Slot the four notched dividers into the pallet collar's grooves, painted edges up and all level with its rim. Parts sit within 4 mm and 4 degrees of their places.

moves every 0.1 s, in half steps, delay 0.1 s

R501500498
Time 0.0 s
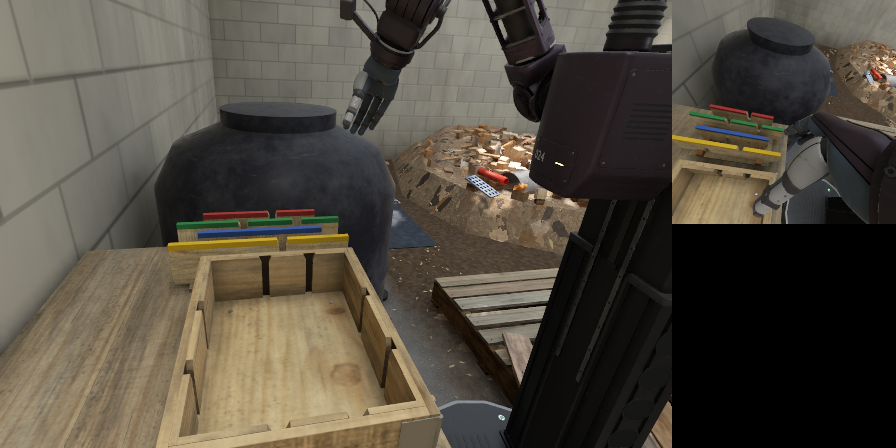C524 R507524408459590483509523597081t513490603i518589604m503590605r489590602l476588586e562450438

B501504502
B503516505
B506531510
B508544515
R500500485 B510553518
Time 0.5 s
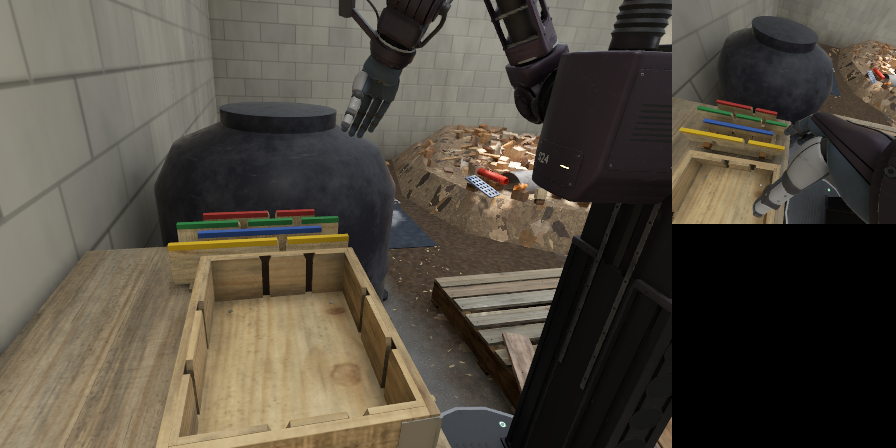C524 R506524398460590482507523597081t513490603i518589604m503590605r489590602l476588586e560450430

B511556519
B511555519
B509549517
B507538513
B504525509
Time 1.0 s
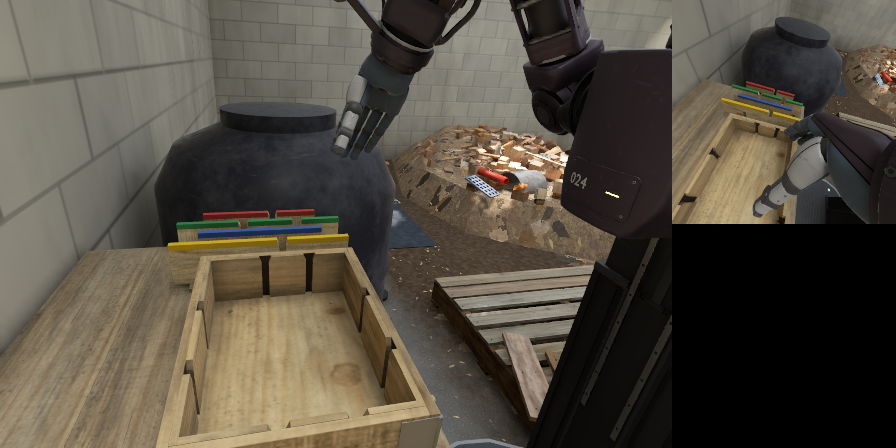C524 R503524359461590480501522597081t513490603i518589604m503590605r489590602l476588586e555450397

hold
hold
hold
hold
hold
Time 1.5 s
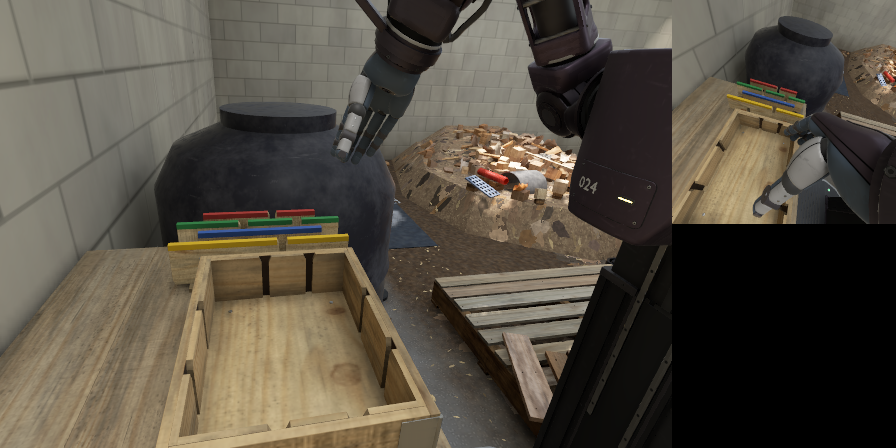C524 R503524356461590479500523597081t513490603i518589604m503590605r489590602l476588586e554450390

hold
hold
hold
hold
R503504499
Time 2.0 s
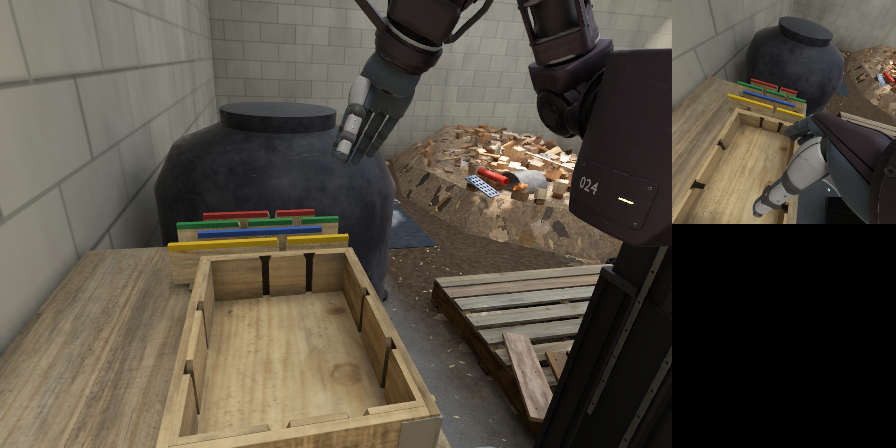C524 R503524355461590479500523597081t513490603i518589604m503590605r489590602l476588586e554450390

R501516498e500518500
R501532498e500536500
R501548498e500546500
R503556499e496548498
R503554499e496548498
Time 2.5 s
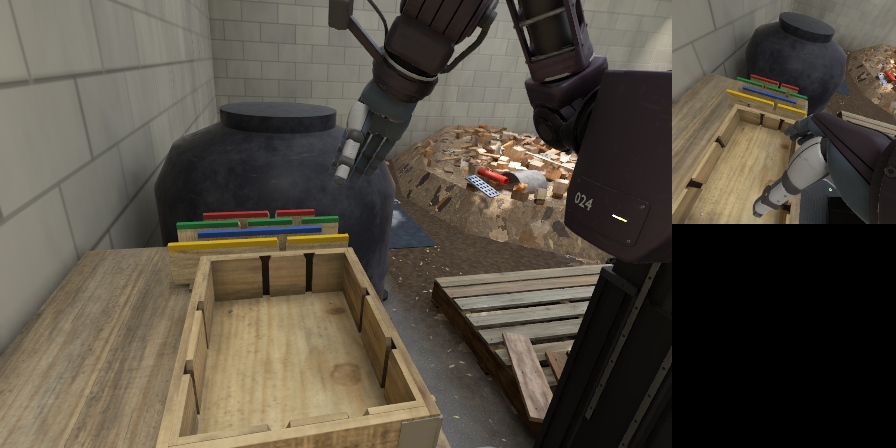C524 R503532355461590479500523597081t513490603i518589604m503590605r489590602l476588586e554456390

R501546498e500544500
R501540498e502542501
R503538499e502542501
R503538499e502542501
R501532498e503540503
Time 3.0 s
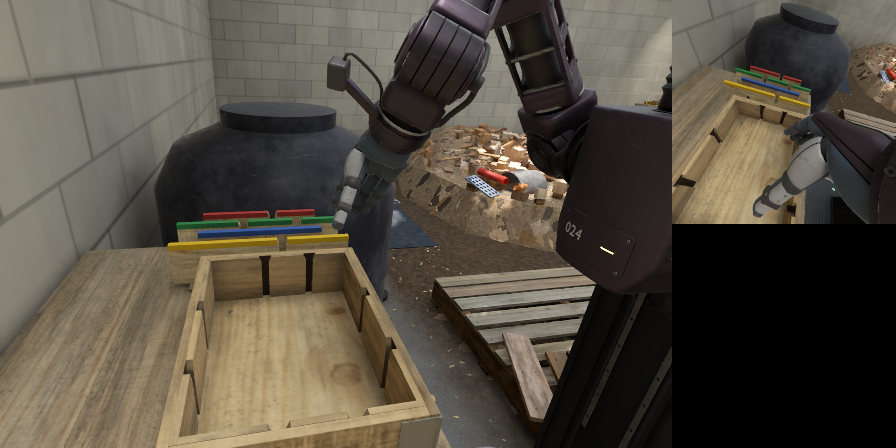C524 R503545355461590479500523597081t513490603i518589604m503590605r489590602l476588586e553470390

R501516498e503526503
hold
hold
hold
hold
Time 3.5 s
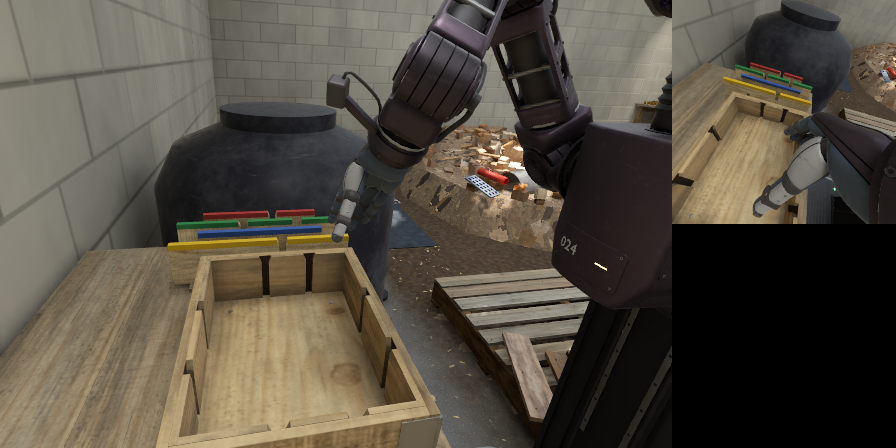C524 R503547355461590479500523597081t513490603i518589604m503590605r489590602l476588586e554473390

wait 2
R504504495497498497500
R509510489493494491500
R516518483486490481500e491504511
R523522473479486473500e487506516
R530524461470482468500e481510524
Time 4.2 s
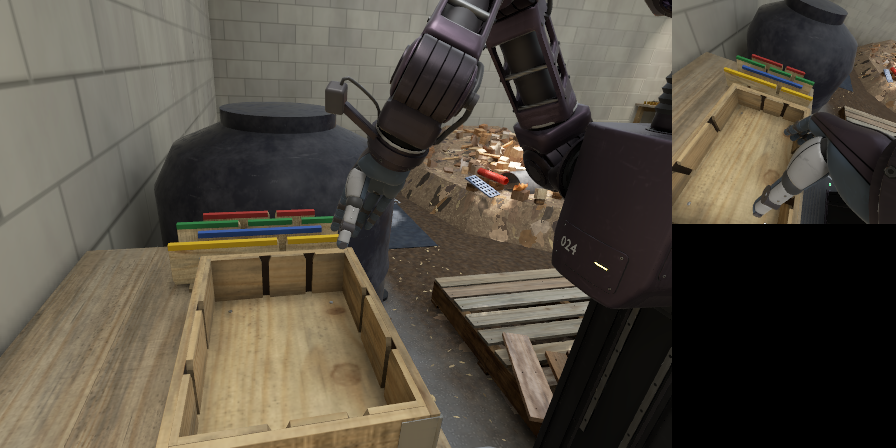C524 R505549353468591473498527596081t513490603i518589604m503590605r489590602l476588586e552474391

R536522452463478464500e473516532
R540516443454474460500e470520539
R542506433443472460500e466524544
R539488425433470462500e464530552
R531468424425472467500e462536558
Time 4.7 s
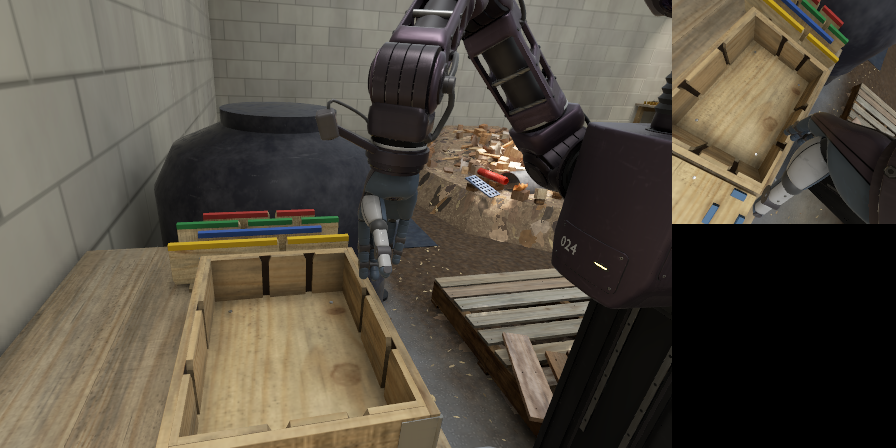C524 R515553339506579439494561579081t513490603i518589604m503590605r489590602l476588586e546478400

R517446427415476474500e461542564
R497426437409484483500e464546567
R472410453404494491500e466554573
R445400476403508502500e471560577
R413398504408524510500e477564579
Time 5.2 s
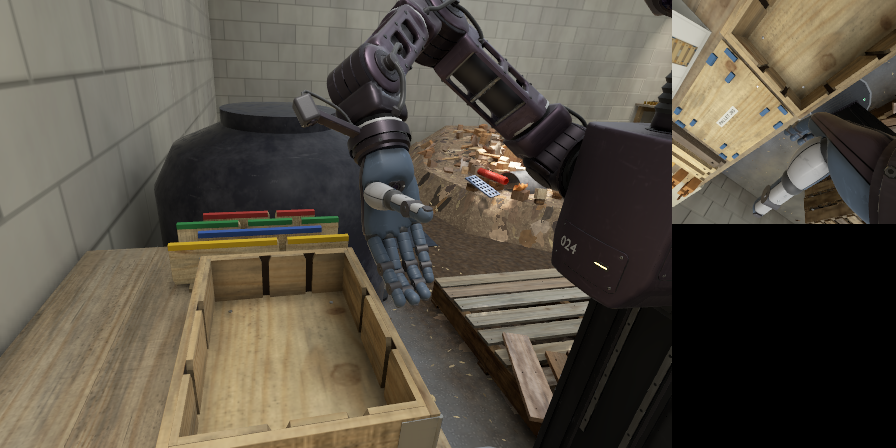C524 R518536321531514406500599515081t513490603i518589604m503590605r489590602l476588586e537488415

R386408536417540514500e483568580
R365424570429554517500e488574582
R352450601445566517500e497576583
R350482631463574515500e505576583
R356514656481578505500e515574581
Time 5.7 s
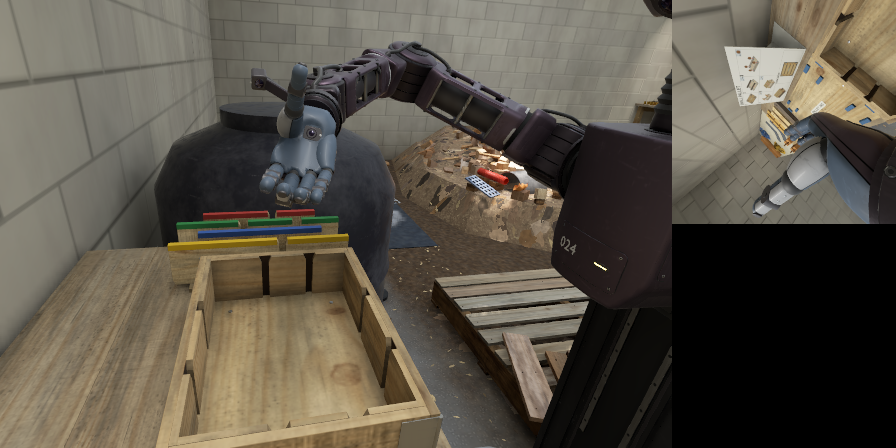C524 R486513333499451413478585453081t513490603i518589604m503590605r489590602l476588586e533506435

R361532690478580475500e527572584
R375542718464578443500
R379566735458582416500e540556569
R395594732460582402500e527534542
R431616714460576396500e520524528
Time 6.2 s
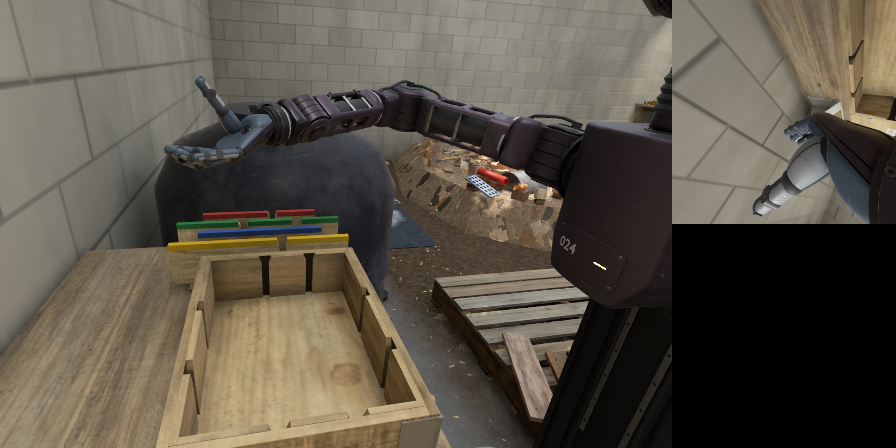C524 R446525391422454458476584452081t513490603i518589604m503590605r489590602l476588586e542524457

R476624692456568396500e523526527
R516614659451558401500
R537588621450546413500
R545558587450536424500
R549536558450528435500
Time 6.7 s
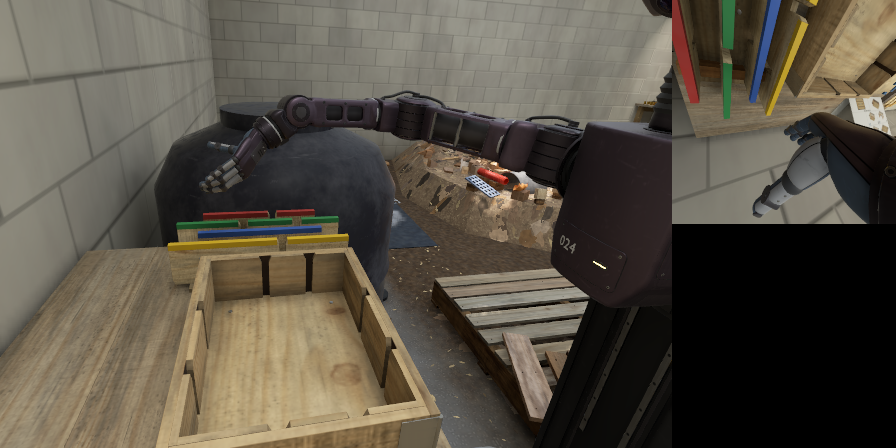C524 R443553433403524507511567426081t513490603i518589604m503590605r489590602l476588586e545528462

R552524542451520442500
R551512529455514452500
R549502519461508459500
R543496512466504468500
R536492507470502474500
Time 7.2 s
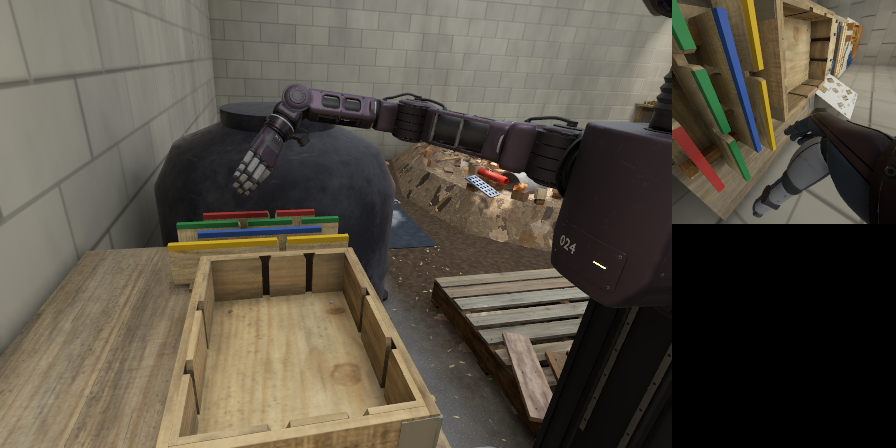C524 R457561444430571499520519404081t513490603i518589604m503590605r489590602l476588586e547530463

R529492504476502481500
R521492502484500487500
R513494501492500492500
R505496498496500498500
hold
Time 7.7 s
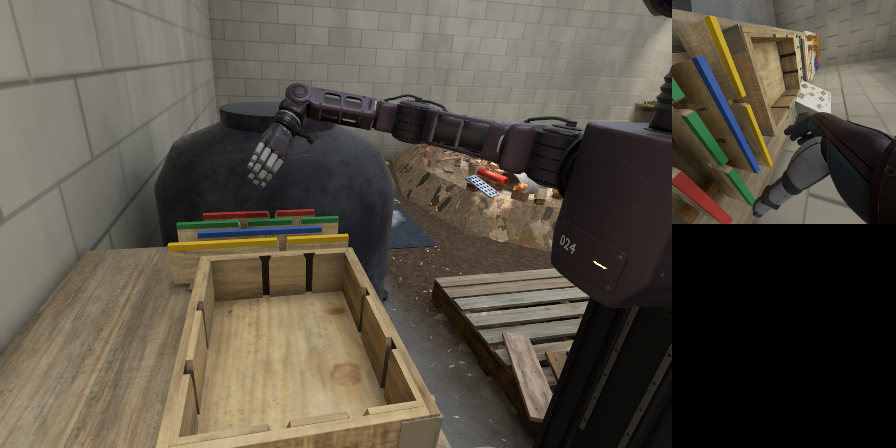C524 R463559445440579488521500402081t513490603i518589604m503590605r489590602l476588586e547530463

R502500496500500500500
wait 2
R503498499
hold
R505496498
hold
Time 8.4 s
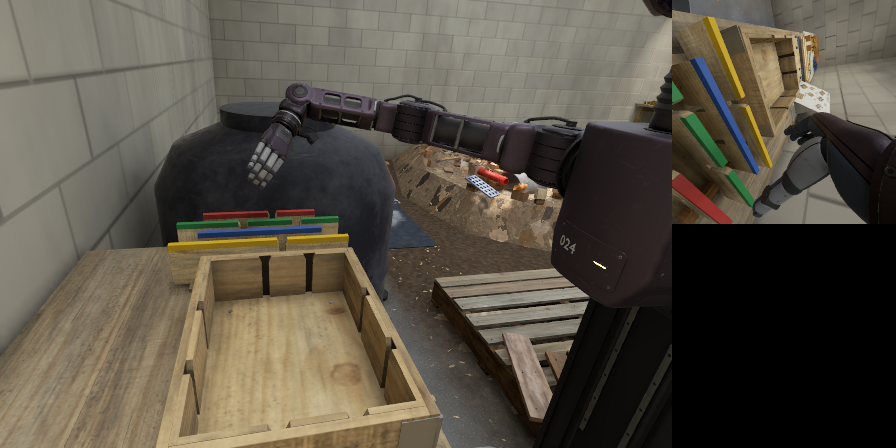C524 R463559445440579487521500402081t513490603i518589604m503590605r489590602l476588586e547530463

hold
hold
R503506499t500510501i500490501m500489500r500489500l500492504
R502516501t500512501i500488501m500488500r500488500l500491504
R502526501t500513501i500487501m500488500r500489500l500492504
R503530503t500511500i500489500m500488500r500489500l500493503
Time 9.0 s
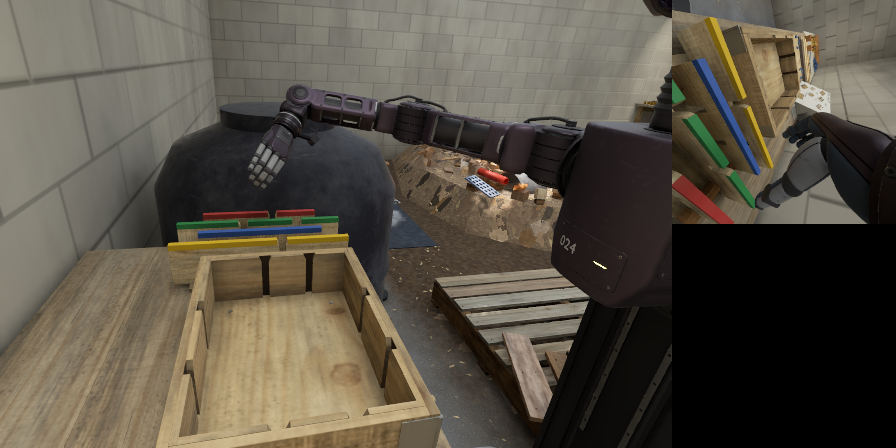C524 R463561445440579487521500402071t513497605i518580606m503581605r490581602l476582589e547531464

R504534506t500512500i500489500m500488500r500488500l501482502
R504536506t500512500i500490500m500488500r500488500l501490501
R502536505t500511500i500489500m500488500r500488500l500490499
R503536503t500510500i500495500m500495500r500495500l500498499
R502532501t500503500i500494500m500495500r500495500l500495500
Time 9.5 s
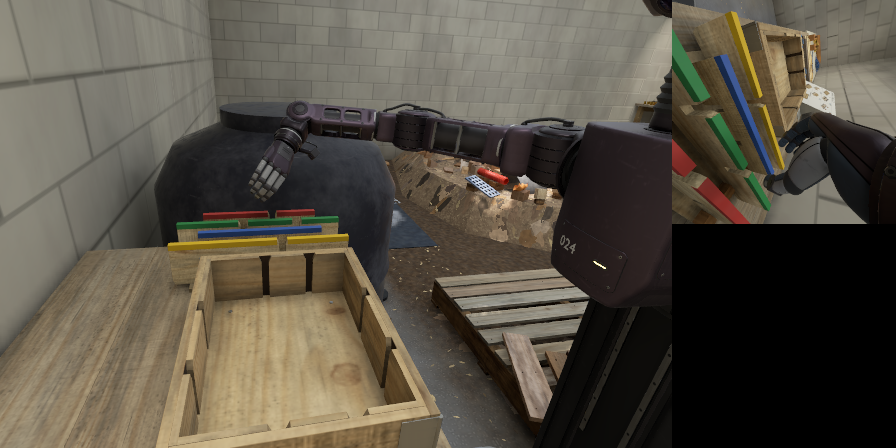C524 R463570447440579487521500402036t513515605i518564606m503563605r490564602l477566592e547535464

R502530501t500503500m500497500r500496500l500496500
R503526499500502500500t500503499i500495499
R503524497t500502500i500499500
R503520497
R501520498
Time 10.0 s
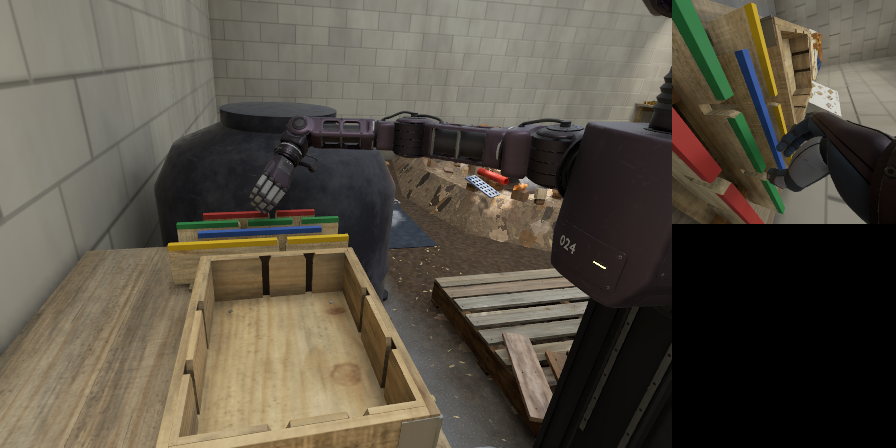C524 R463578447440579488520500402024t513521604i518557605m503558605r490558602l477560591e548539464

R501526498
R503534499
R503536497
R503534497
R501530498
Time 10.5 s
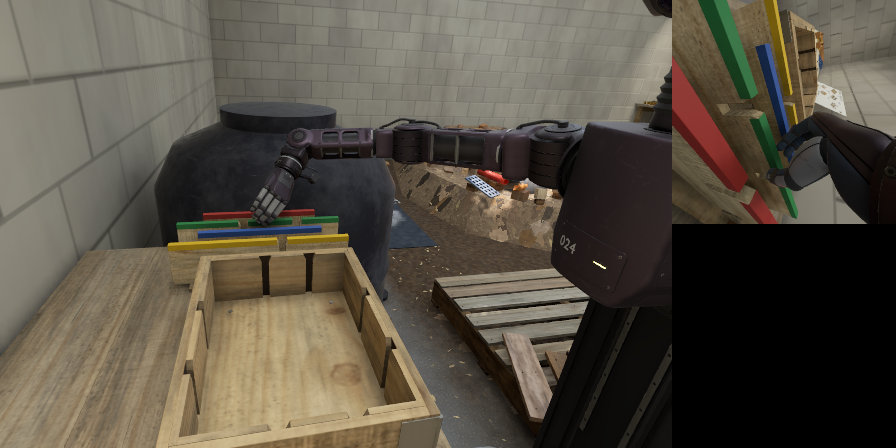C524 R463586447440579487520500402025t513521605i518558606m503558605r490558602l477560591e547542463

R501522498
hold
hold
R503498499
hold
hold
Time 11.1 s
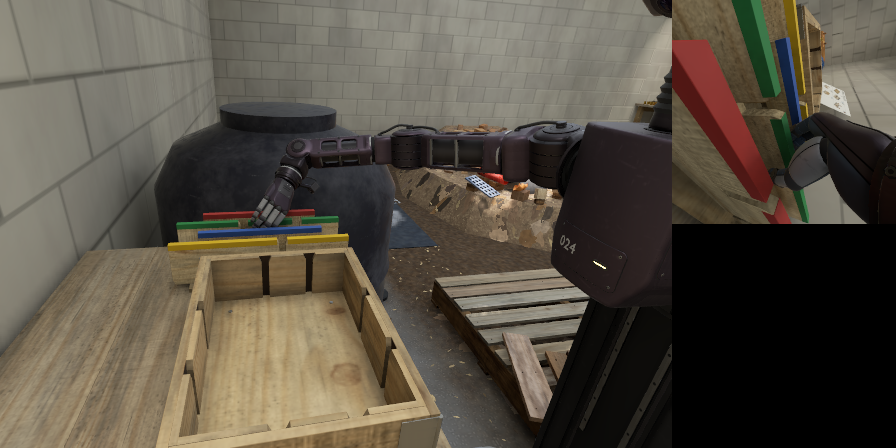C524 R463591447440579488520500402025t513521605i518558606m503558605r490558602l477560591e547545462

Rt500509500i501496500m499496501
Rt501512499i501492498m500492497
Rt501512498i500492498m500492497
Rt502513497i500492498m501492497
Rt502515496i499492497m501493496
Rt501515495m500493496
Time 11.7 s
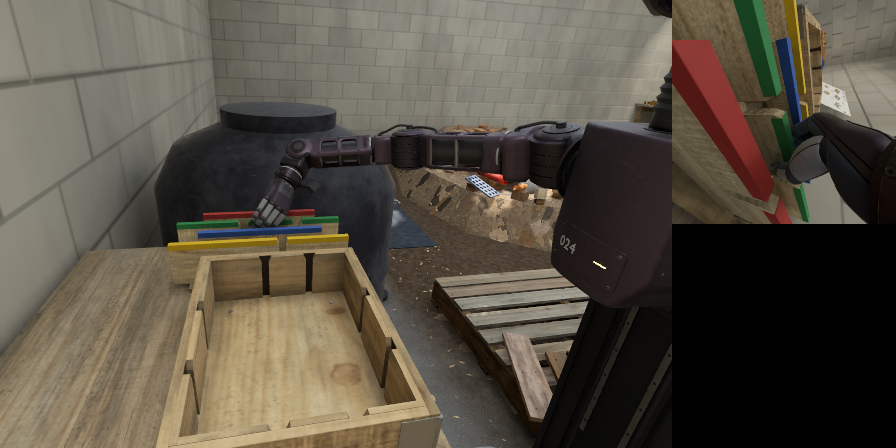C524 R463591447440579488520500402008t513530604i519551605m503551604r490558602l477560591e546545462

Rt501516495
Rt500516495
hold
Rm501493497
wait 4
R502498496
hold
hold
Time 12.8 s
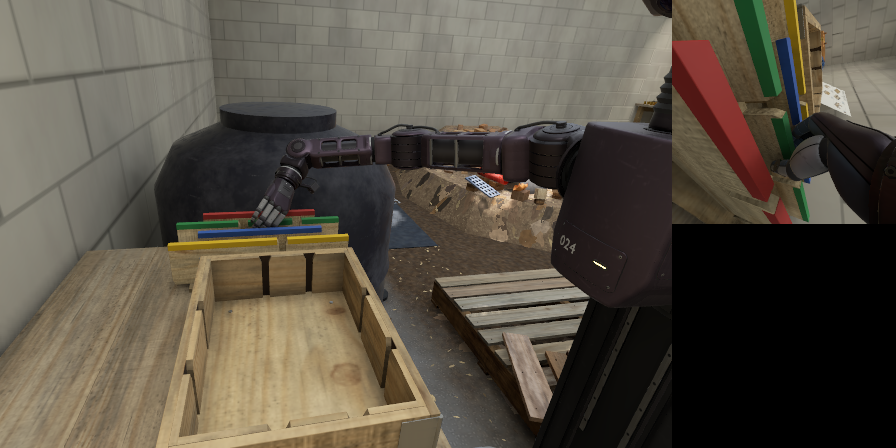C524 R463591447440579488520500402007t513532605i518551604m503551603r490558602l477560591e547545462

hold
R502490496
R502480496
R503464497
R505448498
R505430498
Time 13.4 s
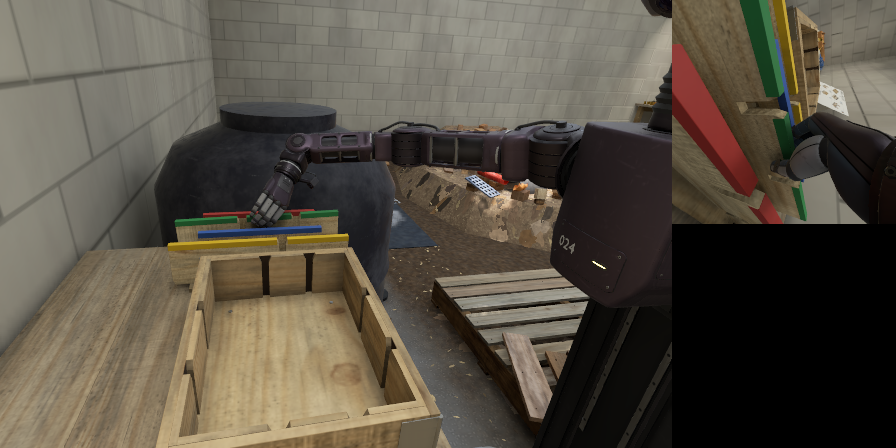C524 R463585447440579488520500402007t513531605i518551604m503551603r490558602l477560591e547542463

R503420497e501462507
R503418499
R503422499
R503436499
R502452496
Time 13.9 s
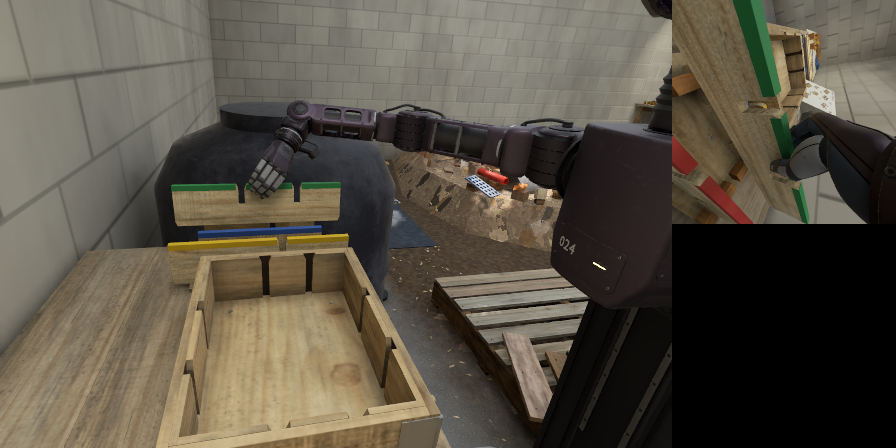C524 R463567447440579488520500402007t513531605i518551604m503551603r490558602l477560591e548535464

R502474496
R503488499
hold
hold
hold
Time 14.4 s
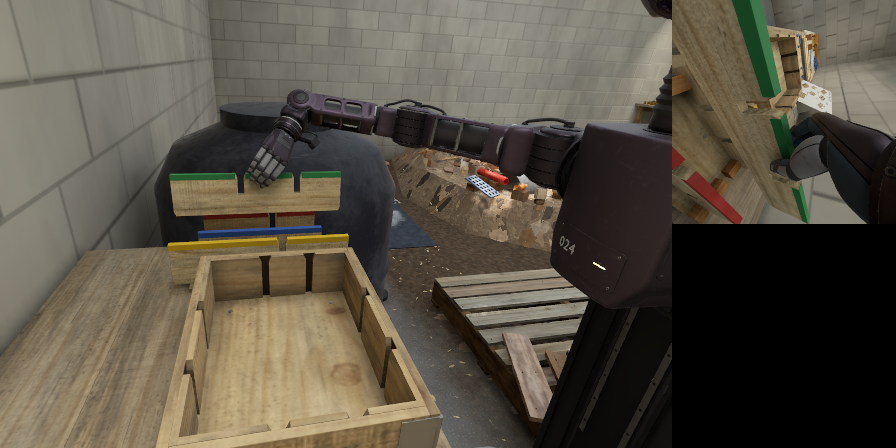C524 R463563447440579488520500402007t513531605i518551604m503551603r490558602l477560591e547533464

R507496490502504501500
R511494479502510501500
R519492460502518501500
R529492443502528501500
R539492419502540501500e556486537
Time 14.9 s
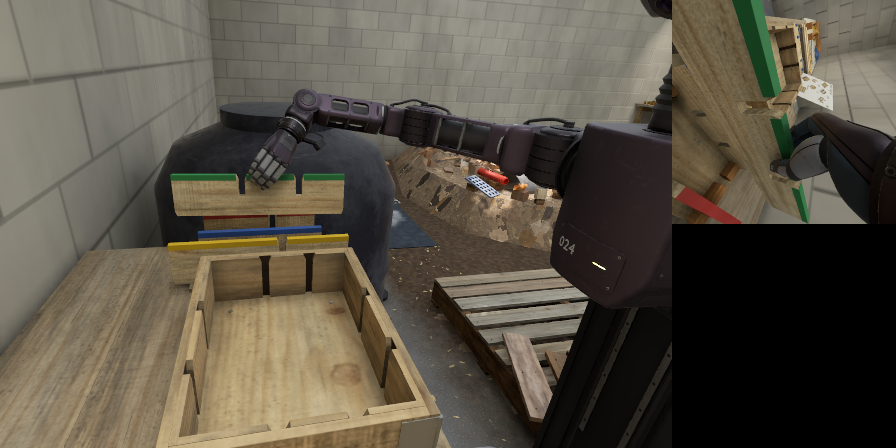C524 R466562440439579497507502400007t513531605i518551604m503551603r490558602l477560591e554533470

R547492402502550501500
R551494393500550500500
R549494392500550500500
R546494394500550500500
R546494394500552500500
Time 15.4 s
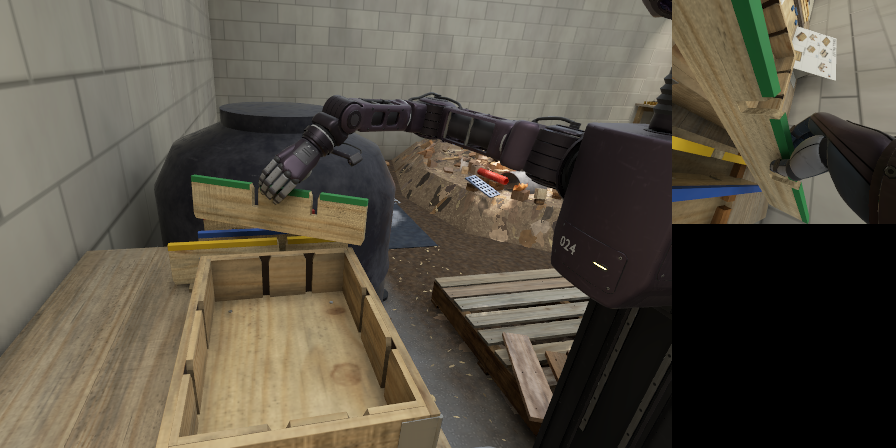C524 R477561418443579523468504405007t514531605i518551604m503551603r490558602l477560591e559529473

R544494393500554500500
R544494393500556500500e414466421
R544496393500556500500e410440396
R544496393501554498500e424390364
R545498395501554498500e449348325
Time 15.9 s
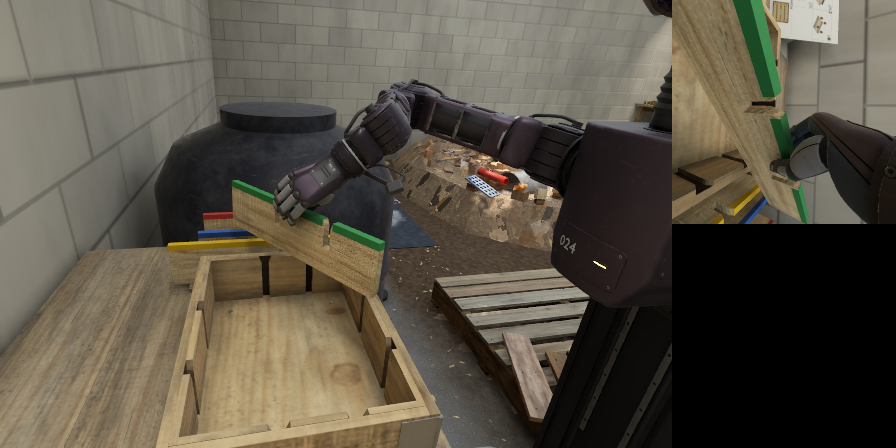C524 R489561392460579547428505431007t514531605i518551604m503551603r490558602l477560591e541520456

R543496401503554499500e480346304
R541494411502550501500e503386316
R536496422500542500500e515432345
R529500438501534498500e517462379
R522502449499526497500e517478405
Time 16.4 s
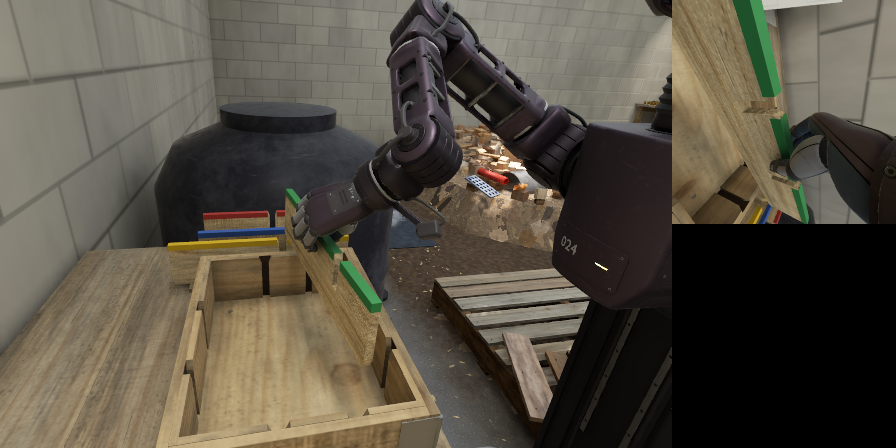C524 R499561369484578561406506467007t514531605i518551604m503551603r490558602l477560591e536490412

R517504461498518499500e513488434
R510506476500510500500e509496458
R507508490e507498475
R503508497500502500500e505496483
R503510499e506494485
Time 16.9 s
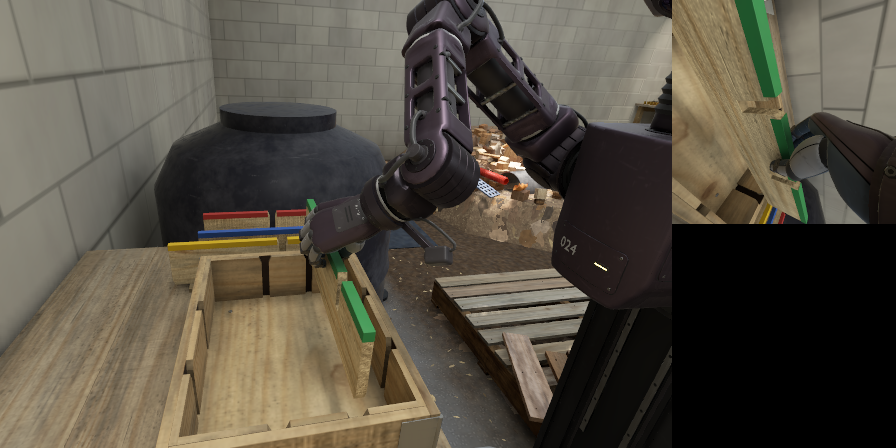C524 R502563363492578562402507479007t514531605i518551604m503551603r490558602l477560591e539487395

R503508499e506496487
R503506499e504498491
R503504499
R501504498
hold
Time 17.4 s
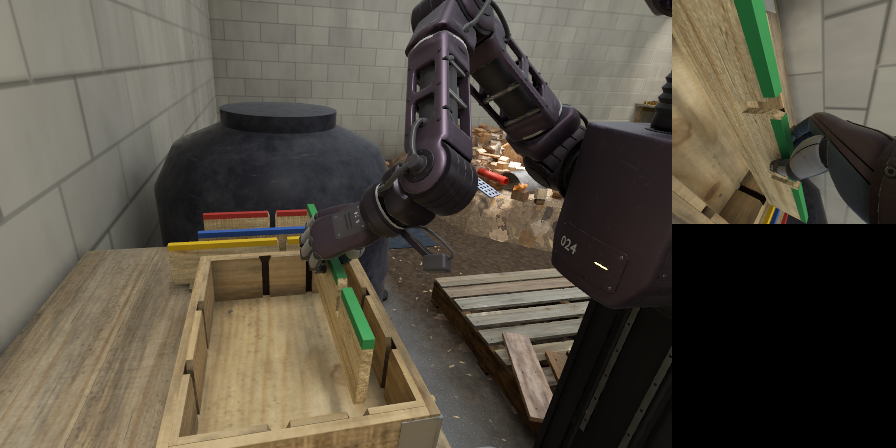C524 R502565363493578562402507479007t514531605i518551604m503551603r490558602l477560591e540486393

hold
hold
hold
hold
R503500499
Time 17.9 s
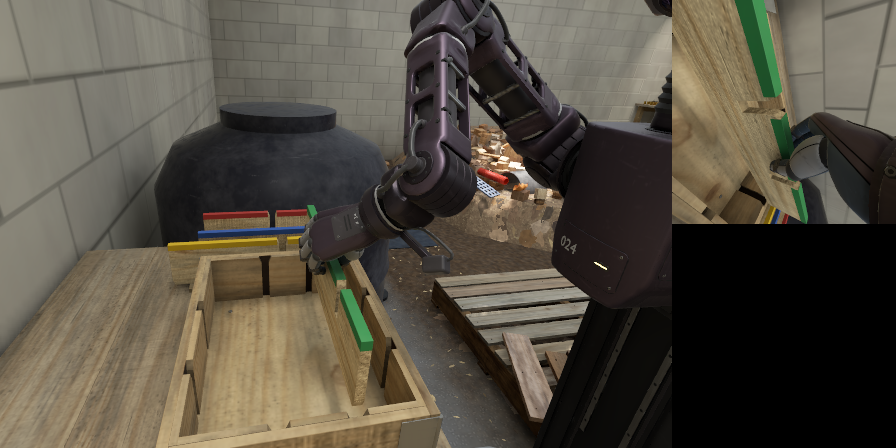C524 R502565363493578562402507479007t514531605i518551604m503551603r490558602l477560591e540486393

R504500500
hold
hold
hold
R501500498501500498500
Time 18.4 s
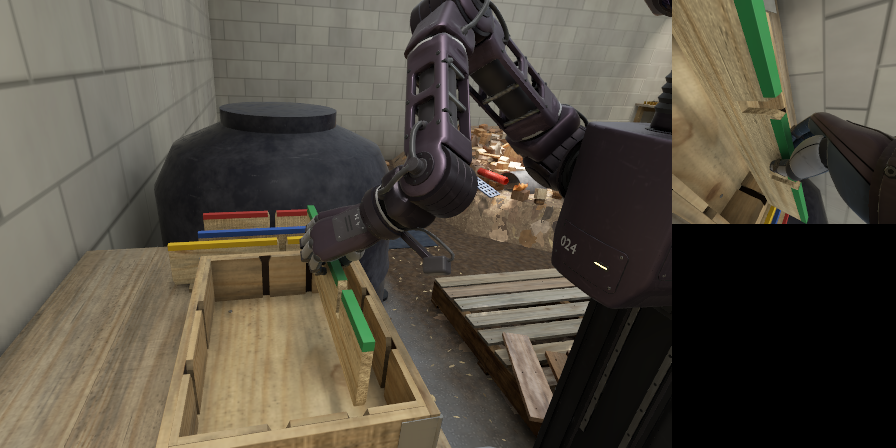C524 R502566363493578562402507479007t514531605i518551604m503551603r490558602l477560591e540486393

R499502497502500496500
R501504498502500496500
R501506498
R501512498
R501516498500500500500
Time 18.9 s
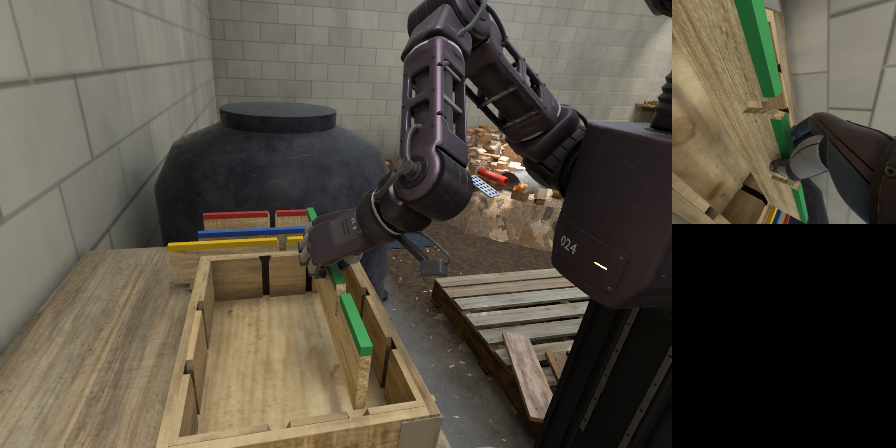C524 R502567363494578563403509479007t514531605i518551604m503551603r490558602l477560591e539487392

R503518499
R503518499
R503518499
R503514499e490516502
R503508499
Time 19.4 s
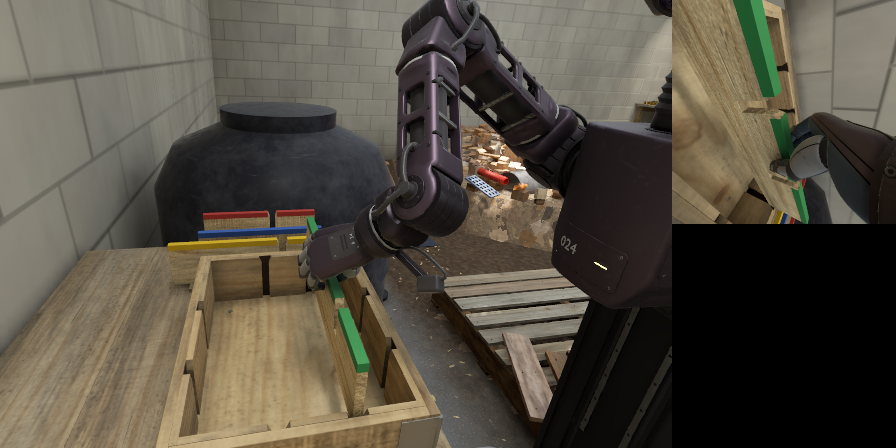C524 R502572363495578563403510480007t514531605i518551604m503551603r490558602l477560591e537490391

hold
hold
hold
hold
R501500498
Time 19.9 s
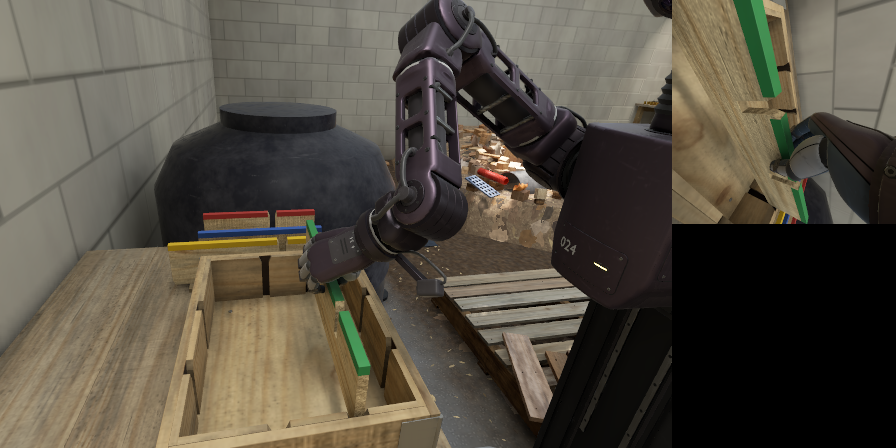C524 R502573363494578563403510479007t514531605i518551604m503551603r490558602l477560591e536492392

R502502496
R503506497
R503512499
R503516499
R503518499
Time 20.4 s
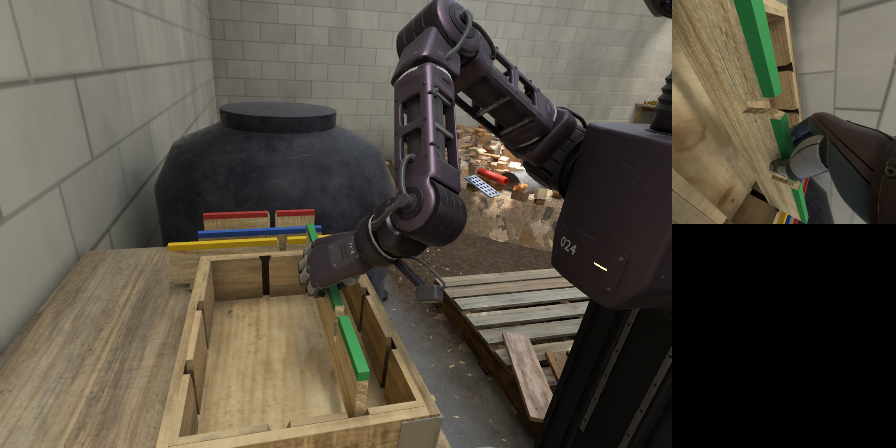C524 R502576363495578563403510480007t514531605i518551604m503551603r490558602l477560591e535493391

R503516499e488518503
R503510499
hold
hold
hold
R503502499
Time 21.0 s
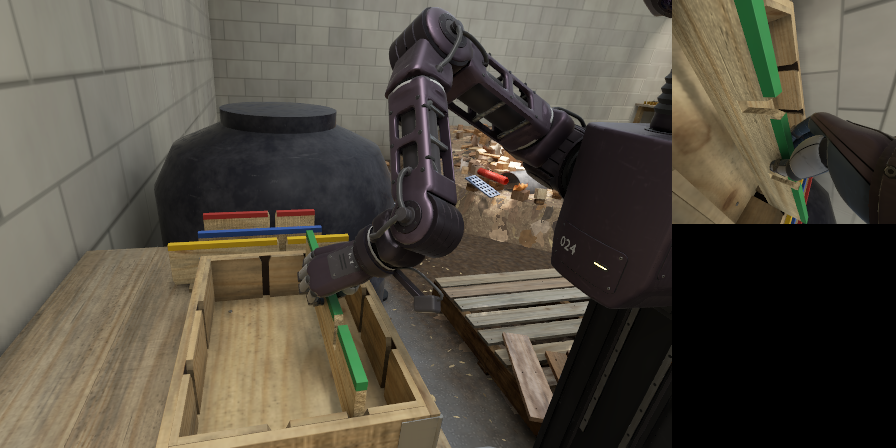C524 R502578363494578563403510479007t514531605i518551604m503551603r490558602l477560591e533496391

R501508498
R501518498
R503526497e487526501
R503530497e484532502
R503532499e483534504
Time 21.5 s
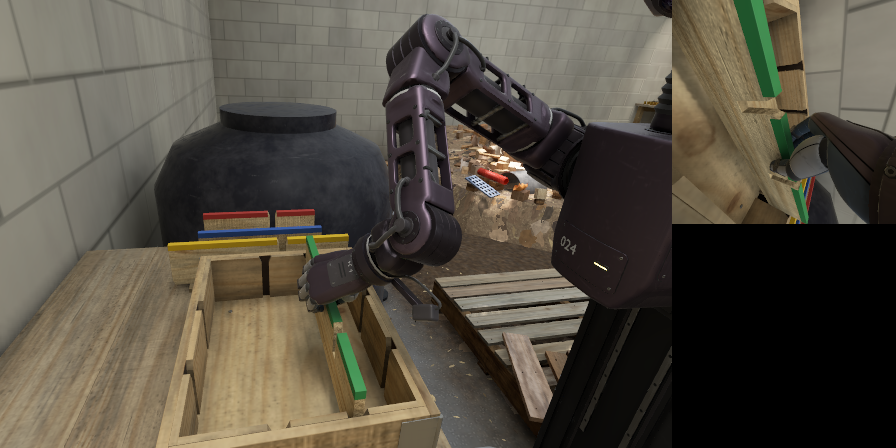C524 R502582363495578563403510479007t514531605i518551604m503551603r490558602l477560591e532499391

R502530501
R503528499
R503520497
R502512496
R501506498
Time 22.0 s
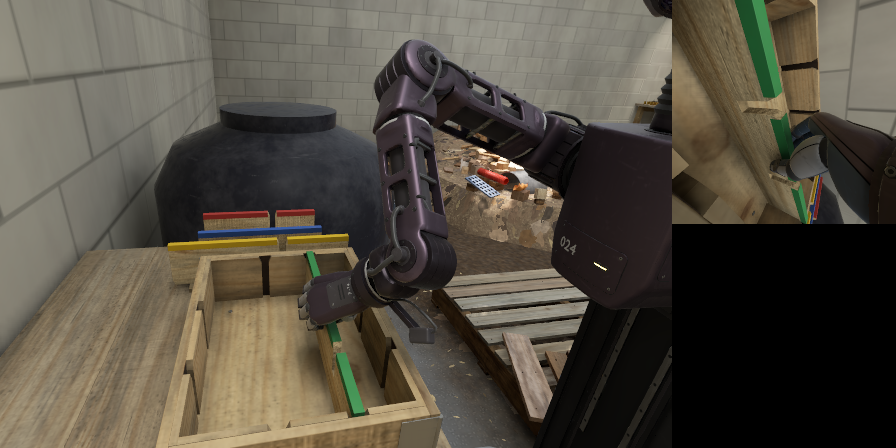C524 R502590363495578563403510480007t514531605i518551604m503550603r490558602l477560591e529506390

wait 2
R502502501t500508498i500496499m500497499
R502500501t501500500i500499500m500499500
Rt500498500i500502500m500502500r500502500l500502500
R503498499t500496500i500504500m500504500r500505500l500505500
R503496499t500490499i500508501m500508501r500506500l500506500
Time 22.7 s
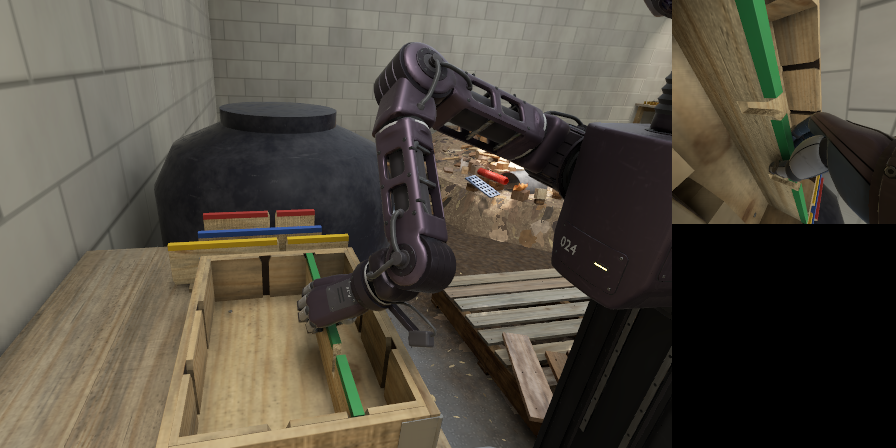C524 R502591363494578563403510479011t513529606i518552604m503552603r490559602l477561591e529507390

R503490499t499491499i500508501m500508502r500501500l500501500
R502480501t499494499i500503500m500503501r500496500l500496500
R502468501t499499500i500498500m500499501l500495500
R503454499e517458505
R502444501t500501500m500499501e527442499
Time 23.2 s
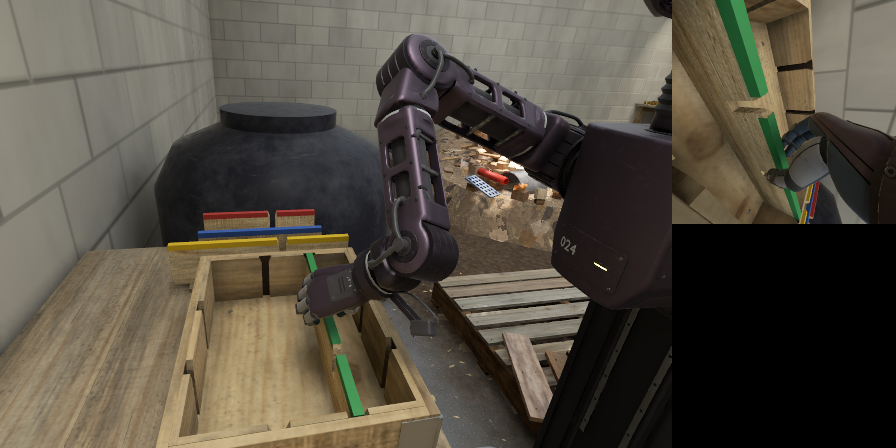C524 R502586363494578562403510479025t512520605i518558605m503558605r490558602l477561592e529504391

R499442508497504503500e532438501
R490444522495510507500i500501500e532442512
R480456546490518513500i500501500e521458533
R472468571486528518500e509472554
R461484594480538522500e499488572
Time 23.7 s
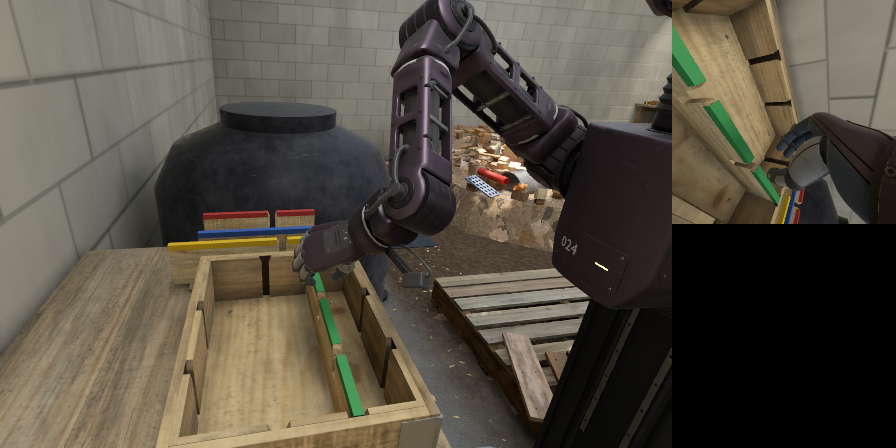C524 R499573369495581559401502488023t513521605i518558605m503557606r490558602l477560592e536490394

R452496612475544526500e495500583
R449502617475548528500e496508585
R450504620474552526500e497514588
R450502620475552522500e497526592
R450502620476552520500e499536598
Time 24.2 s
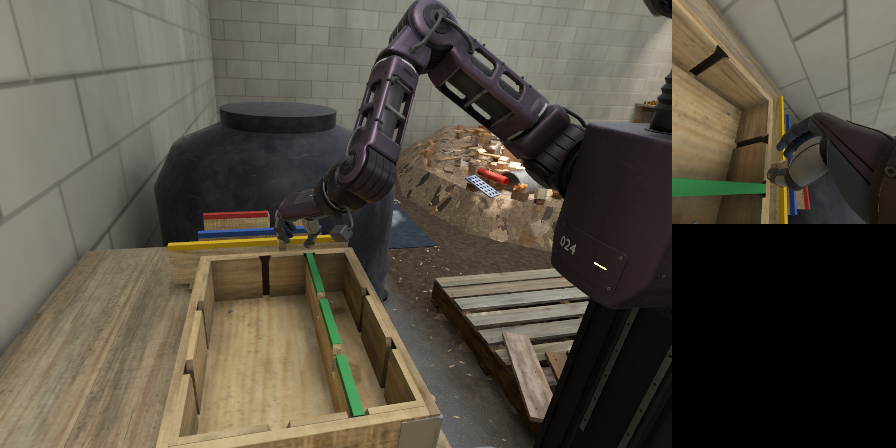C524 R486572398497591540407483531023t513521605i518558605m503557606r490558602l477560592e536490415

R449502622477554518500e503542593
R450504620476556516500e505548585
R450502616477554514500
R451502618477556512500
R451502618476556509500
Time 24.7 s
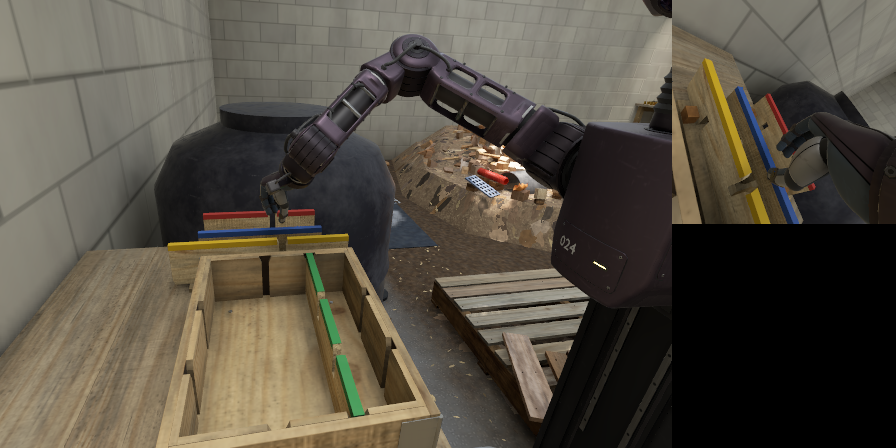C524 R471574433499598518440485579023t513521605i518558605m503557606r490558602l477560592e537503440

R450502616477556508500
R456502603481548505500e484544502
R465500581484538502500e479540489
R474498554488528502500
R487498531495516502500
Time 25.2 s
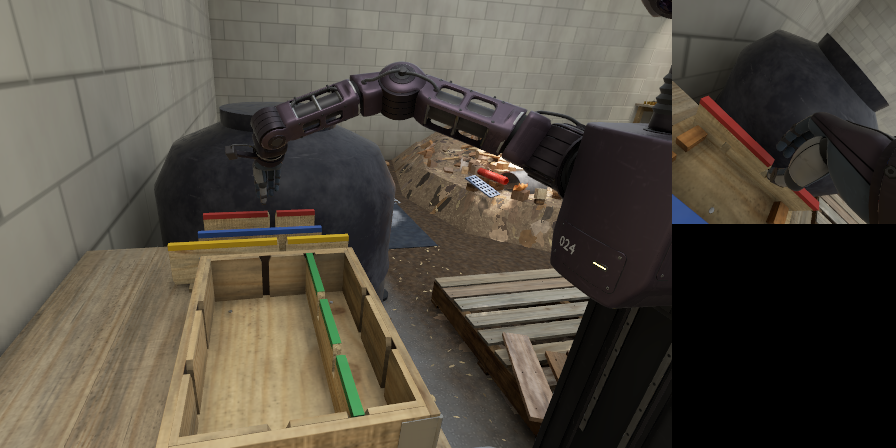C524 R461575457500600501477499597023t513521605i518558605m503557606r490558602l477560592e533514441

R494498513
R499498502500502500500
hold
hold
hold
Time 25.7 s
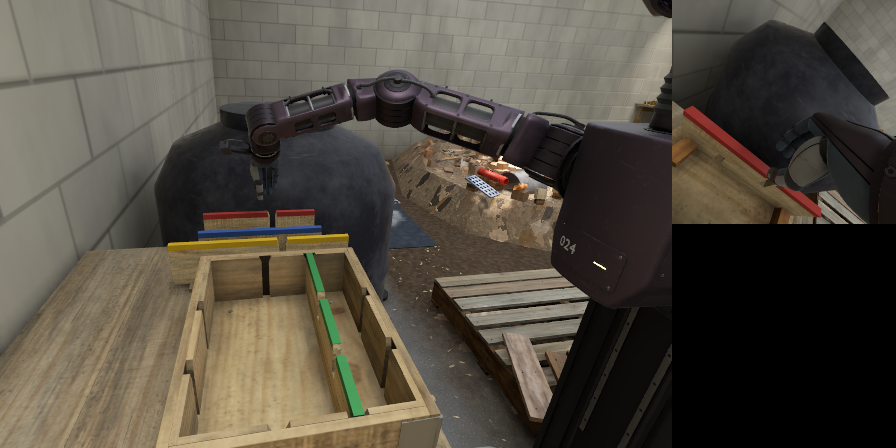C524 R460575459500600500480500598023t513521605i518558605m503557606r490558602l477560592e532516440

hold
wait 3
R503514497
R503532497
R503546497
R501550498
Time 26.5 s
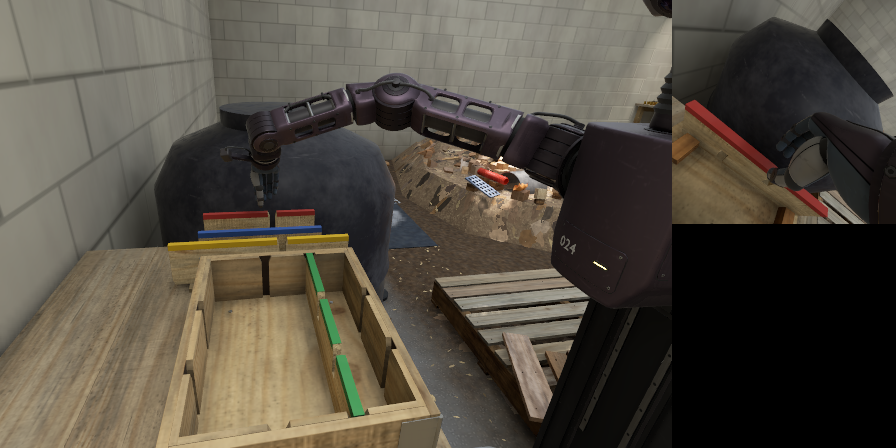C524 R460579459500600500480500598023t513521605i518558605m503557606r490558602l477560592e531518440

R501548498
R503540499e498534506
R503528499e499528506
R503520499e502522505
hold
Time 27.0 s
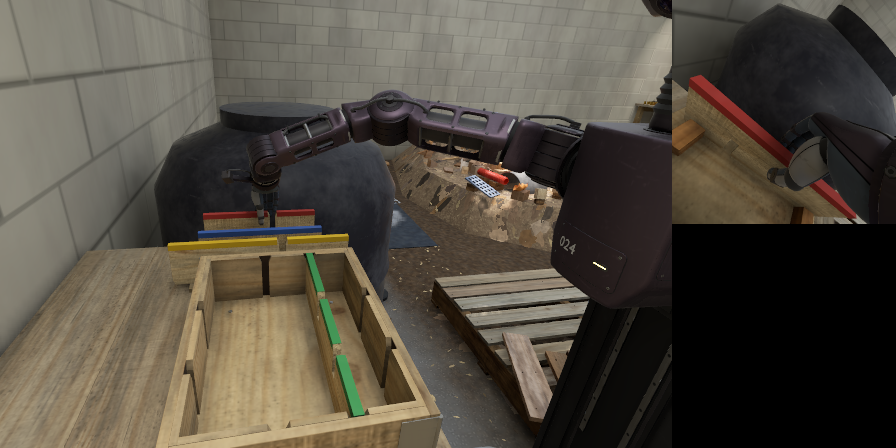C524 R460591458500600500480500598023t513521605i518558605m503557606r490558602l477560592e530526441

R503502499
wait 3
Rt501509500i500496501m500496501
Rt501511499i500492498m500492497
Rt501512498i500492498m500492497
Rt502513497i500492498m500492497
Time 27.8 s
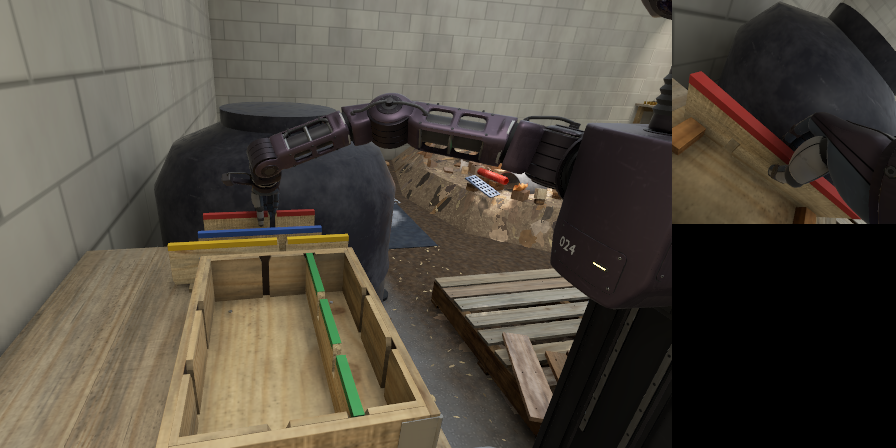C524 R460591459500600500480500598014t513528605i518554605m503553606r490558602l477560592e530527441

Rt502514496i500492497m500493496
Rt501515495m501493496
Rt500516495m501493496
hold
hold
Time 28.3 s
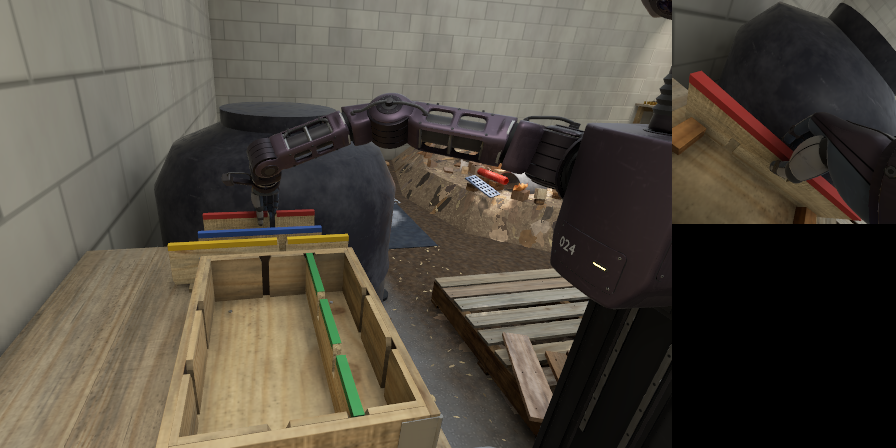C524 R460591459500600500480500598007t513531605i519550604m504550603r490558602l477560592e530527441

R503490497
R503480497
R503464499
R503448499
R503430499
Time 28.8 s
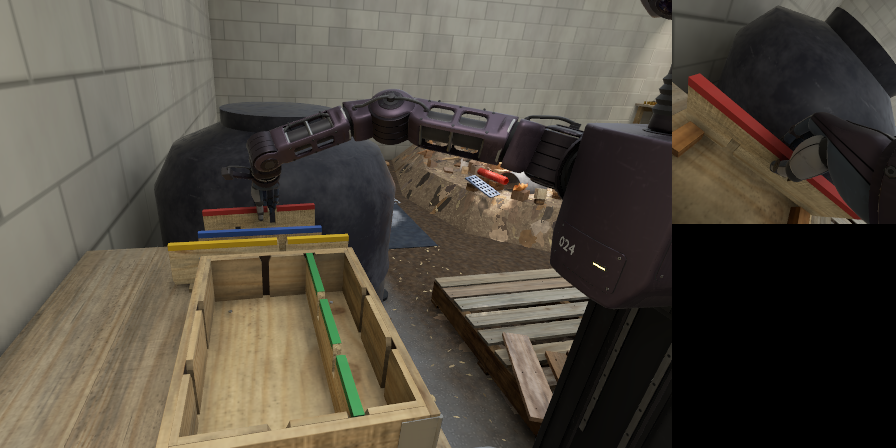C524 R460585458500600500480500598007t513531605i519551604m504551604r490558602l477560592e531523442

R503420499
R503418499
R503424497e505460493
R502436496e506460487
R502452496e503472488
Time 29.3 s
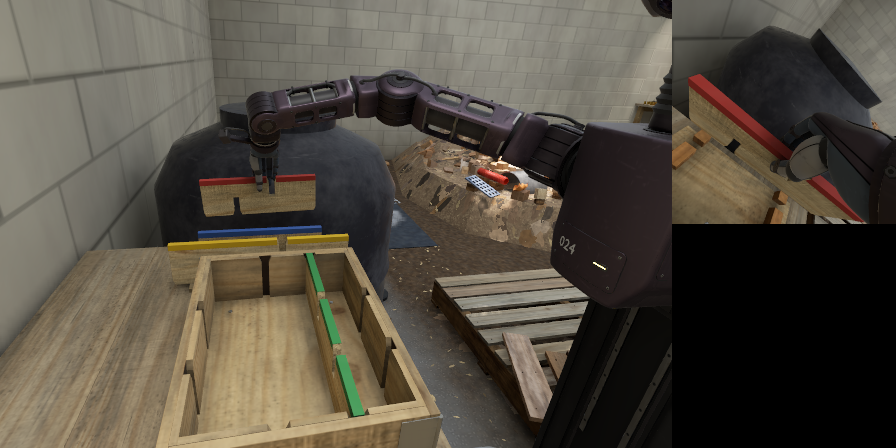C524 R460566458500600500480500598007t513531605i519551604m504551603r490558602l477560592e533514441

R503472499e501486494
R503488499e502494496
hold
hold
hold
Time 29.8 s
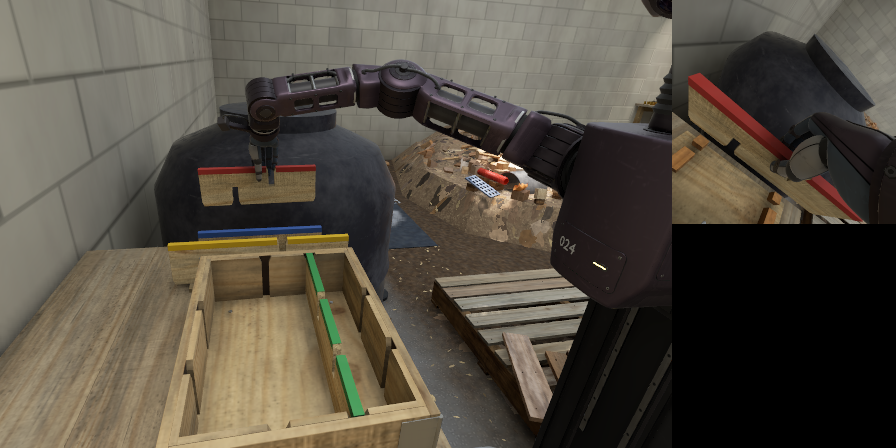C524 R460563459500600500480500598007t513531605i519551604m504551603r490558602l477560592e533512440

R506496492500494500500
R507496483500488500500
R511494470500478500500
R515494456500468500500
R518494438497454501500
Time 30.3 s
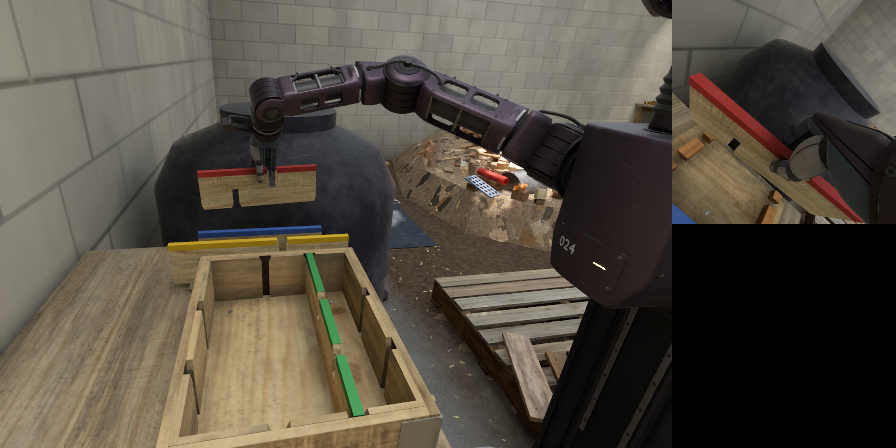C524 R461563454500600500469500595007t513531605i519551604m504551603r490558602l477560592e535510443

R524494425497444501500
R526494420498440499500e530480531
R525494417498438499500e526482525
R522494418498438499500e520498524
R524494419498438499500e517512527
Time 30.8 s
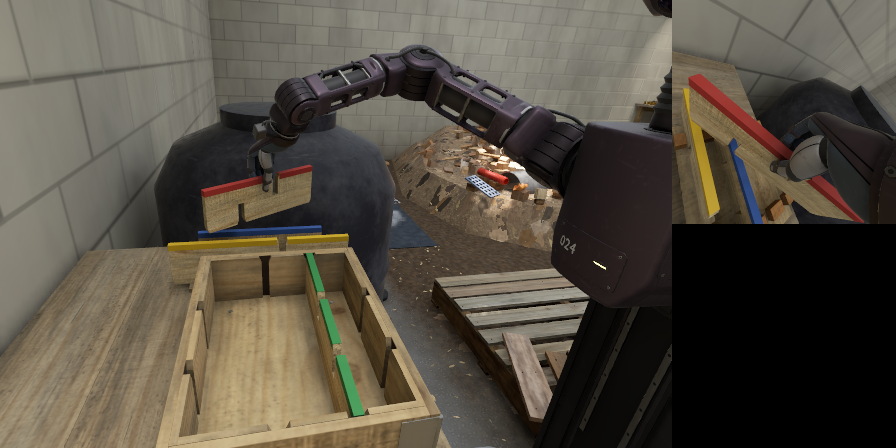C524 R466562435501600499426501567007t513531605i519551604m504551603r490558602l477560592e543504450

R523496421498438499500e511520524
R524496419499438497500e504520517
R524496419499438497500
R522494418499438497500
R522496418498438499500
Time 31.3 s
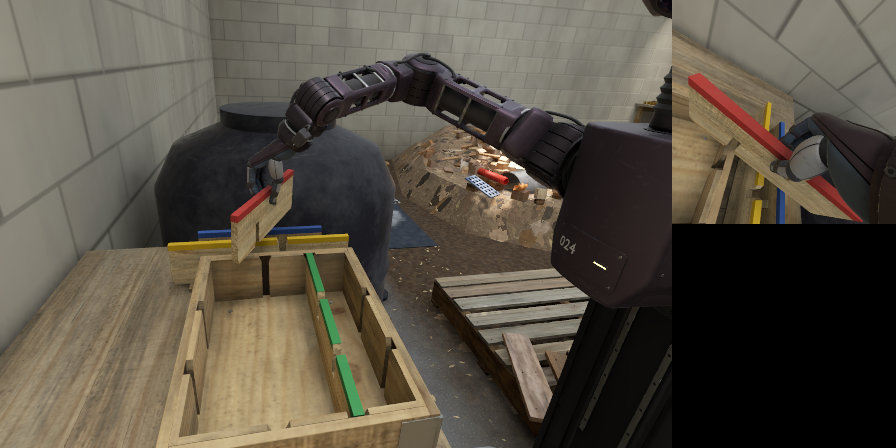C524 R472561414503600499402503517007t513531605i519551604m504551603r490558602l477560592e545508455

R524496419498440499500
R524496419499440497500
R524498419499438497500e486500483
R522498418499438497500
R522498418499440497500
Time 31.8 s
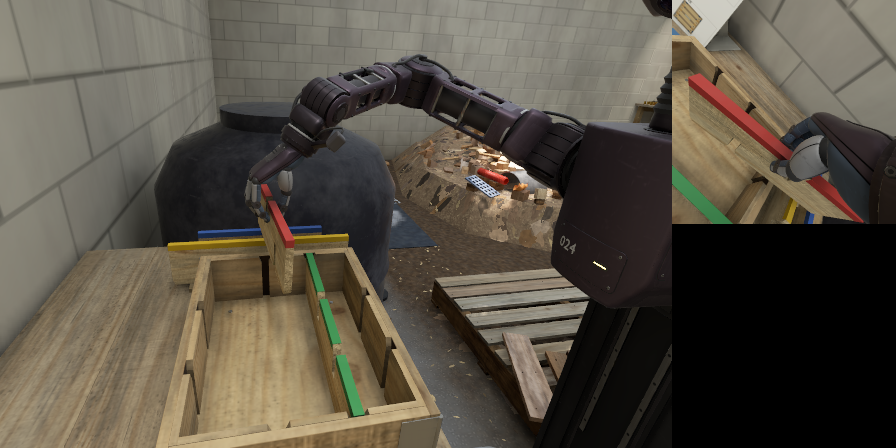C524 R478561391504600501410504458007t513531605i519551604m504551603r490558602l477560592e541509451

R524498419501438498500
R524498419501438498500
R525498417501438498500
R524498419500440500500
R524500419500438500500e467516446
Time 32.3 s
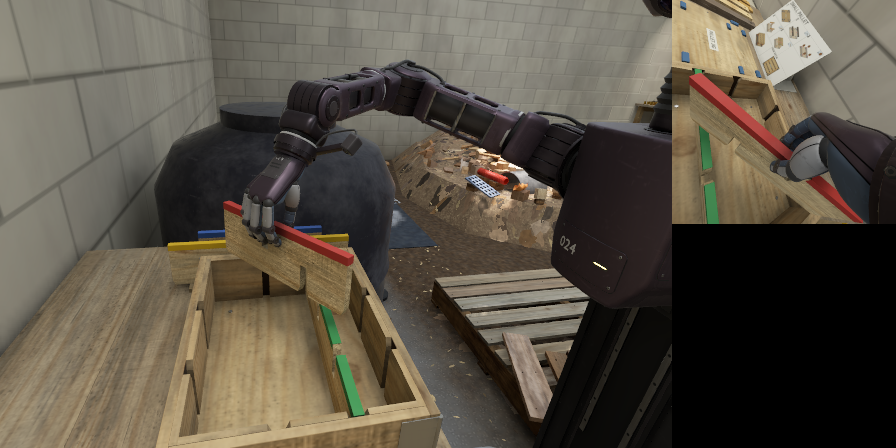C524 R483561372505600504441506420007t513531605i519551604m504551603r490558602l477560592e535512444

R524500419501438498500e466516437
R525500417501438498500e467520431
R524500419500440500500e470522428
R521500426502444501500
R518498438502452501500e482510431
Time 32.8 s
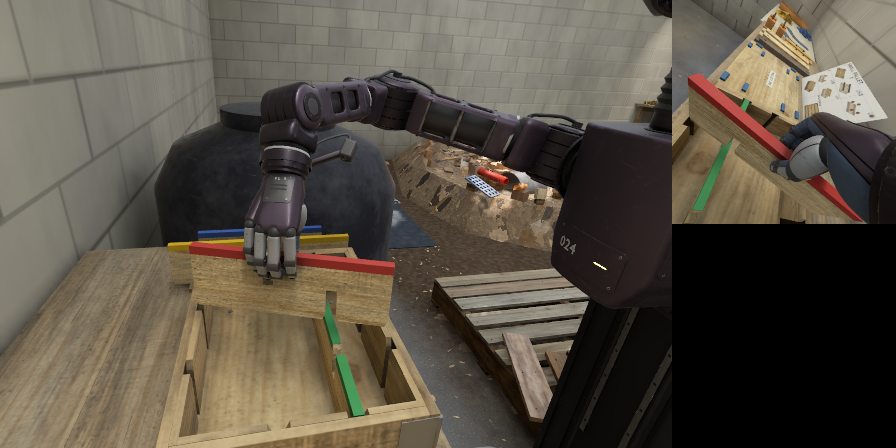C524 R489561352503600507492507401007t513531605i519551604m504551603r490558602l477560592e527517428

R517500451500462500500e488504442
R514500462500470500500
R509504474500480500500
R505504483502490501500
R504508491502496501500
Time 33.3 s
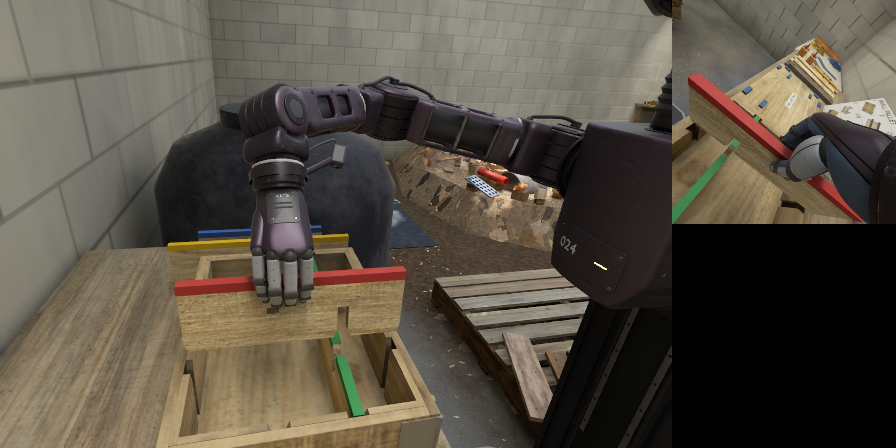C524 R492562341501600508520508402007t513531605i519551604m504551603r490558602l477560592e524519414

R503510497
R503510499
R502508501
R503506499
R503504499
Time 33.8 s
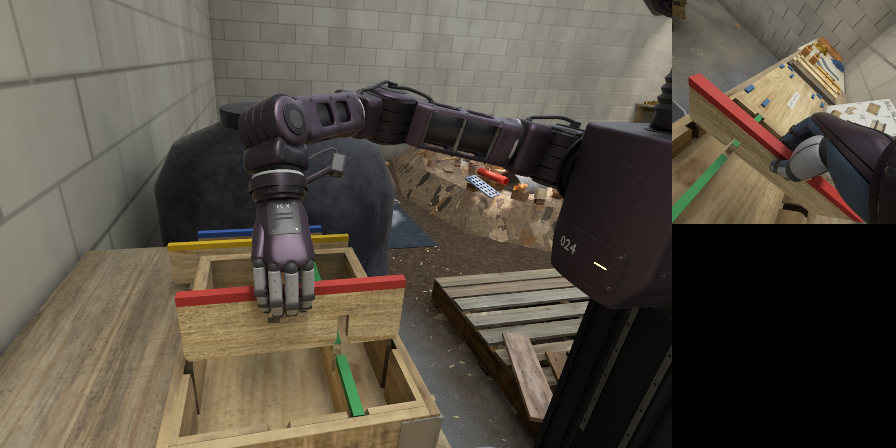C524 R492565341501600509521508403007t513531605i519551604m504551603r490558602l477560592e523520413

R503502499
hold
R503500499
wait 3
R501500498
R499502497500498500500
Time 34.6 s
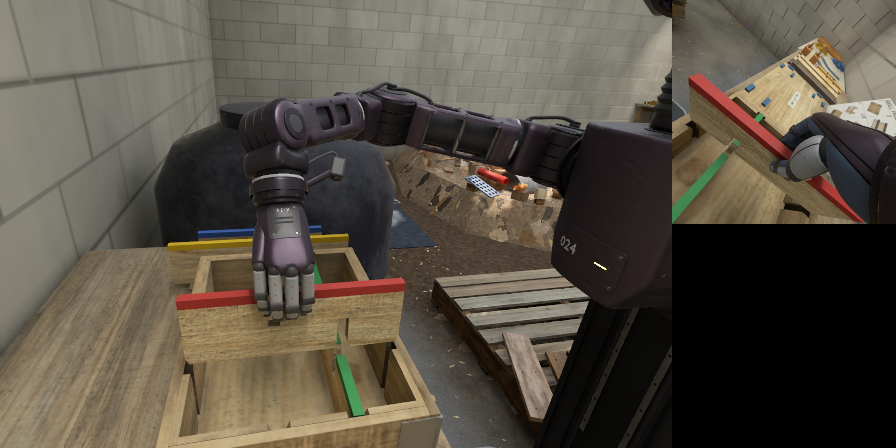C524 R492566341501600509521508403007t513531605i519551604m504551603r490558602l477560592e523521413

R499506497
R502510496
R502514496
R503516499
R503518499
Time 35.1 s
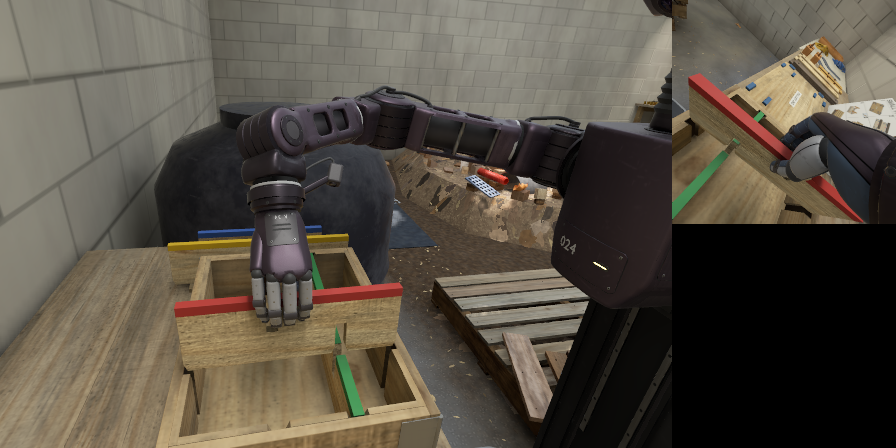C524 R491569341501600509522508403007t513531605i519551604m504551603r490558602l477560592e523523412

R503518499
R501518498
R503516499
hold
hold
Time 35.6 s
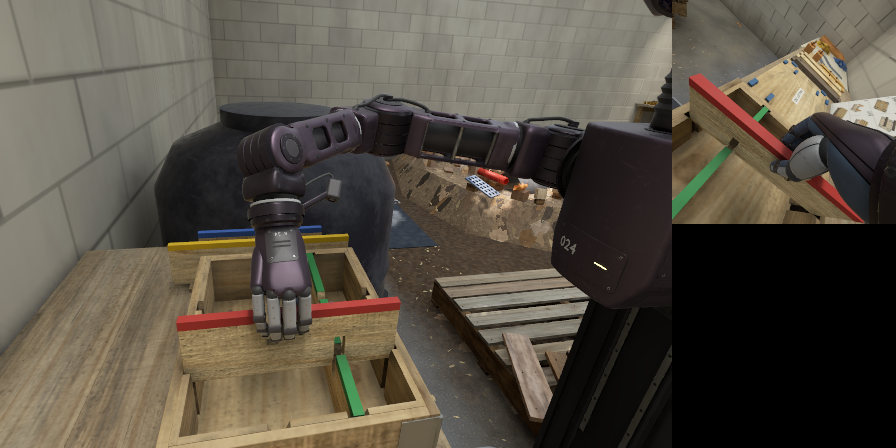C524 R491573341501600509522508403007t513531605i519551604m504551603r490558602l477560592e522526412

hold
R502502496
R501508498
R503514499
R503516499
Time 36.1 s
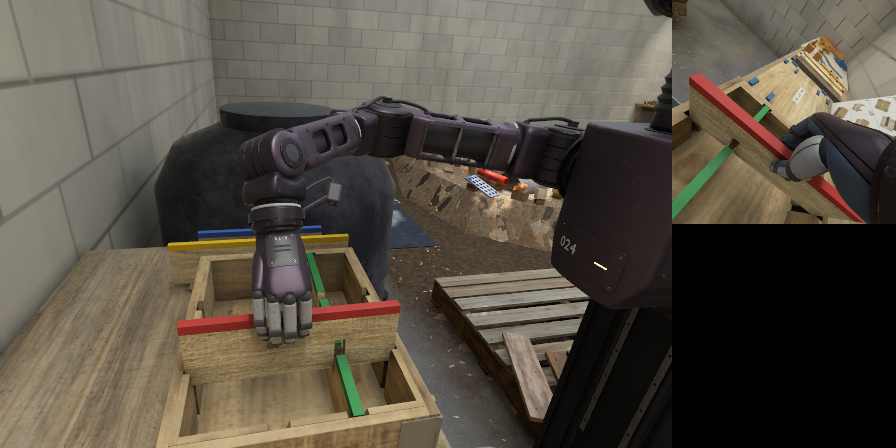C524 R491574341501600509522508403007t513531605i519551604m504551603r490558602l477560592e522526412

R503518499
R503516499e499500497
R503508497e499500497
Re499502497
R503500497
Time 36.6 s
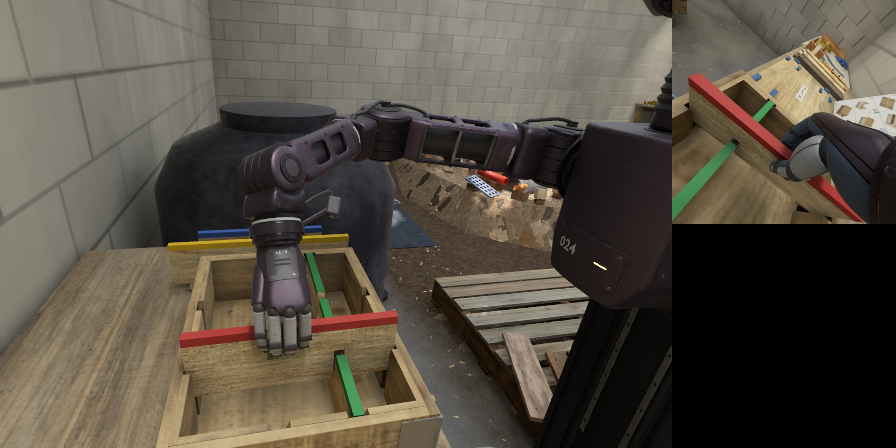C524 R491579341501600509522508403007t513531605i519551604m504551603r490558602l477560592e522528412

hold
hold
R501502498
R501508498
R503518499
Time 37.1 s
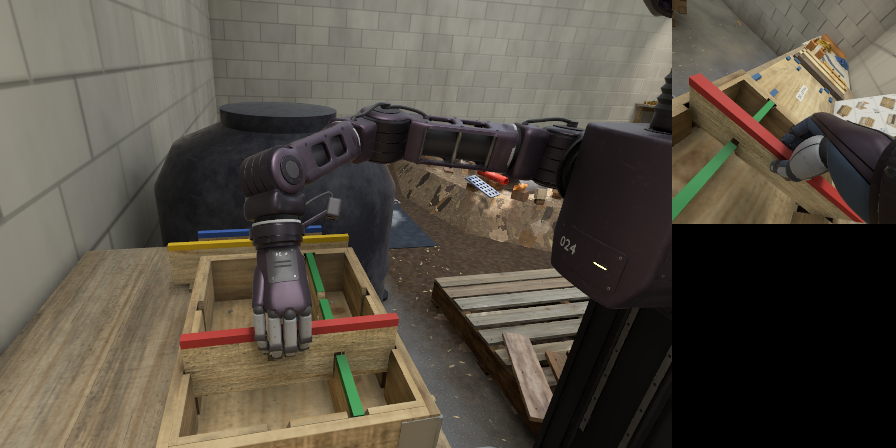C524 R491579341501600509522508403007t513531605i519551604m504551603r490558602l477560592e522528412

R503526499
R503530499
R503532499
R501530498
R501526498e499508497
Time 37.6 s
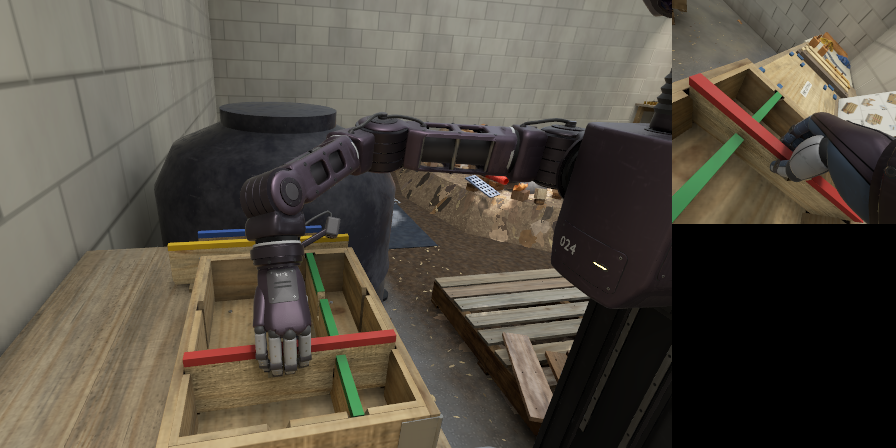C524 R491587341501600509522508403007t513531605i519551604m504551603r490558602l477560592e522533412

R503518497
R503512497
R503508497
hold
hold
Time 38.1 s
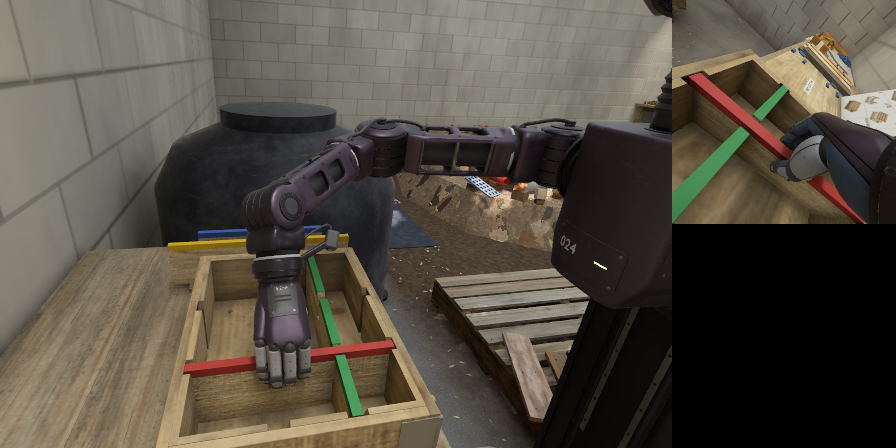C524 R491591341501600509521508403007t513531605i519550604m504550603r490558602l477560592e522534412

Rt500508498i500497499m500497499
R503500499t500501500i500500501m500500501
Rt500498500i500502500m500502500r500502500l500502500
R503498499t500496500i500504500m500504500r500505500l500505500
R503496499t500490499i500508500m500507500r500505500l500505500
R503492499i499508501m500507501r500501500l500501500
R503480499t500495499i499503501m500502501r500496500l500496500
R501468498i499499501m500500501l500495500
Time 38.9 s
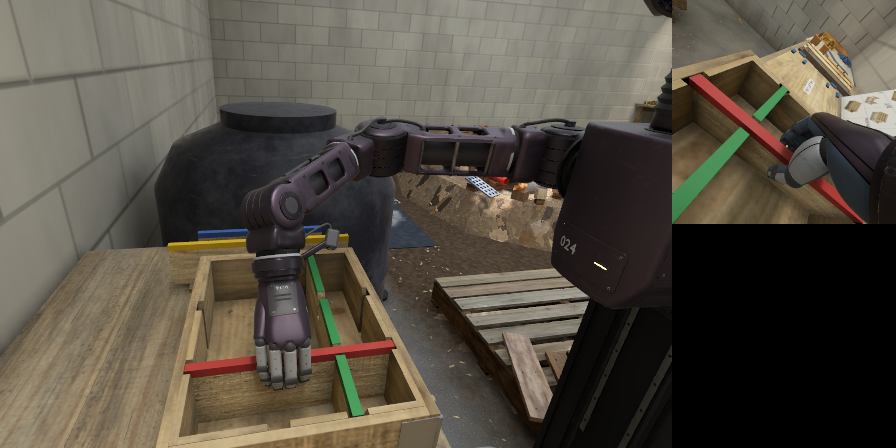C524 R491590341501600509522508403025t513521605i518559605m504558604r490562602l477564592e522534412

R501452498
R503444499
R501440503501506503500
R500446511500512504500t499500500
R498456521498524506500e509460539
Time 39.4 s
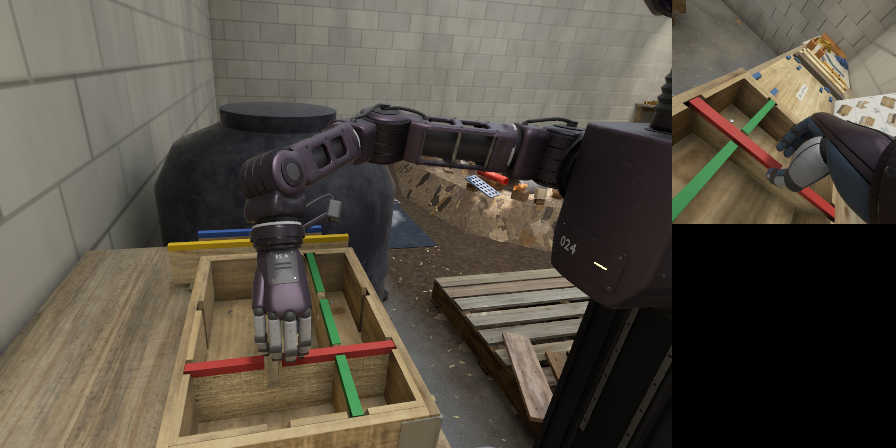C524 R491578341500600509520509402024t513521604i518557605m504557605r490558602l477560592e522528413

R493468532496536509500
R490482544494550513500
R489496552494558515500
R488502554492562514500
R487502555492562514500e530452552
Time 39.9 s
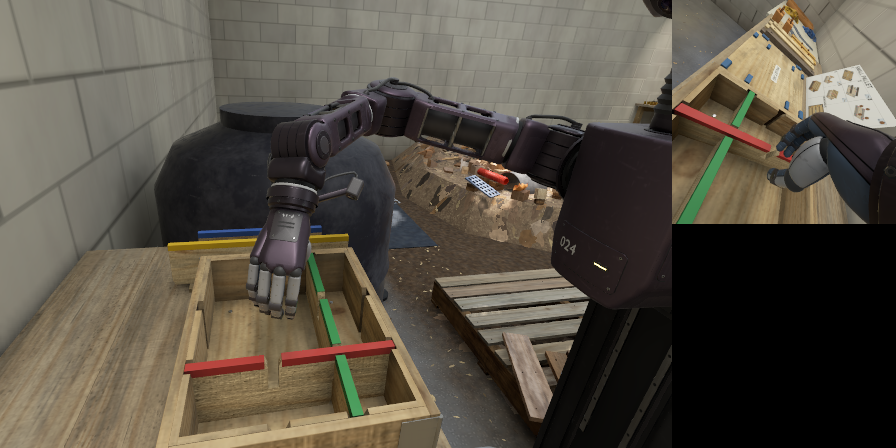C524 R488572352493600506478504402024t512521604i518557605m504557605r490558602l477560592e528516431

R488502554490562513500e529456543
R490502554488562512500
R490502554486564513500
R487502555486564513500
R486502553484562513500
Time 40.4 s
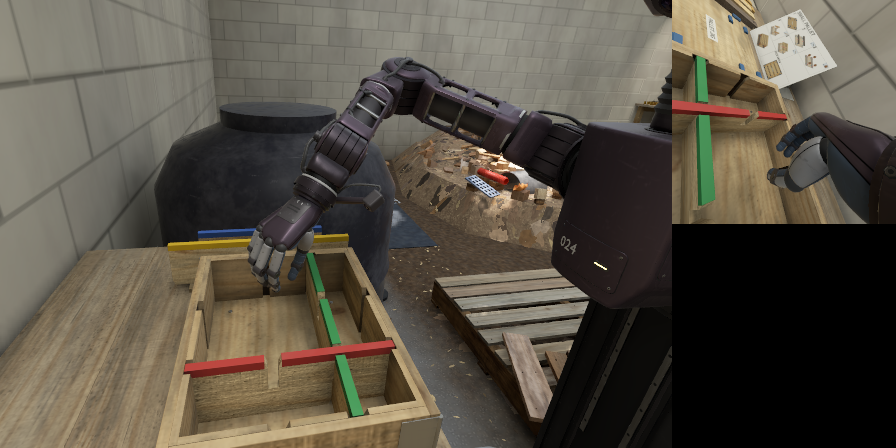C524 R485572365484599503434492425024t512521604i518557605m504557605r490558602l477560592e533510440

R484500552484562513500
R485500555482562512500
R485502555482562512500
R487502555480562511500e504524515
R486502553478562510500e503518512
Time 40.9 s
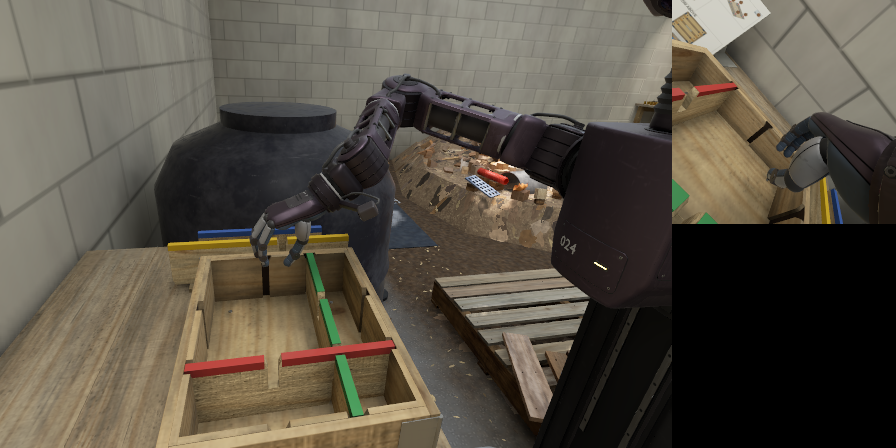C524 R480573380474597499407475473024t512521604i518557605m504557605r490558602l477560592e536519449

R488502554476560509500e504516511
R487504555476560509500e502510505
R487504555476558509500e500488496
R486502553474558509500e498470488
R486500553473558508500e498472488
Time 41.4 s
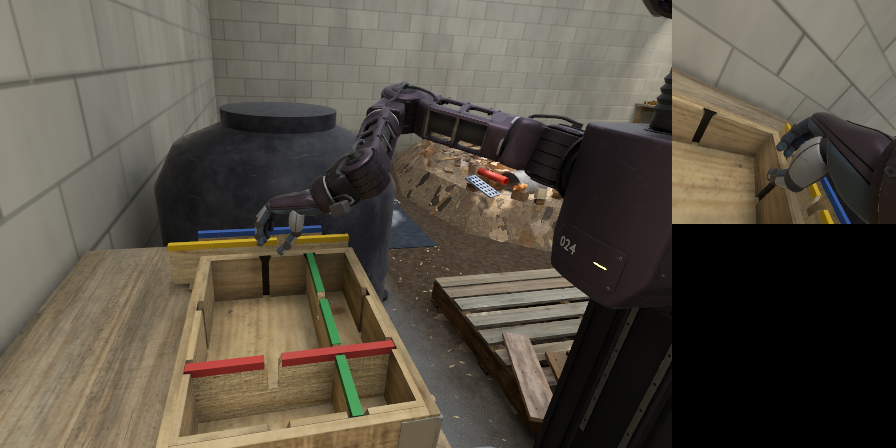C524 R476574395464593495411468531024t512521604i518557605m504557605r490558602l477560592e537521450

R486500553471558507500e498476488
R487502555469558506500e500474489
R487502555469558506500e500476489
R488502554469556506500e503482497
R489502552470554504500e505494504
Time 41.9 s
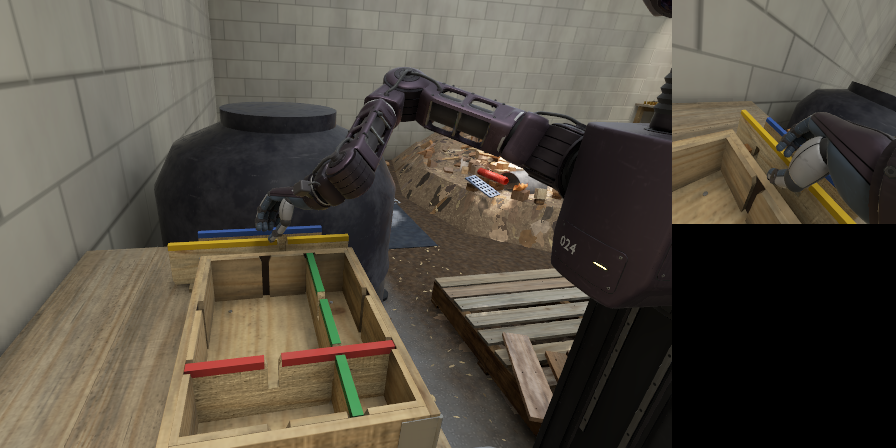C524 R471575411454588491446480582024t512521604i518557605m504557605r490558602l477560592e537513448

R489502545471548503500e505504509
R490500537475538502500e506504511
R493500525483526504500
R498500514490516502500
hold
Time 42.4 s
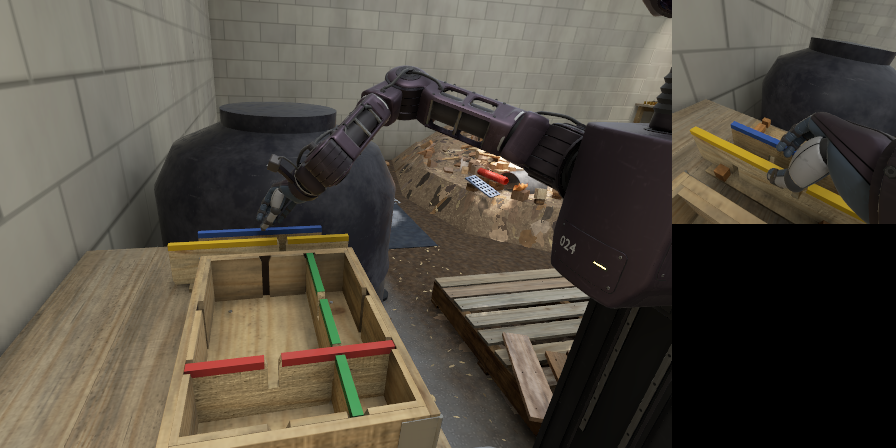C524 R468575421448585489478499597024t512521604i518557605m504557605r490558602l477560592e538514449

R502498501
hold
hold
hold
R501514498
R501532498
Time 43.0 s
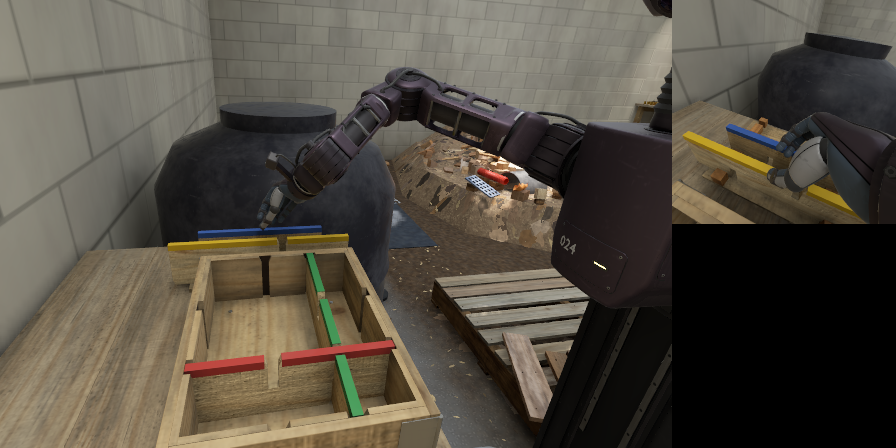C524 R468575422448585489479500598024t512521604i518557605m504557605r490558602l477560592e538514450

R501548498
R503552499
R503546499
R503538499e490516489
R503528499
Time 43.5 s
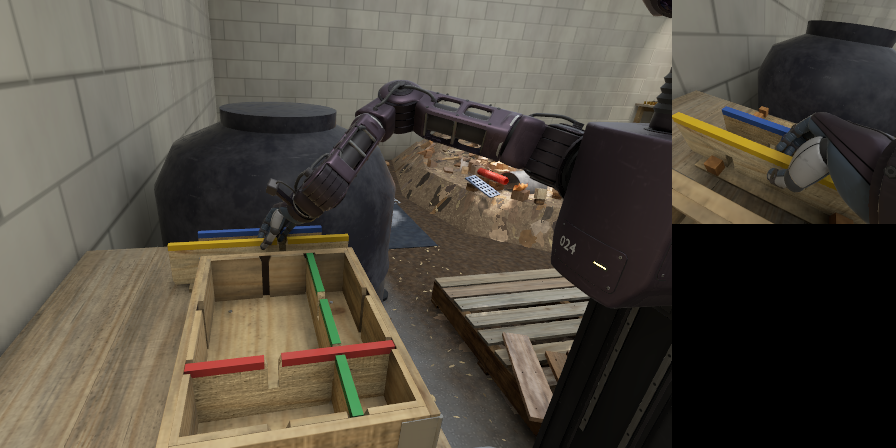C524 R468588422448585489479500598024t512521604i518557605m504557605r490558602l477560592e535521448

R502520496
R501510498
hold
R503498499
hold
hold
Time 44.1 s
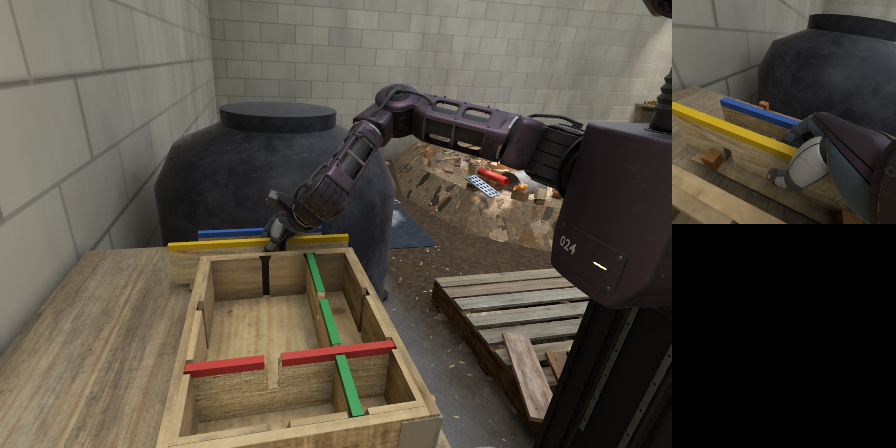C524 R468591421448585489479500598024t512521604i518557605m504557605r490558602l477560592e534522447

Rt500507501i501496500m499496501
Rt501510500i501492498m500492497
Rt501511499i500492498m500492497
Rt502514497i499492498m501492497
Rt502515496i499492498m500493497
Rt502516495i499492497m500493496
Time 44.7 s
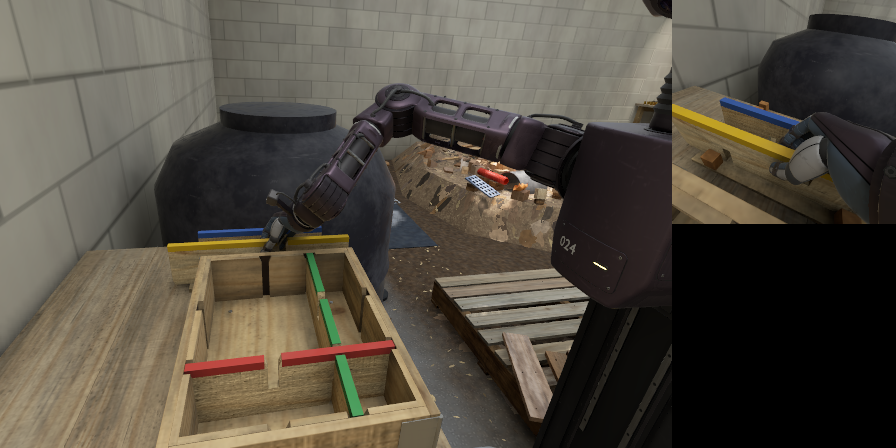C524 R468591422448585489479500598009t513529605i518550604m503551603r490558602l477560592e534522447

Rt501516495
Rt501517494
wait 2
R503492499500502500500
R503482499
R501464498
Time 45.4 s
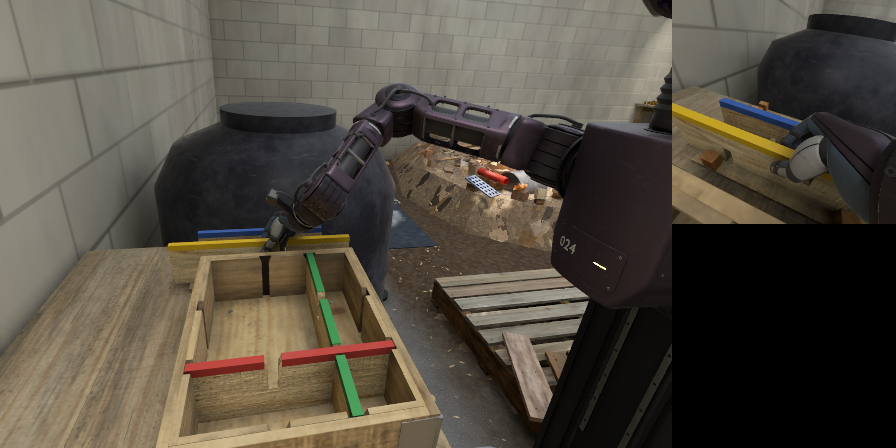C524 R468591422448585489480500598007t512531605i518550604m503550603r490558602l477560592e534522447

R501448498
R503430497
R503420497e518458510
R503418499e518450503
R503422499e516450498
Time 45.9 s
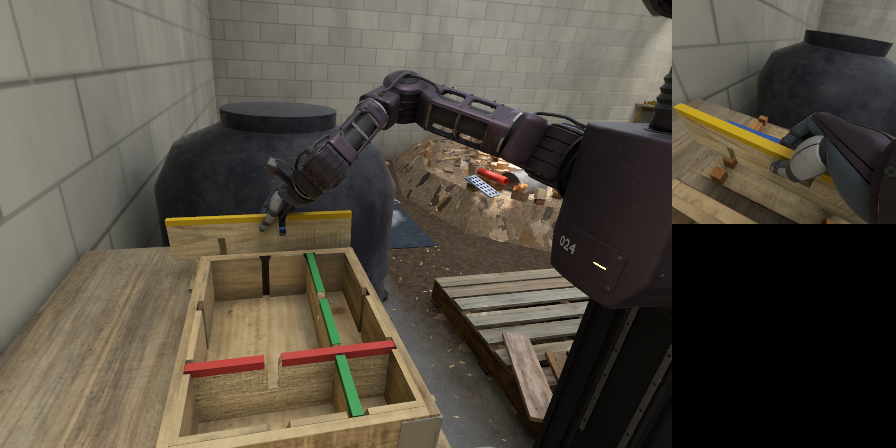C524 R468573422448585489480500598007t513531605i518550604m503550602r490558602l477560592e538513449

R503436497e514458497
R503452497e512470498
R503474499e507484499
hold
R501496498
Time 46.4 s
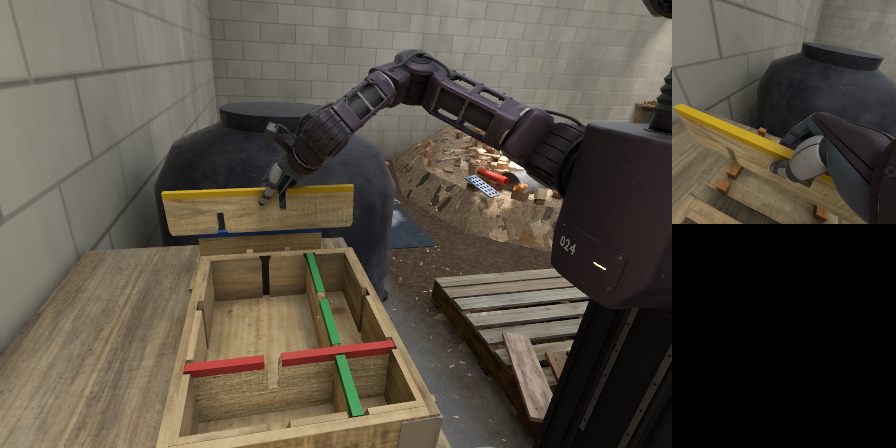C524 R468563422448585489480500598007t513531605i518550604m503550602r490558602l477560592e541506449

hold
hold
R503496493499496502500
R506494485499490502500
R509492474500480500500
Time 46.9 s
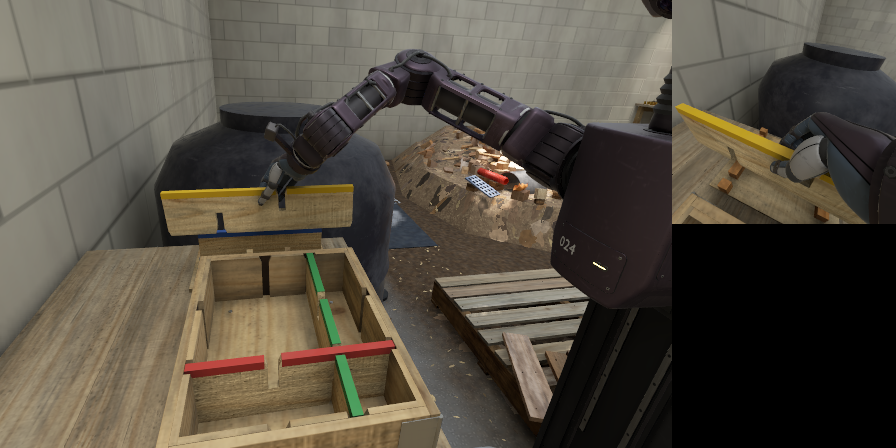C524 R468563420448585487477500597007t513531605i518550604m503550602r490558602l477560592e541506449

R510492461500470500500
R513492445500458500500
R515492435497448501500e513498516
R517492431497444501500e512504518
R517492431498444499500e508518521
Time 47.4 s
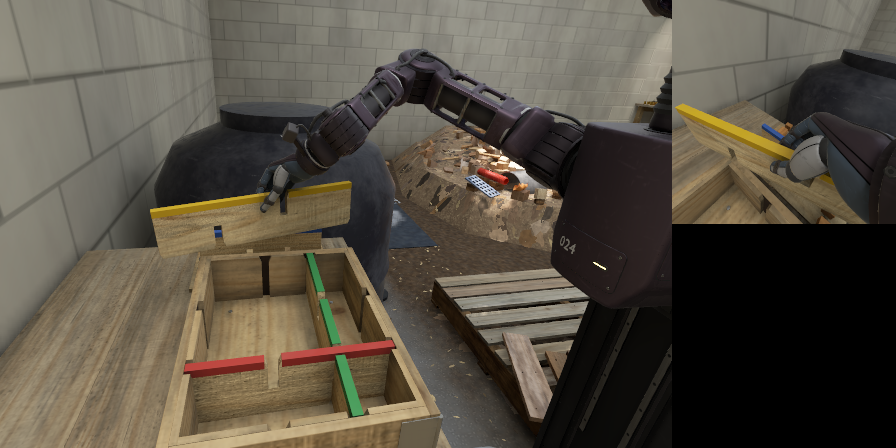C524 R471562408455584470446501584007t513530605i518550604m503550602r490558602l477560592e543506451

R515494430498444499500e504520515
R514496428498444499500e502512510
R514494428497444501500e501504503
R515496426498442499500e497502497
R514496428498442499500e493500491
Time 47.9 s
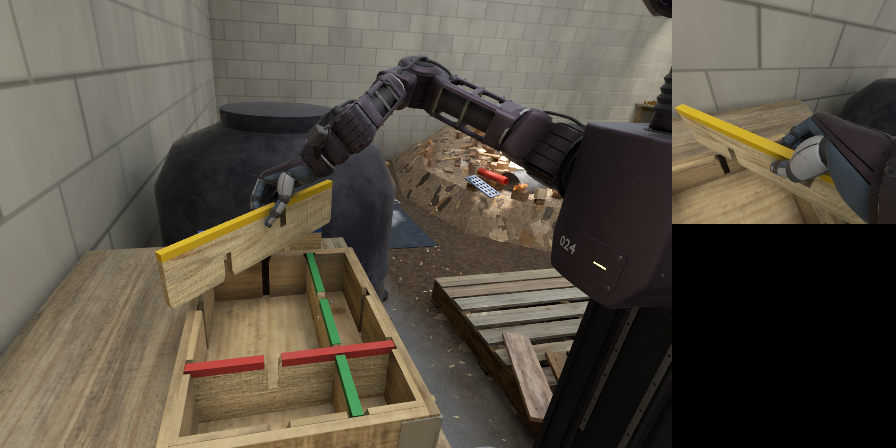C524 R475561387478584450410502543007t513530605i518550604m503550602r490558602l477560592e543509453

R514496428496444498500e487498484
R514498428497444497500e484496478
R514498428499444497500e480496472
R512498433498450499500e479500469
R510498441497458501500e480506472
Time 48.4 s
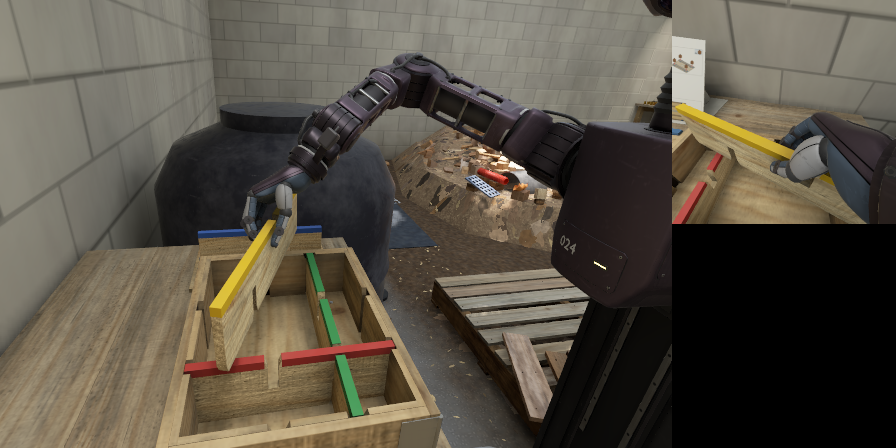C524 R479561370504584445400504499007t513530605i518550604m503550602r490558602l477560592e540508449

R509500454498468499500
R508500466500474500500
R506502476500482500500
R505504485500488500500
R504508491
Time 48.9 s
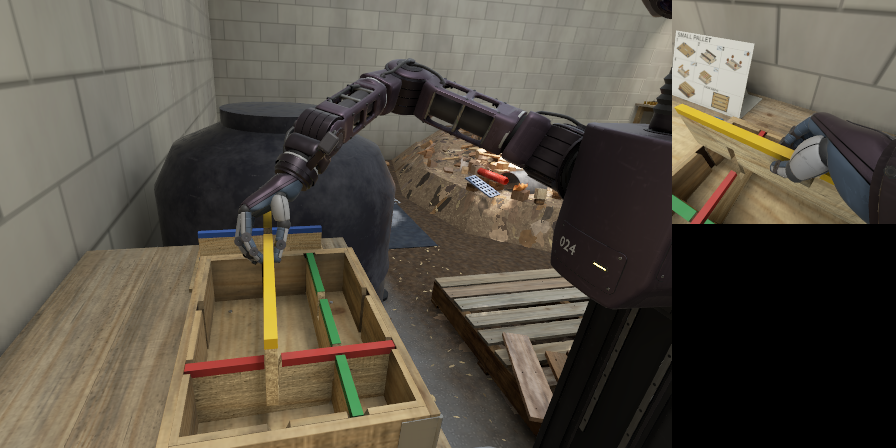C524 R481562361518583447403505475007t513530605i518550604m503550602r490558602l477560592e535511443

R503510497
R503510499
R503508499
R503506499
R503504499
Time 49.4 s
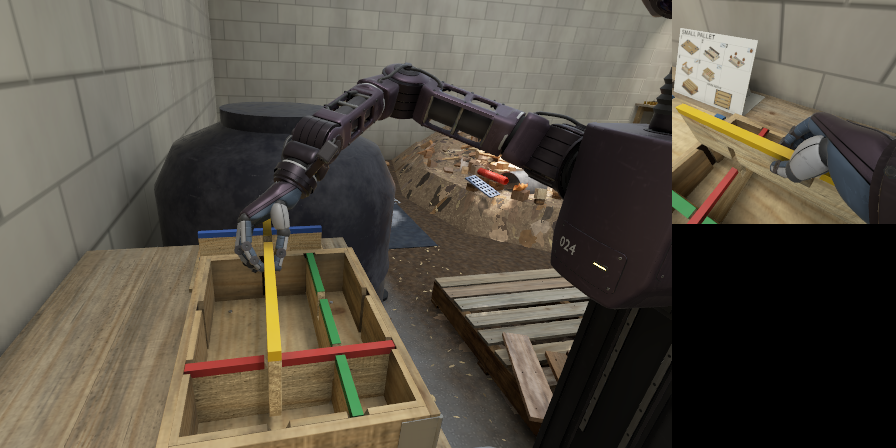C524 R481564360519583447404505473007t513530605i518550604m503550602r490558602l477560592e534513443

R503502499
R503502499
hold
hold
hold
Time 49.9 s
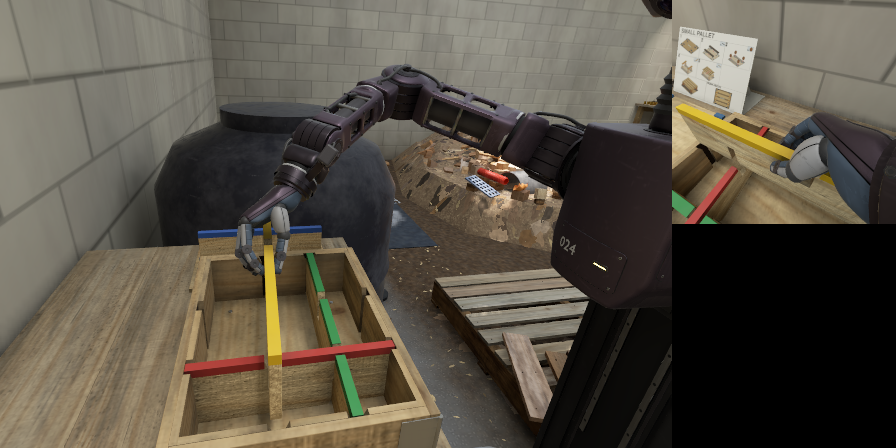C524 R481565360519583447404505473007t513530605i518550604m503550602r490558602l477560592e534513443

R501500498
R500502500498498499500
R500506500
R502512501
R503514499500498500500
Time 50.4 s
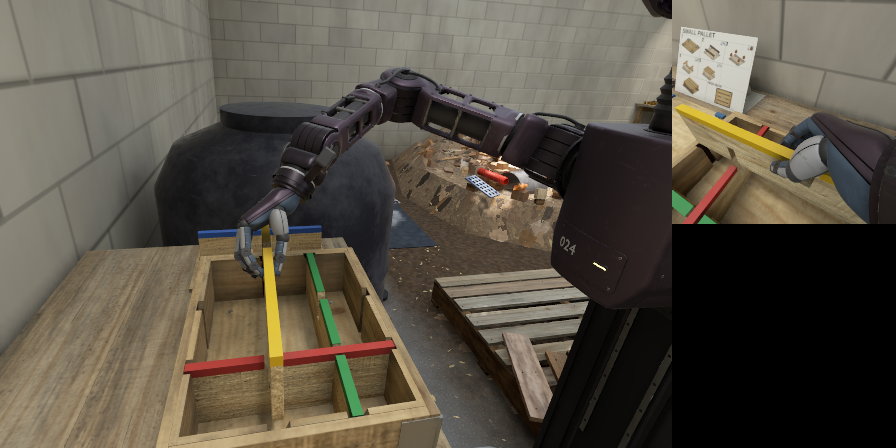C524 R480567361520582447404505473007t513530605i518550604m503550602r490558602l477560592e534515443

R503516497
R503518497500500500500
R503518499e497500497
R503518499
R501514498
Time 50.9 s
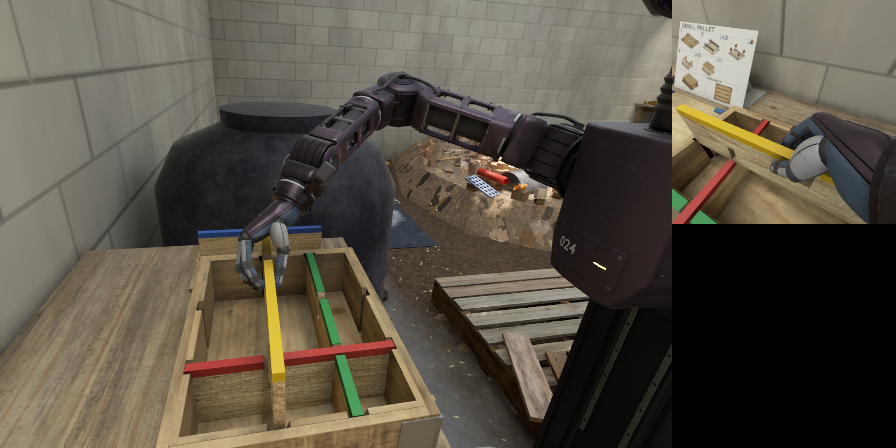C524 R481572361520582447404505472007t513530605i518550604m503550602r490558602l477560592e533516443

R503508499
R503502499
hold
hold
R503502499
R503506499
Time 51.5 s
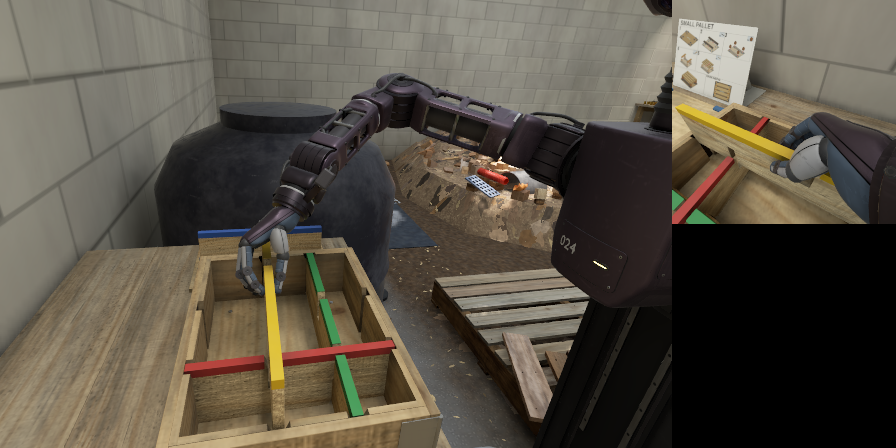C524 R480574361520582447404505472007t513530605i518550604m503550602r490558602l477560592e532517442

R503512499
R503514499
R503516499
R503514499
R503508499
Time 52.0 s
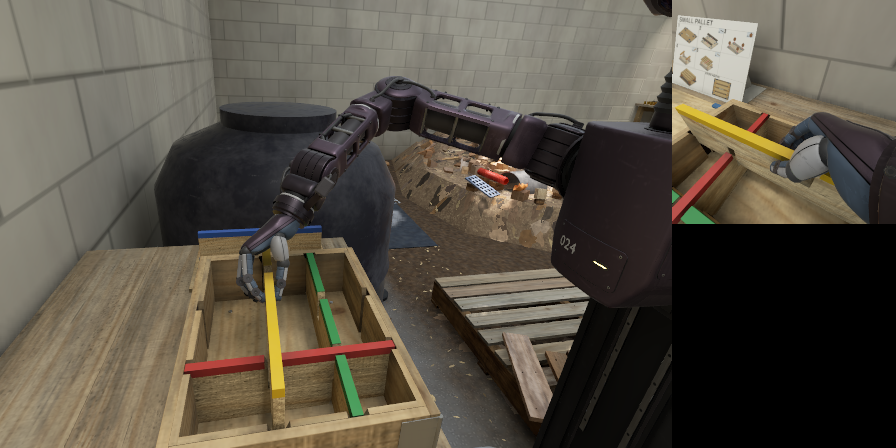C524 R481577361520582447404505472007t513530605i518550604m503550602r490558602l477560592e532519442

R503502499
hold
hold
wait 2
R502498496
R502502496
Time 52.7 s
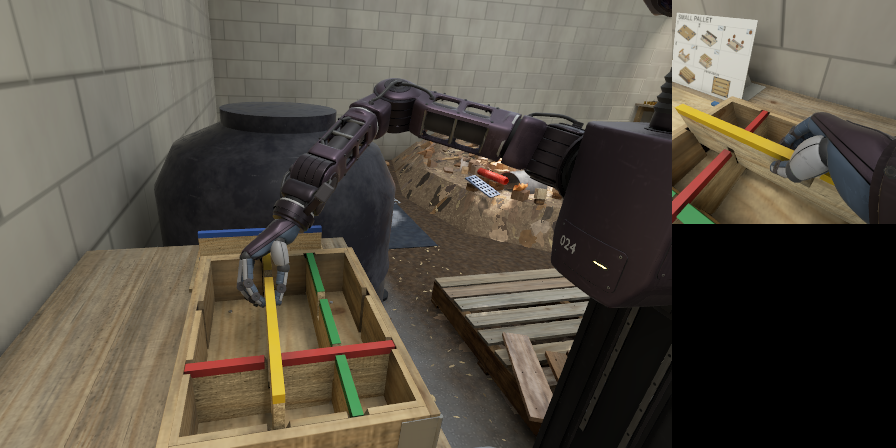C524 R481579361520582447404505472007t513530605i518550604m503550602r490558602l477560592e532519442

R502508496
R503516499
R503524499
R503530499
R503532499
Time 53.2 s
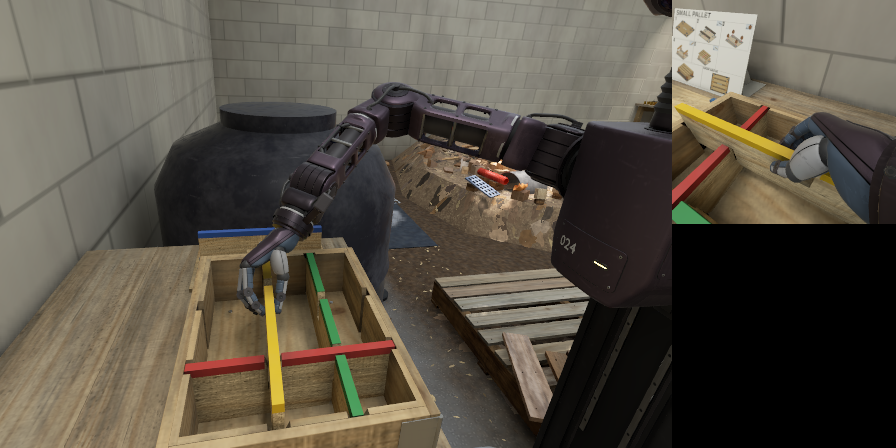C524 R480583361520582447404506472007t513530605i518550604m503550602r490558602l477560592e531521441

R503530499
R503526499
R503518499
R503512499e499516502
R503506499e500518504
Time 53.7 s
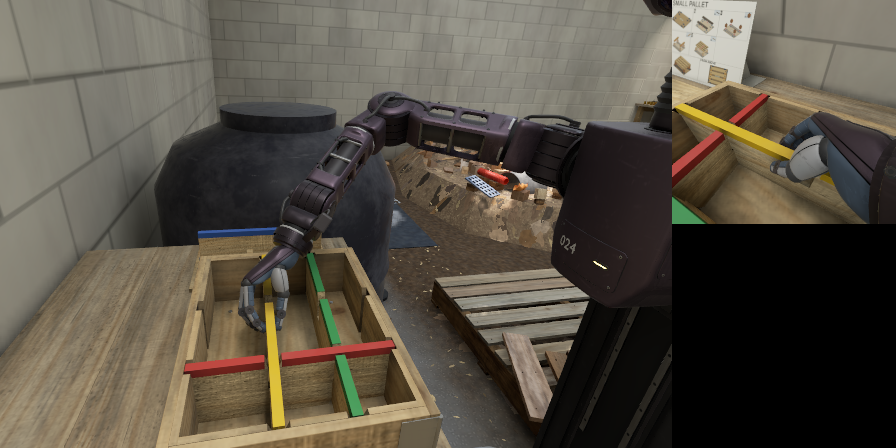C524 R480590361520582447404505472007t513530605i518550604m503550602r490558602l477560592e530526440

R503502499e502510505
Re500500500
hold
hold
hold
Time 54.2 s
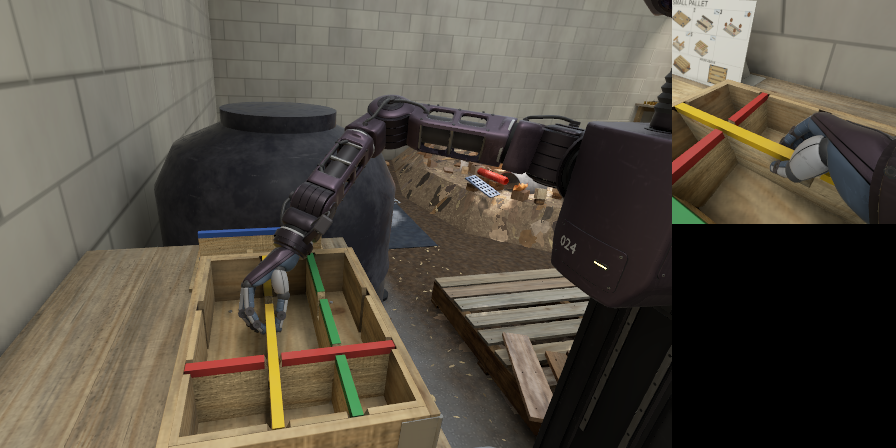C524 R480591361520582447404505472008t513530605i518550604m502550602r490558602l477560592e530527441

Rt501513496i500494498m500495498
Rt500504499i500498499m500498499
R503500499t500499500i500501500m500501500r500501500l500501500
R503498499t500497500i500503500m500503500r500504500l500504500
R503496499t500495499i500505500m500505500r500506500l500506500
R502490496t500491499i500508501m500509502r500502500l500503500
R502480496t500493499i500505501m501506502r500497500l500497500
R503468497i500501501m501501502l500495500
R503452499t500499500m501499501
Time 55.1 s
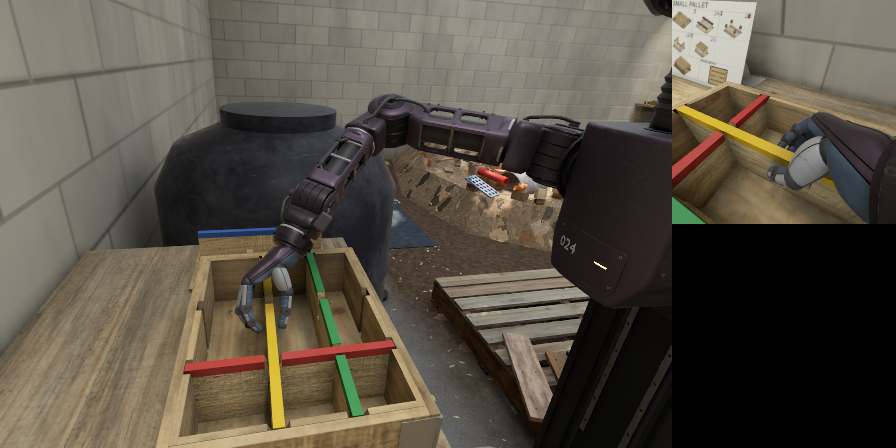C524 R480589360520582447404505472024t513522604i518558605m503558604r490561602l477563592e530526441

R502442501i500499500m500499501
R502440505500496504500
R501446513500492509500
R496456529502488520500
R495470546504482530500
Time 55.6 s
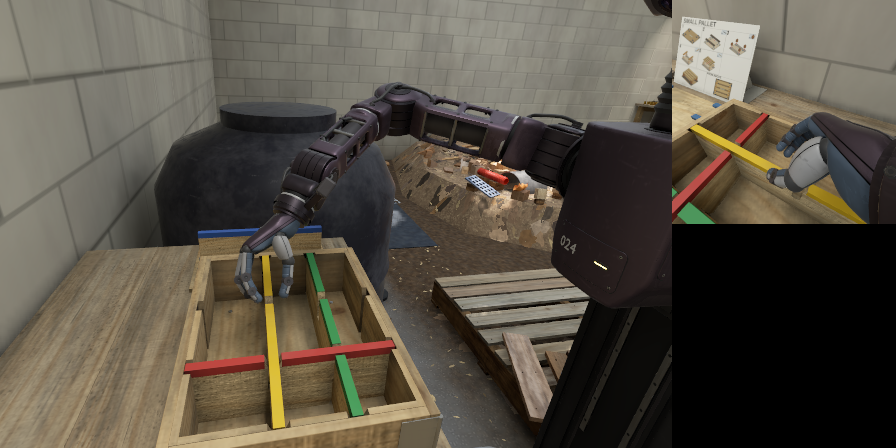C524 R480576362519583448405502470024t513521604i518557605m503557605r490558602l477560592e533521445

R493484560507472538500
R492496573509466545500
R490502578512464549500
R489502580514464548500
R490502578517462547500
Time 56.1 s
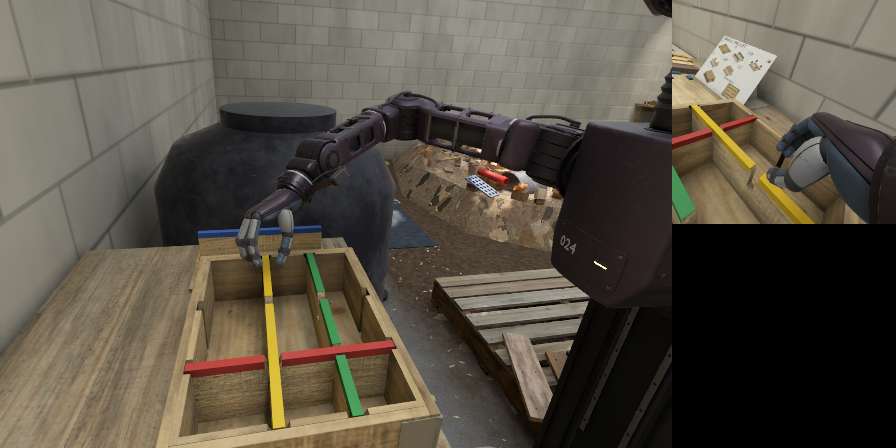C524 R477572379500590455419474447024t513521604i518557605m503557605r490558602l477560592e541528458

R490504578519460547500
R490504578521460546500
R490504578524460545500
R491504577527462542500e518512514
R490504578527462542500
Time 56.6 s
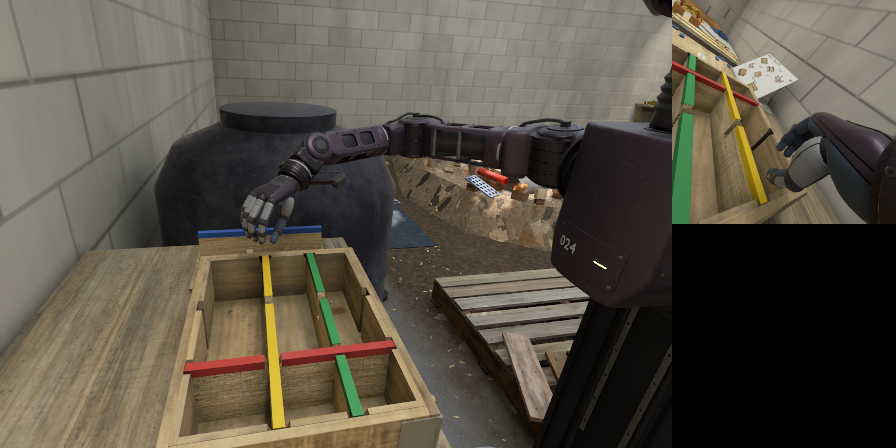C524 R473573400477591467456460420024t513521604i518557605m503557605r490558602l477560592e550539466

R489502576530462541500
R488504578533464540500
R488504578536464537500
R490506578537466536500
R491504566533470530500
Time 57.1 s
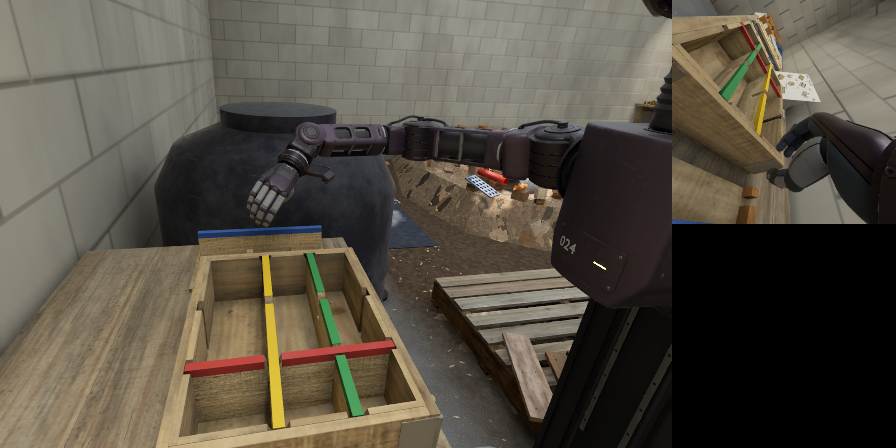C524 R469574424451585481503479402024t513521604i518557605m503557605r490558602l477560592e552541468

R492502553528476525500
R496500535521484518500
R497500523513492510500
R500498511507496505500
hold
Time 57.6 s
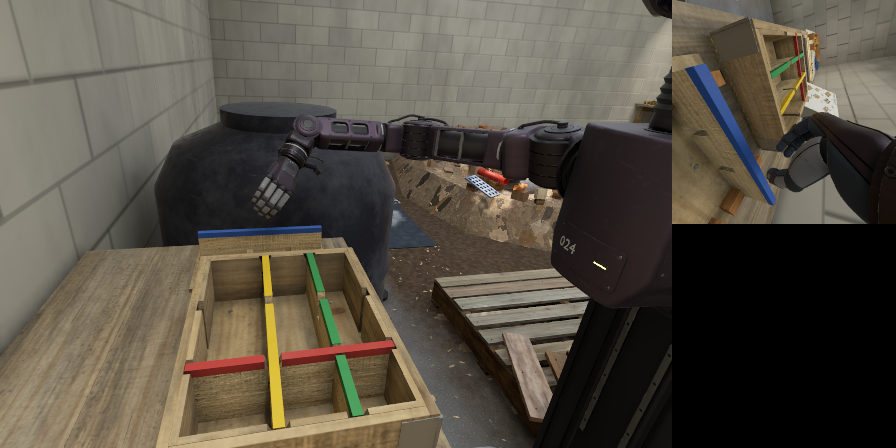C524 R467575435440579487520500402024t513521604i518557605m503557605r490558602l477560592e552541467

hold
hold
R502516496
R502534496e498504499
R501548498e501512498
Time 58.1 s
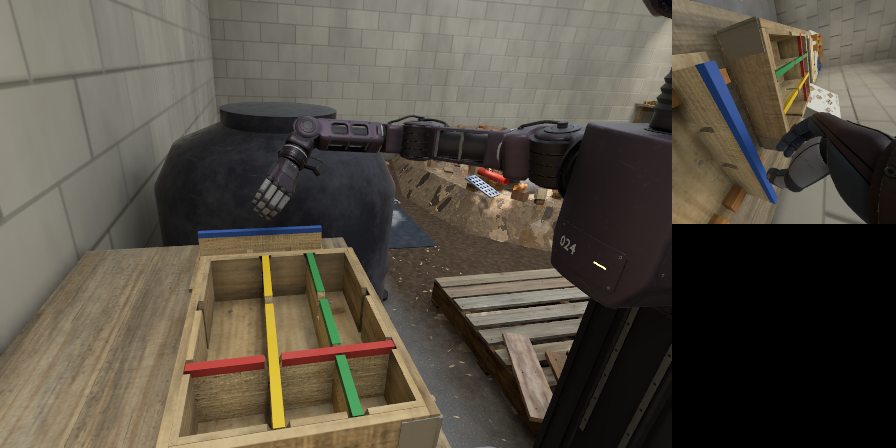C524 R467577435440579487521500402024t513521604i518557605m503557605r490558602l477560592e552541467

R501550498
R501548498
R503540499
R503530497
R503522497
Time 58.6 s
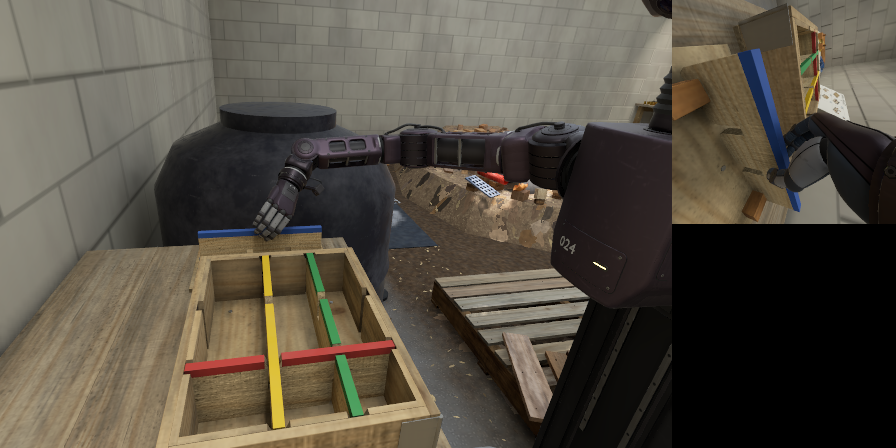C524 R467590435440579487520500402024t513521604i518557605m503557605r490558602l477560592e552546466

hold
R501502498
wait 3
Rt500507501i501496501m500496501
Rt500510500i500492498m500492497
Rt501511499i500492498m500492497
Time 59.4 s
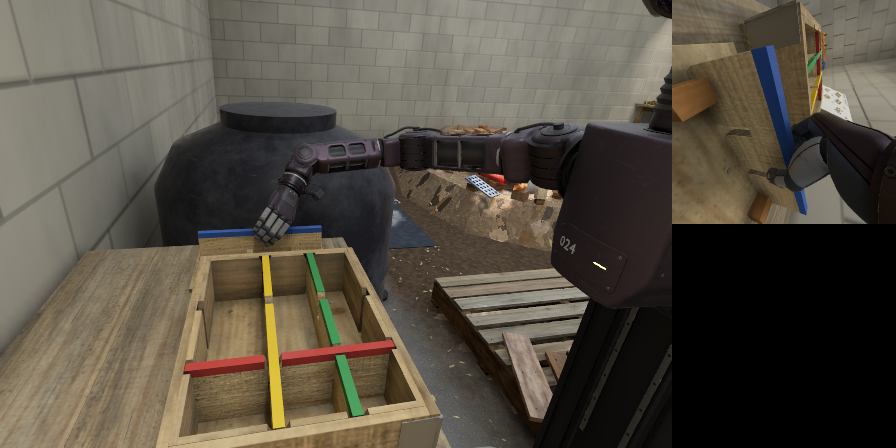C524 R467591435440579487521500402022t513522605i518557605m503557606r490558602l477560592e551546466

Rt502514497i500492497m500492496
Rt502514496i500492497m500493496
Rt502516495m501493496
Rt501516495
Rt500516494
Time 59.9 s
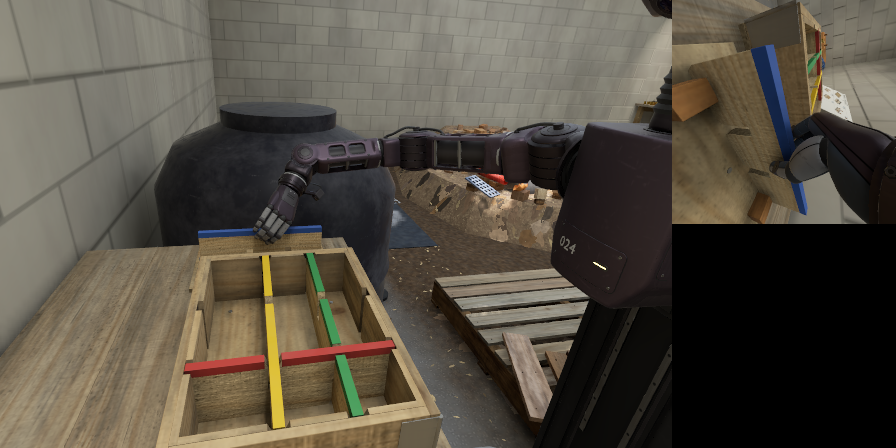C524 R467591435440579488521500402007t514530605i519550604m503550602r490558602l477560592e551546466

Rt500516494
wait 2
R503490499
R503480499
R502464496
R502450496
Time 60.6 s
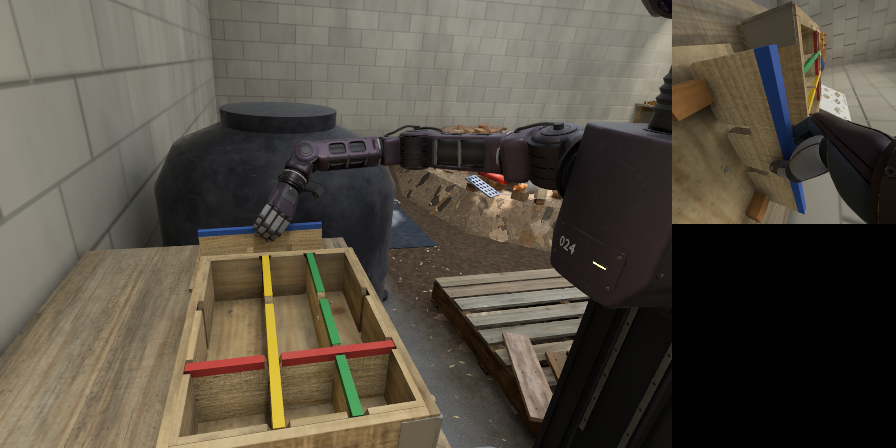C524 R467589435440579488520500402007t514530605i519550604m504550603r490558602l477560592e552546466

R503432499
R503422499
R503420497e498466504
R503424497e499468502
R503436499e494474499
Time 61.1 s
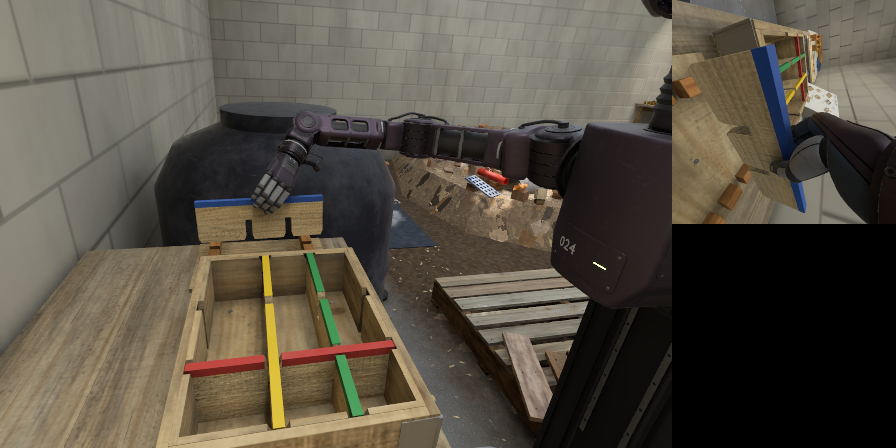C524 R467571435440579488520500402007t514530605i519550604m504550603r490558602l477560592e552539468

R501452498
R501474498
hold
hold
hold
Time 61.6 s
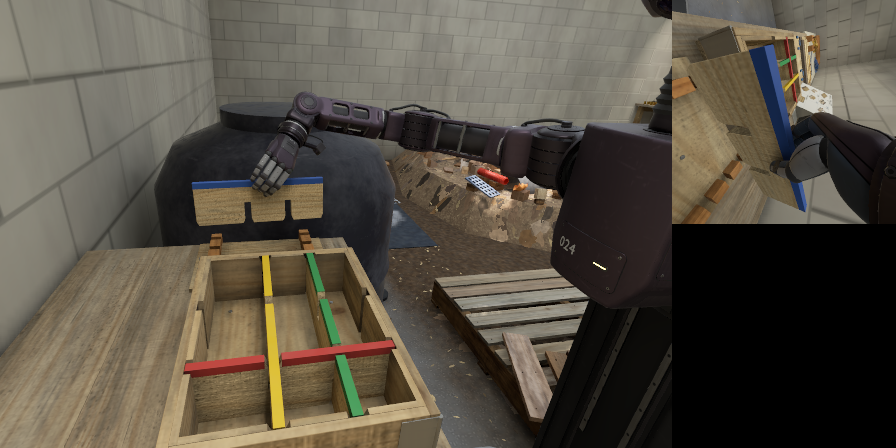C524 R467563435440579487521500402007t514530605i519550604m504550602r490558602l477560592e551536467

hold
R505494489
R510492478
R515492461
R519492445502502501500
R527492422
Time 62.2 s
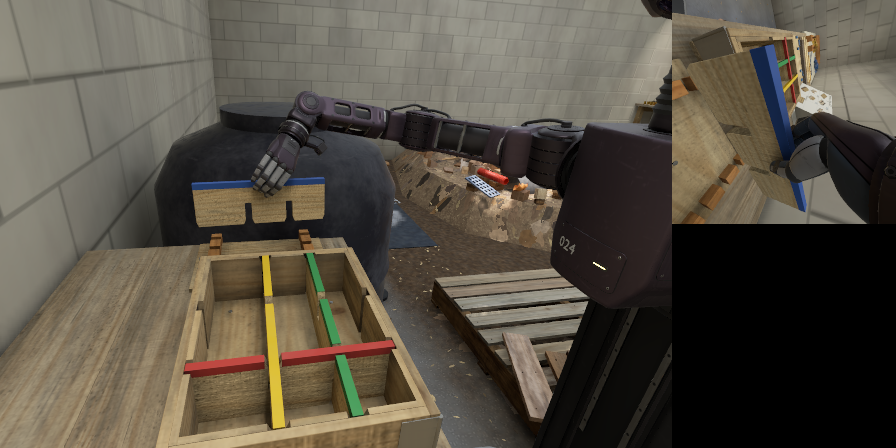C524 R468563431440579488520500402007t514530605i519550604m504550602r490558602l477560592e552535468

R533492408
R536492398502500501500e496492498
R536492398501502503500e492488494
R536494398501502503500e486488487
R536496398e477490482
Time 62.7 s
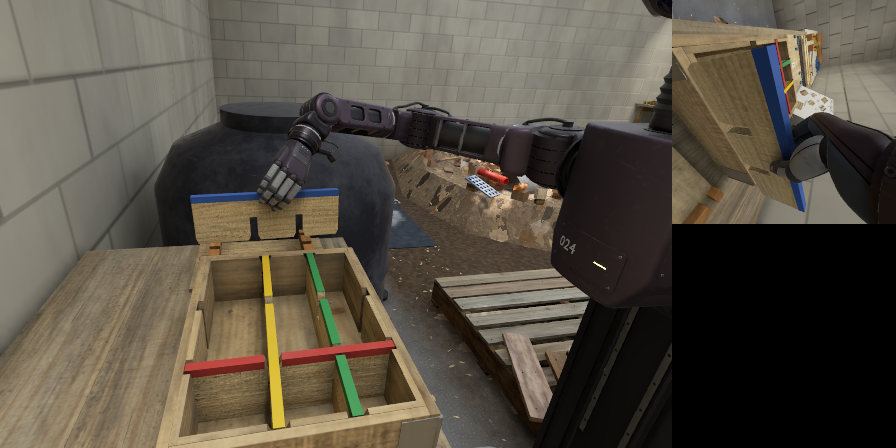C524 R476561408439578490519502402007t514530605i519550604m504550602r490558602l477560592e552534468

R534498397502500501500
R533496399
R531498409502500501500
R530498421
R523500438
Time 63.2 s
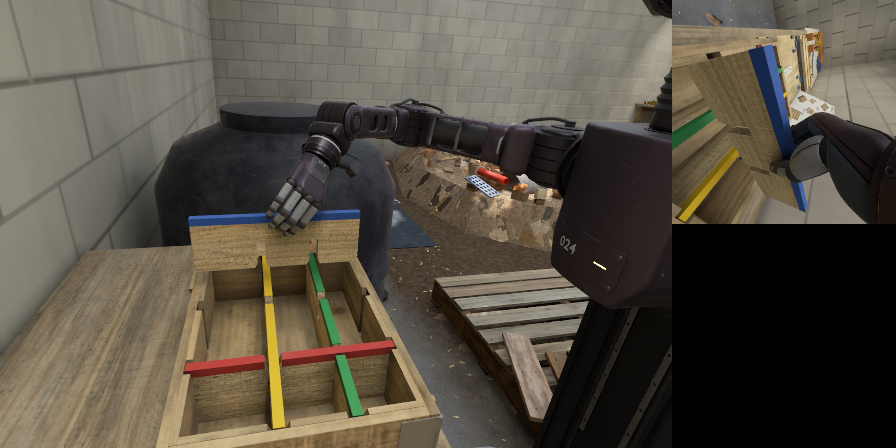C524 R484561383438578492518504402007t514530605i519550604m504550602r490558602l477560592e544531461

R519502451499500502500
R512504466
R509508480
R505510489
R503510497
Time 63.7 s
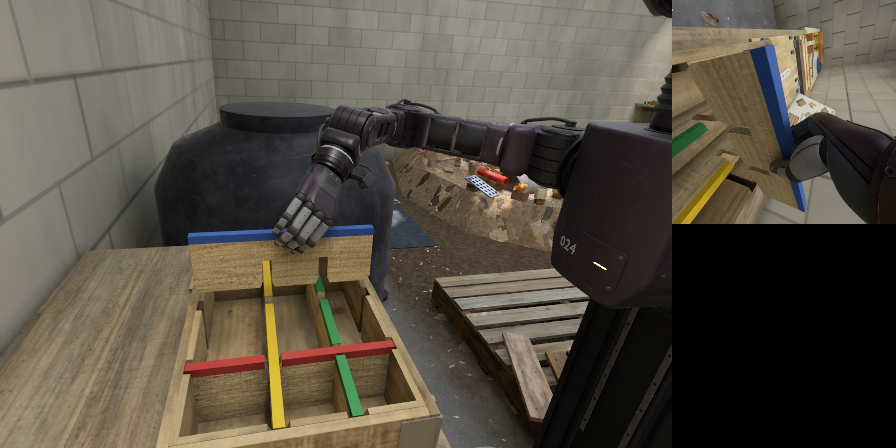C524 R487562371437578492518504402007t514530605i519550604m504550602r490558602l477560592e539532455

R503510499
R503508499
R503506499
R503504499e502492501
R503502499502502501500e500496500
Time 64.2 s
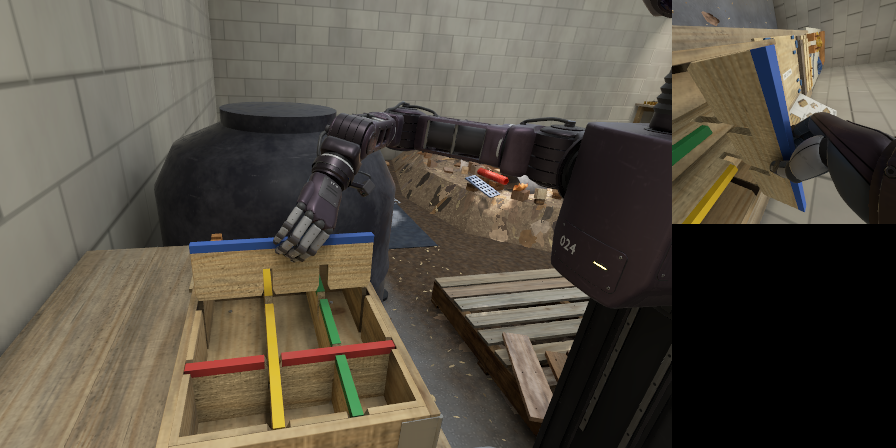C524 R488565371437578492518504402007t514530605i519550604m504550602r490558602l477560592e539533456

R502500496e500496500
R502500496
hold
hold
hold
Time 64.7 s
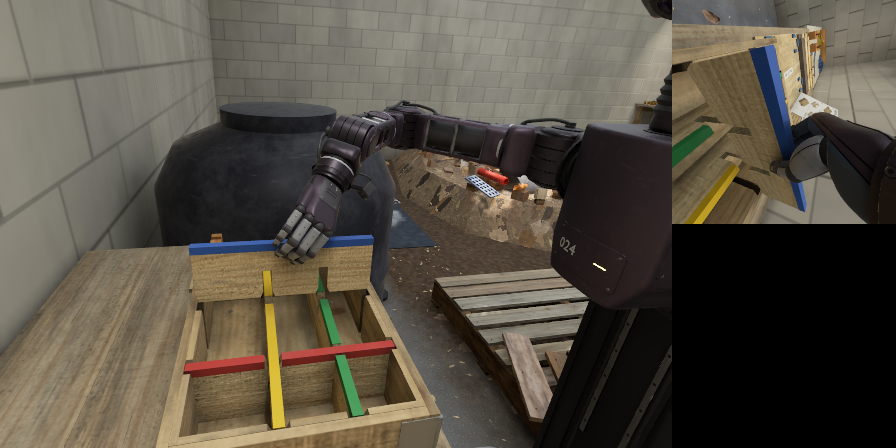C524 R487566371437577493517505402007t514530605i519550604m504550602r490558602l477560592e539532455

hold
hold
R504500500
hold
hold
hold
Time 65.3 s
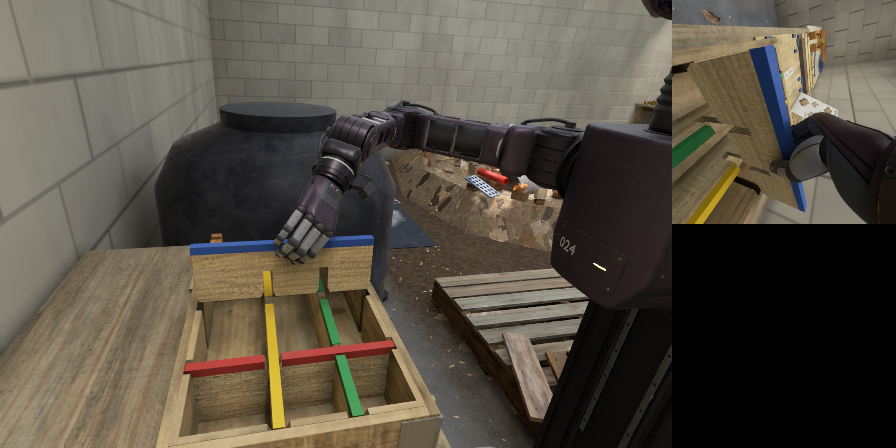C524 R488566372437577493517505402007t514530605i519550604m504550602r490558602l477560592e539532456

R501500498500498500500
R501502498502498501500
R503508499
R503512499
R503516499
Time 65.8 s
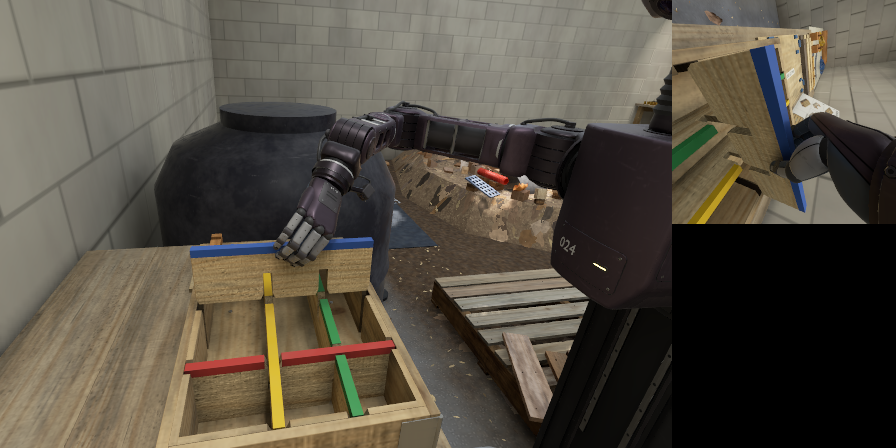C524 R487567372437577493518506402007t514530605i519550604m504550602r490558602l477560592e539532455

R503516499
R503518497
R503518497
R503518497
R501514498
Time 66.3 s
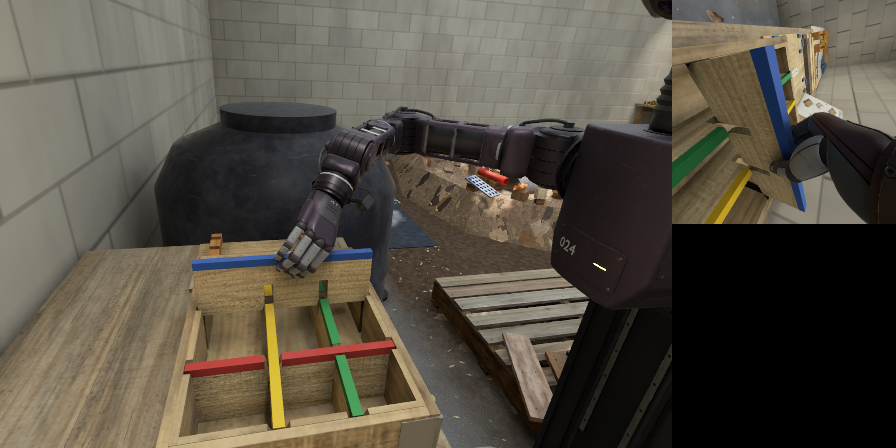C524 R488572372437577493518506402007t514530605i519550604m504550602r490558602l477560592e539535456

R501508498
hold
hold
hold
R503502499
R503508499
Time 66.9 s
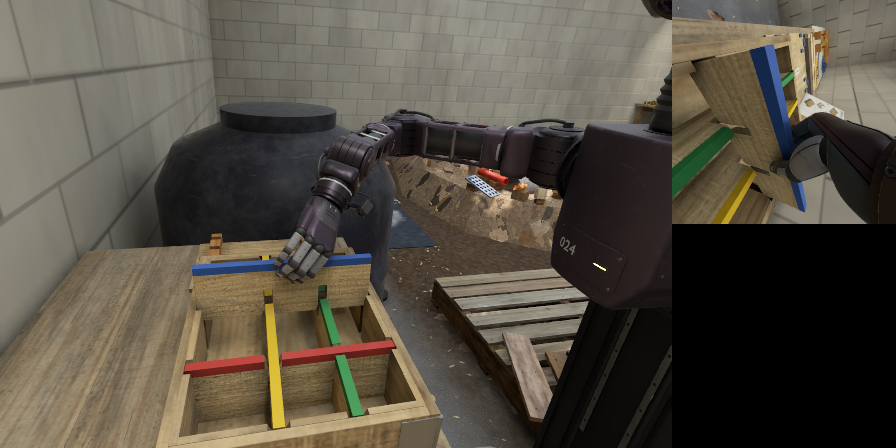C524 R487574372437577493518506402007t514530605i519550604m504550602r490558602l477560592e539536456

R503512499
R503514499
R503516497
R503516497
hold
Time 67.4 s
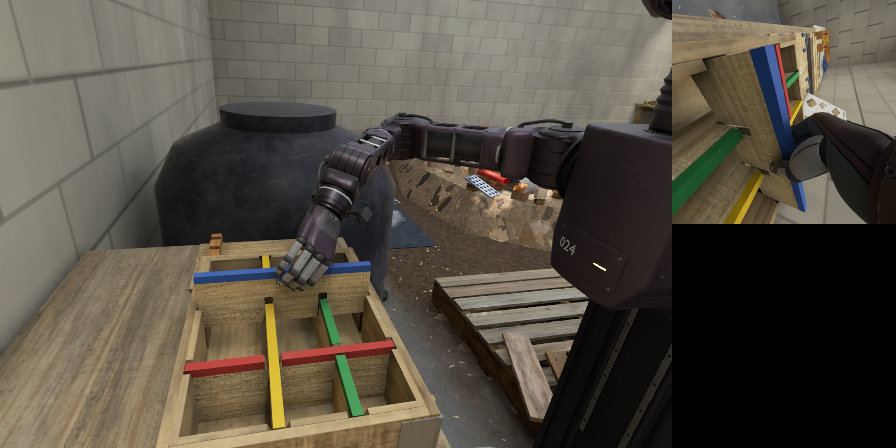C524 R488578372437577493518506402007t514530605i519550604m504550602r490558602l477560592e539538456

hold
R503498499
hold
hold
R503504499
R503510499
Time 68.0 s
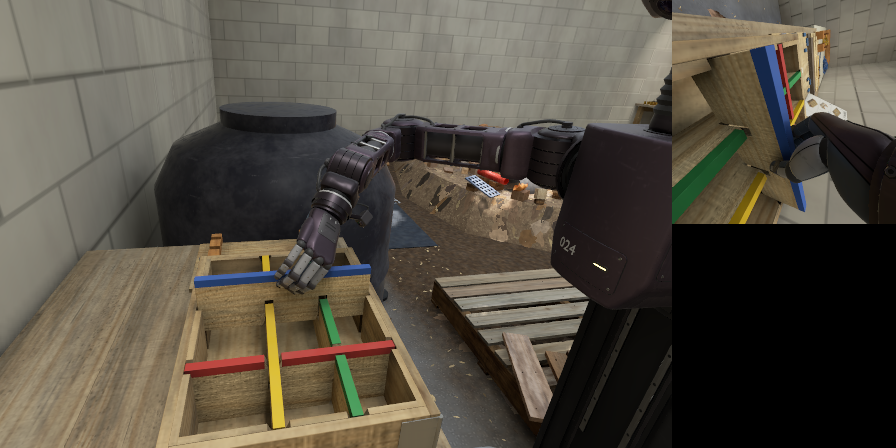C524 R488579372437577493518506402007t514530605i519550604m504550602r490558602l477560592e539538456

R501518498
R501526498
R503530499
R503532497
R503530497
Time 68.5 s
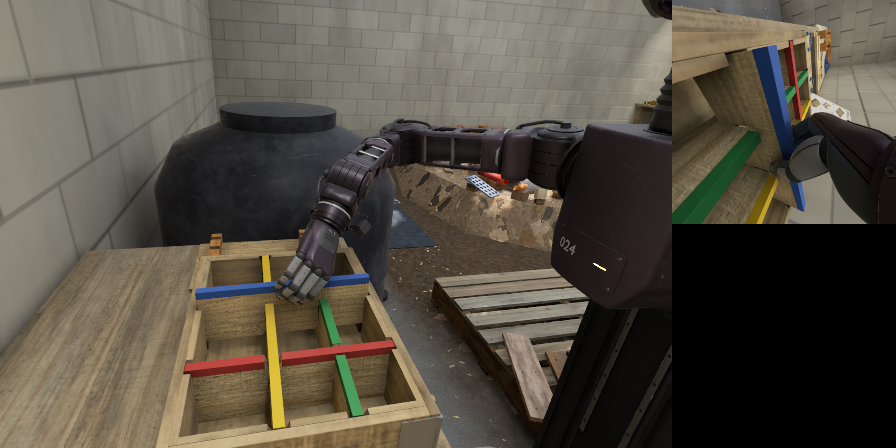C524 R487584372437577493518506402007t514530605i519550604m504550602r490558602l477560592e539541455

R503526499
R503520499
R503512499
R501506498
R501504498
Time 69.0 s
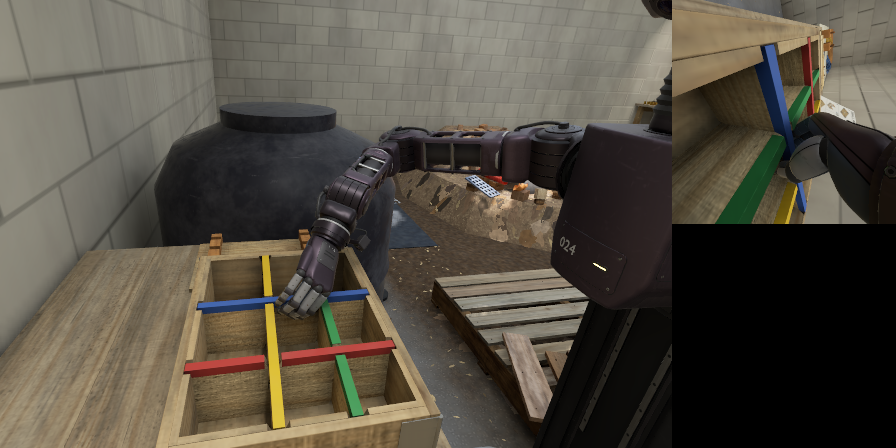C524 R488591372437577493518506402007t513530605i519550604m504550602r490558602l477560592e540544455

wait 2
Rt500508498i500496499m500497499
R503502499t501500500i500500501m500499500
R503500499t500498500i500502500m500502500r500502500l500502500
R501498498t500496500i500504500m500504500r500505500l500505500
R501496498t500486499i500512500m500512501r500510500l500511500
R501492498t500479499i500520501m500519502r500512500l500515500
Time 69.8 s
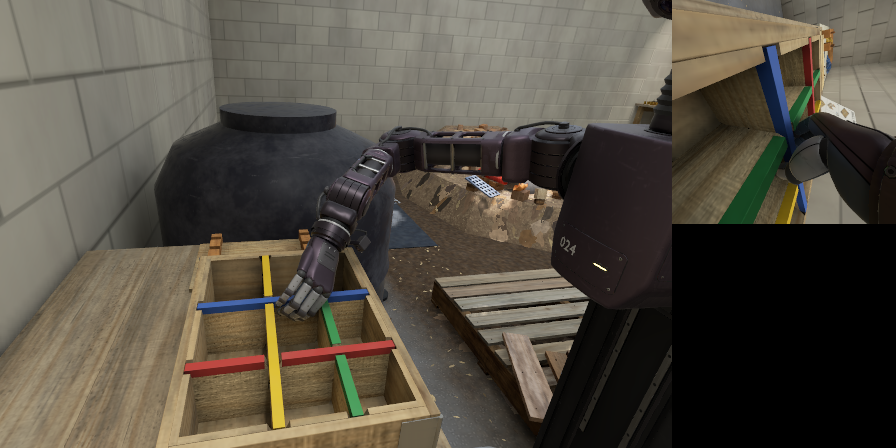C524 R488591372437577493518506402012t513528605i519552604m504552602r490560602l477562592e540545455

R503480499t500484499i499514501m500514502l500509500
R503466499r500503500l500501500
R501452498
R503440499l500499500
R518418503l500500499e506452511
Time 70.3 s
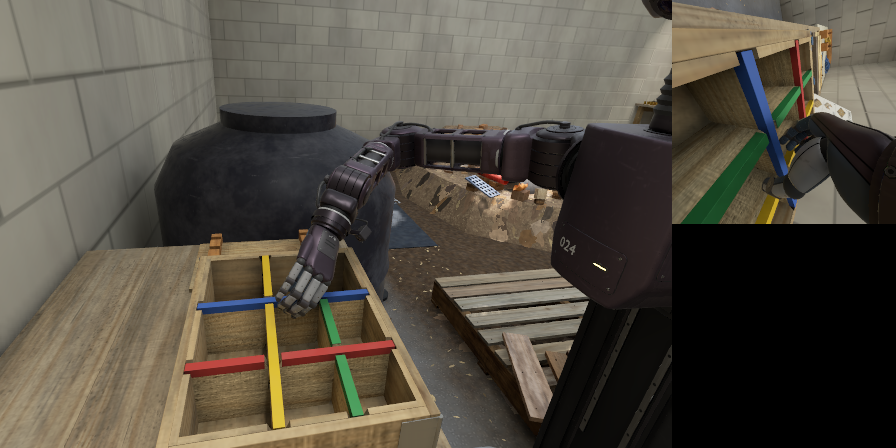C524 R487585372437577493518506402048t513509604i518569605m504569605r489571603l477572592e540542455

R534400508m499501500l500500499
R542396509l500499500
R539412510l500500501
R526448505
R511480500
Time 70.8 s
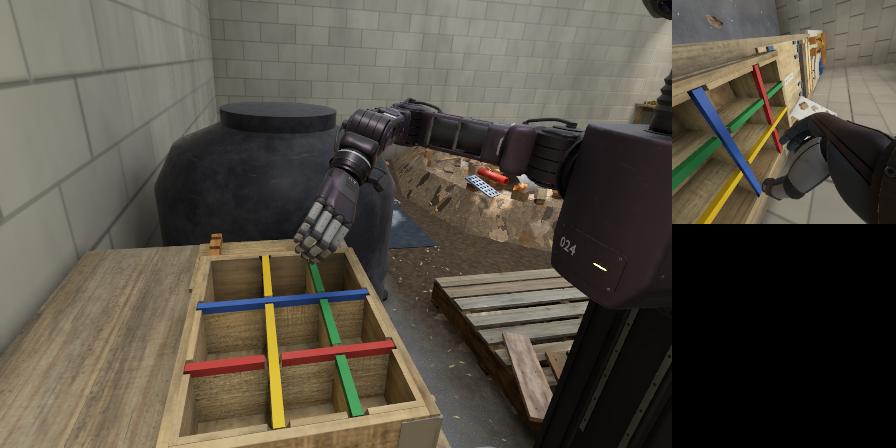C524 R495561374437577493518506402048t513509604i518569605m503570605r490571603l477572592e543530459

hold
R499500497
hold
hold
hold
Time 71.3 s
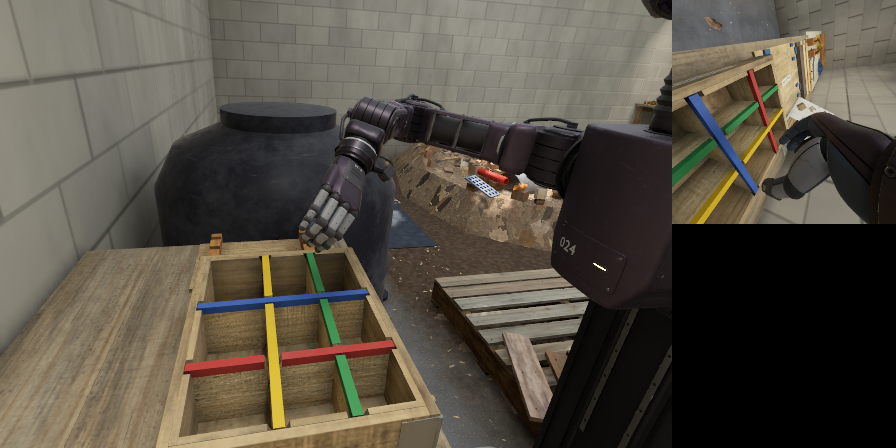C524 R496559374437577493518506402048t513509604i518569605m503570605r490571603l477572592e543529460

hold
hold
hold
hold
hold
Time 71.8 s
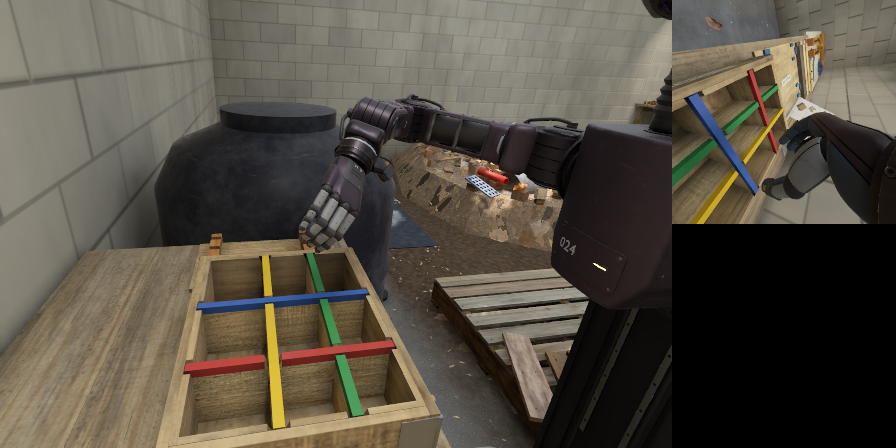C524 R496559374437577493518506402048t513509604i518569605m503570605r490571603l477572592e543529460

hold
hold
hold
hold
hold
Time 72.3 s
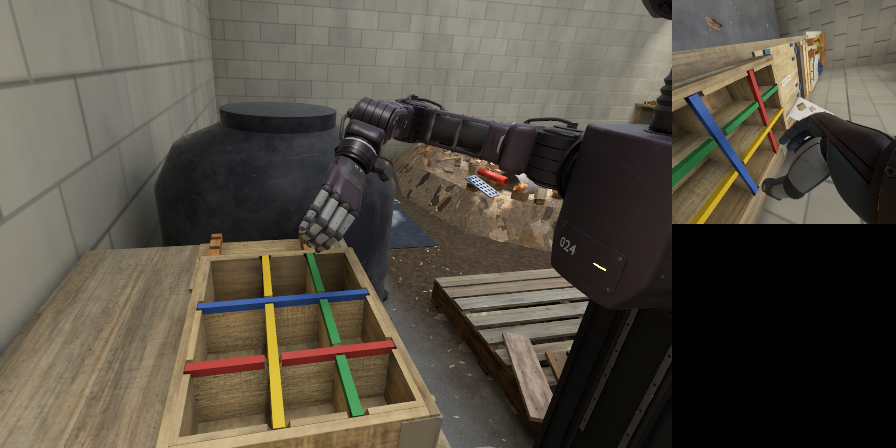C524 R496559374437577493518506402048t513509604i518569605m503570605r490571603l477572592e543529460

done
